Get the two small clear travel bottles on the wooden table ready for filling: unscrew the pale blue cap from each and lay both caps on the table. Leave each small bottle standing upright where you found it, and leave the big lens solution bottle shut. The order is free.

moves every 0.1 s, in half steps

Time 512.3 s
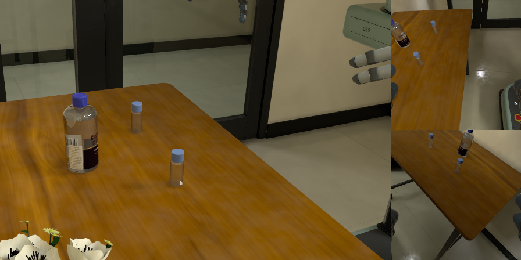C526 R519571579462547420409469525126t500425646i512574647m488574647e563539613 L575555419446555564582516555126t500575645i512426647m488426647e622524401

R500498500t500501500i500499500m500499500 Lt500499500i500501500m500501500
R494502487500504494500t500512500i500488500m500488500 L490502504492510512500t500488500i500512500m500512500
R486508467502512485500 L474508510483526532500i500512500m500512500
R474516439505518476500t500511499i500489499m500489499 L457514518475540553500t500489500i500511500m500511500
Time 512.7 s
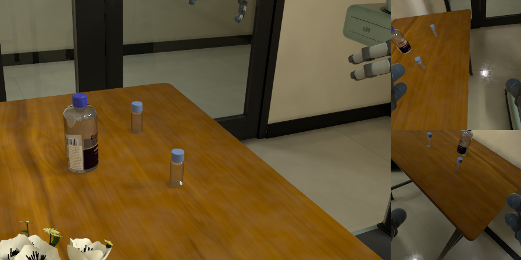C526 R518571576461549422408473528109t500436646i512562647m488562647e562539611 L573556421446553566584526548110t500564646i512437647m488437647e621525401

R467520419508524471500t500507499i500490499m500490499 L444518524472546564500t500493499i500511499m500511499
R459526399513528469500t500506500i500489500m500489500 L432522529471546572500t500494500i500511500m500511500
R452530385516532470500t500506500i500488500m500488500 L421526535474546575500t500494500i500511500m500511500
R447534370518534470500t500506500i500489500m500489500 L410530538477544578500t500494500i500512500m500512500
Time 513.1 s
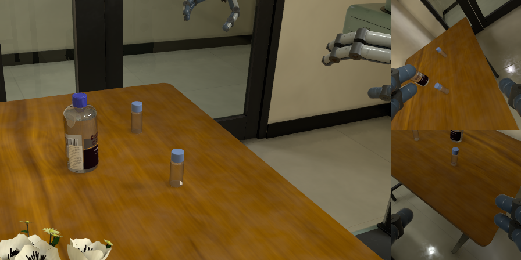C526 R510577560460561432410487541089t500444646i512550647m488550647e559537595 L562560426446541573574564519090t500557646i512449647m488449647e612532401

R441536359523536471500t500507500i500495500m500495500 L400534542478542583500t500493500i500511500m500511500
R440538354524536473500t500508500i500496500m500496500 L397534545479538584500t500492500i500505500m500505500
R439538353522538474500t500508500 L399534546479534587500t500491500i500504500m500504500
R440538357521538475500t500505501i500492500m500492500 L405532544479530587500t500491500
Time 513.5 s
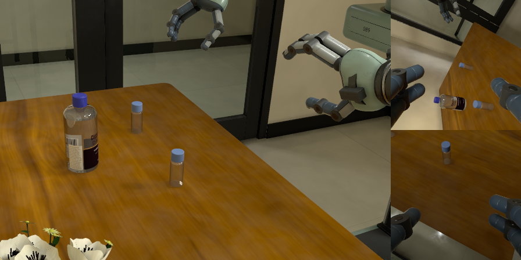C526 R500584537459576449418495558075t500453646i512545647m488545647e552536569 L545565433447524581538593497073t500547646i512458647m488458647e597545401

R443536363519540477500t500502500i500499500m500499500 L410532541479526587500t500499500i500505500m500505500
R447532370519540480500t500501500i500498500m500498500 L416530536476520587500t500489499i500513499m500513499
R450530380516540482500t500501499i500503500m500503500 L422526533476516587500t500497500i500502500m500502500
R455526392512538484500i500502500m500502500 L429524532475514588500t500485498i500507499m500507499
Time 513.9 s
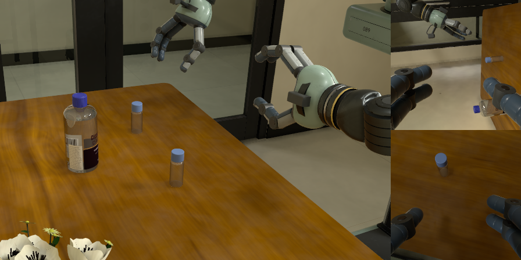C526 R492590516460585467433497574071t500454646i512543647m488543647e542536544 L532570439449509586489598483058t500540645i512465646m488465646e583557403

R461526403511538485500t500501500 L435520530473512587500t500502500i500493500m500493500
R464522413506538486500 L444518527471508586500
R470520422505538487500 L449516525469504585500
R473516435503536489500 L457514521469502585500
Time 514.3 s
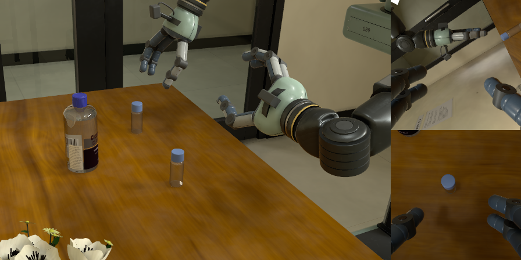C526 R486594503461590479450498586071t500455646i512544647m488544647e534537525 L522573444452499588444577470065t500541645i512460646m488460646e572566405

R478514447502536490500 L462512518468500583500
R485510462499528493500 L471508513474498567500
R493506477 L483504508484498542500
R498502491499508499500
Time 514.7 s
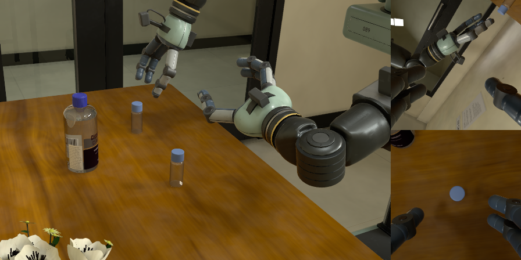C526 R483596497462591485463500593071t500455646i512544647m488544647e529538516 L518574446453493588421549462065t500542645i512459646m488459646e566571406

hold
L501498501
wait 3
R500496500
L501496499
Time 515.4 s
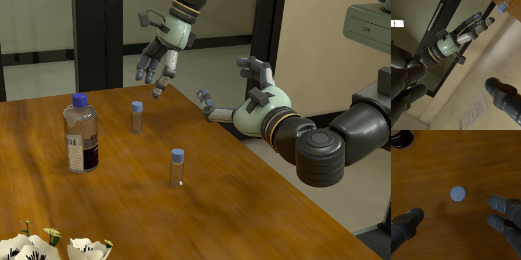C526 R483596497462591485463500593071t500455646i512544647m488544647e529538515 L518574446453493588421547461065t500542645i512459646m488459646e566571406

hold
hold
hold
R493512498t500505500i500495500m500495500 L501498501
R482526495
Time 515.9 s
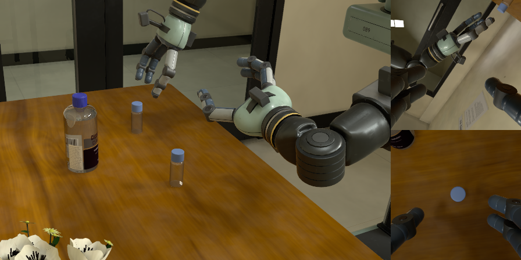C526 R483596496462591485463500593071t500455646i512544647m488544647e529538515 L518574446453493588421547461065t500542645i512459646m488459646e566571406

R476536492t500505500i500495500m500495500
R476538492t500505500i500495500m500495500
R479536492t500505500i500495500m500495500
R483534494t500505500i500495500m500495500
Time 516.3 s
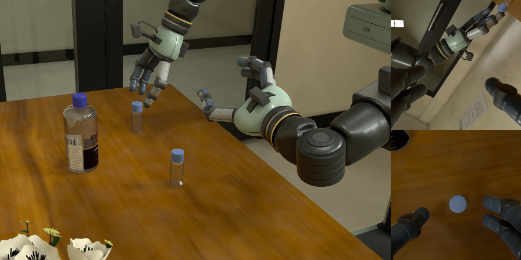C526 R479601495462591485463500593059t500462646i512538647m488538647e525543514 L518574446453493588421548461065t500542645i512459646m488459646e566571406

R487528495t500505500i500495500m500495500 L500498500
R489524497t500505500i500495500m500495500
Rt500505500i500495500m500495500
Rt500505500i500495500m500495500
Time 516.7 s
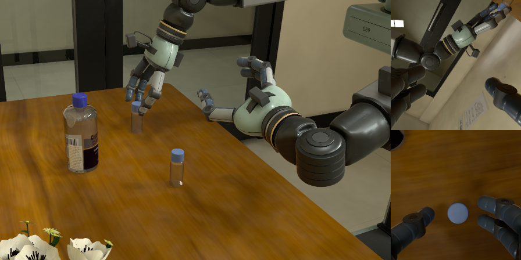C526 R477607494462591485463500593046t500468646i512531647m488531647e523547513 L518574446453493588421548461065t500542645i512459646m488459646e566571406

R500500500t500505500i500495500m500495500
Rt500506500i500495500m500495500
Rt500506500i500495500m500495500
Rt500506500i500495500m500495500
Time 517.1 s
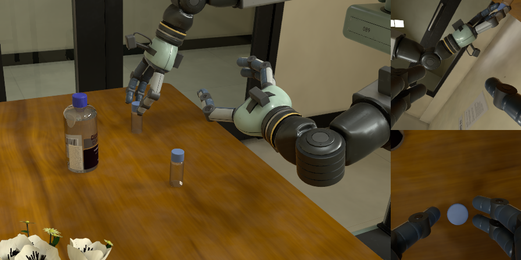C526 R477607494462591485463500593034t500475646i512526647m488526647e523547513 L518574446453493588421547461065t500542645i512459646m488459646e566571406

Rt500506500i500495500m500495500
Rt500506500i500495500m500495500
Rt500506500i500495500m500495500
Rt500506500i500495500m500495500
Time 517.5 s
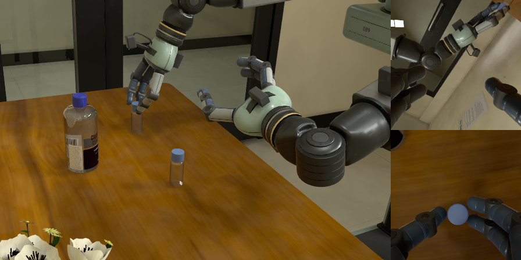C526 R477607494462591485463500593021t500482646i512520647m488520647e523547513 L518574446453493588421548461065t500542645i512459646m488459646e566571406

Rt500506500i500495500m500495500
Rt500501500i500495500m500499500
R500486500t500503498i500498499m500498499 L500498503
R500464500t500507497i500496498m500495498 L498498507500502500500
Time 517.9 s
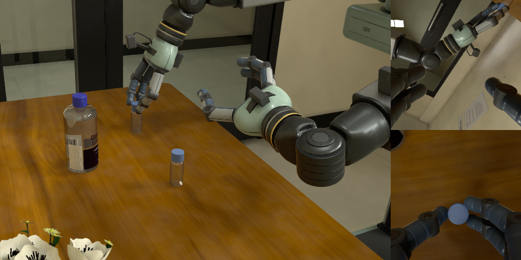C526 R477607494462591485463500593017t500483646i512517647m488518647e523547513 L518574446453493588421548461065t500542645i512459646m488459646e566571406

R503436500497498500500t500510496i500495498m500494498 L498498513
R509416498492496500500t500507497i500496498m500495498 L498496515
R519410494478494496500t500506498 L498496515500502500500
R533420489457496491500i500495498m500494498 L496496517500504500500
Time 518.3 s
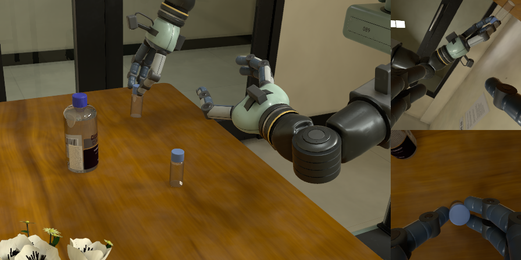C526 R478595494463591480462505592015t500485645i512517646m488518647e524538515 L517574448454493588421548462065t500542645i512459646m488459646e566571408

R543436485437496484500 L496496517
R552446483426494478500t500507497 L496496517499504501500
R555454480422492477500t500508497i500494499m500493498 L496496517
R556456479422490474500t500509497 L496498517
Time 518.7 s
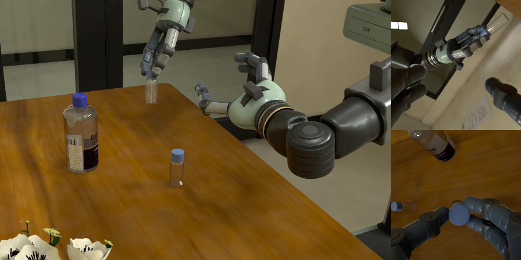C526 R486586490473581447462541583015t500485645i512517646m488518646e527535529 L517573451456493589420547464065t500542645i512459646m488459646e564570410

R553458478423490472500i500494498 L496498517500502500500
R551460478426490470500 L498498515
R546464479431490468500i500493498m500492498 L497496514500504500500
R543466482436490469500 L497496514
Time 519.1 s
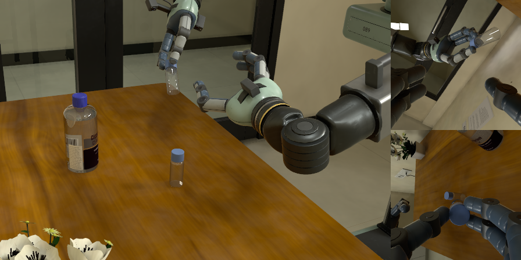C526 R494580486485559420467573560015t500486645i512517646m488518647e527542540 L516573453456493590419547464065t500542645i512459646m488459646e563570412

R539470483443490468500 L498496513
R536472483451490467500 L498498513500502500500
R532476484456490467500 L497498511500502500500
R529480487462490467500t500506498i500496499m500495498 L497498511
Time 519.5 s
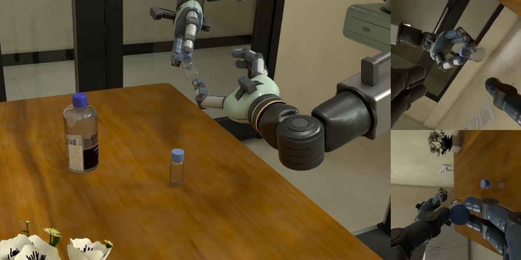C526 R501574482500530405481594529015t500485646i512517647m488518647e526551544 L516573456458493591419547466065t500542645i512459646m488459646e562570413

R526482487468492467500 L498498510500502500500
R523486490473492468500 L498498510500502500500
R517488492481494474500 L500498508
hold
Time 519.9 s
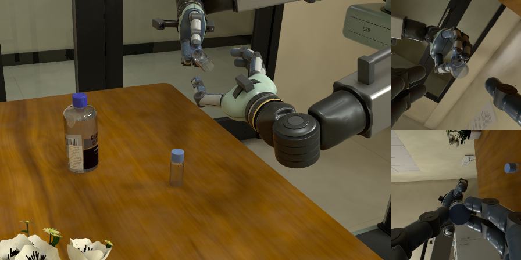C526 R505571481507514401496599514015t500485646i512517647m488518647e525557544 L515573457459493591418547466065t500542645i512459646m488459646e561570414

hold
hold
hold
L491496514t500495500i500505500m500505500
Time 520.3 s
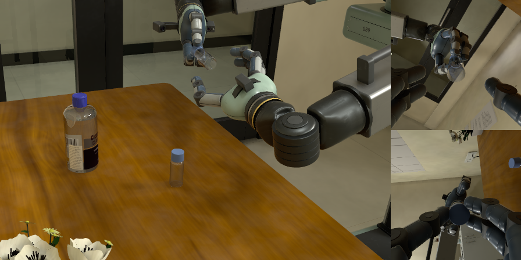C526 R506571480509511401501599511015t500485646i512517647m488518647e525558544 L515573458459493591418547467065t500542645i512459646m488459646e561570414

L480496526
L477494537t500495500i500505500m500505500
L478496539t500495500i500505500m500505500
L481496536t500495500i500505500m500505500
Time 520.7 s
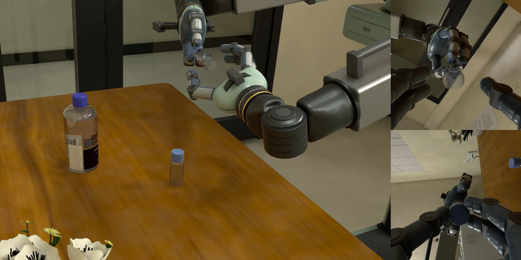C526 R506571480509511401501599511015t500485646i512517647m488518647e525558544 L512573463459493591418547467053t500535645i512465646m488465646e558569419

L486496529t500495500i500505500m500505500
L491496519t500495500i500505500m500505500
Lt500495500i500505500m500505500
L500498503t500495500i500505500m500505500
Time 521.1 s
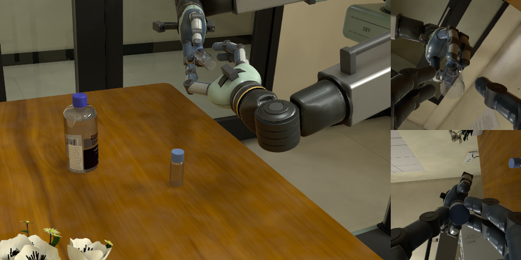C526 R506571480509511401501599511015t500485646i512517647m488518647e525557544 L510572467459493591418547467042t500529646i512471646m488471646e557569422

Lt500495500i500505500m500505500
Lt500495500i500504500m500504500
Lt500495500i500504500m500504500
Lt500495500i500504500m500504500
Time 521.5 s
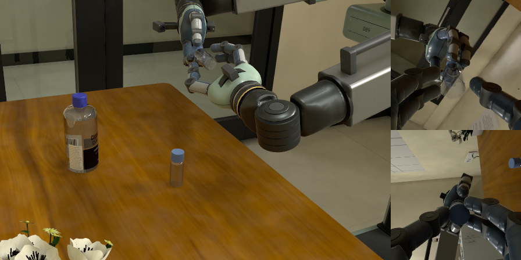C526 R506571480509511401501599511015t500485646i512517647m488518647e525557544 L510572467459493591418547467031t500523645i512476646m488476646e557569422

Lt500495500i500504500m500504500
Lt500495500i500504500m500504500
Lt500495500i500504500m500504500
Lt500495500i500504500m500504500
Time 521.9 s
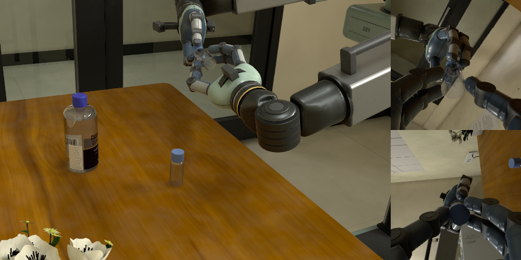C526 R506571480509511401501599511015t500485646i512517647m488518647e525557544 L510572467459493591418547467021t500518646i512480646m488480646e557569422

Lt500495500i500504500m500504500
Lt500501500i500499500m500504500
Lt500501500m500504501
Lt500498499i500501499m500499500
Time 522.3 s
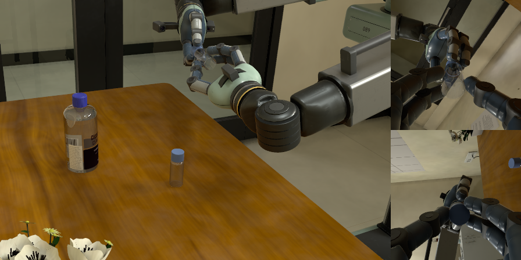C526 R506571480509511401501599511015t500485646i512517647m488518647e525557544 L510572466459493591418547467019t500518646i512479647m488484647e557569422

Lt500485494i500510497m500507497
Lt500477490i500517495m500514494
Lt500478490i500518494m500516494
Li500519493m500516493
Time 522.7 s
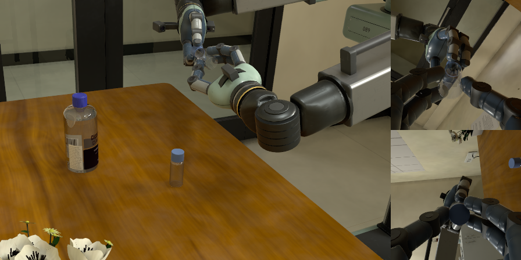C526 R506571480509511401501599511015t500485646i512517647m488518647e525558544 L510572467459493591418547467014t500513645i512480647m488484646e557569422

Lt500480490i500520492
R501498499499500499500t500503499i500497499m500497499 Lt500479489i500521492m500516493
Rt500501500i500499500m500499500 Lm500516493
R501498499500500497500t500498500i500502500m500502500 Lt500478489i500521492m500517493
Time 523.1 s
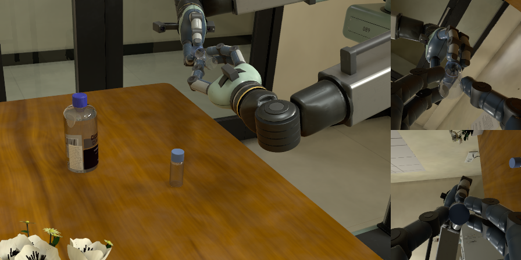C526 R506571480509511401501599511017t500484646i512518647m488519647e525558544 L510572466459493591418547467013t500513645i512480646m488485646e557569422

R500498500500500497500t500496500i500505500m500504500 Lt500478488i500522491
R500498500502500496500t500487500i500511500m500511500 Lt500477488
Rt500487500 Li500523491m500518493
R500498500502500479500t500492500i500506500m500505500 Lt500476487m500518492
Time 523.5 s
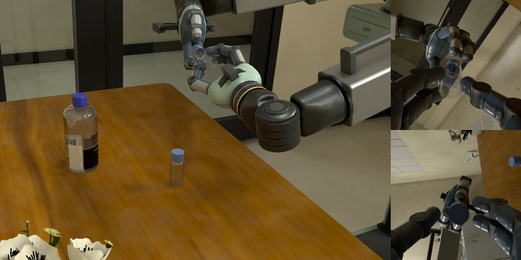C526 R506571480509511401503599511038t500473646i512527647m488528647e524558544 L510572466459493591418547467013t500513645i512481646m488485646e557569422

R499498499504496448500i500501499 Li500524490m500519492
R497500500508492420500t500500499
R494500500513488401500m500499500 Lt500475486m500519491
R494502500517486397500 Li500525489m500520491
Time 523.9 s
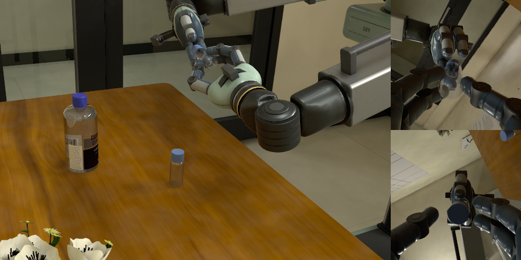C526 R505571480518510402544588517038t500472645i512527646m488528647e520558543 L510572466459493591418547467013t500513645i512481646m488485646e557569422

R494500500522484396500 Lt500474485
R496502498525484396500
R496500498527484396500
R497500500532486398500
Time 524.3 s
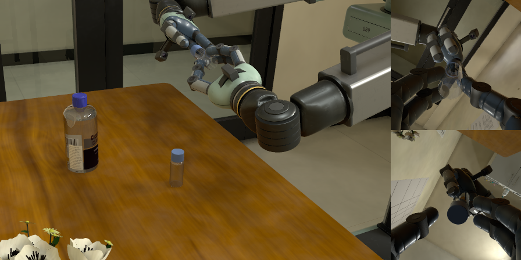C526 R505571480530508405579553530038t500472645i512527646m488527647e511560541 L510572467459493591418547467013t500513644i512481646m488485646e557569422

R497500500534488398500
R497500500531490418500
R499500499519494447500
hold
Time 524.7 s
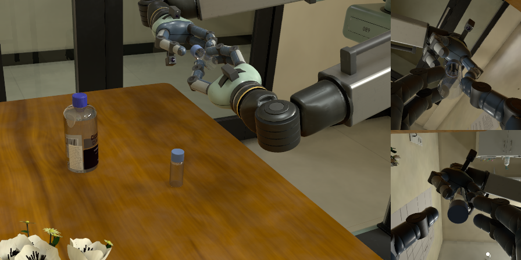C526 R504571480540507409592503540038t500472645i512527646m488527647e504561540 L510572466459493591418547467013t500513644i512481646m488485646e557569422

hold
hold
hold
Rt500504500i500496500m500494499
hold
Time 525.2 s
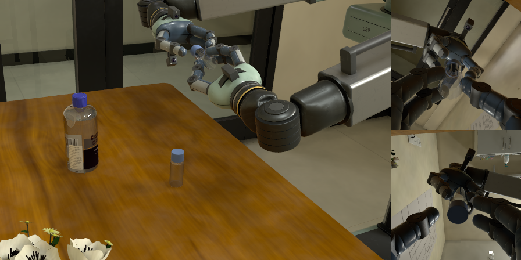C526 R505571480540506409591501540037t500472645i512526646m488527647e504561539 L510572466459493591418547467013t500513644i512481646m488485646e557569422

Rt500504501m500495500 Lt500474486i500526488
Rt500504500i500496500m500496500
Rt500505500i500496500m500496500
Rt500505500i500496500m500495500
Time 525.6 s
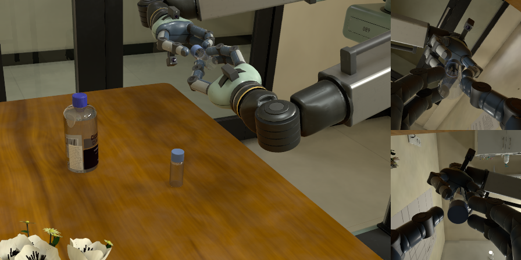C526 R505571480540506409591501540026t500478645i512521646m488520646e504561539 L510572466459493591418547467013t500513644i512481646m488485646e557569422

Rt500505500i500496500m500496500
Rt500505500i500496500m500496500
Rt500505500i500496500m500495500
Rt500502500i500496500m500498500
Rt500505498i500497499m500496499
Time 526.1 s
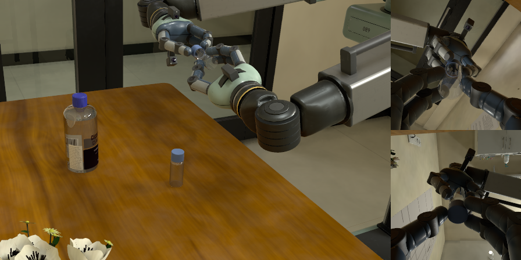C526 R505571480540506409591501540017t500483646i512517647m488516647e504561539 L510572466459493591418547467013t500513644i512481646m488485646e557569422

Rt500517492i500489496m500488495
Rt500527486i500481492m500480491
Rt500528484i500478490m500477489
Rt500527485i500477490
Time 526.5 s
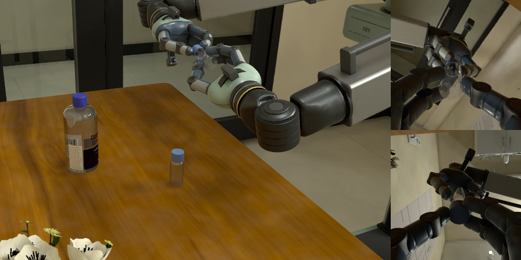C526 R505571480540506409591501541012t500487644i512516646m488515646e504561539 L510572467459493591418547467013t500513645i512481646m488486646e557569422

Rm500477489
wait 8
Rt500514494i500488496m500488496
Rt500501500i500499500m500499500
Rt500498500i500502500m500502500
Rt500497500i500504500m500504500
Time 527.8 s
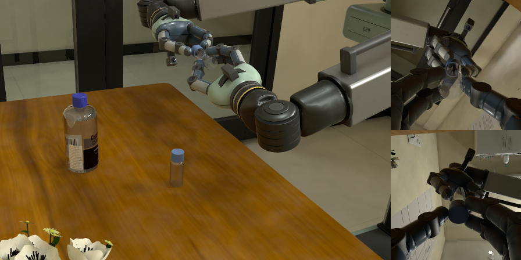C526 R504571480540506409591501541017t500484645i512518646m488517647e504561539 L510572466459493591418547467013t500513645i512481646m488486646e557569422

Rt500490500i500510500m500510500
Rt500488500i500511500m500511500
Ri500507500m500508500
Rt500496500i500502500m500503500
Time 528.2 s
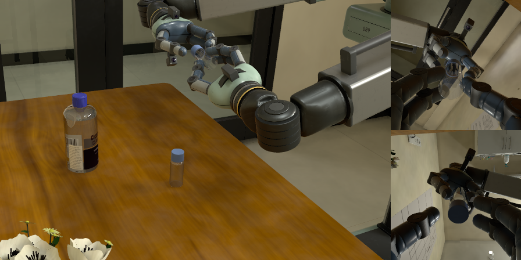C526 R504571480540506409591501540038t500472645i512527646m488527647e504561539 L510572466459493591418547467013t500513645i512481646m488486646e557569422

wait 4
Lt500475487i500527488
R501500501
hold
hold
hold
Rt500505500i500495500m500495500
hold
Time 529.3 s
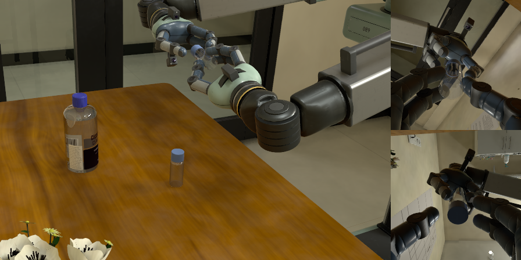C526 R505572480540506409591501540036t500473645i512526646m488526647e504562540 L510572466459493591418547467013t500513645i512481646m488486646e557569422

Rm500495500
Rt500505500i500495500m500495500
Ri500495500m500495500
Rt500504500m500495500
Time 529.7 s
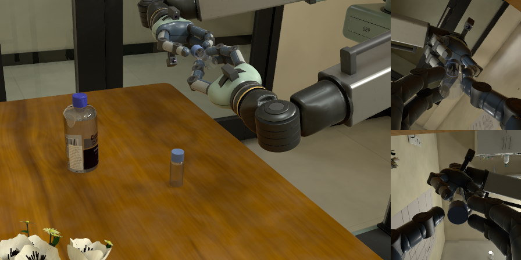C526 R505572480540506409591501540023t500479645i512520646m488520647e504562540 L510572466459493591418547467013t500513645i512481646m488486646e557569422

Rt500504500i500495500m500495500
Rt500504500i500495500m500495500
Rt500504500m500498500
Rt500501500i500499500
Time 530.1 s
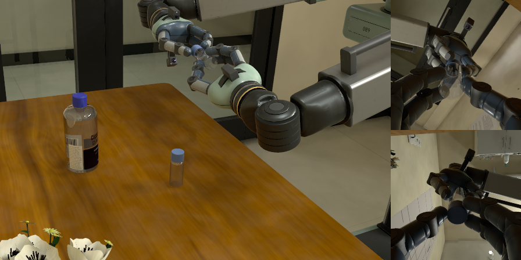C526 R505572480540506409591501540017t500483646i512516647m488517647e504562540 L510572466459493591418547467013t500513645i512481646m488486646e557569422

Rt500511496i500492497m500491497
Rt500522489i500484493m500482492
Rt500529483i500477489m500476488
Rt500527485m500476489
Rt500527485m500476489
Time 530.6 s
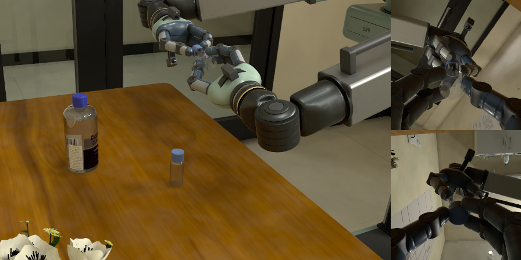C526 R505572480540506409591501541012t500486644i512514646m488515646e504562539 L510572467459493591418547467013t500514645i512481646m488486645e557569422

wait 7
L501498499506502489500
L501500499511502476500
L500500500514502468500
L500500500514502465500
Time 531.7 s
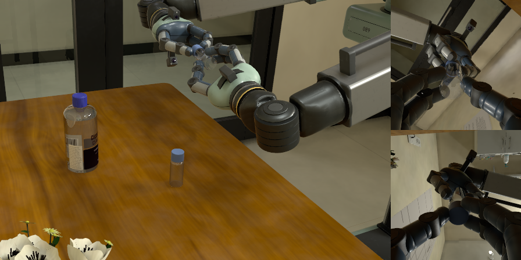C526 R505572480540506409591501541012t500486644i512514646m488515646e504562539 L510572467459493591423556470013t500514645i512482646m488486645e556569422

L501500499516502467500
L503498500514502468500
L503500500514502471500
L501498499513502472500
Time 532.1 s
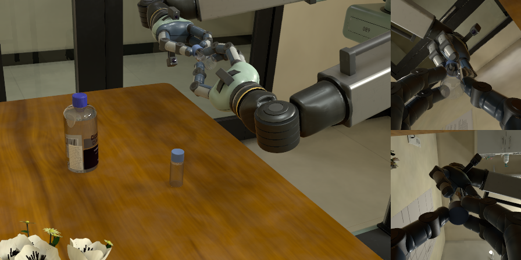C526 R505572480540506409591500541012t500486644i512514646m488515646e504562539 L510573467459493591434571476013t500514645i512482646m488486645e557569422

L501500499513502472500
L501498499512502475500
L501500499512502475500
L501498499511502476500
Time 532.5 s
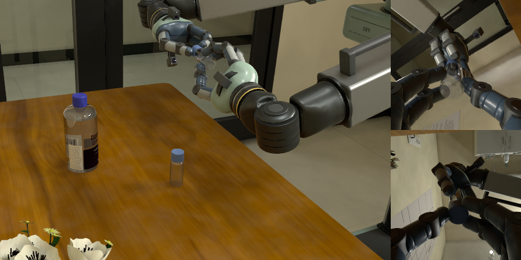C526 R505572480540506409591500540012t500486644i512515646m488514646e504562539 L510573467459493591443580480013t500514645i512482646m488486645e556570422

Ri500476489m500478490 L503498500511502476500
L503498500511502476500
L503498500510502478500
L501498499509502481500
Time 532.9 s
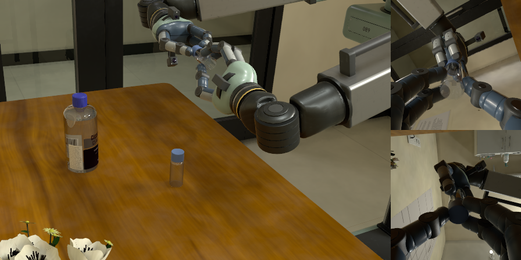C526 R505572480541506409591500541011t500486644i512515646m488513646e504562539 L510573467459493591455588486013t500514645i512482646m488486645e557570422

L501498499509502481500
R500500500 L501498499509500481500
L503498500509500481500
Rm500480491 L503498500508502482500
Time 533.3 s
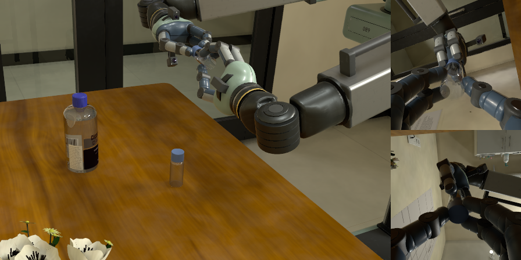C526 R505572480541506409591500541011t500486644i512516646m488512646e504562539 L510573467459493591464593490013t500514645i512483646m488486646e557570422

L503498500508502482500
L500498500509502481500
L500498500511502479500
L501498499512502478500
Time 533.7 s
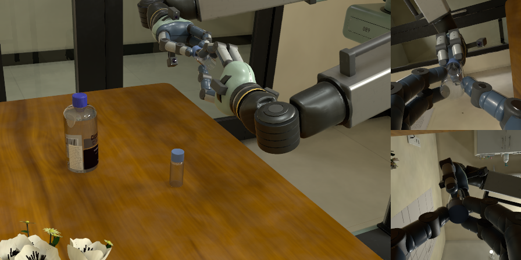C526 R505572480541506409591500541011t500486644i512516646m488512646e504562539 L510573467459494591473596495013t500514645i512483646m488486646e556570422

L503498500511502476500
R500498500 L503498500511502476500
L503498500511502474500
L503498500512502475500
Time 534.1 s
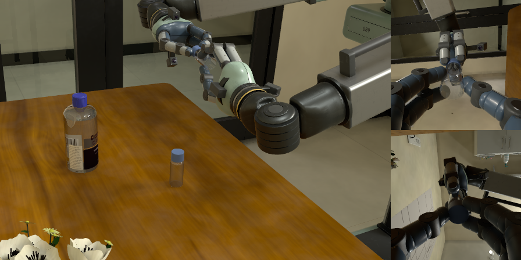C526 R505572480541506409591500541011t500486644i512515646m488513646e504562539 L510573467460494591486599501013t500514645i512482646m488486645e557570422

L503498500509500481500
hold
hold
L500498500
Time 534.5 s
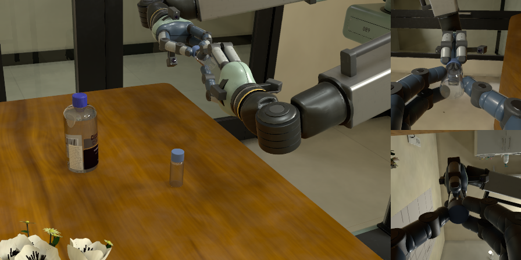C526 R505572480541506409591501541011t500486644i512515646m488513646e504562539 L511573467459494591494600505013t500514645i512482646m488486645e557570422

hold
hold
R500498500490498525500 L503498500519504461500
R501498501479496549500 L504498502538506420500
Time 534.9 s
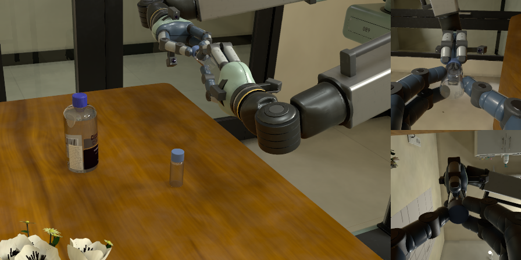C526 R505572480541506409591503541011t500486644i512515646m488513646e504562539 L510573467459493591498600506013t500514645i512482646m488486645e557570422

R501496501470496568500 L504498502552508388500
R501496501465496575500 L507498502557510375500
R501498501465496578500 L506498500560510373500
R501498501465494578500 L506496500558510371500
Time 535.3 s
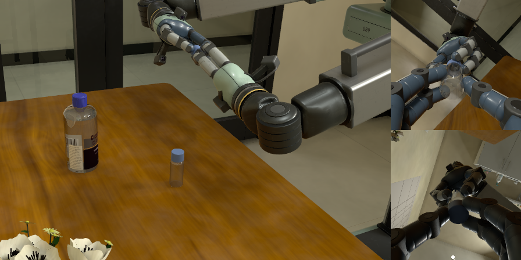C526 R505571480540506409580545539011t500486644i512515646m488513646e504561540 L511573467459494591559574532013t500514645i512482646m488486645e557570422

R500498503465494578500 L504496502558508371500
R501496504465494578500t500526486i500475488m500479490 L504494502558508371500
R501498504465494578500 L504494502558508371500
R503498503467496576500 L503494500561510371500
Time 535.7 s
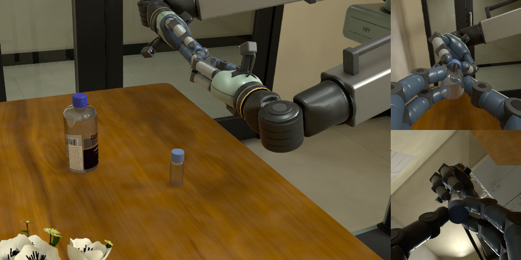C526 R505571481541507409551581528011t500485644i512515646m488513646e504561540 L512573467459494591591503541013t500514645i512482646m488486645e558569423

R503498503467496576500 L501494499561510371500
R501498501465494578500 L501494499560510370500
R501498501465494578500 L501494499558510371500
R501498501465494578500 L501494499558510371500
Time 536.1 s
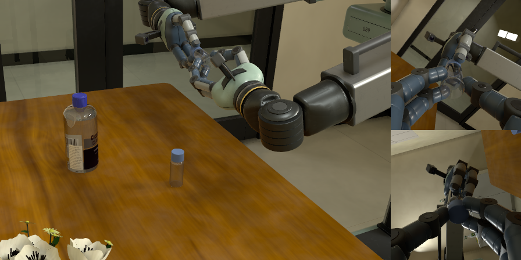C526 R505571481541507409510599512011t500485644i512515646m488513646e504561540 L512572467460493591567430525013t500514645i512482646m488486645e558569423

R503498503465494578500 L500494497558508371500
R501500504465494578500 L499494499558508371500i500526487m500518492
R501500504465494578500 L497496497558508371500
R501500504464494576500 L497496497558510371500
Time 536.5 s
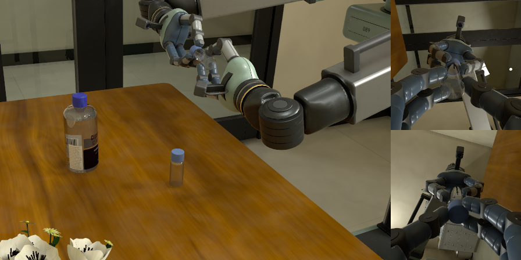C526 R505571481540507409467594492011t500485644i512515646m488513646e505561540 L511572467459494591503400494013t500514645i512482646m488486645e558569423

R500500503464494576500 L497498497560510370500
R500498503467494576500 L497498497560510370500
R500498503467494576500 L497498497558510371500
R500498503465494578500 L496500496558510371500
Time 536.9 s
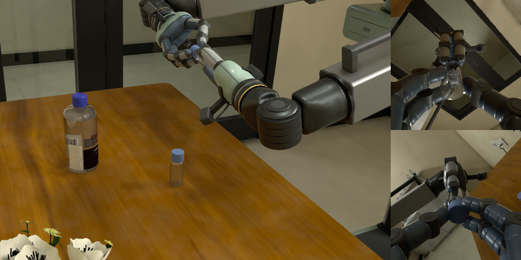C526 R505572482540507409435572477011t500485644i512515646m488513646e505561541 L511572467459493591443424469013t500514645i512482646m488486645e557569422

R500500503465494578500 L499500496558510371500
R500500503467494574500 L499502496555508377500
R498500507475496553500 L500500497541506411500
R495498513 L500500500522504450500
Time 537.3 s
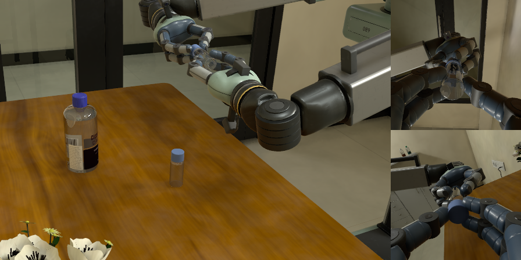C526 R505572482540507409412530463011t500486644i512515646m488513646e505562541 L510572467459493591409498459013t500514645i512482646m488486645e557569422

R490498522
R487496528
R492496524
L501498499
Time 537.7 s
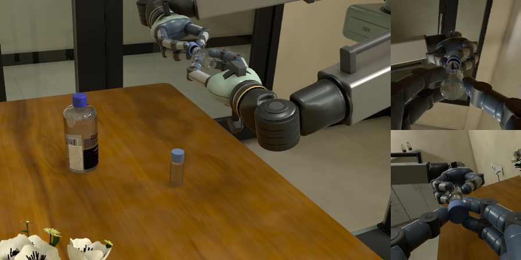C526 R503572486540506409411525462011t500486644i512515646m488513646e503562544 L510572467459494591409507460013t500514645i512482646m488486645e556569422

hold
hold
R500498500
hold
R495500507504500502500
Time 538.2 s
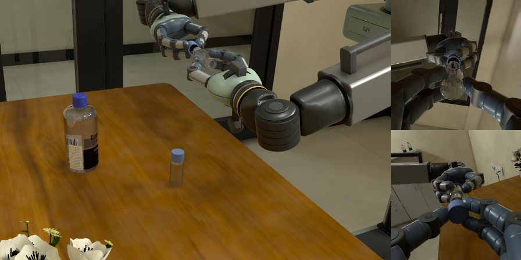C526 R503572487540506409411525462011t500486644i512515646m488513646e503562545 L510572467460494591409507460013t500514645i512482646m488486645e557569422

R489504521510502505500
R483512529520504501500t500525487i500474487
R480522529536508492500
R478534526553514484500
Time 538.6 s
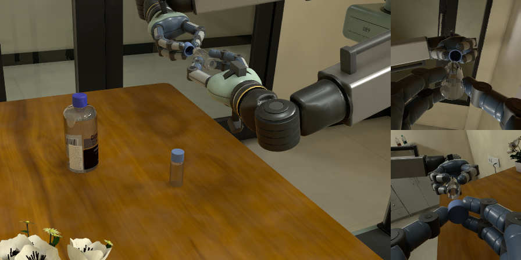C526 R501574490539515409410529466011t500485644i512515646m488513646e502559548 L510572467460494591409507460013t500514645i512482646m488486645e557569422

R475542526566520480500
R470550527573526482500
R467556530579532485500
R466558531578536488500
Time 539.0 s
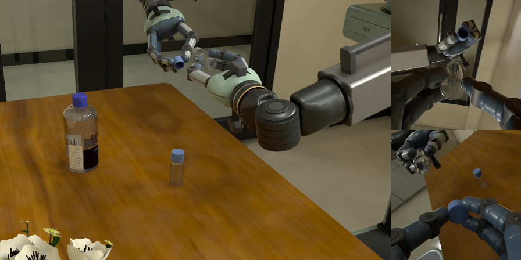C526 R496583495531545416412547493011t500485644i512515646m488513646e502551548 L510572467460494591409507460013t500514645i512482646m488486645e557569422

R466560531580540492500
R467560530577544495500
R469560528575548496500
R469558528571552500500
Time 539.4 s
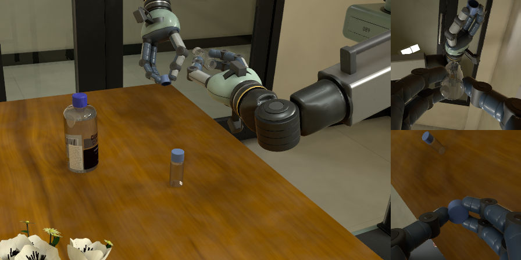C526 R490594500516577438418545534011t500485644i512515646m488513646e505544542 L510572467460494591409507460013t500514645i512482646m488486645e557569422

R469554525565552503500
R472552523559554506500
R475548520554554505500
R476546519546556506500
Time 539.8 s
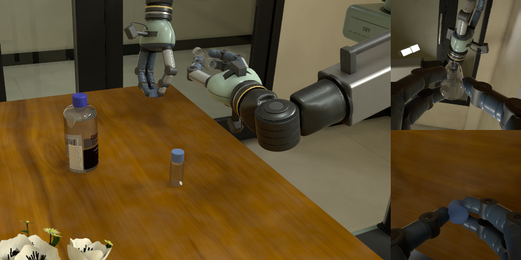C526 R485603505503593462431529566011t500485644i512515646m488513646e509543531 L510572467460494591409507460013t500514645i512482646m488486645e557569422

R479542519542556508500
R482540516535556509500
R485540513529556508500
R488542508522546507500
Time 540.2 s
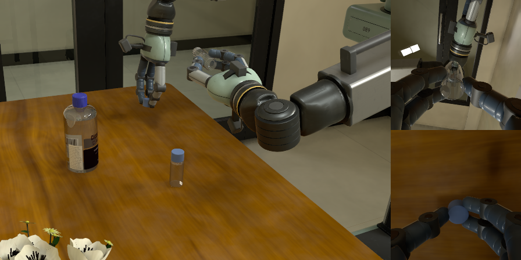C526 R481611508490599488458507591011t500485644i512515646m488513646e511547523 L510572466460494591409507460013t500514645i512482646m488486645e557569422

R493544504514530506500
R497542503
R500534503
R501526501
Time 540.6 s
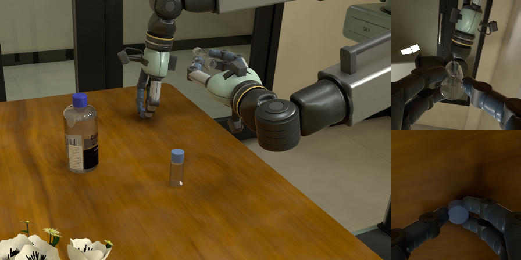C526 R480618509486599496471500596011t500485644i512515646m488513646e512553519 L510572466460494591409507460013t500514645i512482646m488486645e557569422

hold
hold
hold
Rt500519491i500480491m500484493
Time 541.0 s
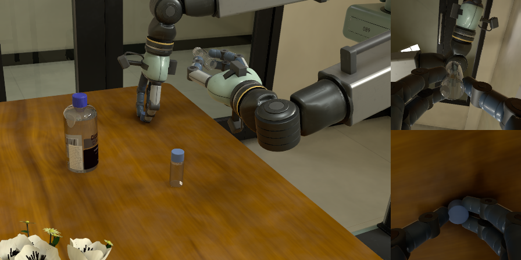C526 R480620509486599496471500596011t500485644i512515646m488513646e512554519 L510572466460494591409507460013t500514645i512482646m488486645e557569422

R500500500499502499500t500507497i500493497m500494498
Rt500499500i500501500m500501500
R500500500499504499500t500497500i500503500m500503500
R501500499500504500500t500496500i500505500m500505500 Lt500473486m500517493
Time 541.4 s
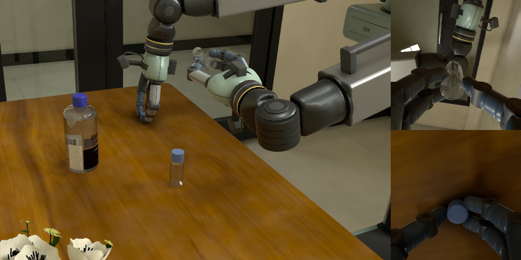C526 R480620509487599495472501596017t500482645i512517646m488515646e512554520 L510572466460494591409507460013t500514645i512482646m488486645e557569422

R501500499500504500500t500483500i500517500m500520500
R500500500500504500500t500476500i500524500m500528500
R500496500t500483500i500517500m500529499
R501484501t500493500i500507500m500524499
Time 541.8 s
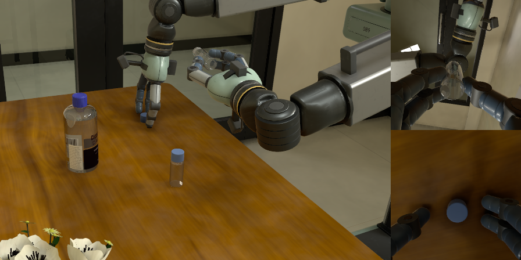C526 R480620509487599496474500597060t500461645i512537647m488540646e512554519 L510572466460494591409507460013t500514645i512482646m488486646e557569422

R501468501497502500500m500515499
R504450499492500500500m500498501
R509440495482498501500m500490501
R516438491467498500500m500489501
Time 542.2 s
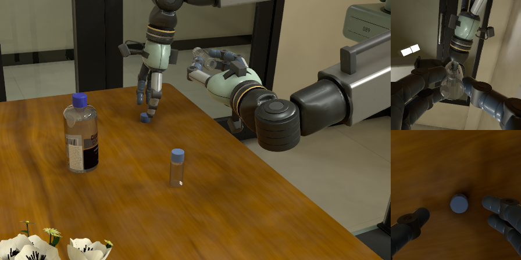C526 R481612509487599490474506596060t500462645i512537647m488542646e513549521 L510572466460494591409507460013t500514645i512482646m488486646e557569422

R522438485453498499500m500493501
R528438480442498499500
R532436479434498498500
R534434477428496498500
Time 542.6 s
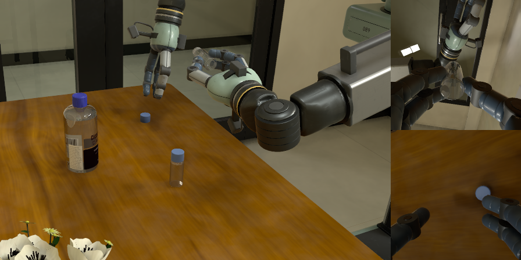C526 R486602505488590459473537589058t500462645i512537647m488537647e517544533 L510572466460494591409507460013t500514645i512482646m488486646e557569422

R535432476425496498500
R534430475424496496500
R534432475422496495500
R534434475422494495500
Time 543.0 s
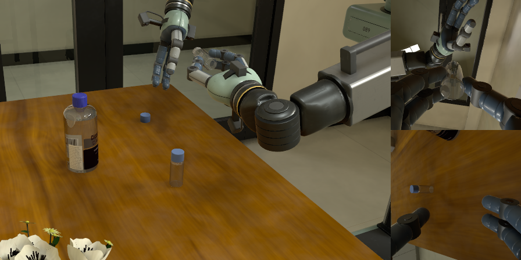C526 R491591500490566425472570565058t500462645i512537647m488537647e522546546 L510572467460494591409507460013t500514645i512482646m488486646e557569422

R532436473425494495500
R532436473428494495500
R531440475432494494500
R528446477437494493500
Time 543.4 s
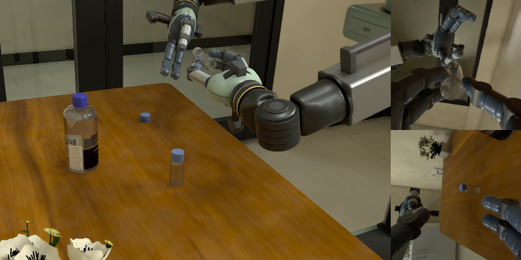C526 R497580495494532405473591532058t500462645i512537647m488537647e524554553 L510572467460494591409507460013t500514645i512482646m488486646e557569422

R526452479442494493500
R525456477448494493500
R524460476454494494500
R526470466463494495500
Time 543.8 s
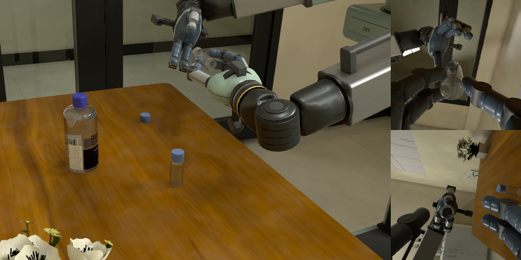C526 R500573491498506400475597507058t500462645i512537647m488537647e526562553 L510572467460494591409507460013t500514645i512482646m488486646e557569422

R526480457476496497500
R525490453486498499500
R522496456
R516498470
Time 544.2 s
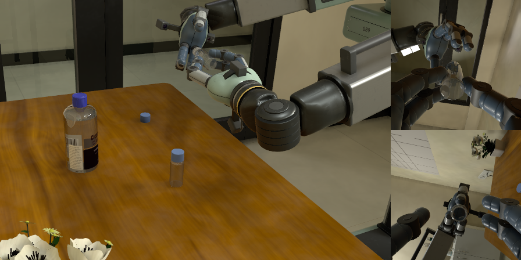C526 R504571484499495400476597495058t500462645i512537647m488537647e528566548 L510572467460494591409507460013t500514645i512482646m488486646e557569422

R509500483
hold
hold
hold
R506500489t500505500i500495500m500495500
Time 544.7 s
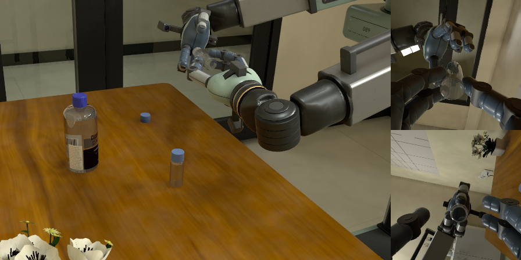C526 R505571482499495400476597495058t500462645i512537647m488537647e529566546 L510572467460494591409507460013t500514645i512482646m488486646e557569422

R510500478
R514500471i500495500m500495500
R514500471t500505500i500495500m500495500
R514500474i500495500m500495500
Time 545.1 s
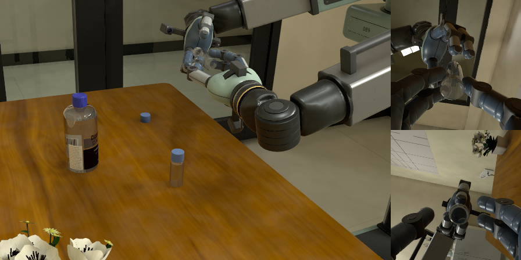C526 R507571478499495400476597495046t500468645i512531647m488531647e531566543 L510572467460494591409507460013t500514645i512482646m488486646e557569422

R510500478t500504501i500495500m500494500
R508498485t500504500i500495500m500494500
Rt500505500i500495500m500494500
Rt500505500i500495500m500494500
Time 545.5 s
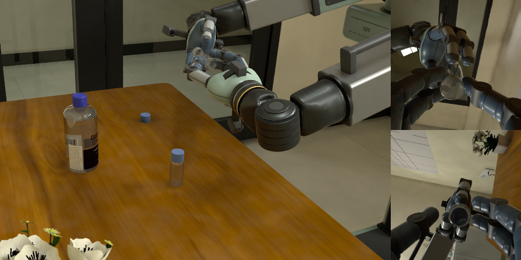C526 R508571476499495400476597495034t500473645i512525647m488524647e532566541 L510572467460494591409507460013t500514645i512482646m488486646e557569422

Rt500505500i500495500m500494500
Rt500505500i500495500m500494500
Rt500505500i500495500m500499500
Rt500505500i500495500
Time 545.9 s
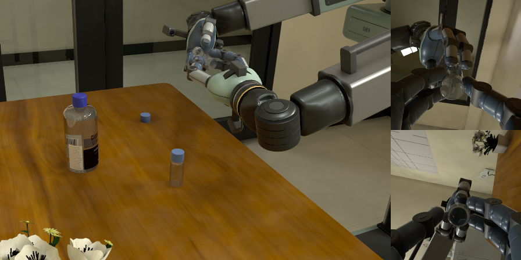C526 R508571476499495400476597495024t500479645i512519647m488521647e532566541 L510572466460494591409507460013t500514645i512482646m488486646e557569422

Rt500505500i500495500
Rt500505500i500494500
Rt500505500i500500499
Rt500501500i500498499m500498499
Rt500503498i500495498m500495498
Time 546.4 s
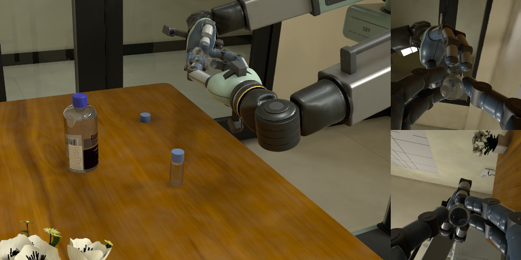C526 R508571476499495400476597495019t500484646i512518647m488522647e532566541 L510572466460494591409507460013t500514645i512482646m488486646e557569422

Rt500506498i500491498m500493498
Rt500505498i500493498
Rt500505498 Lt500486494i500514494m500509497
Rm500495499 Lt500501500i500501500m500501500
L500498500500498503500t500502500i500498500m500498500
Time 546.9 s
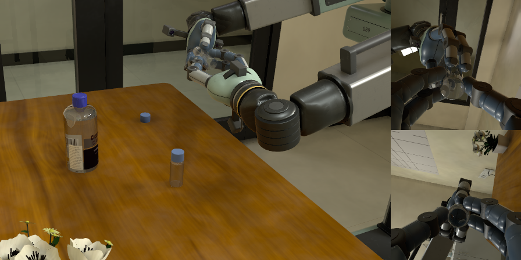C526 R508571476499495400476597495017t500484645i512516647m488520647e532566541 L510572467460494591409507460014t500515646i512481646m488486646e556569422

L500498500498498504500t500504500i500496500m500496500
Lt500511499i500490500m500489500
L500498500498500504500t500525499i500475500m500474500
R497498506 Lt500523500i500476500m500469499
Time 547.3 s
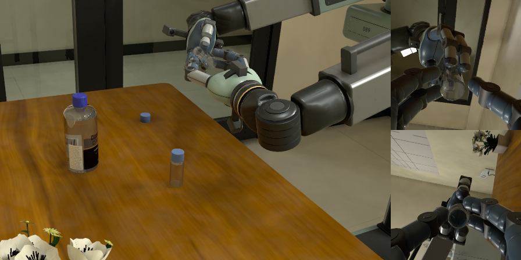C526 R508571476499495400476597495017t500484645i512516647m488520647e532566541 L510572467459493591409505459037t500527645i512471647m488475646e557569422

R492498518 L500498500498500504500t500515500i500487500m500482500
R484498533503502500500 L501498499i500498500m500495500
R475502547508504500500 L504498496
R470510547520508504500 L506500492
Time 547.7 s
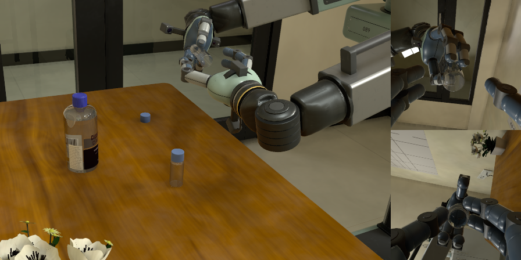C526 R506571480499496400476597497017t500484645i512516647m488520647e530565544 L510572466459493591409503459067t500542645i512458647m488458646e557569422

R464522538535512512500 L506500489
R462532527547516519500 L506500489492500518500
R458540519558520523500 L506498489478496550500
R457548518568520524500 L506498489465494578500
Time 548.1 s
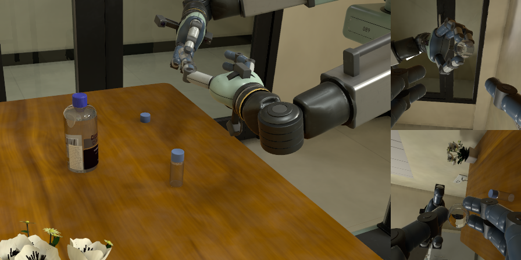C526 R501576485492515401471594516017t500484645i512516647m488520647e530559548 L511572465459493591409498459066t500542645i512459647m488458646e557569420

R454550518574520522500 L506498489456492594500
R451552518577520522500 L506500486454492601500
R450552516578518521500 L506500486451492604500
R451550515578514521500t500507498 L505500487451492604500
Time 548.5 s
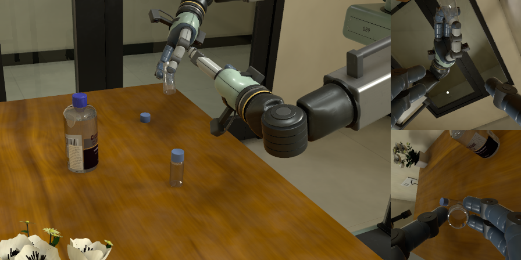C526 R492587488476555420464571560017t500484645i512516647m488520647e530549541 L512572463459493591431437464066t500542645i512459647m488458646e558569418

R453548513577512519500t500508497i500494498m500494498 L506498489451492604500
R455546514573508518500 L505498490453494605500
R458544511570506515500i500493498m500493498 L506498489453494605500
R461540511565502511500 L505500490454492604500
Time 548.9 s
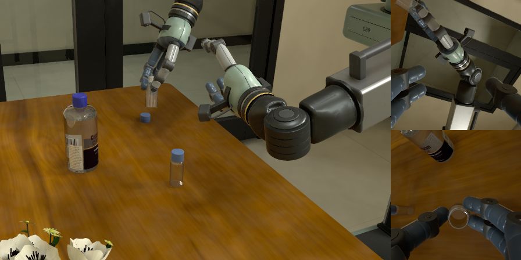C526 R484596491467580450462537585016t500484645i512516647m488520647e528544529 L513572461459493591481403485066t500542645i512459647m488458646e559569417

R464536508560500510500 L505500490454492604500
R469536507553500508500 L505500490454492604500
R473540506544504503500t500506497i500495498m500494498 L505498490451492604500
R481546506531506501500t500506498m500495499 L505498493451492604500
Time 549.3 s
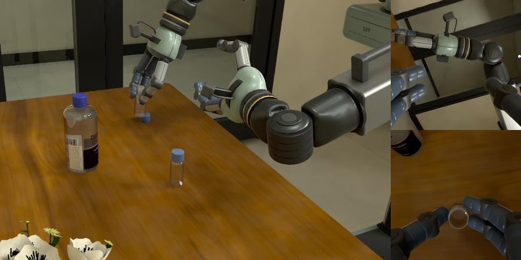C526 R479602493463589474461511591016t500484645i512516647m488520647e524545516 L513573459459493591532405507066t500542645i512459647m488458646e559570416

R490548504t500505498i500496499 L505498493451492604500
R496546501508504500500m500496499 L505498493453492605500
R500540500 L505498493453492605500
R500528500 L503498494461494587500
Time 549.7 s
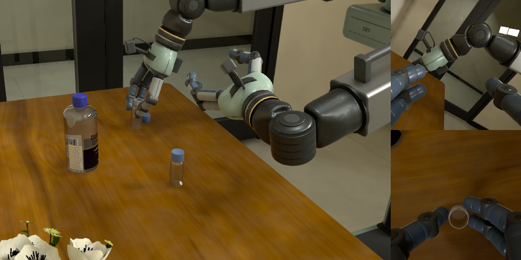C526 R477610494462591485464501593017t500484645i512516647m488520647e523550513 L514573458459493591581451533066t500542645i512459647m488458646e560570415

L502500496475496555500
R500506500
hold
hold
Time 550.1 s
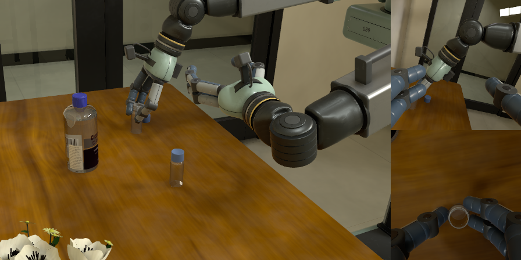C526 R477613494462591485464500593017t500484645i512516647m488520647e523552512 L514573457459493591589476538066t500542645i512459647m488458646e560570414

hold
Rt500504499i500496499m500496499 L508498488488498525500
Rt500501500i500499500m500499500 L517498474475494553500
R500498500500502500500t500499500i500501500m500501500 L527498459465490575500
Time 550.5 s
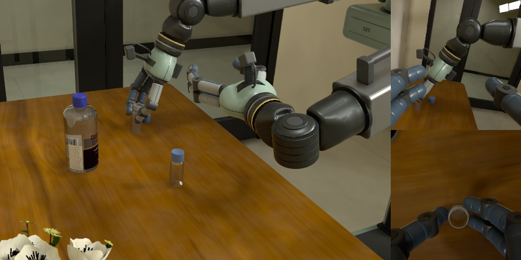C526 R477613494462591485464500593017t500483645i512516647m488520647e523552512 L515573456459493591591488540066t500542645i512459647m488458646e561570413

R503496500t500497500i500503500m500503500 L532498452461488582500
R506478503t500495500i500505500m500505500 L537498442459486583500
R510456505499502499500t500482500i500519500m500517500 L540498434458486582500
R515432505t500474500i500526499m500524499 L546498426458486582500
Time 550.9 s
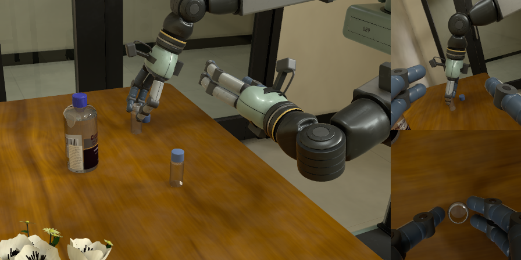C526 R477611494462591485464500593025t500479645i512520647m488524647e523550513 L520573448456493589584533544066t500542645i512459647m488458646e568570406

R520420501i500521499m500518499 L549498420457486580500
R532420476497500500500 L552498417455484581500
R546430444496496498500m500503500 L552498417454484580500
R556452413496492498500 L552498420454484580500
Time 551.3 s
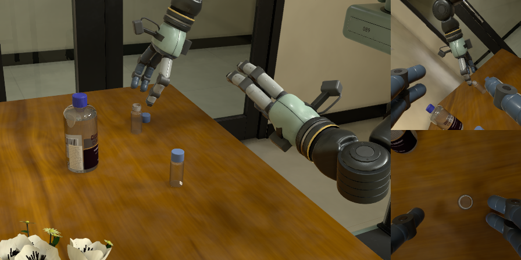C526 R481599493462591484465502594070t500456645i512543646m488544646e528540511 L527573435451493587555575537066t500542645i512459647m488458646e577570396

R560474394497486500500 L549498423453486579500
R559490387499482501500 L546498428450486578500
R558496388499480501500 L541498433450486578500
R554498396499480501500 L538498438448486577500
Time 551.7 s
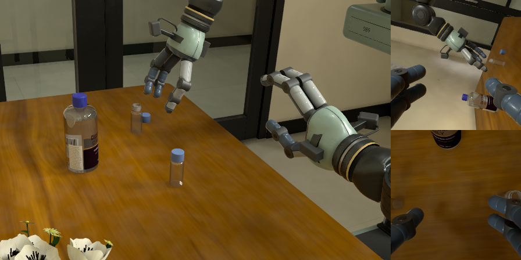C526 R491595473464591480457503590072t500455645i512544646m488544647e535537499 L536573421446493584507599512066t500542645i512459647m488458646e586570387

R550498406499480501500 L535500444448488577500
R544498414499480501500 L532500449448488577500
R540498423500480503500 L529498452447488575500
R536498429501482501500 L526498457447488575500
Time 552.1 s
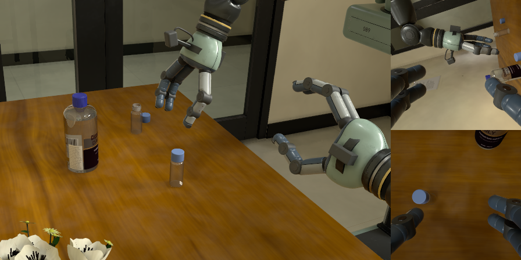C526 R498595460465591476448503585072t500455645i512544646m488544647e540537488 L541573413443493582469594487066t500542645i512459647m488458646e591570380

R531498439501482501500 L524498461444490575500
R526498449503482503500 L521498467444490575500
R522498459501482504500 L518498473447490570500
R515498472 L511498482462494551500
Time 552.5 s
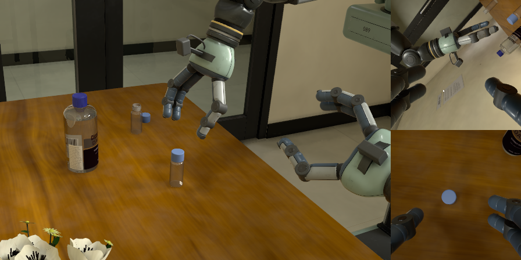C526 R504595449467590473439500579072t500455645i512544646m488544647e543537481 L545573406441493580433560456066t500542645i512459647m488458646e596570376

L506498492
R504498496500498500500 L501498499492500512500
hold
hold
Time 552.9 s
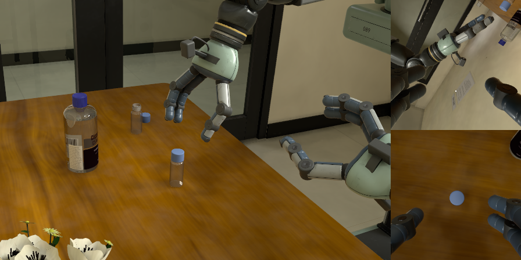C526 R505595447467590473436500577072t500455645i512544646m488544647e544538480 L546573405441493580427547450066t500542645i512459647m488458646e596570375

hold
R494514497t500505500i500495500m500495500
R490530492
R486544488t500505500i500495500m500495500
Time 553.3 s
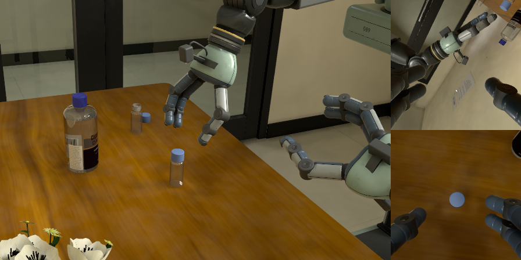C526 R504598446467590473436500577064t500459645i512540646m488541647e543539480 L546573405441493580427547450066t500542645i512459647m488458646e596570375

R485544487t500505500i500495500m500495500
R486540488t500505500i500495500m500495500
R488536490t500505500i500495500m500495500
R490530492t500505500i500495500m500495500
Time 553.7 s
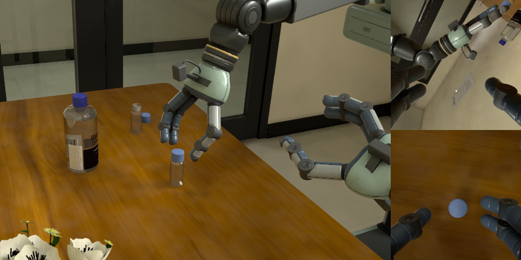C526 R502604444467590473436500577054t500464645i512535646m488535647e541545477 L546573405441493580427547450066t500542645i512459647m488458646e596570375

R490524492t500505500i500495500m500495500
Rt500505500i500495500m500495500
Rt500505500i500495500m500495500
Rt500505500i500495500m500495500
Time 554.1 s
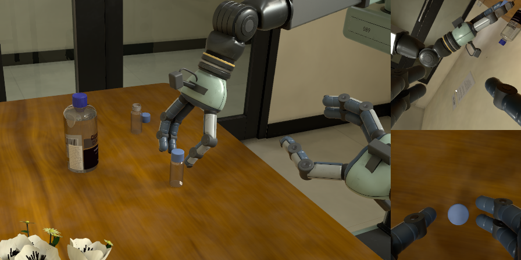C526 R501607444467590473436500577044t500469645i512530646m488530647e540548476 L546573405441493580427547450066t500542645i512459647m488458646e596570375

Rt500505500i500495500m500495500
Rt500505500i500495500m500495500
Rt500505500i500496500m500495500
Rt500504500i500496500m500495500
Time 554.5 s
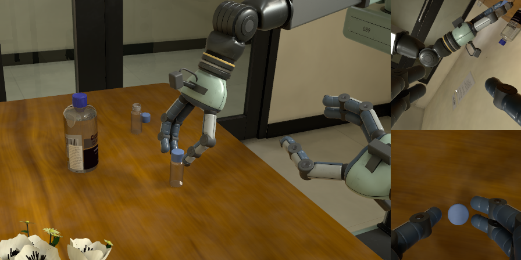C526 R501607444467590473436500577031t500476645i512524646m488524647e540548476 L546573405441493580427547450066t500542645i512459647m488458646e596570375

Rt500504500i500496500m500495500
Rt500504500i500496500m500495500
Rt500504500i500496500m500495500
Rt500504500i500496500m500495500
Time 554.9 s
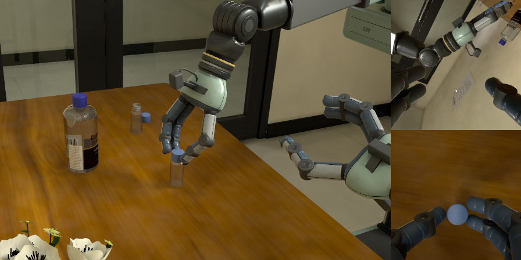C526 R501607444467590473436500577021t500481645i512519646m488518647e540548476 L546573405441493580427547450066t500542645i512459647m488458646e596570375

Rt500504500i500496500m500495500
Rt500504500i500496500m500495500
R499496501t500499500i500496500m500500499
R499476501i500499500m500500499 L498498504
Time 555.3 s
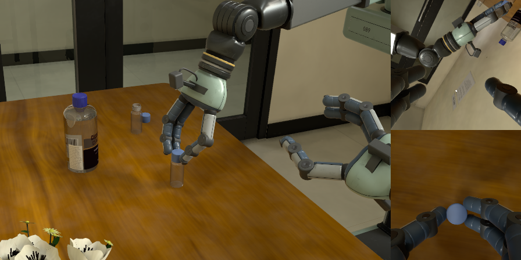C526 R501607444467590473436500577018t500481646i512516647m488517647e540548476 L546573405441493580427547450066t500542645i512459647m488458646e596570375

R501452501t500504498i500499499m500496498 L497498508
R506424500496496498500t500509497i500497498m500493498 L494498511500502500500
R511410501487496495500i500497499m500494499 L494498514
R521414497468496489500 L492498515500504500500
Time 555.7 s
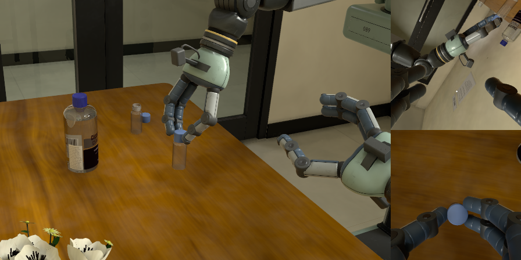C526 R502595443469590469435504576015t500484645i512516646m488516647e540540478 L545573406442493581426547451066t500542645i512459647m488458646e595570376

R536428495450496481500t500506498m500494498 L492498515
R544442492435496473500i500495499m500493498 L492498515
R549450491428494468500t500506498i500494498m500492497 L492498515499502499500
R550454490425492465500t500507498m500491497 L492498515499504499500
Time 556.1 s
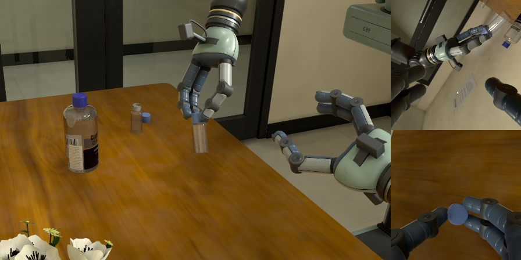C526 R508587441480580443436534569015t500484645i512516646m488516647e541536491 L544573408443493582426547452066t500542645i512459647m488458646e594570378

R550458490425492463500 L491498514
R550460490430490461500t500508497 L492498512
R546462491434490460500 L492498512500502500500
R542466489440490460500 L495498513
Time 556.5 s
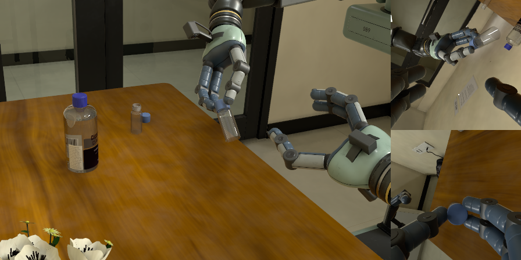C526 R517580439498553415444570546015t500484645i512515646m488516647e540544503 L542573411444494583425547453066t500542645i512459647m488458646e592570379

R537468490445490461500 L495498513500502500500
R534472490452490460500 L494498511500502500500
R531474493459490461500 L494498511
R529476493465490462500 L495498510500502500500
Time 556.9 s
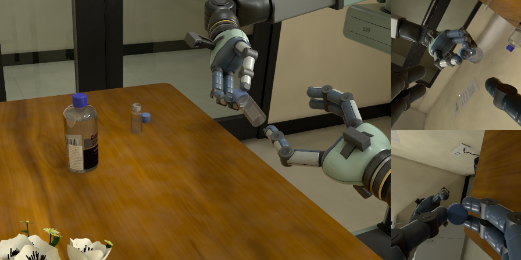C526 R524574436513524404463591518015t500484645i512515646m488516647e538553507 L541573413445494583425547454066t500542645i512459647m488458646e590570380

R526480493469490463500 L495498510
R522484494475492463500 L495498510500502500500
R517488495480492467500
R510490496488494475500 L497498506500502500500
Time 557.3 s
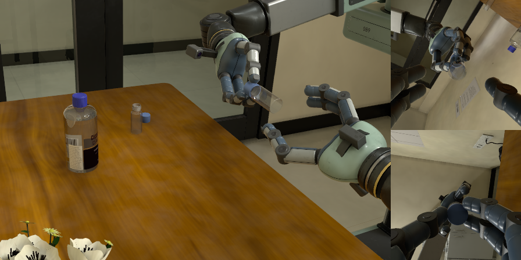C526 R527571435519508402480598504015t500484645i512515646m488516647e537559506 L541573414446494584424547454066t500542645i512459647m488458646e589570381

R506494497
hold
hold
hold
L491494514t500495500i500505500m500505500
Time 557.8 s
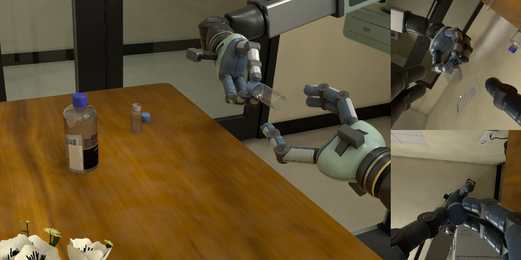C526 R528570435521505402485599502015t500484645i512515646m488516647e536561506 L540573414446494584424547455066t500542645i512459647m488458646e589570381

L480490526
L473490536t500495500i500505500m500505500
L473492536t500495500i500505500m500505500
L479494533t500495500i500505500m500505500
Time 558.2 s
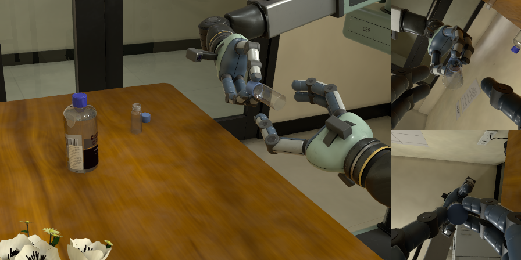C526 R528571435521505402485599502015t500484645i512515646m488516647e536561506 L537572419446494584424547455055t500536645i512464647m488464646e586569385

L483494529t500495500i500505500m500505500
L489496518t500495500i500505500m500505500
Lt500495500i500505500m500505500
Lt500495500i500505500m500505500
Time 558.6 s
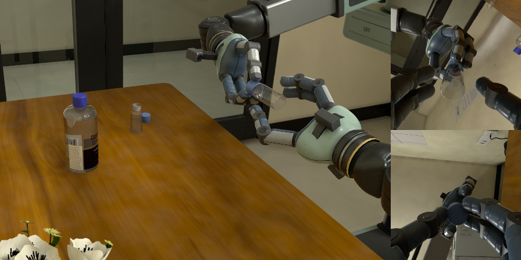C526 R528571435521505402485599502015t500484645i512515646m488516647e536561506 L535571422446494584424547455044t500530646i512470647m488470646e584568388

Lt500495500i500506500m500505500
Lt500495500i500506500m500505500
Lt500495500i500506500m500505500
Lt500495500i500506500m500505500
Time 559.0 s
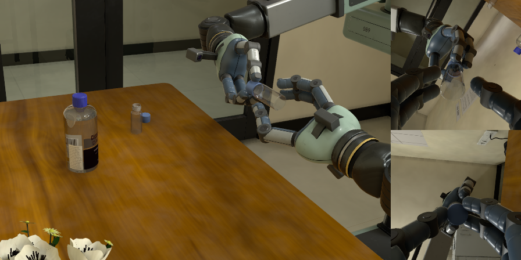C526 R528571435521505402485599502015t500484645i512515646m488516647e536561506 L535571422446494584424547455031t500524645i512476647m488475646e584568388

Lt500495500i500506500m500505500
Lt500495500i500506500m500504500
Lt500495500i500506500m500505500
Lt500495500i500506500m500504500
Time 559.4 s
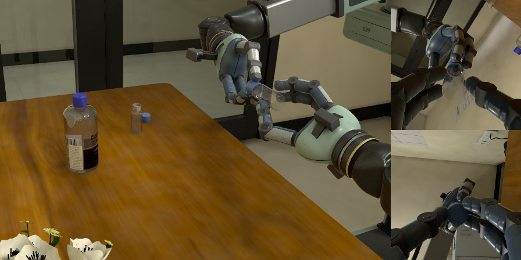C526 R528571435521505402485599502015t500484645i512515646m488516647e536561506 L535571422446494584424547455020t500519646i512482647m488481646e584568388

Lt500500499i500501499m500504500
Lt500501500m500505500
hold
Lt500499500i500502500m500499500
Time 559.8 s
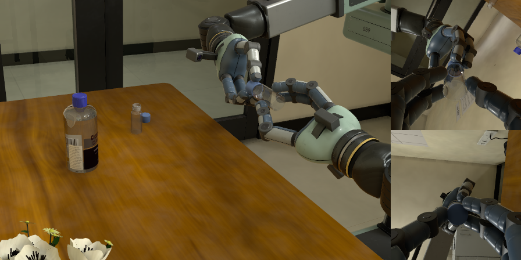C526 R528571435521505402485599502015t500484645i512515646m488516647e536561506 L535571422446494584424547455019t500519646i512483647m488484647e584568388

Lt500487495i500510497m500507497
Lt500476489i500518493m500515493
Lt500474487i500521491m500519492
Rt500506498i500496499 Lt500481491i500517493m500515494
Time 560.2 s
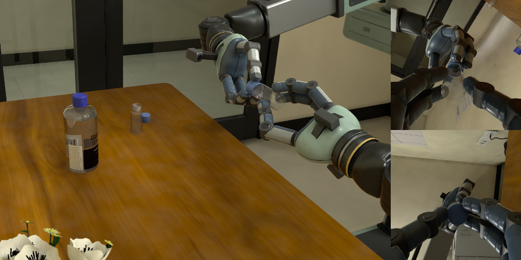C526 R528571435521505402485599502015t500484645i512515646m488516647e536561506 L535571422446494584424547455014t500516645i512484647m488485646e584568388

Rt500504499i500497499m500493497
Rt500502500i500499500m500496499
Rt500501500i500499500m500500501
R501498501500502497500t500498500i500502500m500502500
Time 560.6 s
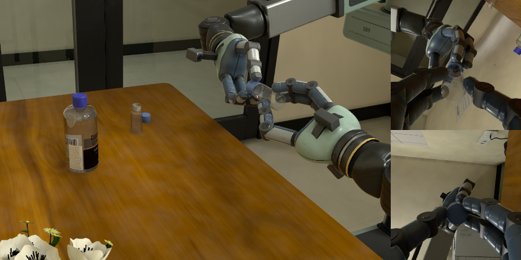C526 R528571435521505402485599502016t500483646i512516646m488516647e536561506 L535571422446494584424547455014t500516645i512484647m488485646e584568388

Rt500496500i500504500m500504500
R500498500502500496500t500490500i500511500m500511499
R500498500502500496500t500490500i500511500
R500498500507498478500t500494500i500507500m500507500
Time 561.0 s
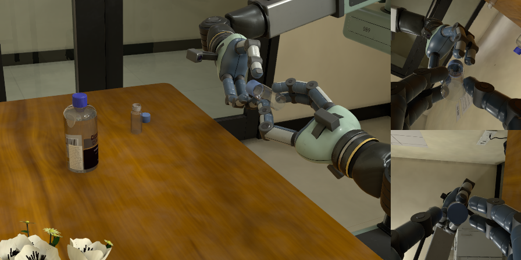C526 R528571435521505402487599502029t500476646i512522647m488523647e536561506 L535571422446494584424547455014t500516645i512484646m488485646e584568388

R499500501514492444500
R497500500522488415500
R494500500532482398500
R494500500537480393500
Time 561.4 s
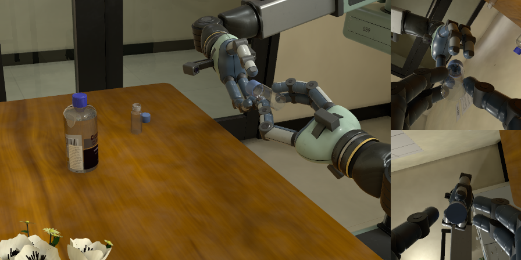C526 R527571435528505404525596513038t500472646i512527647m488527647e532561505 L535571422446494584424547455014t500516645i512484646m488485646e584568388

R494500500542478391500
R494500500546480393500
R496500498550482395500
R496500498554482396500
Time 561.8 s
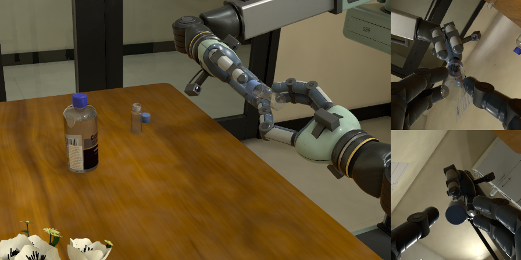C526 R527571435543506410571559538038t500472646i512527647m488527647e522561501 L535571422446494584424547455014t500516645i512484646m488485646e584568388

R497500500556484398500
R497498500548488416500 Li500518492
R499498501532494446500
R500498500
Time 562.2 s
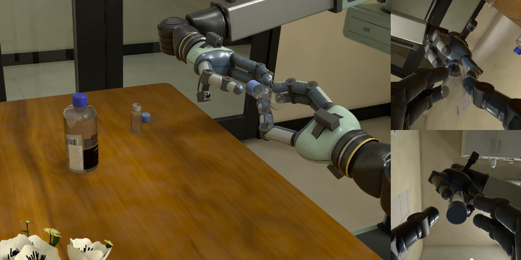C526 R527571435552506415584511553038t500472646i512527647m488527647e516561498 L535571422446494584424547455014t500516645i512484646m488485646e584568388

hold
hold
hold
Rt500506500i500495500m500494500
hold
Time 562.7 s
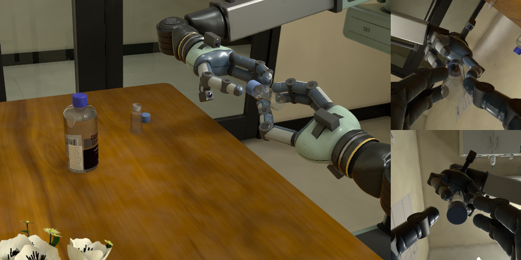C526 R527571435553507416584503553037t500472646i512527647m488527647e516561497 L535571422446494584424547455014t500516645i512484646m488485646e584568388

Rt500506500i500495500m500494500
Rt500506500i500495500m500494500
Rt500506500i500495500m500494500
Rt500506500i500495500m500494500
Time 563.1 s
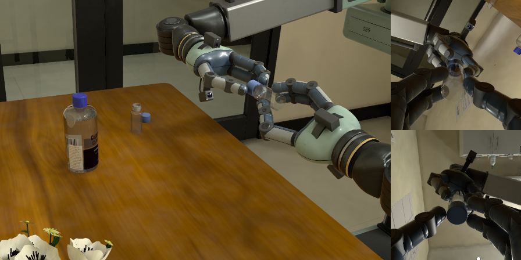C526 R527571435553507416585503553021t500481646i512520647m488519647e516561498 L535571422446494584424547455014t500516645i512484646m488485646e584568388

Rt500506500i500495500m500494500
Rt500501499i500495500m500499499
Rt500500499i500495500m500499499
Rt500504499i500499500m500496499
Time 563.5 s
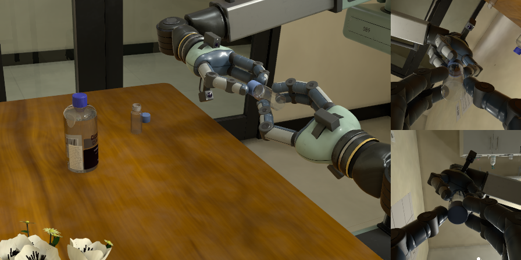C526 R527571435553507416585503553017t500482646i512515647m488517647e516561498 L535571422446494584424547455014t500516645i512484646m488485646e584568388

Rt500516494i500493497m500488496
Rt500526488i500485493m500481492
Rt500528485i500481491m500477490
Ri500481491
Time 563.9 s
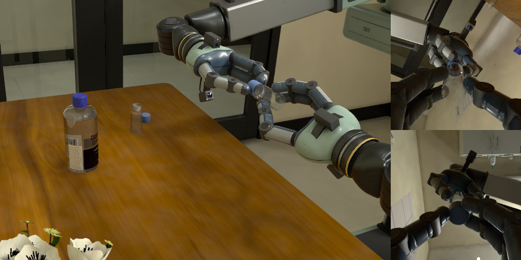C526 R527571435553507416584503553012t500486645i512514646m488516647e516561497 L535571422446494584424547455014t500516645i512484646m488485646e584568388

Ri500481491m500476489
Rt500527485
Ri500480491m500475489
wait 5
L500498500508500490500
L500498500515502478500
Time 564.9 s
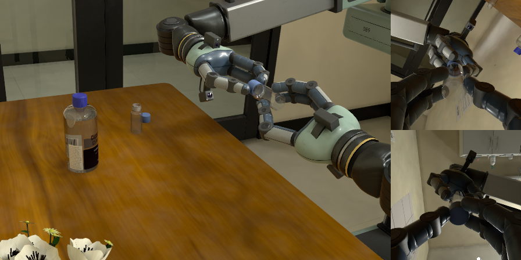C526 R527571435553507416584503554011t500486645i512514646m488516647e516561497 L534571422446494584424547455014t500516645i512484646m488485646e584568388

L501500501520502471500
Rt500529483i500479490m500474488 L501500501520502468500t500481491i500519492m500516494
L501500501518502470500t500478489i500521490m500518492
L500498500518502470500t500475487i500523489m500520491
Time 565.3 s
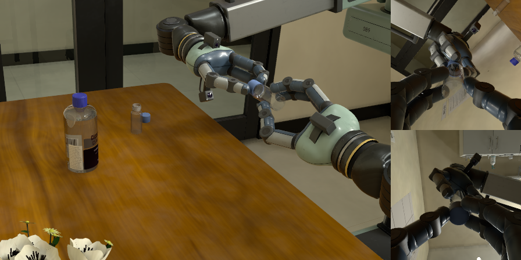C526 R527571435553507416584502553011t500486645i512514646m488516647e516561497 L535572422446493584432562462014t500516645i512485646m488486646e584569388

L500498500518502473500t500474486i500524488m500521490
L501498501517502474500i500524489m500520491
L503498500515502475500
L503498500514502477500
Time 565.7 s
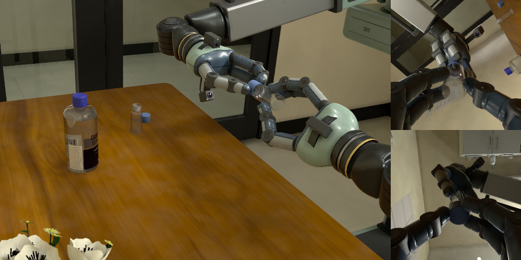C526 R527571435553506416584502554011t500486645i512514646m488515647e516561497 L534572423446493584443577470013t500516645i512485646m488486646e584569388

L503498500515502478500
L503498500515502478500
L501498501515502478500
L500498500515502478500
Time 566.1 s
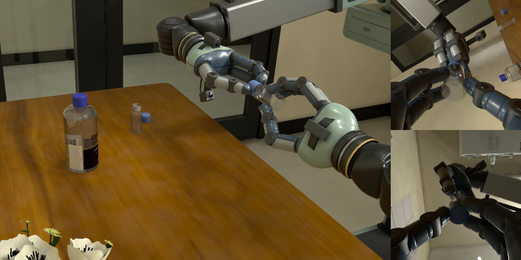C526 R527571435553506416584502554011t500486645i512515646m488514646e516561497 L535572423446493584452585476013t500516645i512486646m488486646e584569388

L500498500514502479500
Rt500528484i500477489m500477489 L503498500512502481500
L503498500511502482500
L503498500511502482500
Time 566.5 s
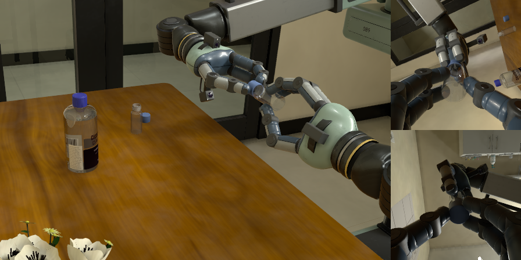C526 R527571435553506416584501554011t500486645i512515646m488514646e516561497 L535572423447493584460590482013t500516645i512486646m488486646e584569388

L501498501512500484500
L501498501512500484500
L500498500512500484500i500520490m500523489
L501498499511502482500
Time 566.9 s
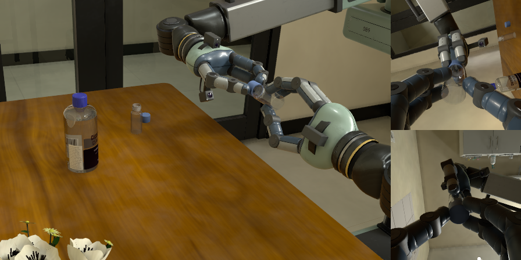C526 R527571435553506416585502553011t500486645i512515646m488514646e516561497 L535572423446493584469594488013t500516645i512488645m488484646e584569389

L501498499512502481500
L501498499512502481500
L500498500514502479500
L500498500515502478500
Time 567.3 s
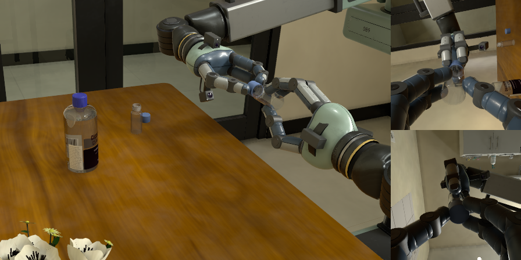C526 R527571435553506415585502553011t500486645i512515646m488514646e516561497 L535572423447493584479598495013t500516644i512488645m488484646e584569388

L500498500515502475500
L503498500515500475500
Ri500475488m500478490 L501498499511500482500i500518491m500526488
L501498499t500475487i500513493m500527487
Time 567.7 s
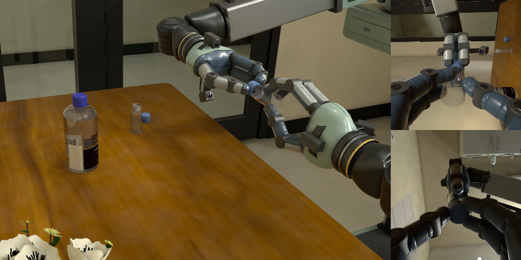C526 R527571435553506415585502553011t500486645i512515646m488514646e516561497 L535572423446493584491600502011t500515644i512492644m488482647e585569389

hold
hold
L500498500501500499500i500511495m500528487
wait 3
Lt500487495i500505498m500515495
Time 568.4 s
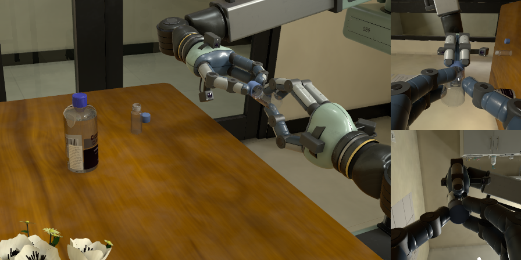C526 R527571435553507415585503553011t500486645i512515646m488514646e516561497 L535572423447493584493600504011t500515644i512493644m488482647e584569389

Lt500501500i500500499m500501500
Lt500502500i500498500m500498500
Lt500504500i500496500m500496500
Lt500506500i500489501m500494499
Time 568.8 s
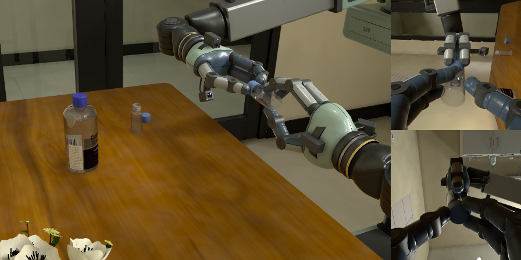C526 R527571435553507415585503553011t500487645i512515646m488514647e516561498 L535572423446493584493600504016t500518645i512491644m488480647e585569389

Lt500507500i500485502
Lt500504501i500484503m500498500
Li500492502
Li500498501
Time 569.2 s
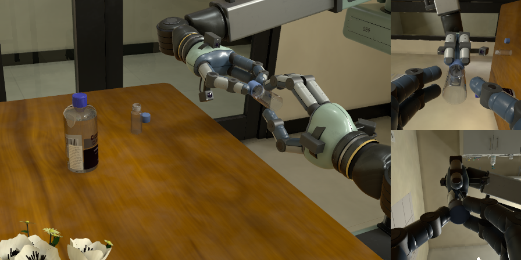C526 R527571435553507416585503553011t500487645i512515646m488514647e516561498 L535572423446493584493600504032t500524645i512475646m488476647e585569389

hold
L500498500488498516500
Rt500527486m500476489 L500496500468496548500
L500496500450494578500t500501500
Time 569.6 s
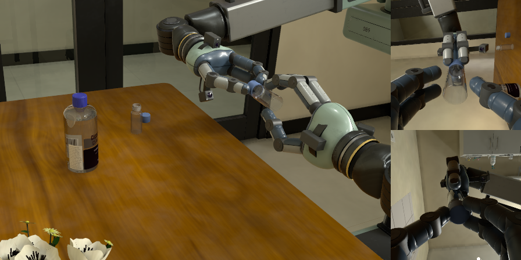C526 R527571435553507416585503553011t500487645i512515646m488514647e516561498 L535572423446493584479598494031t500524645i512476647m488476647e585569389

L499496499439492596500
L499496499435492600500
L499496499433492602500
L499494499444494587500
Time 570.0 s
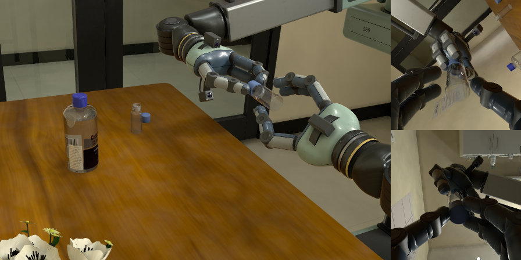C526 R527571435553507416585503553011t500486645i512515646m488514647e516561498 L535571422446493584437570466032t500525646i512476647m488476647e584568388

L499496501463496555500
L499496501483498526500
hold
L500498500
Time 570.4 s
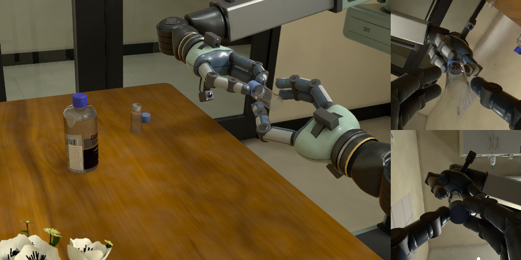C526 R527571435553507416585503553011t500486645i512515646m488514647e516561498 L534571422446493584424547455032t500525646i512476647m488476647e584568388

hold
Lt500495500i500505500m500506500
hold
Lt500495500i500505500m500506500
Lt500495500i500505500m500506500
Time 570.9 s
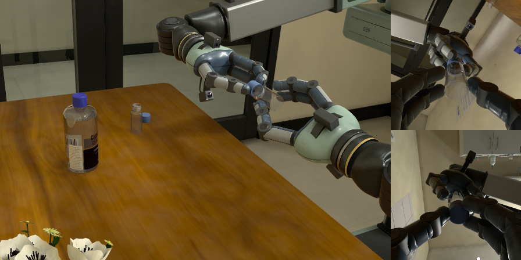C526 R527571435553507416584503553011t500486645i512515646m488514647e516561498 L534571422446493584424547455022t500520646i512481647m488482647e584568388

Lt500500499i500505500m500506500
L501498501t500501500i500505500m500506500
Li500500499m500506500
Li500499500m500506500
Lt500498499i500501499m500502499
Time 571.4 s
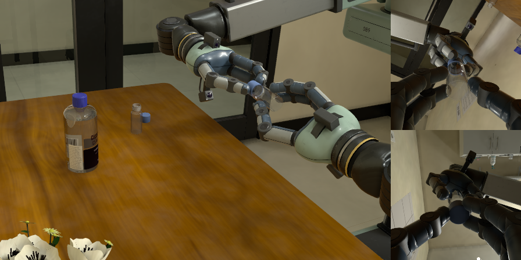C526 R527571435553507416584503553011t500486645i512515646m488514647e516561498 L534571422446493584424547455019t500522646i512483646m488488648e584568388

Lt500487495i500510497m500509496
Lt500478491i500517494m500515492
Lt500481492i500515495m500514493
Lt500480491i500516494m500516493
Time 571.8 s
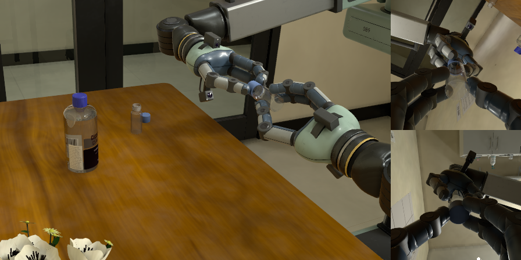C526 R527571435553507416584503553011t500486645i512515646m488514647e516561497 L534571422447493584424547455014t500519645i512485646m488490646e584568388

Lm500515493
hold
Li500517493
Ri500475487m500477489
hold
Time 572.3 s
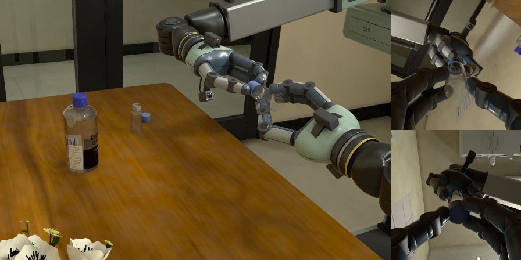C526 R527571435553507416584503553011t500486645i512515646m488514647e516561497 L534571422447493584424547455014t500519645i512485646m488490646e584568388

hold
Rt500515494i500487495m500488496 Lt500479491i500518493m500516493
Rt500501500i500500501m500499500 Lt500476489i500520491m500518491
Rt500498500i500502500m500502500 Lt500474487i500522490m500520490
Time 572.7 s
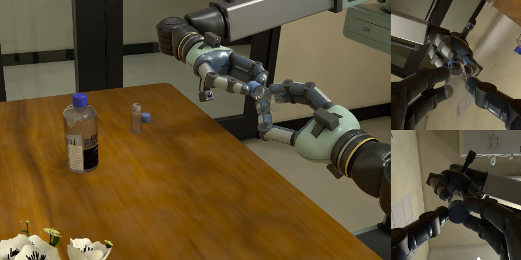C526 R527571435553507416585503553013t500485646i512515646m488514647e516561497 L534571422447493584424547455014t500519645i512485646m488490646e584568388

Rt500496500i500504500m500504500 Lt500472486i500523489m500521489
Rt500490499i500510499m500511499 Lt500475487i500522490m500519490
Rt500488499i500513500m500514499 Lt500481492i500517493m500514494
Rt500491499i500508500m500510499
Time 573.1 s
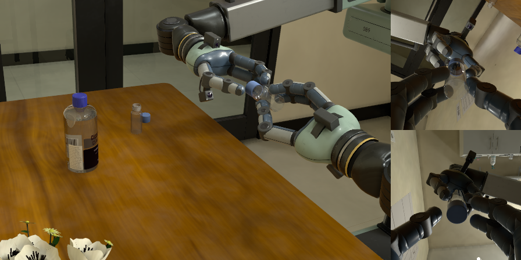C526 R527571435553507416585503553035t500474645i512526646m488526646e516561498 L534571422446493584424547455013t500518644i512485646m488490646e584568388

Rt500496500i500502500m500504500
Lm500515493
Rt500501500m500499500
Rt500501500m500499500
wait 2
R501500501
R501502501
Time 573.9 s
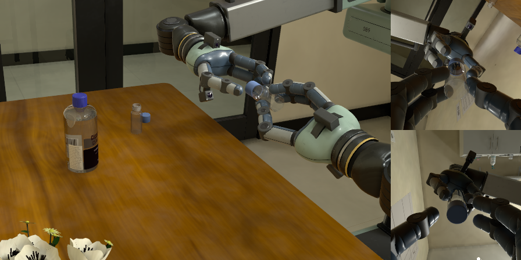C526 R527571435553507416585503553037t500472645i512527646m488527646e516561498 L534571422446493584424547455014t500518645i512485646m488490646e584568388

hold
hold
hold
R499498501t500504500i500496500m500496500
hold
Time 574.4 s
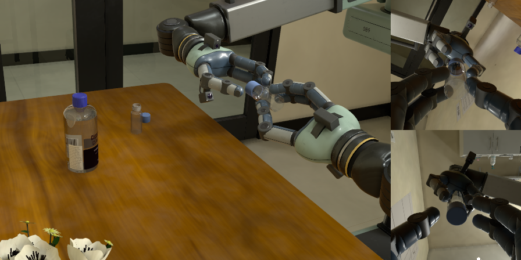C526 R527572435553507416585503553034t500474645i512525646m488525646e516562498 L534571422446493584424547455014t500518645i512485646m488490646e584568388

Rt500504500m500496500
R500498500t500504500i500496500m500496500
Rt500504500i500496500m500496500
Rt500504500m500496500
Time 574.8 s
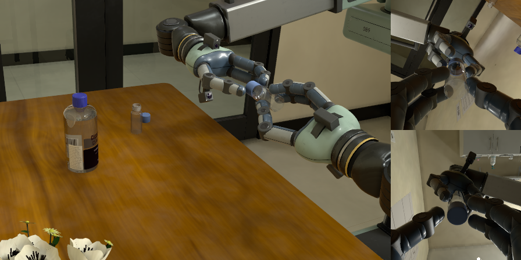C526 R526572435553507416585503553025t500479645i512521646m488521646e516562498 L534571422446493584424547455014t500518645i512485646m488490646e584568388

Rt500504500i500496500m500496500 Lt500481492i500518492
Rt500504500i500496500m500496500
Rt500504500m500496500
Rt500504500i500496500m500496500
Rt500499500i500496500m500501500
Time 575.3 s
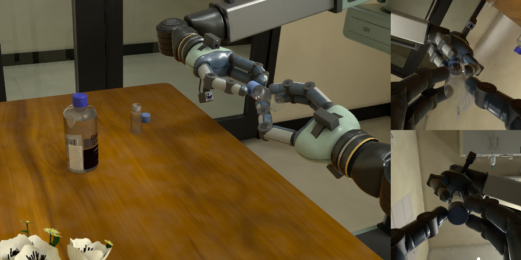C526 R527572435553507416585503553017t500483645i512516646m488517647e516562498 L534571422446493584424547455014t500518645i512485646m488490646e584568388

hold
Rt500502499i500501500m500499499
Rt500514495i500493497m500490497
Rt500523490i500486494m500483494
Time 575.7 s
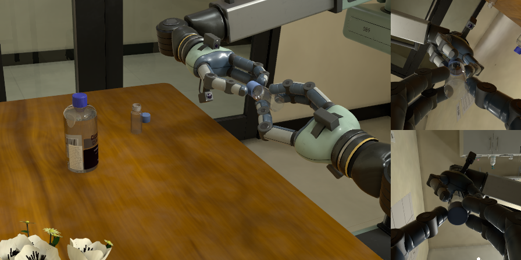C526 R527572435553507416585503553015t500484645i512515646m488517646e516562498 L534571422446493584424547455014t500518645i512485646m488490646e584568388

Rt500519492i500487495m500485495
Rt500520490i500486494m500482493
Ri500486494
Rt500520490m500481493 Li500519492m500514494
Ri500485494m500481492
Rt500521490m500480492
Rt500522489
Ri500485493m500479491
Rt500523488i500484493
hold
Ri500483493m500478491
Rt500524487i500483492m500478490
Rm500477490
Rt500525487i500482492
Rt500526486
Rm500476489
Rt500527485i500481491 L500498500503500494500
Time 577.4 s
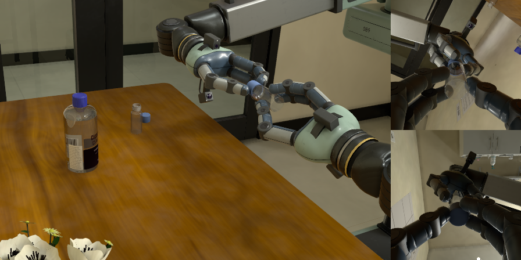C526 R527572435553507416584503553011t500486645i512512645m488516646e516562497 L534571422447493584424547455014t500518645i512485646m488490646e584568388

L500498500512500484500
L500500500517502474500
L501500501520502468500
L503500500518502470500t500480491i500520490m500515493
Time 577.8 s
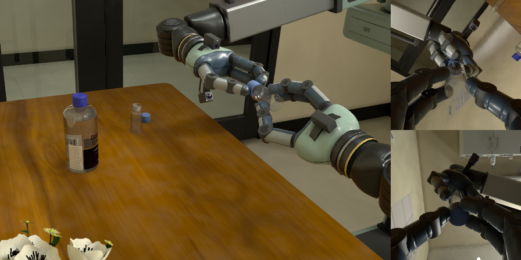C526 R527572435553507416584503553011t500486644i512512645m488516646e516562497 L534571422446493584429558460014t500519645i512485646m488490646e584568388

L503500500520502471500t500477489i500522489m500517492
L501500499518502473500t500474488i500524488m500519491
L500500500517502474500t500473486i500525487m500520490
L500498500517502474500m500518491
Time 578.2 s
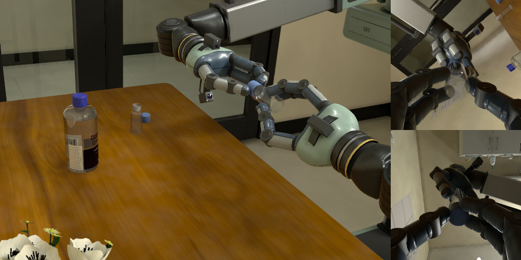C526 R527572435553507416584502554011t500486644i512513645m488516646e516562497 L534572422446493584439572467012t500518645i512486646m488492646e584569388

L501498501515502475500
L501498501514502477500
L500498500512502478500
L500498500514502479500
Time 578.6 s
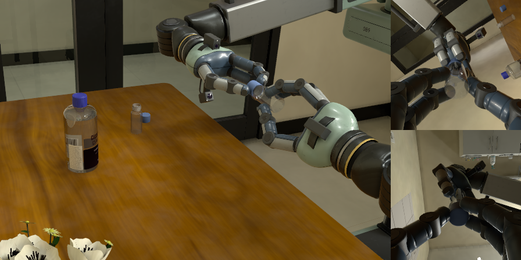C526 R527572435553507416584502554011t500486644i512512645m488516646e516562497 L534572422446493584449582474012t500518645i512486646m488492645e584568388

L501500499515502478500
L503500500514502479500
L503498500512502481500
L500498500511502482500
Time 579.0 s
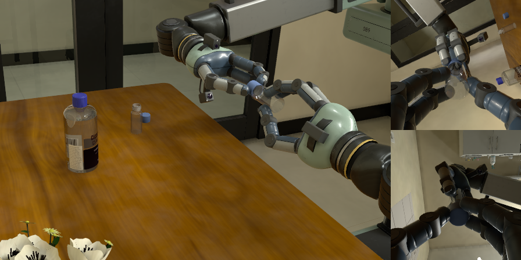C526 R527572435553507416584502554011t500486644i512513645m488516646e516562497 L534572422447493584458589480012t500518645i512486645m488492646e584569388

L500498500511502482500
L500498500511500482500
L501498499511500482500
Rt500526486m500475488 L501498499511500482500
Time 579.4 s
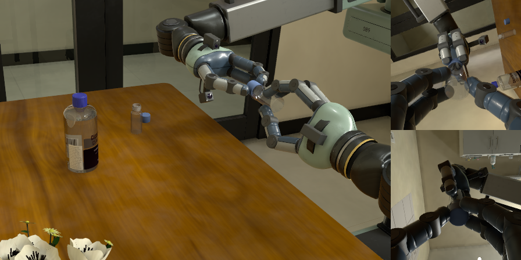C526 R527572435553507416585502553011t500486644i512512645m488516646e516562497 L534572422446494584466593486012t500518645i512487645m488491646e584569388

L501498499512502484500
L500500500514502482500
L500500500514502479500
L501498501514502479500
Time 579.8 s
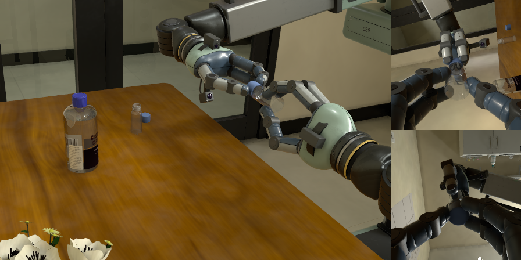C526 R527572435553506416585502553011t500486645i512513646m488515646e516562497 L534572422446493584474596491013t500518645i512487645m488491646e584569388

L501498501512502478500
L503498500514502477500
Ri500479490m500477489 L501498499515502475500
L501498499515502478500
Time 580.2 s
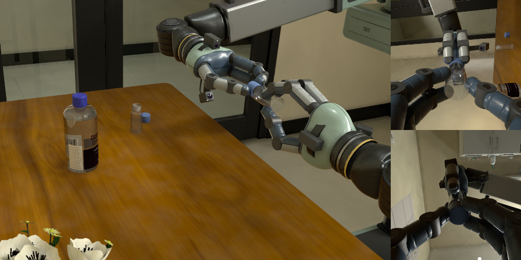C526 R527572435553506416585502553011t500486645i512514646m488515646e516562497 L534572422446494584487599499013t500518644i512487645m488490646e584569388

hold
hold
hold
hold
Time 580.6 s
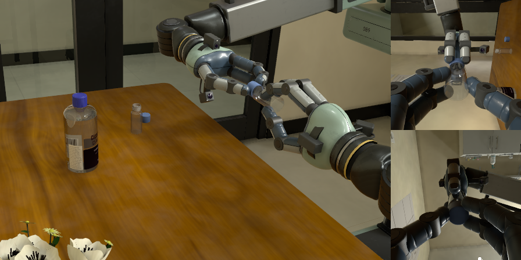C526 R527572435553506416585501553011t500486645i512514646m488515646e516562497 L534572422446493584492600503013t500518644i512487645m488490646e584569388

L501498501506500492500
L501498501511500485500
L501498501514502479500
L501498499514502477500
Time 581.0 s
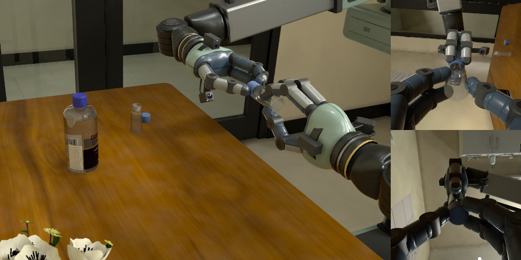C526 R527572435553506416585501553011t500486645i512514646m488515646e516562497 L534572422446493584497600506013t500518644i512487645m488490646e584569388

L501498499514502477500
L501498499515502478500
L501498499517502477500
L501498501517502477500
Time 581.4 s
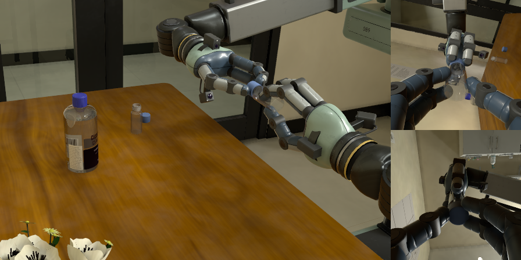C526 R527572435553506416585501553011t500486645i512514646m488515646e516562497 L534572422446493584511598515013t500518645i512487645m488490646e584569388

L501498501515502475500
L501498501515502478500
hold
Ri500476489m500480491
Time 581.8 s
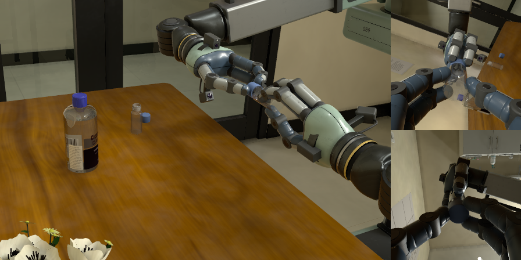C526 R527572435553506416584502553011t500486645i512516646m488513645e516562497 L534572422446493584521596521013t500518644i512487645m488490646e584569388

hold
hold
L501498499506500492500
L501498499511502485500
L501498499514502479500
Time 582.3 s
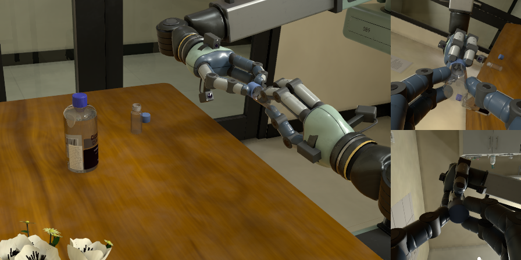C526 R527572435553506416584502554011t500486645i512516646m488513645e516562497 L534572422446493584524594523013t500518644i512487645m488490646e584569388

L503498500515502478500
Rt500526486i500475488m500481491 L501498501515502478500
L501498501515502478500
L500496500515502478500t500474487m500521490
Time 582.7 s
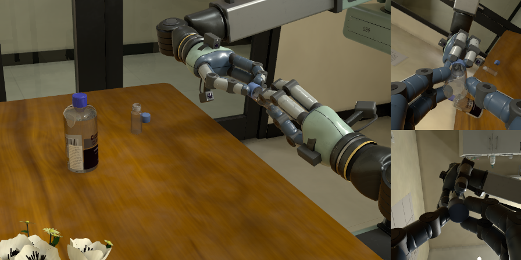C526 R527572435553506416584502554011t500486645i512517646m488512645e516562497 L534572422446493584535589529013t500518644i512487645m488490646e584569388

L501496499515502478500
Ri500472487m500483492 L503496500515502478500
Rm500486493 L503496500514502479500
L503496500511500485500
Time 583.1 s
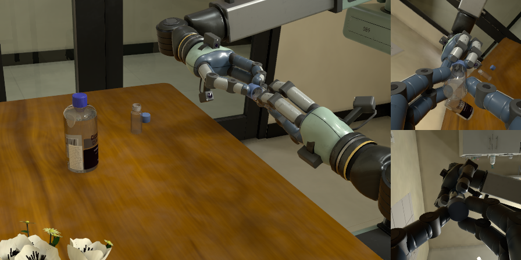C526 R527571435553506416584502554010t500486645i512517647m488509644e516562497 L534572422446494584546582535013t500518644i512487646m488490646e584569388

hold
L500496500504500496500
hold
hold
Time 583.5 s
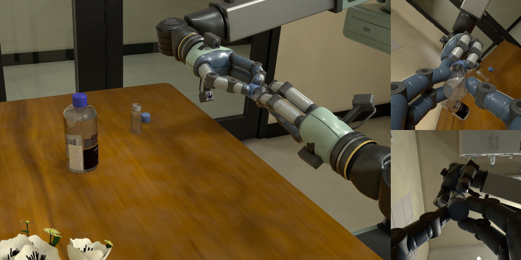C526 R527571435553506416584502554010t500486644i512518647m488509644e516562497 L534572422446494584549579537013t500518644i512487646m488490646e584569388

Ri500471486m500488494 L503496500
Rt500513494i500484494m500494497
Rt500501500i500499500m500499500
Rt500498500i500502500m500502500
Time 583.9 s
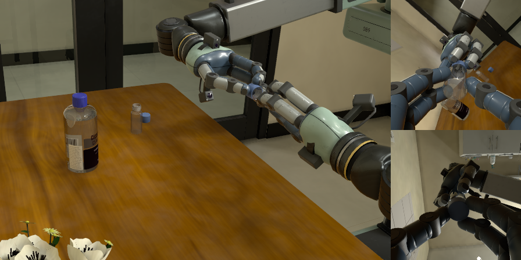C526 R527571435553506416584502554011t500486645i512519647m488509644e516562497 L534572422446494584549579537013t500518644i512486646m488490646e584569388

Rt500496500i500503500m500505500
Rt500489500i500508499m500515501 L500498500
Rt500488500i500509499m500519502
Rt500491501i500507500m500520502 Lt500477489i500524487m500518491
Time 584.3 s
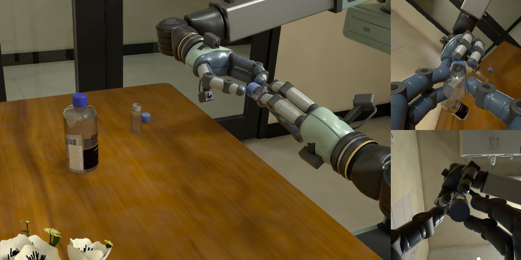C526 R526572435553507416585503553029t500476645i512526647m488520645e516562498 L534572422446494584549579537013t500518644i512486646m488490646e584569388

Ri500501500m500514501 Lt500480492i500522489m500516493
Ri500498500m500503500 Lt500483493i500519490m500513494
Rm500497500
L500498500489498518500i500519491
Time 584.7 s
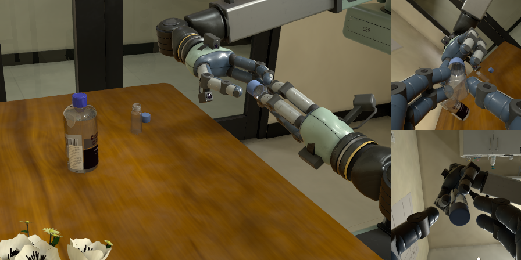C526 R526572435553507416585503553039t500472646i512527647m488530646e516562498 L534572422446493584549579538013t500519645i512487645m488490646e584569388

R500500500 L500498500468496548500
R500502500 L500496500450494578500
L501496501439492593500
L501496501435492600500t500478491i500520491m500515494
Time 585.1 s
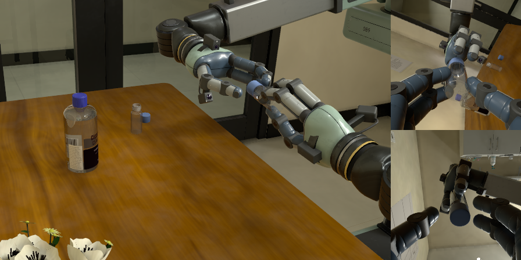C526 R526572435553507416585503553038t500472646i512527647m488527646e516562497 L534572422446493584524594523013t500519645i512487645m488490646e584569388

L501496501433492602500t500476489i500522489m500517492
L501496501432492603500t500473487i500524488m500519491
L501496501434492603500
L501498501434492603500
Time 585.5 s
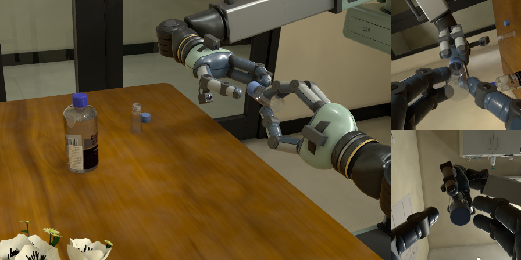C526 R526572435553507416585503553038t500472646i512527647m488527646e516562497 L535572422446493584461590482013t500519645i512487645m488491646e584569388

L501498501434492603500i500524487
L501498501444494587500
L501498501463496555500
hold
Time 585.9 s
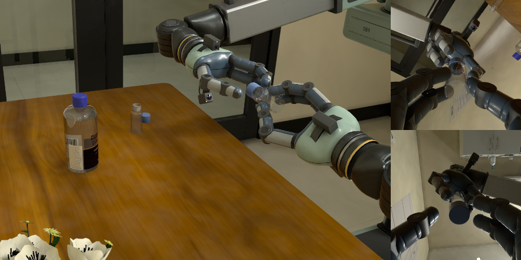C526 R526572435553507416585503553038t500472646i512527647m488527646e516562497 L535572422447493584425551457013t500519645i512487645m488491646e584569388

Lt500475488i500522489m500517492
Lt500481492i500518492m500512495
hold
Rt500506500i500495500m500496501
R501500501
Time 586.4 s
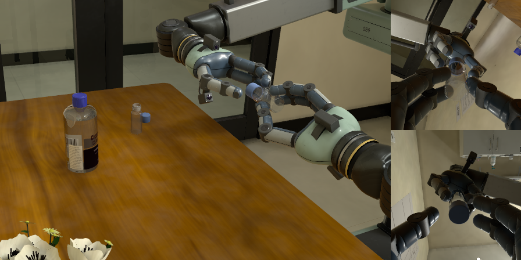C526 R526572435553507416585503553036t500473646i512526647m488527646e516562497 L535572422447493584424547455013t500519645i512487645m488490646e584569388

R503500503t500506500i500495500m500496500
Rt500506500i500495500m500494500
Rt500506500i500495500m500494500
Rt500506500i500495500m500495500
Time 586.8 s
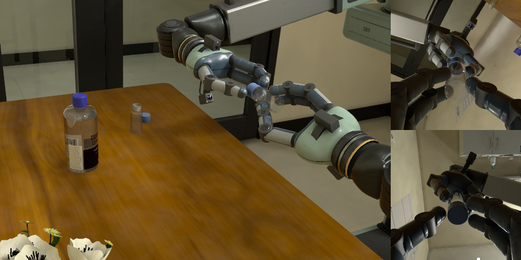C526 R527573435553507416585503553022t500481646i512520647m488520647e516562498 L535572422447493584424547455013t500519645i512487645m488490646e584569388

Rt500506500i500495500m500494500
Rt500501500i500495500m500494500
Ri500495500m500499499
Rt500513494i500492497m500491496
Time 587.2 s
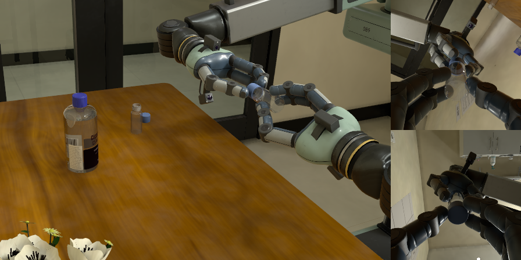C526 R527573435553507416585503553016t500483647i512516647m488517648e516562498 L535572422447493584424547455013t500519645i512487645m488490646e584569388

Rt500525488i500486494m500484493
Rt500532482i500479490m500477490
Ri500479490m500477490
hold
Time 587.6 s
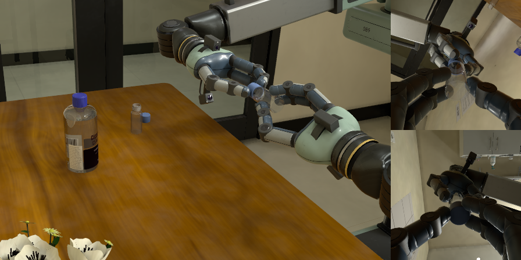C526 R527573435553507416584503553011t500487645i512514646m488517646e516562498 L535572423447493584424547456013t500519645i512487645m488490646e584569388

Rt500528484m500476489
Ri500478489
hold
Rt500515493i500489495m500487495
Rt500501500i500500501m500499500
Rt500498500i500502500m500502500
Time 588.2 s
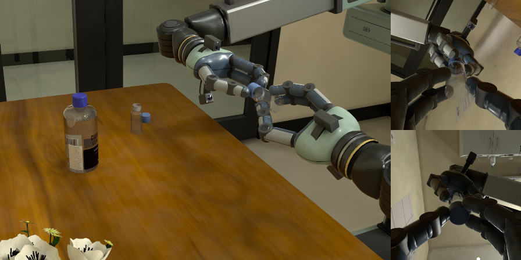C526 R527573435553506416584503553014t500485645i512516647m488518647e516562498 L535572423447493584424547456013t500519645i512487645m488490646e584569388

Rt500496500i500504500m500504500
Rt500489499i500510499m500510499
Rt500487500i500512500m500512500
Rt500491500i500508500m500506500
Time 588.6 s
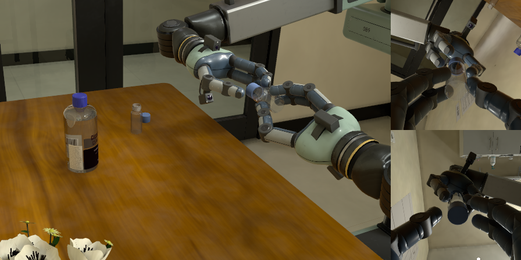C526 R527573435553507416585503553035t500474645i512525646m488527646e516562498 L535572422447493584424547455013t500519645i512487645m488490646e584569388

Rm500501500
hold
Rm500499500
hold
R500500500
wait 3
R501500501t500504500i500495500m500496500
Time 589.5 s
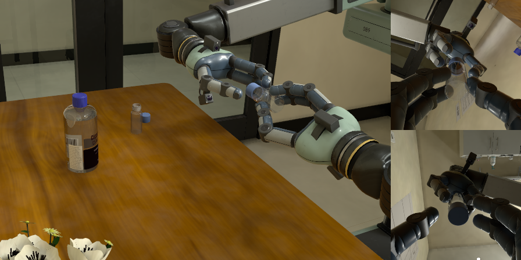C526 R527573435553507416585503553038t500472645i512527646m488527646e516563498 L535572422447493584424547455013t500519645i512487645m488490646e584569388

R503500503
Rt500504500i500495500m500496500
Rt500504500i500495500m500496500
Rt500504500i500495500m500496500
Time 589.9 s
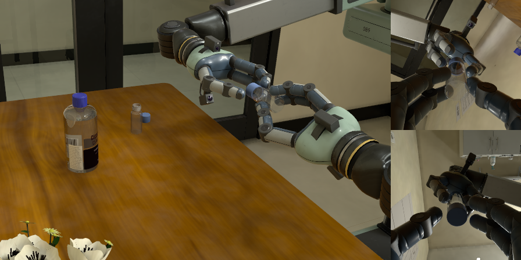C526 R527573435553507416585503553028t500477645i512521646m488522646e516563498 L535572422447493584424547455013t500519645i512487645m488490646e584569388

Rt500504500i500495500m500496500
Rt500504500i500495500m500496500
Rt500504500i500495500m500496500
Rt500504500i500495500m500496500
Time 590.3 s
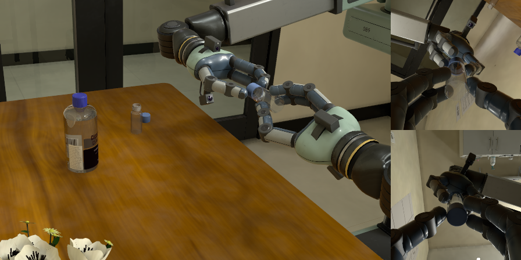C526 R527573435553507416585503553018t500481645i512516647m488518646e516563498 L535572422447493584424547455013t500519645i512487645m488490646e584569388

Rt500499500i500495500m500496500
Rt500499500i500495500m500501500
Ri500495500m500501500
Ri500499500m500499500
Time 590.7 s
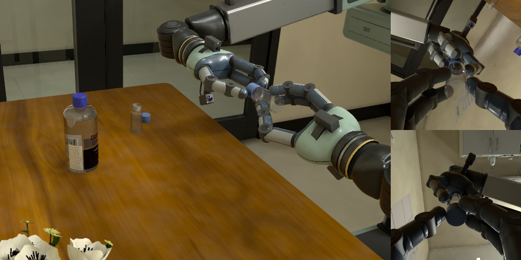C526 R527573435553507416584503553017t500480646i512511647m488518647e516563498 L535572422446493584424547455013t500519645i512487645m488490646e584569388

Rt500510497i500494497m500492498
Rt500515494i500490495m500487496
Rt500516494i500489495
Rt500518492i500487494m500484494 L500498500503500494500
Rt500519491i500486494m500483493 L501500501512500484500
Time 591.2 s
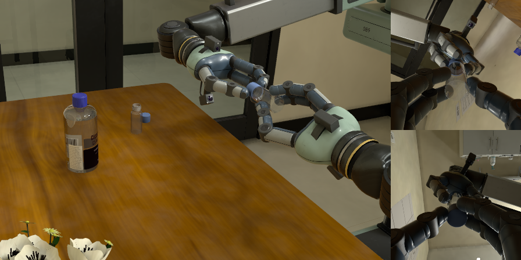C526 R527573435553507416585503553012t500484645i512509646m488516647e516563498 L535572423447493584424547455013t500519645i512487645m488490646e584569388

Rt500520491m500482493 L501502501517502474500
Rt500521490i500485493m500480492 L501502501520502468500
Rt500524488i500484492m500478490 L501502501518502470500t500478490i500519491m500515493
Rt500526486i500482491m500476489 L501500501520502471500t500475488i500521490m500517492
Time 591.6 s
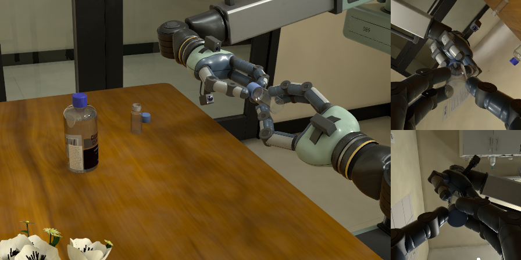C526 R527573435553507416584503553010t500484645i512508645m488516646e516563498 L535572423446493584432563462013t500519645i512487645m488490646e584569389

Rt500527485i500481490 L501500501518502473500t500472486i500523489m500519491
L500498500517502474500
Rm500476489 L500498500517502474500
L501498499515502475500
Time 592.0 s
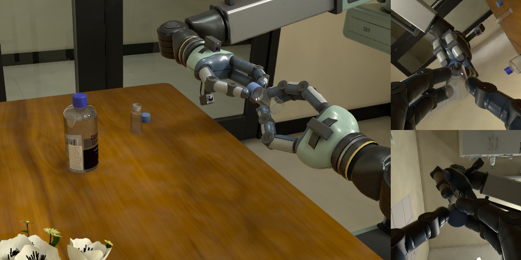C526 R527573435553506416584502554010t500485644i512508645m488516646e516563498 L535572423446493584442575469013t500519645i512487645m488490646e584569389

L503498500514502477500
L503498500514502477500
Ri500487493m500473487 L500498500514502477500
Rt500522488i500493496m500470486 L500500500515502478500
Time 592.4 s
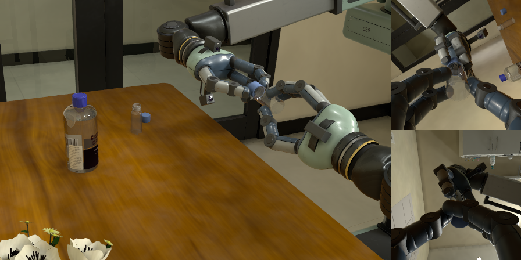C526 R527573435553506416584502554001t500488643i512494639m488519647e516563498 L535572423446493584451583475013t500519645i512487645m488490646e584569389

L500500500514502479500
L500500500512502481500
L501498499511502482500
Rt500521489i500497499m500469485 L501498499511500482500
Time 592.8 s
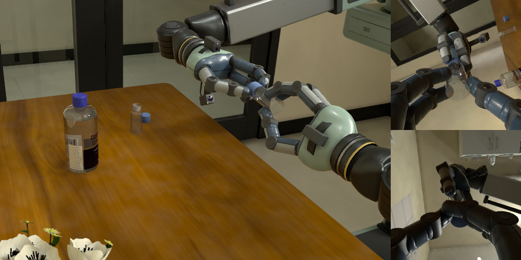C526 R527573435553506416584502554001t500488643i512494638m488519647e516563498 L535573423447493584460590483013t500519645i512487645m488490646e584570388

L500498500511500482500
L500498500511500482500
L500498500511502482500
L500498500509502483500
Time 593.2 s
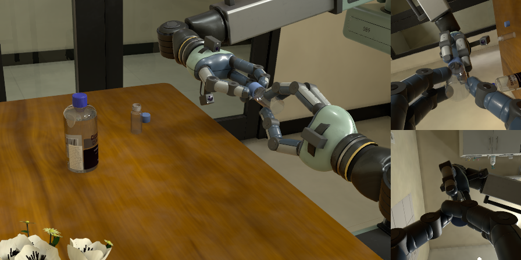C526 R527573435553506416585502553001t500488643i512493638m488518647e516563498 L535573423446493584468594487013t500519645i512487645m488490646e584570389

Rm500472486 L500498500511502482500
L500498500512500481500
L500498500512500478500
Ri500499500m500468483 L500498500514502477500
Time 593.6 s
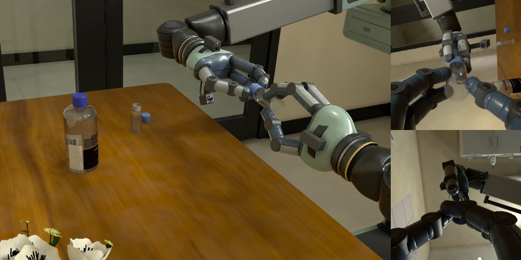C526 R527573435553506415585502553000t500489643i512492638m488518647e516563498 L535573423446493584477597493013t500519645i512487645m488490646e584569388

R501498501 L500498500514502477500
L500498500517502477500
L500498500514502479500t500474487i500524488m500520490
hold
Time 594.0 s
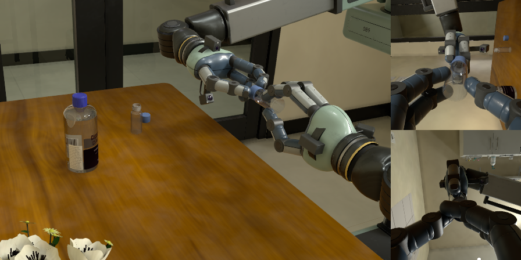C526 R527573435553507415585502553000t500490643i512492637m488515646e516563498 L535573422446494584491600501013t500518644i512486646m488490647e584569388

hold
Rt500523487i500499501m500472485
Ri500497499m500473486 Lt500476489i500523489m500519491
Lt500482493i500518491m500514493
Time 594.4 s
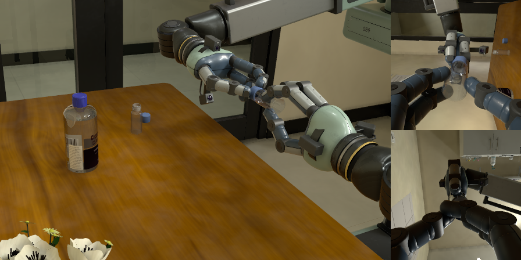C526 R527573435553507415585503553000t500491643i512492638m488515646e516563498 L535573422447494584494600503013t500518644i512486646m488490647e584569388

Rt500517491i500497499m500479490 Lt500478490i500521489m500518491
Rt500505498i500499500m500493498 Lt500483493i500518491m500514493
Rt500498500i500501500m500501500
Rt500496500i500503500m500504500
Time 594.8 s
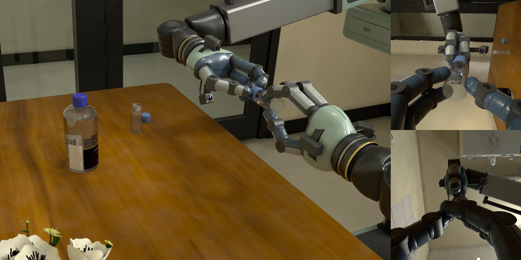C526 R527573435553507416585503553000t500490643i512492638m488516647e516563498 L535573422447494584494600503013t500518644i512486646m488490647e584569388

Rt500495500i500506501m500505500 Lt500482493
Rt500486501i500525506m500513499
Rt500486503i500525508m500515500
Rt500488502i500525508m500514499
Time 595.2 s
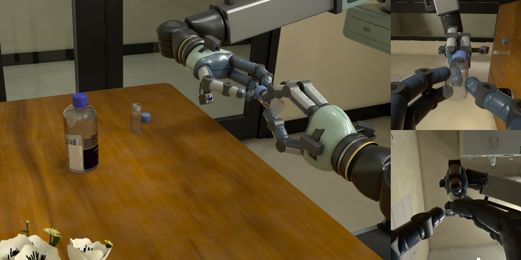C526 R527573435553507415585503553024t500477644i512505640m488530647e516563498 L535573422447494585494600503013t500519644i512486645m488490647e584569388

Rt500494502i500529508 L499498501t500479491i500520491m500516492
Ri500531507 Lt500476489i500522491m500519491
Ri500529505m500499500 Lt500473487i500523490m500520490
Ri500516502m500495501 Lm500519490
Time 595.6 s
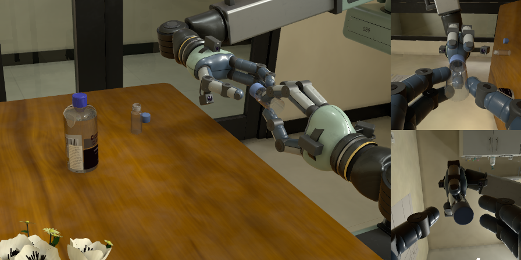C526 R527573435553507416584503553045t500473646i512536648m488534646e516563498 L535573422447494584494600503013t500519645i512487645m488491646e584569388

R500496500i500497500m500493501 L501498501497498506500t500478490i500519491m500514493
R500494500i500490499m500493501 L501498501480496532500t500481492i500517493m500512494
R500492500i500489499 L501496501460494563500
Rm500498500 L501496501445492588500
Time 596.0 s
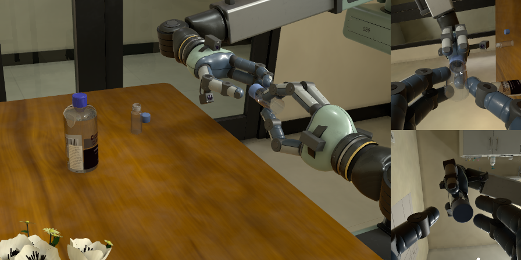C526 R527572435553507416585503553038t500473646i512528647m488527647e516562498 L535573423446493584473596491013t500519645i512487645m488491646e584569388

L501496501436492599500t500479491i500518492m500513494
L501496501433492602500t500476489i500520490m500516492
L501496501436492596500t500474487i500522489m500518491
L501498501454494572500t500473486i500523488m500519490
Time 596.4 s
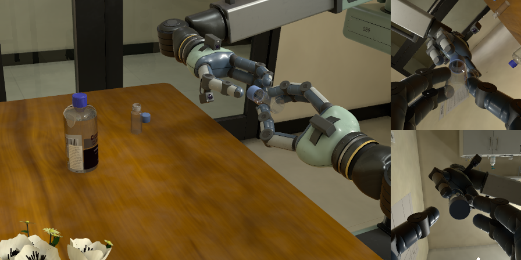C526 R527572435553507416585503553037t500473646i512527647m488527647e516562498 L535572423446493584430559460013t500519645i512487645m488491646e584569389

L501498501i500523489
hold
Lt500478490i500519491m500515493
L500498500499500501500t500481493i500517493m500512495
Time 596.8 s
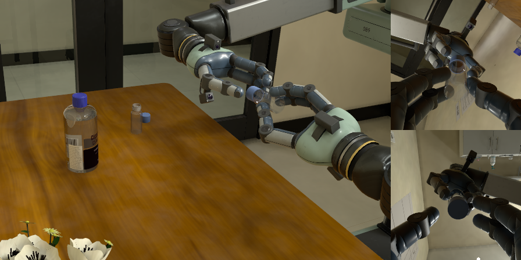C526 R527572435553507416585503553037t500473646i512527647m488527647e516562498 L535572423446493584424547455013t500519645i512487645m488491646e585569389

hold
Lt500481492
hold
R501500501t500506500i500494500m500494500 L501498501
R501506501
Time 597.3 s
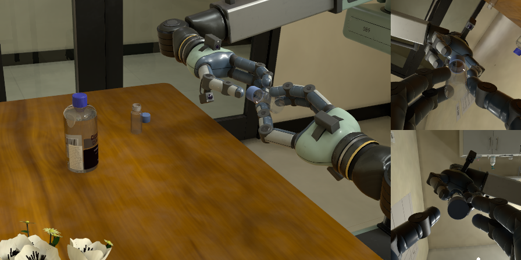C526 R527572435553507416585503553032t500475646i512524647m488524647e516562498 L535572423446493584424547455013t500519645i512487645m488491646e585569389

R501508501t500506500i500494500
R500506500t500506500i500494500m500494500
Rt500506500i500494500m500494500
Rt500506500i500494500m500494500
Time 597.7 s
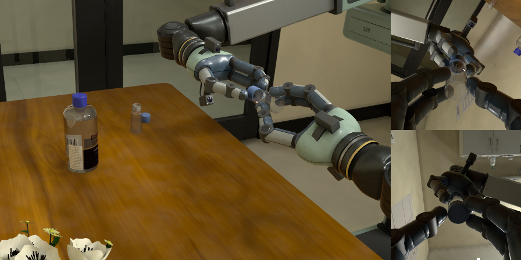C526 R527574435553507416585503553018t500482646i512517647m488518647e516563498 L535572423446493584424547455013t500519645i512487645m488491646e585569389

Rt500506500i500494500m500494500
Rt500502499i500498499m500498499
Rt500512495i500490496m500491496
Rt500523488i500482492m500482492
Rt500530483i500476489m500477489
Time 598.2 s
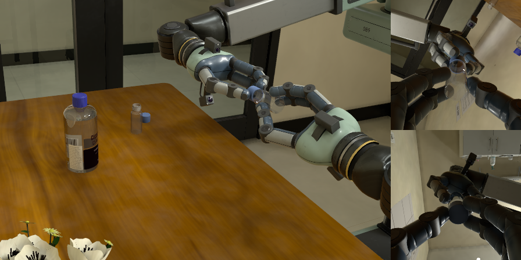C526 R527574435553507416584503553012t500486645i512515647m488515646e516563498 L535572423446493584424547455013t500519645i512486645m488491646e585569389

Rt500528484
Rt500528484i500476489m500477490
hold
hold
R500498503489498518500 L500498500523504463500
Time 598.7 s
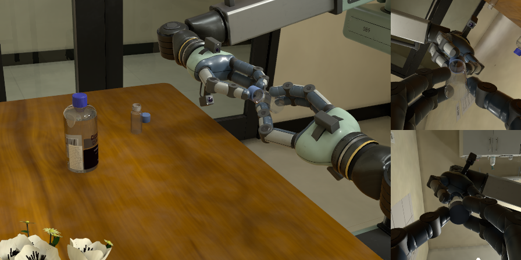C526 R527574435553506416584503554011t500486645i512515647m488515646e516563498 L535572423446493584424548455013t500519645i512487645m488491646e585569389

R500498503477496537500 L499498499547506427500
R500496503468496551500 L499498499567508398500
R500496503465496556500 L499500499572508389500t500477490i500518492m500515493
R500496503463496558500i500474488m500480491 L499500499575510383500t500474487i500521490m500518491
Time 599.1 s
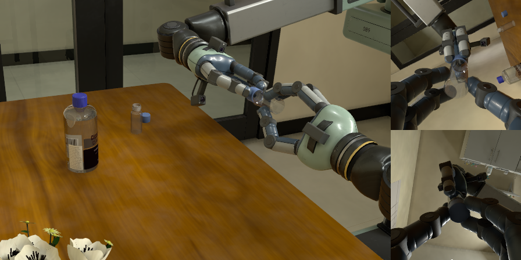C526 R527573435554507416580529553011t500486645i512517647m488512646e516563498 L534572423446493584454586478012t500519645i512486646m488494645e584569389

R499496501463496558500 L500502500575510383500t500472486i500525488
R499496501463496558500 L500502500576510382500i500527486m500506497
R499498501463496558500 L503502500578510383500t500478489m500505497
R497498503462498559500t500527485i500473487 L504502502578510383500t500480490i500530485m500506497
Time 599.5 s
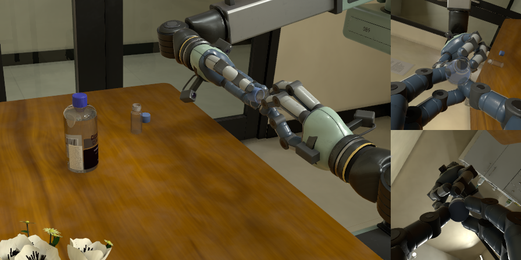C526 R528573436555507417560566545012t500486645i512517647m488513646e516563498 L534573422446493584526594524000t500511642i512488645m488504640e584570388

R496498501463498558500 L506500503576510385500m500508496
R493498501463498558500 L507500505576510385500t500479488i500519492
R494496500462498556500 L507500505575510383500t500482490i500513495m500510496
R496496501462500556500 L507502505575510383500m500511495
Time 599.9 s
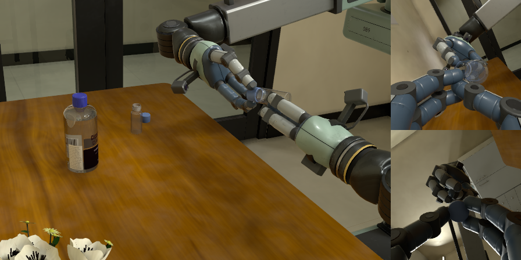C526 R528573436555507417533590529012t500486645i512517647m488514645e516563498 L534574422446493584575542552000t500503640i512500642m488503641e584570388

R497496500462500556500 L505500506576510385500i500512495m500513495
R499498501463500558500 L505500506576510385500t500506506i500490505m500493506
R500498500463498558500i500471485 L505498506576510385500t500505505m500493505
R500500500465498556500 L505496506573510387500t500503504
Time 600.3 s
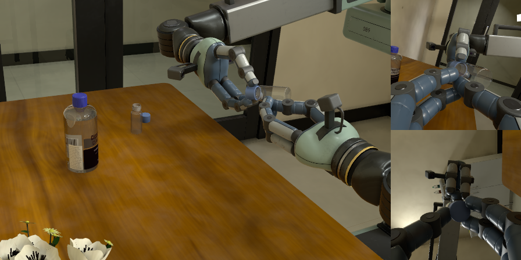C526 R527573437554506416506599511011t500488644i512518648m488514646e516562499 L535574422446493584582475551000t500505644i512495645m488501644e585571388

R500500500475498541500t500525487i500469484 L503494506553508419500t500501500i500500501m500498501
R500502500486500523500 L501494504530504453500t500490495i500512496m500507497
Lt500481488i500521490m500515492
Lt500478485i500521489m500518490
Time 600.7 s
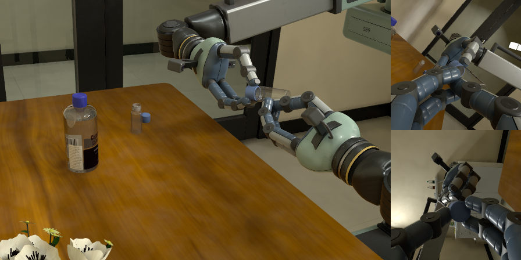C526 R527573437554506416489599500011t500488644i512518648m488514646e516563499 L535574422446493584567437538000t500501642i512497645m488501644e585571388

Lt500485490i500514493m500512494
Lt500492495i500508496m500506497
R500498500500500500500 L500498500500500500500t500498498i500503498m500501499
Rt500524488i500468483 Lt500504501i500498501m500496502
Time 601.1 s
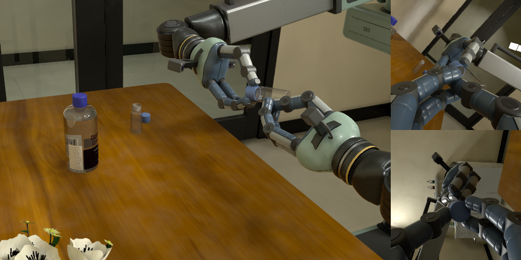C526 R527573437554506416488599499011t500488644i512518648m488514646e516563499 L535574422446493584567436538000t500502642i512497645m488500644e585571388

R500498500 Lt500505501i500497501m500496502
Lm500496502
Lt500504501m500496502
L503498500t500505501i500498500m500494502
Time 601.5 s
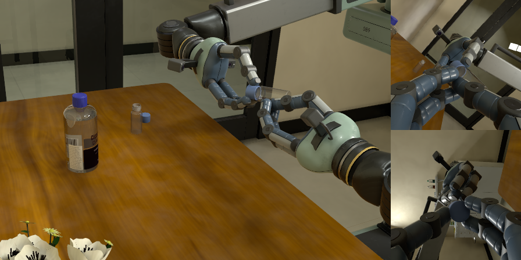C526 R527573437555506416488599499011t500487644i512518648m488514646e516563499 L535574422446493584567436538000t500504643i512495646m488499644e585571388

L507498493t500516503i500488502m500483504
L513498485t500530503i500475502m500472504
Ri500469482m500481492 L518498478t500533503i500471501m500464502
L521496475494500511500t500533501i500474499m500472499
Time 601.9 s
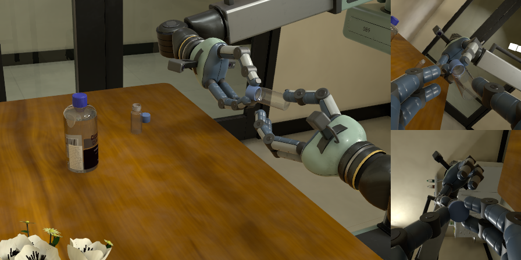C526 R527573437555506416488599499011t500486645i512516647m488513646e516563499 L537574420446493584567436537045t500532646i512471648m488469649e586571386

L519496477476496539500t500525499
R501498501500502500500 L517494477456494567500t500510499
R501498501500506500500t500527485i500472485m500484493 L514492479442492588500t500500501
R501496501500510500500 L514492482436492596500t500495501
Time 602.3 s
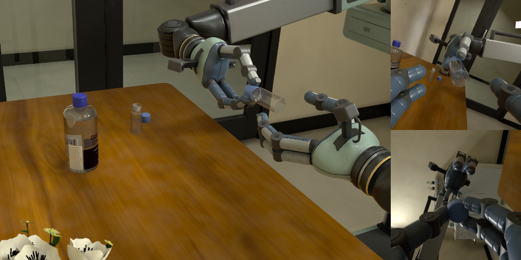C526 R527573437553506415488599500011t500486645i512516646m488512645e517563499 L540573416446493584582474551070t500546645i512459647m488458647e588570383

R503496500501514501500 L509494489436492599500
R503494500501516501500 L506496495436492599500m500501500
R503494500501518501500 L501498499436492599500t500498500
R503494500500520503500 L500498500436492599500t500499500
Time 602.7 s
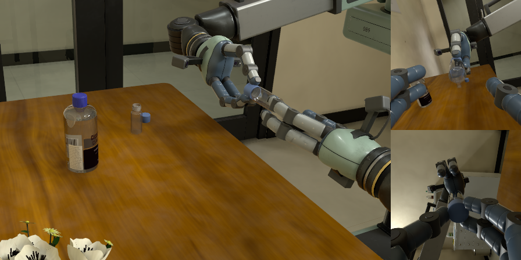C526 R527572436545507411488599501011t500486645i512516646m488512645e521562501 L541573415446493584576539552067t500543646i512459647m488458647e589570382

R503494500500520503500 L499498501436492599500
R504494502500520503500 L500498503436492599500
R503494500501520501500 L501498501436492599500
R503494500501520501500 L501498501435492600500
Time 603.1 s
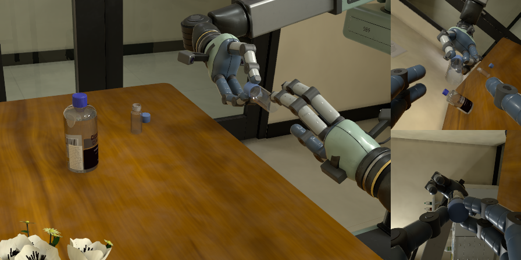C526 R528571436535508406486599503011t500486645i512516646m488512645e528560504 L541573415446493584537588531067t500543646i512459647m488458647e589570382

R504496499501518501500 L500498500433492599500
R504496499500516503500 L500498500435492598500
R503496500499514501500 L500498500436492599500
R503496500500514500500 L500498500436492599500
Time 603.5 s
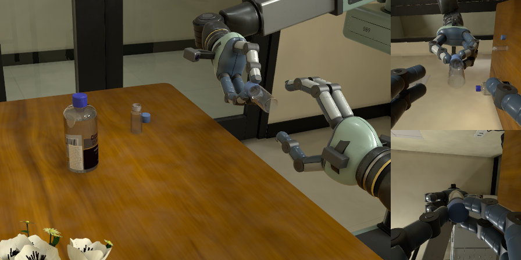C526 R528571436527508404486599505011t500486645i512516646m488512645e533560506 L540573415446493584489599501067t500543646i512459647m488458647e589570381

R503496500500514500500 L500498500436492599500
R503496500501512501500 L500498500436492599500
R503496500501510501500 L501498501436492599500
R503496500501508501500 L501498501442494591500
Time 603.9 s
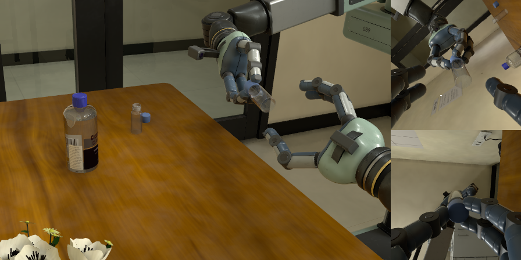C526 R528571436519509402486599506011t500486645i512516646m488512645e538559507 L541573415446493584435566464067t500543646i512459647m488458647e589570381

R503496500500506500500 L500500503459496562500
R500498500 L499500501479498533500
hold
L500498500
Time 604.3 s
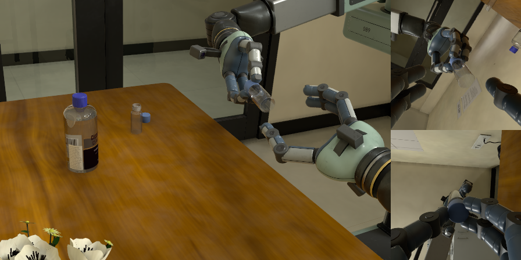C526 R528571436517509402486599506011t500486645i512516646m488512645e539559507 L540573415447493584423546455067t500543646i512459647m488458647e589570381

hold
Lt500498500i500502500m500502500
R499498501500494500500 L498498504t500488500i500512500m500512500
R499498501500486500500 L495496507
R497498500501478501500 L491496514t500488500i500512500m500512500
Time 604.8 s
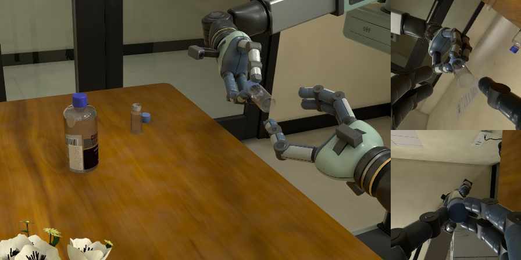C526 R528571436521509403486599506011t500486645i512516646m488512645e538559507 L540573415447493584423546455047t500533646i512468647m488468647e588570382

R497498500503474500500 L486496518t500494499i500505499m500505499
R497498500503474500500 L483496523t500498500i500501500m500502500
R497498500501474499500 L479494527t500494498i500504499m500505499
R499498499501478499500i500471484m500485494 L477494529t500499500i500500501m500501500
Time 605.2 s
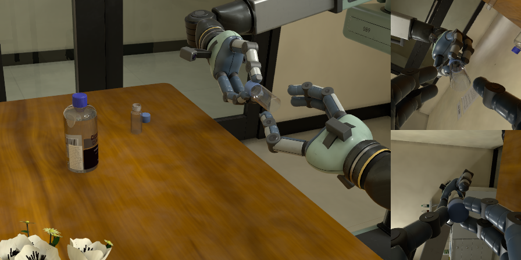C526 R528571436535510407485599505011t500486645i512516646m488512645e529558504 L537572419447493584423546455036t500526645i512473646m488473646e586570385

R499498499501480499500 L479494527t500495499i500504499m500504499
R500498500503486500500 L485496522t500502501i500500501m500500501
R499498501 L489496515
R499498501500496500500 L492498510
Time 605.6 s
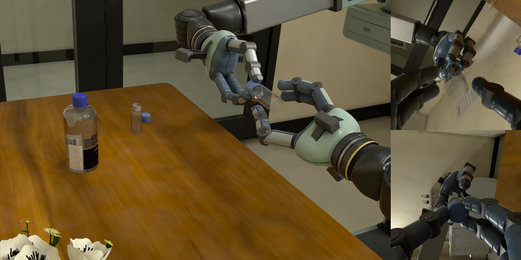C526 R528571436542511410485599505011t500486645i512516646m488512646e524558502 L535572422447493584423546455036t500527645i512473647m488474647e584569388

hold
R500498500
Lm500500499
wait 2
L500498500t500495500i500506500m500505500
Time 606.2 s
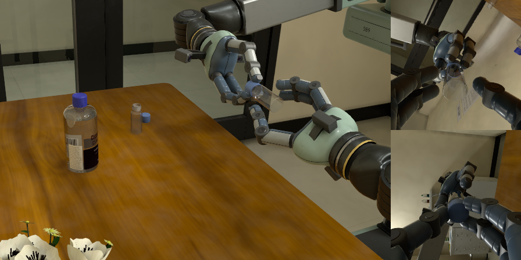C526 R528571436543511410485599505011t500486645i512516646m488512646e524558502 L534572423447493584423546455037t500528646i512473647m488474646e584569388

L499498499m500504500
Lt500495500i500506499m500504500
L499498499t500495500i500506499m500505500
Lt500495500i500506500
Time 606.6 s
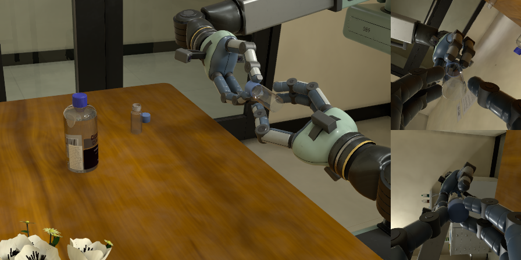C526 R528571436543511410485599504011t500486645i512516646m488512646e524558502 L534572422447493584423546455024t500521646i512481646m488479646e583569388

Lt500495500m500504500
Lt500495500i500505500m500505500
Lt500499500i500500499
Lm500505500
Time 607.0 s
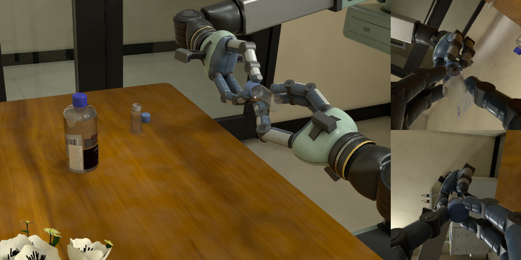C526 R528571436542511410485599504011t500486645i512516646m488512646e524558502 L534572422447493584423546455019t500519646i512482647m488484647e583569388

Lt500498499i500502499m500501500
Lt500486495i500511497m500507497
Lt500478490i500518494m500514494
Lt500477489i500519493m500516493
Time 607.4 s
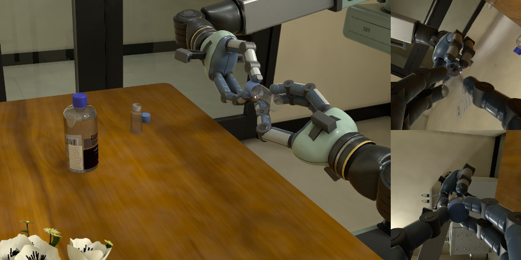C526 R528571436543511410485599504011t500486645i512516646m488512646e524558502 L534572422447493584423546455015t500516645i512483646m488485646e583569388

hold
Lm500516493
hold
Lt500489496i500510497m500508497
Lt500499500i500501500m500500501
Lt500502500i500498500m500498500
Lt500504500i500496500m500496500
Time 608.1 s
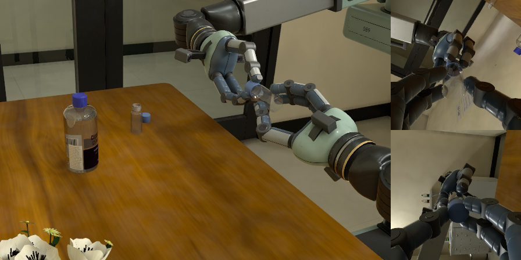C526 R528571436543511410485599504011t500486645i512516646m488512646e524558502 L534572422447493584423546455018t500518646i512482647m488484647e583569388

Lt500506499i500494499m500493499
Lt500507500i500494500m500493500
Lt500504500i500497500m500495500
hold
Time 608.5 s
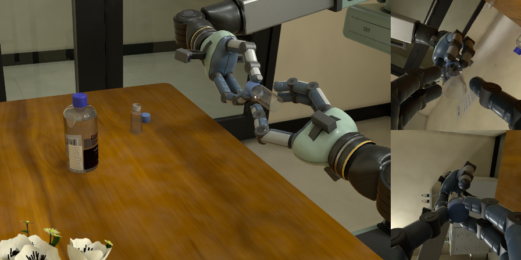C526 R528571436543511410485599504011t500486645i512516646m488512646e524558502 L534572422447493584423546455031t500524645i512476647m488477646e583569388

hold
hold
hold
L499498499
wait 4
Lt500495500i500505500m500504500
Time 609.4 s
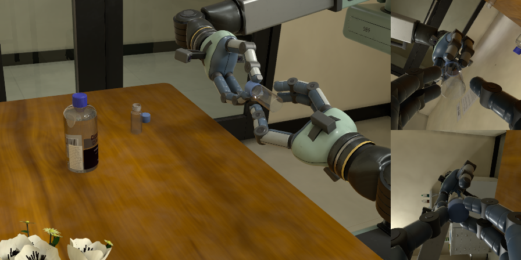C526 R528571436543511410485599504011t500486645i512516646m488512646e524558502 L534572422447493584423546455031t500524645i512476647m488476646e583569388

hold
Li500505500m500504500
Lt500495500i500505500m500504500
Li500505500m500504500
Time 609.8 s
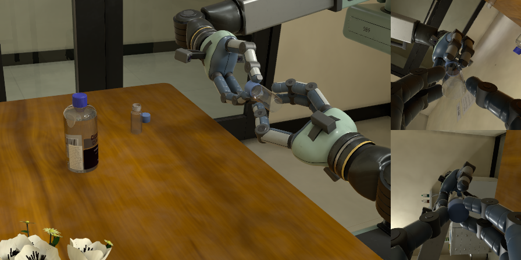C526 R528571436542511410485599505011t500486645i512516646m488512646e524558502 L534572422447493584423546455021t500519645i512481647m488481646e583569388

Lt500496500i500500499m500504500
Lt500501500i500500499m500504500
Lm500504501
Lt500494498i500506499m500503499
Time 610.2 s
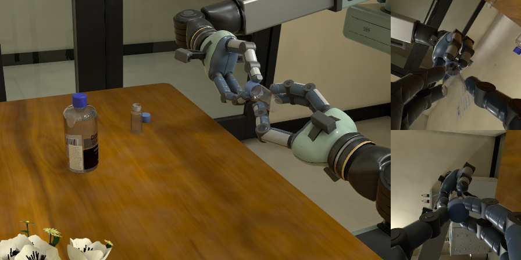C526 R528571436542511410485599505011t500486645i512516646m488512646e524558502 L534572422447493584423546455019t500519646i512481646m488484647e583569388

Lt500481493i500514496m500510496
Lt500476489i500518494m500515493
Lt500479490
Lt500479490i500519493m500516493
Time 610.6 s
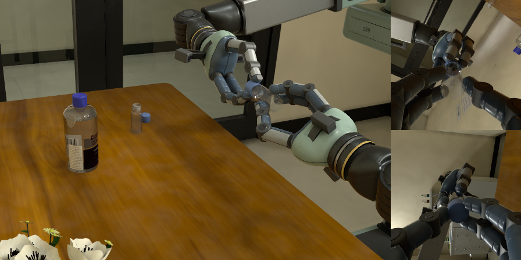C526 R528571436543511410485599504011t500486645i512516646m488512646e524558502 L534572422447493584423546455014t500515645i512482647m488485646e583569388

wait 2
Rt500514494i500484494m500493498
R501498501501500499500t500501500i500499500m500499500
R500498500502500496500t500498500i500502500m500502500
Rt500496500i500504500m500504500
R500498500502500496500t500490500i500510500m500512500
R501498501503502492500t500487500i500512500m500515500
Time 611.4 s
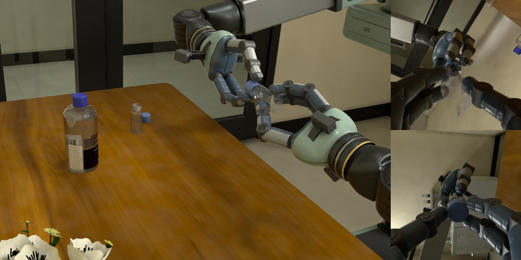C526 R528571436543511410487599505021t500481645i512521647m488517646e524558501 L534572422447493584423546455014t500515645i512482647m488485646e583569388

R500500500517502465500t500490500i500508500m500511500
R499500499530504435500t500496500i500502500m500505500
R497502497542504410500 Lt500478489i500520492m500516493
R496502498547502400500 Lm500517493
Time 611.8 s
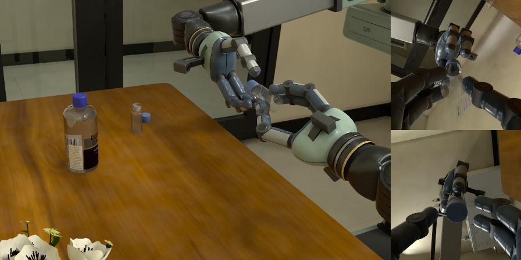C526 R528571435544510411509598515039t500471645i512528647m488527646e523559501 L534572422447493584423546455014t500515645i512482647m488485646e583569388

R494502497551502399500i500499500 Lt500477489i500521492
R494502497553502398500 Lt500477488i500521491m500518492
R494502497554502399500 Lt500476488i500522491
R496502498554502399500
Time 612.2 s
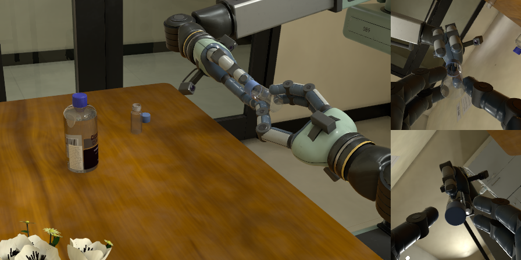C526 R527572435549509413564564542038t500472645i512527647m488527646e519560499 L534572422447493584423546455014t500515645i512482646m488485646e583569388

R496502498556500401500 Lt500475487i500523490m500519491
R497502497554500405500
R499500499540500431500 Lt500474486m500520491
R500500500 Li500524489
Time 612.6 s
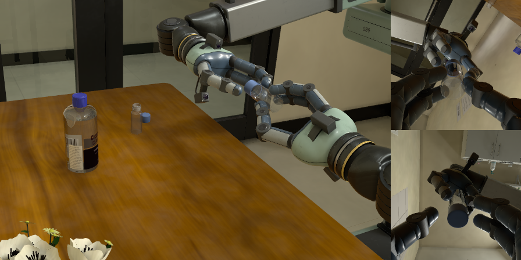C526 R526572435552507415584515553038t500472645i512527647m488527646e516562497 L534572422447493584423546455014t500515645i512482646m488485646e583569388

Lt500473486m500520491
Li500525489m500521491
R500498500 Lt500473485
hold
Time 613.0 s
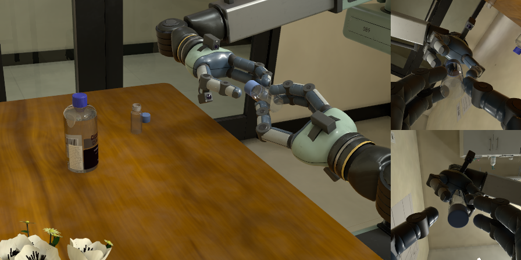C526 R526572435553507416585503553038t500472645i512527647m488527646e516562497 L534572422447493584423546455014t500515645i512482646m488485646e583569388

R500496500500500500500t500503500i500498500m500498500
R500496503t500509498i500493499m500493499
R500496503t500504499i500497499m500497499
Rt500510497i500491498m500492498
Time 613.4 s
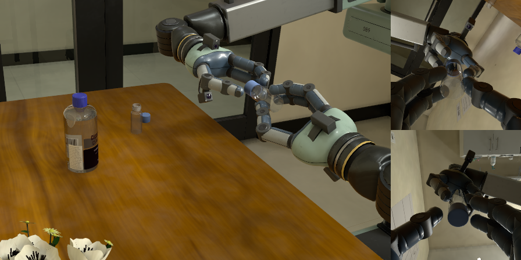C526 R526572435553507416585502553028t500478644i512523646m488523646e516562497 L534572422447493584423546455013t500514645i512482646m488485646e583569388

Rt500497501i500502501m500501501
Rm500502501
Ri500504501
hold
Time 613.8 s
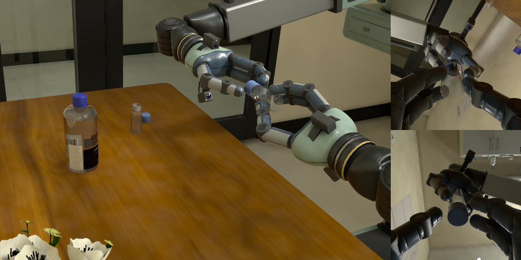C526 R526572435553507416585502553031t500475645i512524647m488524646e516562497 L534572422447493584423546455013t500514645i512482646m488485646e583569388

Rt500504500i500495500m500496500
hold
Ri500495500
Rt500504500i500495500m500496500
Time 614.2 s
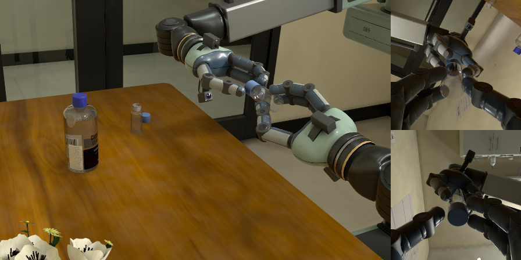C526 R526572435553507416585502553024t500479645i512520647m488520646e516562497 L534572422447493584423546455013t500514645i512482646m488485646e583569388

Rt500504500i500495500m500496500
Rt500504500i500495500m500496500
Rt500504500i500495500m500495500
Rt500499500i500494500m500501500 Lt500473486i500526488m500521490
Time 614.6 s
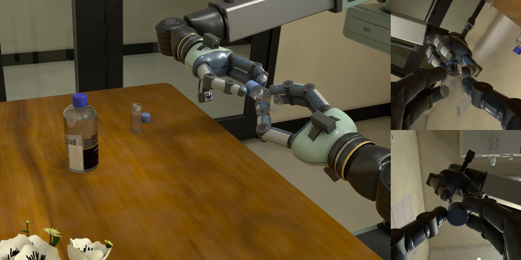C526 R526572435553507416585502553016t500482646i512515647m488517647e516562497 L534572422447493584423546455013t500514645i512482646m488485646e583569388

Rt500501500i500499500m500499500
Rt500512495i500491496m500491496
Rt500522490i500486493m500483493
Rt500518492m500485494
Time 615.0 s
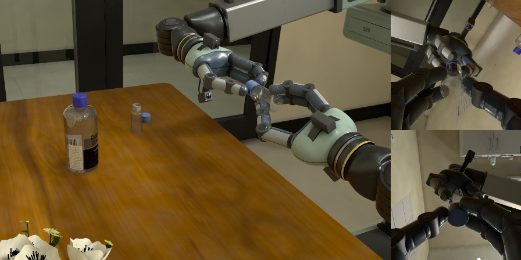C526 R526572435553507416585502553013t500484645i512512646m488517646e516562497 L534572422447493584423546455013t500514645i512482646m488485646e583569388

Rt500519491i500486494m500483494
Rm500483493
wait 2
L500498500506500489500
L501498501514502477500
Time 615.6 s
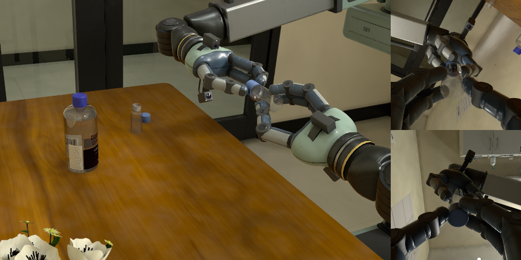C526 R526572435553507416585502553012t500485645i512511646m488517646e516562497 L534572422447493584424547456013t500514645i512482646m488486646e583569388

L501498501518502470500
Rt500522489i500485493m500481492 L501498501520502468500
Rt500525487i500482492m500479491 L500500500520502471500
Rt500527485i500480490m500477490 L500500500518502473500
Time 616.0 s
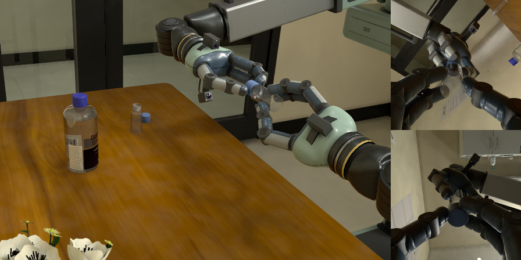C526 R526572435553507416584502553012t500485644i512512646m488516646e516562497 L534572422446494584433564462013t500514645i512483646m488486646e583569388

L501500501518502473500
Rm500478490 L501498501517502474500
L503498500517502474500
L503498500515502475500
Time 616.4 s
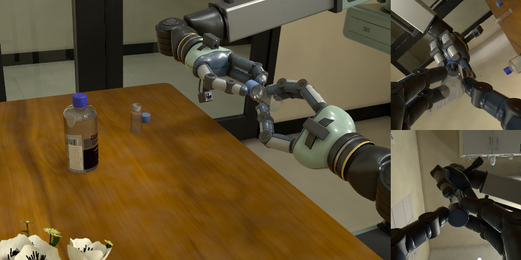C526 R526572435553507416584502554011t500485644i512512646m488516646e516562497 L534572422447493584443576470013t500514645i512483646m488486646e583569388

R499496501 L503498500514502477500
L501498501514502479500
L500500500514502479500
L500500500515502478500
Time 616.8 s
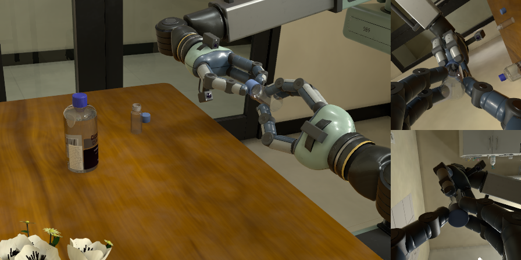C526 R526572435553507416584501554011t500485644i512511646m488516646e515561497 L534572422447494584451583475013t500515645i512483646m488486646e583569388

L501500499514502479500
L503498500512502481500
R501498501
hold
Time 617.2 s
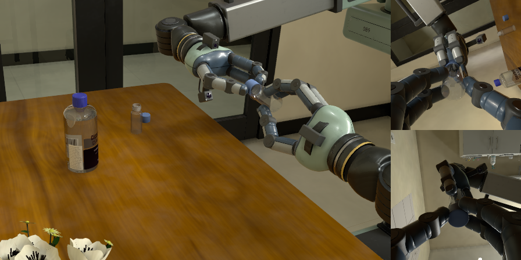C526 R526572435553507416585501553011t500486644i512511646m488516646e516561497 L534573422447493584460590482013t500515645i512484646m488485646e583569388

hold
hold
L500498500503500494500
L500498500505500490500
L500498500509500486500
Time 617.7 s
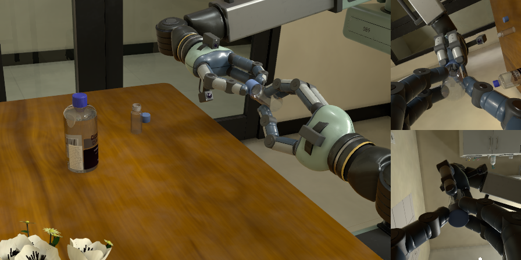C526 R526572435553507416585501553011t500486644i512511645m488516646e516561497 L534573422447493584462591483013t500515645i512484646m488485646e583569388

L500500500511500485500
R503498503 L501500501512500484500
L503500500511502482500
L503498500512502481500
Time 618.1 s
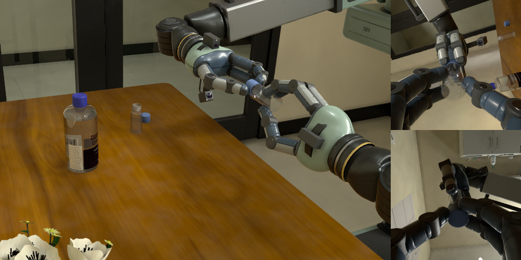C526 R526572435553507416585501553010t500486644i512511645m488516646e516561497 L534573422447493584468594487013t500515645i512484646m488485646e583570388

L501498499511502482500
R501498501 L500498500511500482500
Ri500483492m500476489 L500498500509500483500
Rt500523488i500485493m500478490 L500500500508500488500
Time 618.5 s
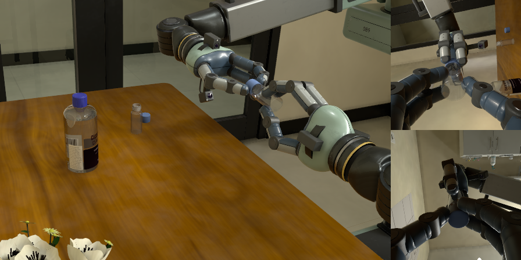C526 R527572435553507416585502553010t500486644i512510645m488516646e516561498 L534573422447493584478597494013t500515645i512484646m488486646e583570388

R500498503t500518492i500490496m500482493
hold
Rt500519491i500489495m500481492
R501498501t500518492m500482493
Ri500489495
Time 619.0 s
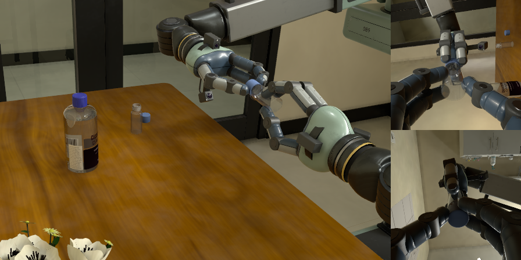C526 R527572435553507416585502553011t500485644i512511646m488516646e516561498 L534573422447493584481598496013t500515645i512484646m488486646e583570388

R501498501492498512500 L503498500514502479500
R499498501479498533500 L503498500537504442500
R497496500466496552500 L504498502559508408500
R496496501459494565500 L503498503570508387500
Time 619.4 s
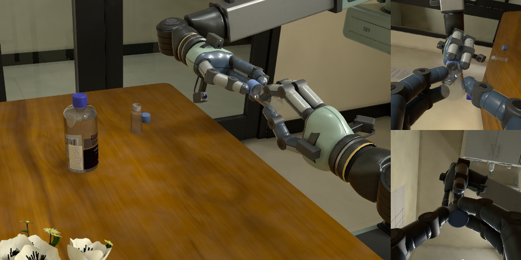C526 R526572435553507415581524553011t500485644i512511646m488516646e516562498 L534573423447493584514598517013t500515645i512484646m488486646e584570388

R496496501456494570500 L503498503576510379500
R496496501454494572500 L504498502578510378500
R499496501454494572500 L504496502579510376500
R499494501454494572500 L504496502579508376500
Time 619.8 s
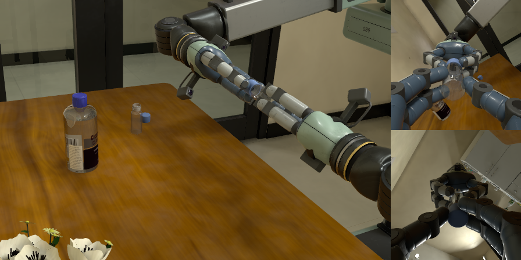C526 R526571435553507416561566544011t500485644i512510646m488516646e515561497 L535573423447493584571552548013t500515645i512484646m488486646e584570389

R500494503454494572500 L504494502579508376500
R500494503454494572500 L504494502578508378500
R500496503454496572500 L503494500579510379500
R500496503454496572500 L503496500579510376500
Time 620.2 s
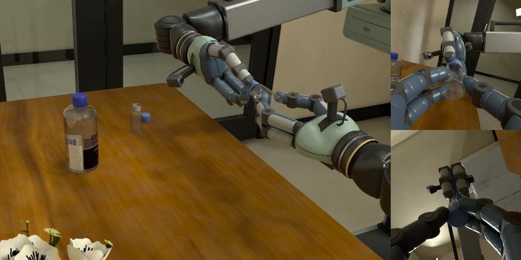C526 R526571435553507416527593525011t500485644i512511646m488516646e515561497 L535572423447493584582473550013t500515645i512484646m488486646e585569389

R500496503454494572500t500521489i500487494m500480491 L500496500579510376500
R501496504454494572500t500524487i500485493m500478490 L500494500579510376500
R500496506454494572500t500527485i500483492m500476488 L499494499579508376500
R501496504454494572500t500526486 L499494499579508376500
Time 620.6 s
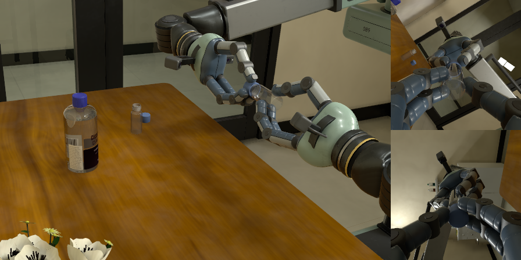C526 R526571435553507416486599500010t500486644i512510646m488516646e515561498 L535571423447493584541411519013t500515645i512484646m488486646e584569389

R501496504454494572500m500475488 L499496499579508376500
R501496504456494570500 L497496497578510378500
R501496504456494570500 L497498497578510378500
R501496504454494572500 L497498497579510376500
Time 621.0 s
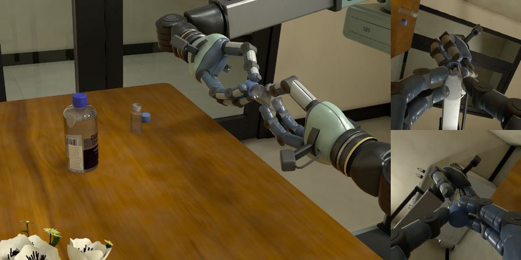C526 R526570436553507416454586478010t500486644i512510646m488516646e516560498 L534571423447493584482404481013t500515645i512484646m488486646e584568389

R501498504454494572500 L497498497579510376500
R500498506454494572500 L497500497579510376500
R500498506454494572500 L497500497579510376500
R500498506454494572500 L500502497579510376500
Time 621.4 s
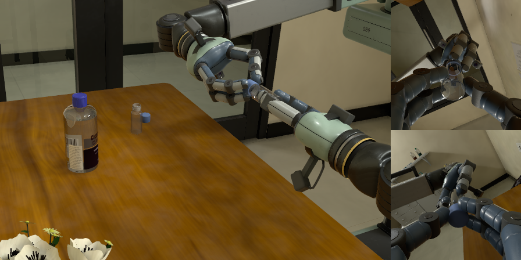C526 R526570436553507415424547456010t500486644i512510646m488516646e516560499 L534571423447493584423463448013t500515645i512484646m488486646e583568388

R498498507462494559500 L500502497566508397500
R495498510477496537500 L501500499541504435500
R491498517 L500498500518502470500
R485496525497500506500
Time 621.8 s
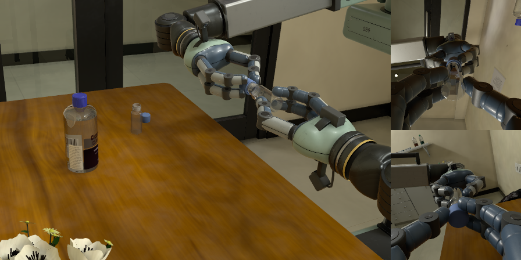C526 R525570438553507416417524450010t500486644i512510645m488516646e515560500 L534572422446493584416506447013t500515645i512484646m488486646e583569388

R485496525
hold
R497498508
hold
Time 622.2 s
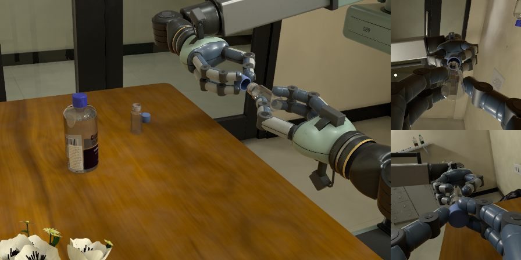C526 R524570441553507415417524450010t500486644i512510645m488516646e514560502 L534572422447494584416507447013t500515645i512484646m488486646e583569388

hold
hold
R490504512506500503500
R481510523514502506500
R473522530532506503500
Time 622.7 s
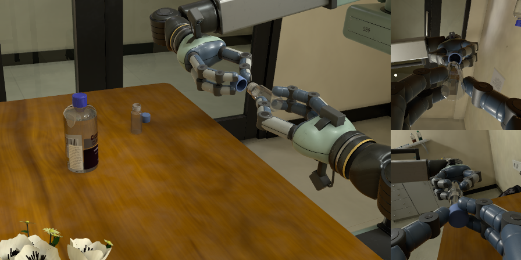C526 R522571443552512416416524451010t500486644i512510645m488516646e513559504 L534572422447494584415507447013t500515645i512484646m488486646e583569388

R470534527551512497500
R469548523567520493500
R465558524577526495500
R463564525581532499500
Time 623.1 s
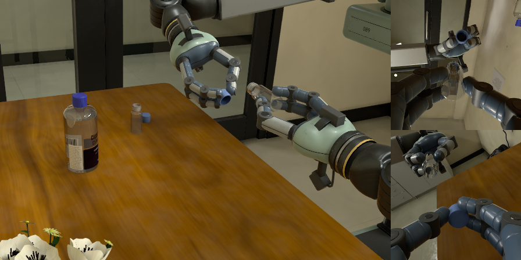C526 R516580447544541420413541473010t500486644i512510645m488516646e512552506 L534572422447494584415507447013t500515645i512484646m488486646e583569388

R462566527585536504500
R461568525583542508500
R461570525582546509500
R461568525576550512500
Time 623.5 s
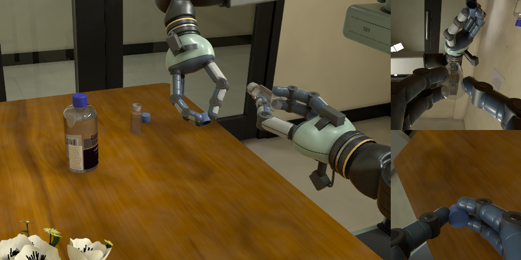C526 R510593451526575440410542514010t500486644i512510645m488517646e515545500 L534572422447494584415507447013t500515645i512484646m488486646e583569388

R464566522572552513500i500485493m500474487
R467562520564552514500 Lt500473486i500525487m500520491
R469558517560554516500
R472552517552556515500
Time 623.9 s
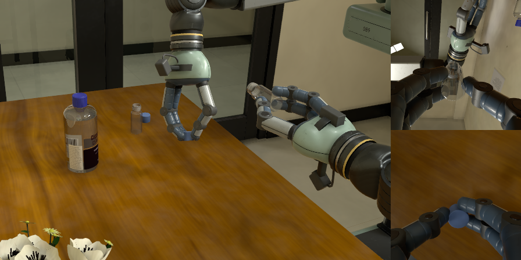C526 R504604455506594467418524552010t500486644i512510645m488516646e521543490 L534572422447494584415507447013t500515645i512484646m488486646e583569388

R475548514546556515500
R480546513538556514500
R483546511531552513500
R487548509521538511500
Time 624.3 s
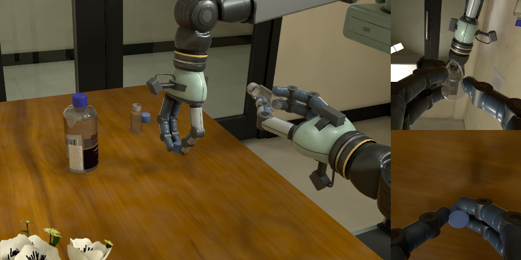C526 R500611458493599486435506576010t500486644i512510645m488516646e525547481 L534572422447494584415507447013t500515645i512484646m488486646e583569388

R493550504512522508500
R497544503
R499536501
hold
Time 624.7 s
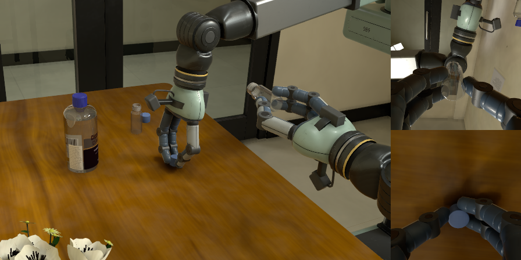C526 R499620459489599492442500582010t500486644i512510645m488516646e526554478 L534572422447494584415507447013t500515645i512484646m488486646e583569388

hold
R500502500
hold
hold
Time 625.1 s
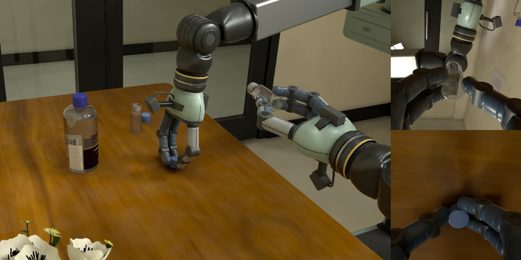C526 R499620459489599492442500582010t500486644i512510645m488516646e526555478 L534572422447494584415507447013t500515645i512484646m488486646e583569388

Rt500513494i500492497m500486495
R500502500500502500500t500501500i500499500m500500501
Rt500498500i500502500m500502500
R500502500499504499500t500497500i500504500m500504500
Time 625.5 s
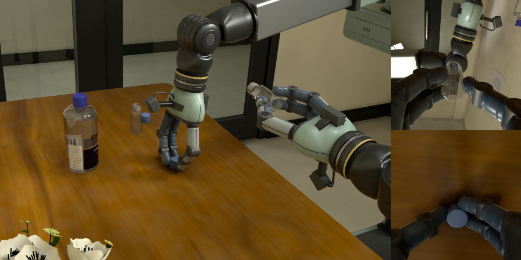C526 R499620459489599493443499582014t500483645i512511646m488517646e526555478 L534572422447494584415507447013t500515645i512484646m488486646e583569388

Rt500490500i500515500m500512501
R501500501499504499500t500477500i500529500m500525501
R500500503i500525500m500529501
R500498503500504500500t500488500i500514500m500528500
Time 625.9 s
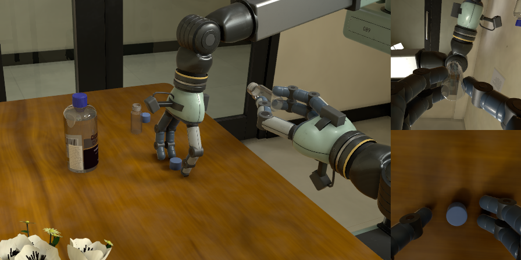C526 R499620458489599493445500583057t500462645i512536646m488536646e526555478 L534572422447494584415507447013t500515645i512484646m488486646e583569388

R499486501t500497500i500503500m500522499
R500470500497502500500
R504450499490498498500m500499500
R510438496479498498500m500488501
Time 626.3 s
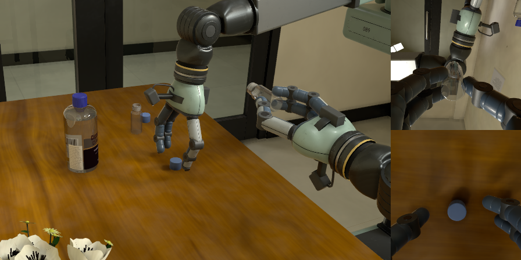C526 R499615458489599490445502584065t500461645i512537646m488550645e526552478 L534572422447494584415507447013t500515645i512484646m488486646e583569388

R519436494466498496500m500486501
R522438491452498492500m500490501
R527440489440498490500
R532438487433498488500
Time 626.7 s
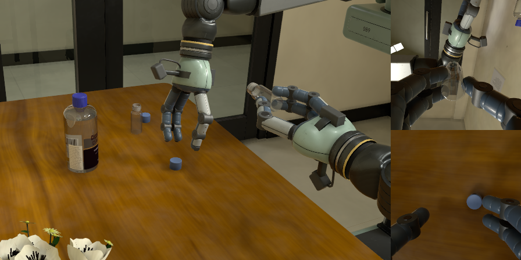C526 R503605456493593464445527579059t500461645i512537646m488538646e528545489 L534572422447494584415507447013t500515645i512484646m488486646e583569388

R535434485426498487500
R536432483424498485500
R535432482423498484500
R535432482423496484500
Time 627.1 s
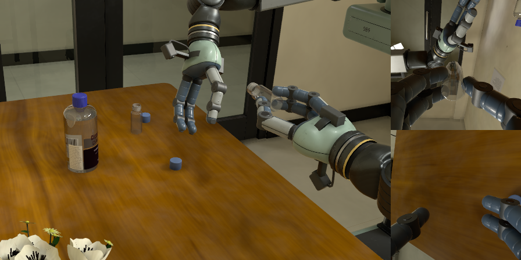C526 R509594452501571429448561560058t500461645i512537646m488537646e531546505 L534572422447494584415507447013t500515645i512484646m488486646e583569388

R535432482423496484500
R535434482423496484500
R533438480426494484500
R532442482431494484500
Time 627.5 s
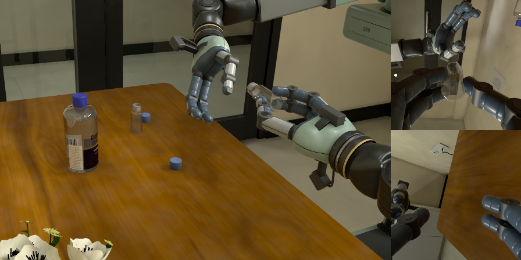C526 R515583448508535407453584528058t500461645i512537646m488537646e533554514 L534572422447494584415507447013t500515645i512484646m488486646e583569388

R529446482437494484500
R528450483443494485500
R526456481447494486500
R525460480452494486500
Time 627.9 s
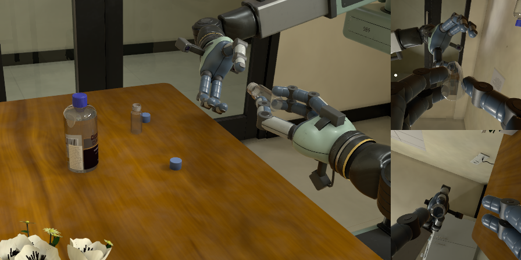C526 R520574445512503401460592498058t500461645i512537646m488537646e534563515 L534572422447494584415507447013t500515645i512484646m488486646e583569388

R528470472464496490500
R531480463475496493500
R533490459486498497500
R529496460
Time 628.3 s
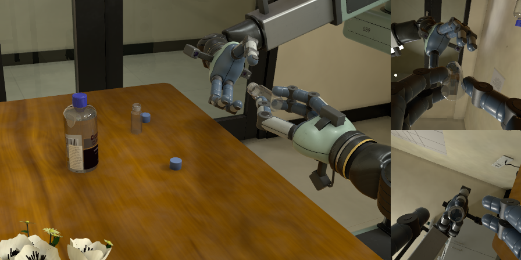C526 R524571440514489402464592485058t500461645i512537646m488537646e537569510 L534572422447494584415507447013t500515645i512484646m488486646e583569388

R520498471
hold
hold
hold
hold
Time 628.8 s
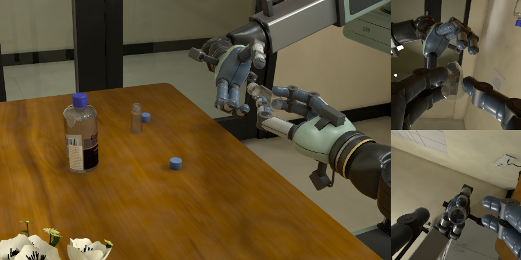C526 R526571436514488402464592484058t500461645i512537646m488537646e539569507 L534572422447494584415507447013t500515645i512484646m488486646e583569388

R508500490t500505500i500495500m500495500
R514500479
R518500473t500505500i500495500m500495500
R517500474t500505500i500495500m500495500
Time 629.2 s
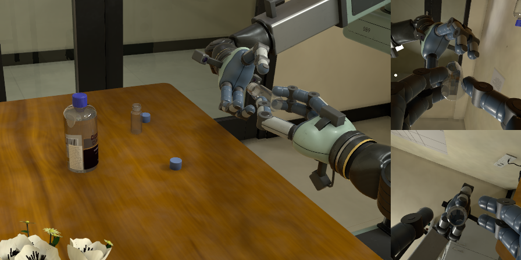C526 R528571433514488402464592484049t500466645i512532646m488533647e540570505 L534572422447494584415507447013t500515645i512484646m488486646e583569388

R517500477t500505500i500495500m500495500
R512500481t500505500i500495500m500495500
R508500488t500505500i500495500m500495500
Rt500504500i500495500m500495500
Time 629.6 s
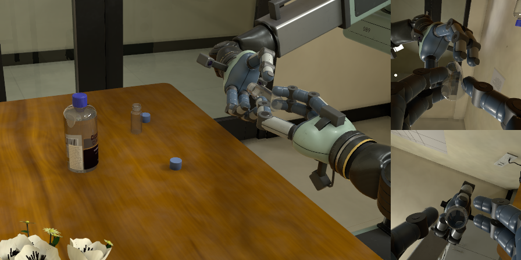C526 R530571430514488402464592484039t500472645i512527646m488527647e542570502 L534572422447494584415507447013t500515645i512484646m488486646e583569388

Rt500504500i500495500m500495500
R503498500t500504500i500495500m500495500
Rt500504500i500495500m500495500
Rt500504500i500495500m500495500
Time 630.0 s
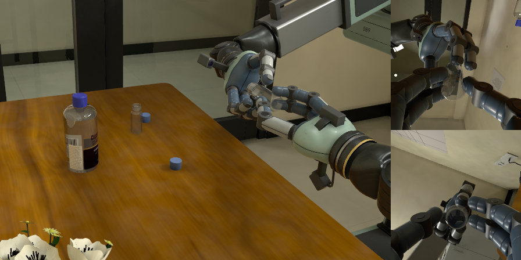C526 R530571430514488402464592484027t500477645i512521646m488521647e542570502 L534572422447494584415507447013t500515645i512484646m488486646e583569388

Rt500504500i500495500m500495500
Rt500504500i500495500m500495500
Rt500504500i500495500m500495500
Rt500504500i500495500m500501500
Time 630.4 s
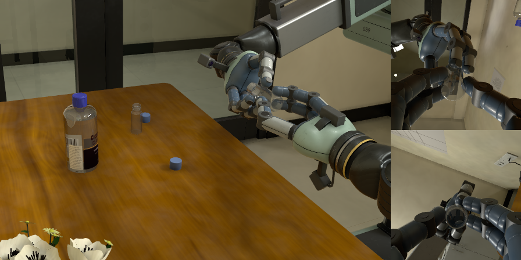C526 R530571430514488402464592484019t500481645i512515647m488518647e542570502 L534572422447494584415507447013t500515645i512484646m488486646e583569388

Rt500499500i500495500
Rt500501500i500499500m500497499
Rt500504498i500498498m500493498
Rt500508497i500497498m500493498
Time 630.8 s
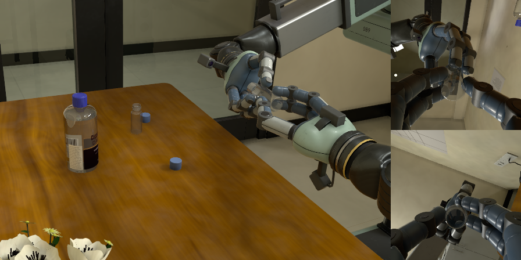C526 R530571430514488402464592484018t500481645i512514646m488518647e542570502 L534572422447494584415507447013t500515645i512484646m488486646e583569388

Ri500496498 Lt500486494i500514494m500510496
Rt500506498 Lt500500499i500501500m500501500
L500498500500500503500t500502500i500498500m500498500
L499498501498500504500t500504500i500496500m500496500
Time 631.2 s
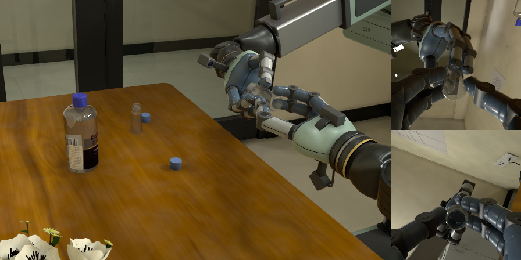C526 R530571430514488402464592484017t500482645i512514646m488518647e542570502 L534572422447493584415506447018t500518645i512482646m488484646e583569388

Rt500506498i500496499m500494498 Lt500510500i500489500m500489500
L500500503497500503500t500524500i500475500m500474500
R495496507m500493498 L501498501497500503500t500522500i500478500m500474500
R489496518t500507498 Li500486500m500484500
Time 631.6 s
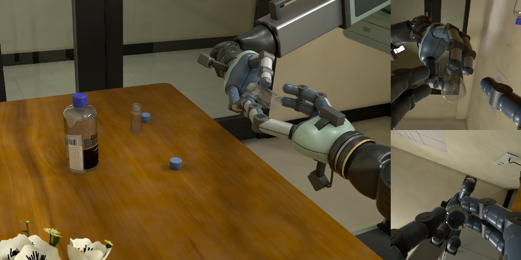C526 R530571430514488402464592484017t500482645i512514646m488518647e542570502 L534572422447494584415504447061t500539646i512461646m488461646e583569388

R477498532503502500500 L505498493i500496500m500495500
R468502542508504500500i500496499 L512500481499500501500
R464510544518508505500 L520502471
R463522534530512516500i500495498 L523502466
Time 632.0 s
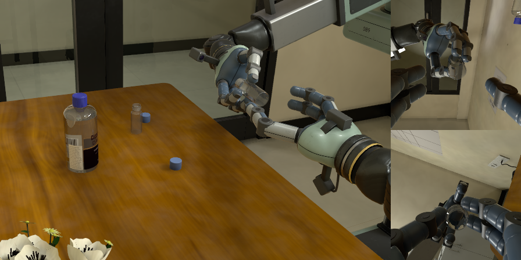C526 R525572436511494401462592490017t500482645i512514646m488518647e539568507 L536572419447494584415503447066t500542645i512459647m488459646e584569386

R462532524544516525500m500492498 L523502466501500499500
R461542514555520531500t500507498 L521500467504500496500
R460548512565522533500 L517500477
R457552512571520533500t500508497 L509498486502500496500
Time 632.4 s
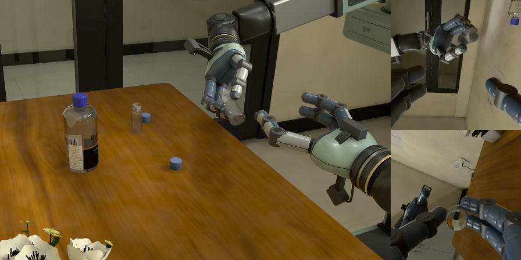C526 R518581439500526403449583523016t500482645i512513646m488517647e540560509 L539572414447493584415505447066t500542645i512459647m488459646e587569381

R456552511574518533500m500492497
R454552509575516532500 L501498499
R454550509575514532500
R457548509574512530500
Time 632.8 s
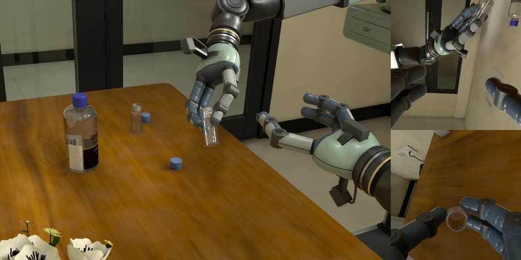C526 R511591441485562423439556557016t500482645i512513646m488517647e541550502 L539572414447494584415506447066t500542645i512459647m488459646e588569380

R459546508569508529500
R461544508565506524500
R464540505561502523500
R467538506559498520500
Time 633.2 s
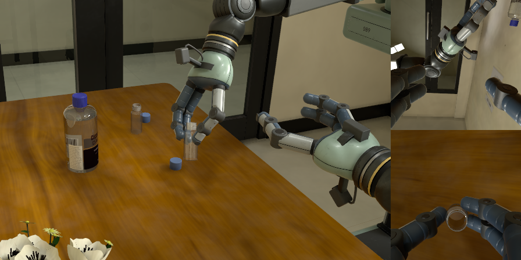C526 R505598442474580447436527572016t500482645i512513646m488517647e541545490 L539572414447494584415506447066t500542645i512459647m488459646e588569380

R471538504552498515500
R476540503545504511500
R481546503532506506500
R490550504520506504500
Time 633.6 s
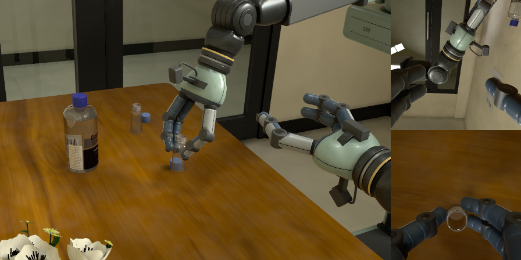C526 R500606444468590471436502577016t500482645i512513646m488517647e539547478 L539572414447494584415506447066t500542645i512459647m488459646e588569380

R494548503
R499540501
R500526500
R501516501
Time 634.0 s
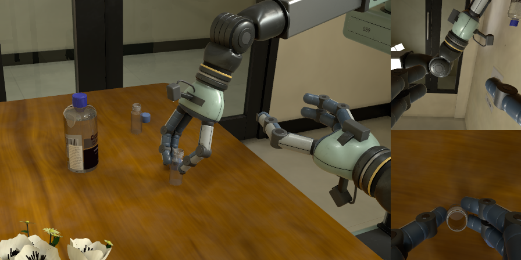C526 R500613444467591473436500577016t500482645i512513646m488517647e539552476 L539572414447494584415506447066t500542645i512459647m488459646e588569380

hold
hold
hold
R500498500t500506498i500497499m500494498
R500498500499502499500t500502500i500499500m500498500
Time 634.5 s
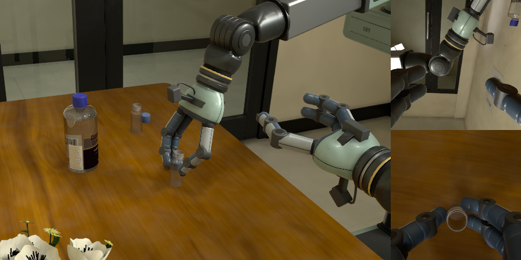C526 R500613444467591473436500577016t500482645i512514646m488517647e539553476 L539572414447494584415506447066t500542645i512459647m488459646e588569380

Rt500499500i500501500m500501500
R501494501499504499500t500497500i500503500m500503500
R504478504t500495500i500505500m500505500
R508456506500500500500t500482500i500521500m500517499
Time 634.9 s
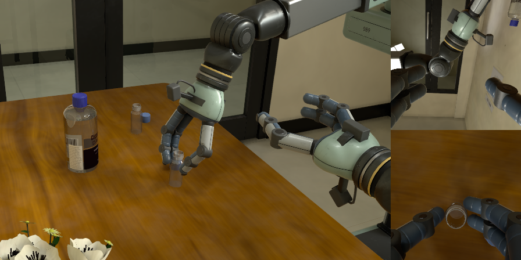C526 R500612444467591473438501578025t500478645i512517646m488521647e539552476 L539572414447494584415506447066t500542645i512459647m488459646e588569380

R512432510t500479500i500525500m500522499
R518416514501496501500m500517499
R520406517m500509500
R522404518i500504500
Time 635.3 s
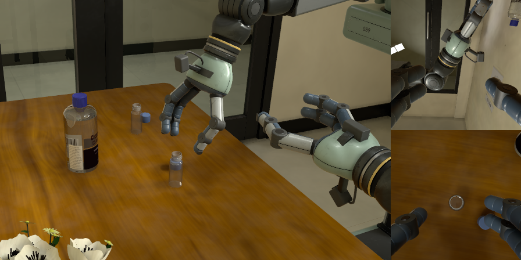C526 R503598446467591473437500577064t500459645i512540646m488540647e542542478 L539572414447494584415506447066t500542645i512459647m488459646e588569380

R522406518
R520412519
R519422518
R516434515
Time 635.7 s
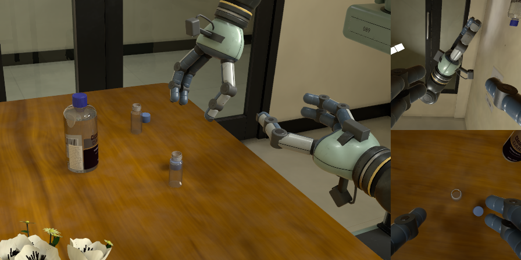C526 R506584449467591473436500577065t500458645i512541646m488541647e545530481 L539572414447494584415506447066t500542645i512459647m488459646e588569380

R511454509
hold
hold
hold
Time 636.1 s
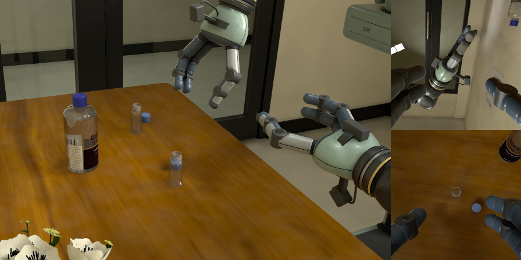C526 R507580450467591473436500577065t500458645i512541646m488541647e547526482 L539572414447494584415506447066t500542645i512459647m488459646e588569380

hold
hold
hold
hold
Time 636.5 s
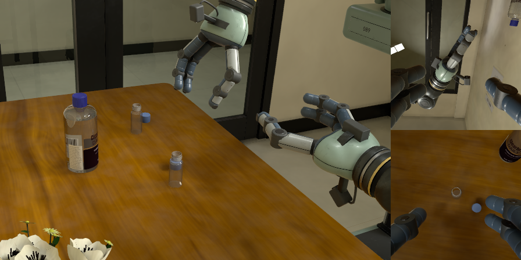C526 R507580450467591473436500577065t500458645i512541646m488541647e547526482 L539572414447494584415506447066t500542645i512459647m488459646e588569380

hold
hold
hold
hold
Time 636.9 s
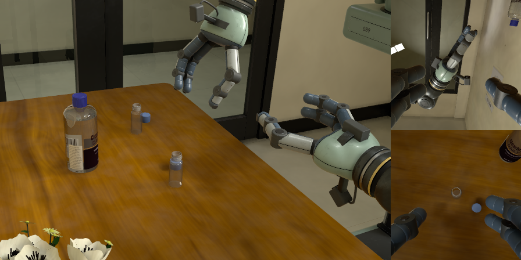C526 R507580450467591473436500577065t500458645i512541646m488541647e547526482 L539572414447494584415506447066t500542645i512459647m488459646e588569380

done
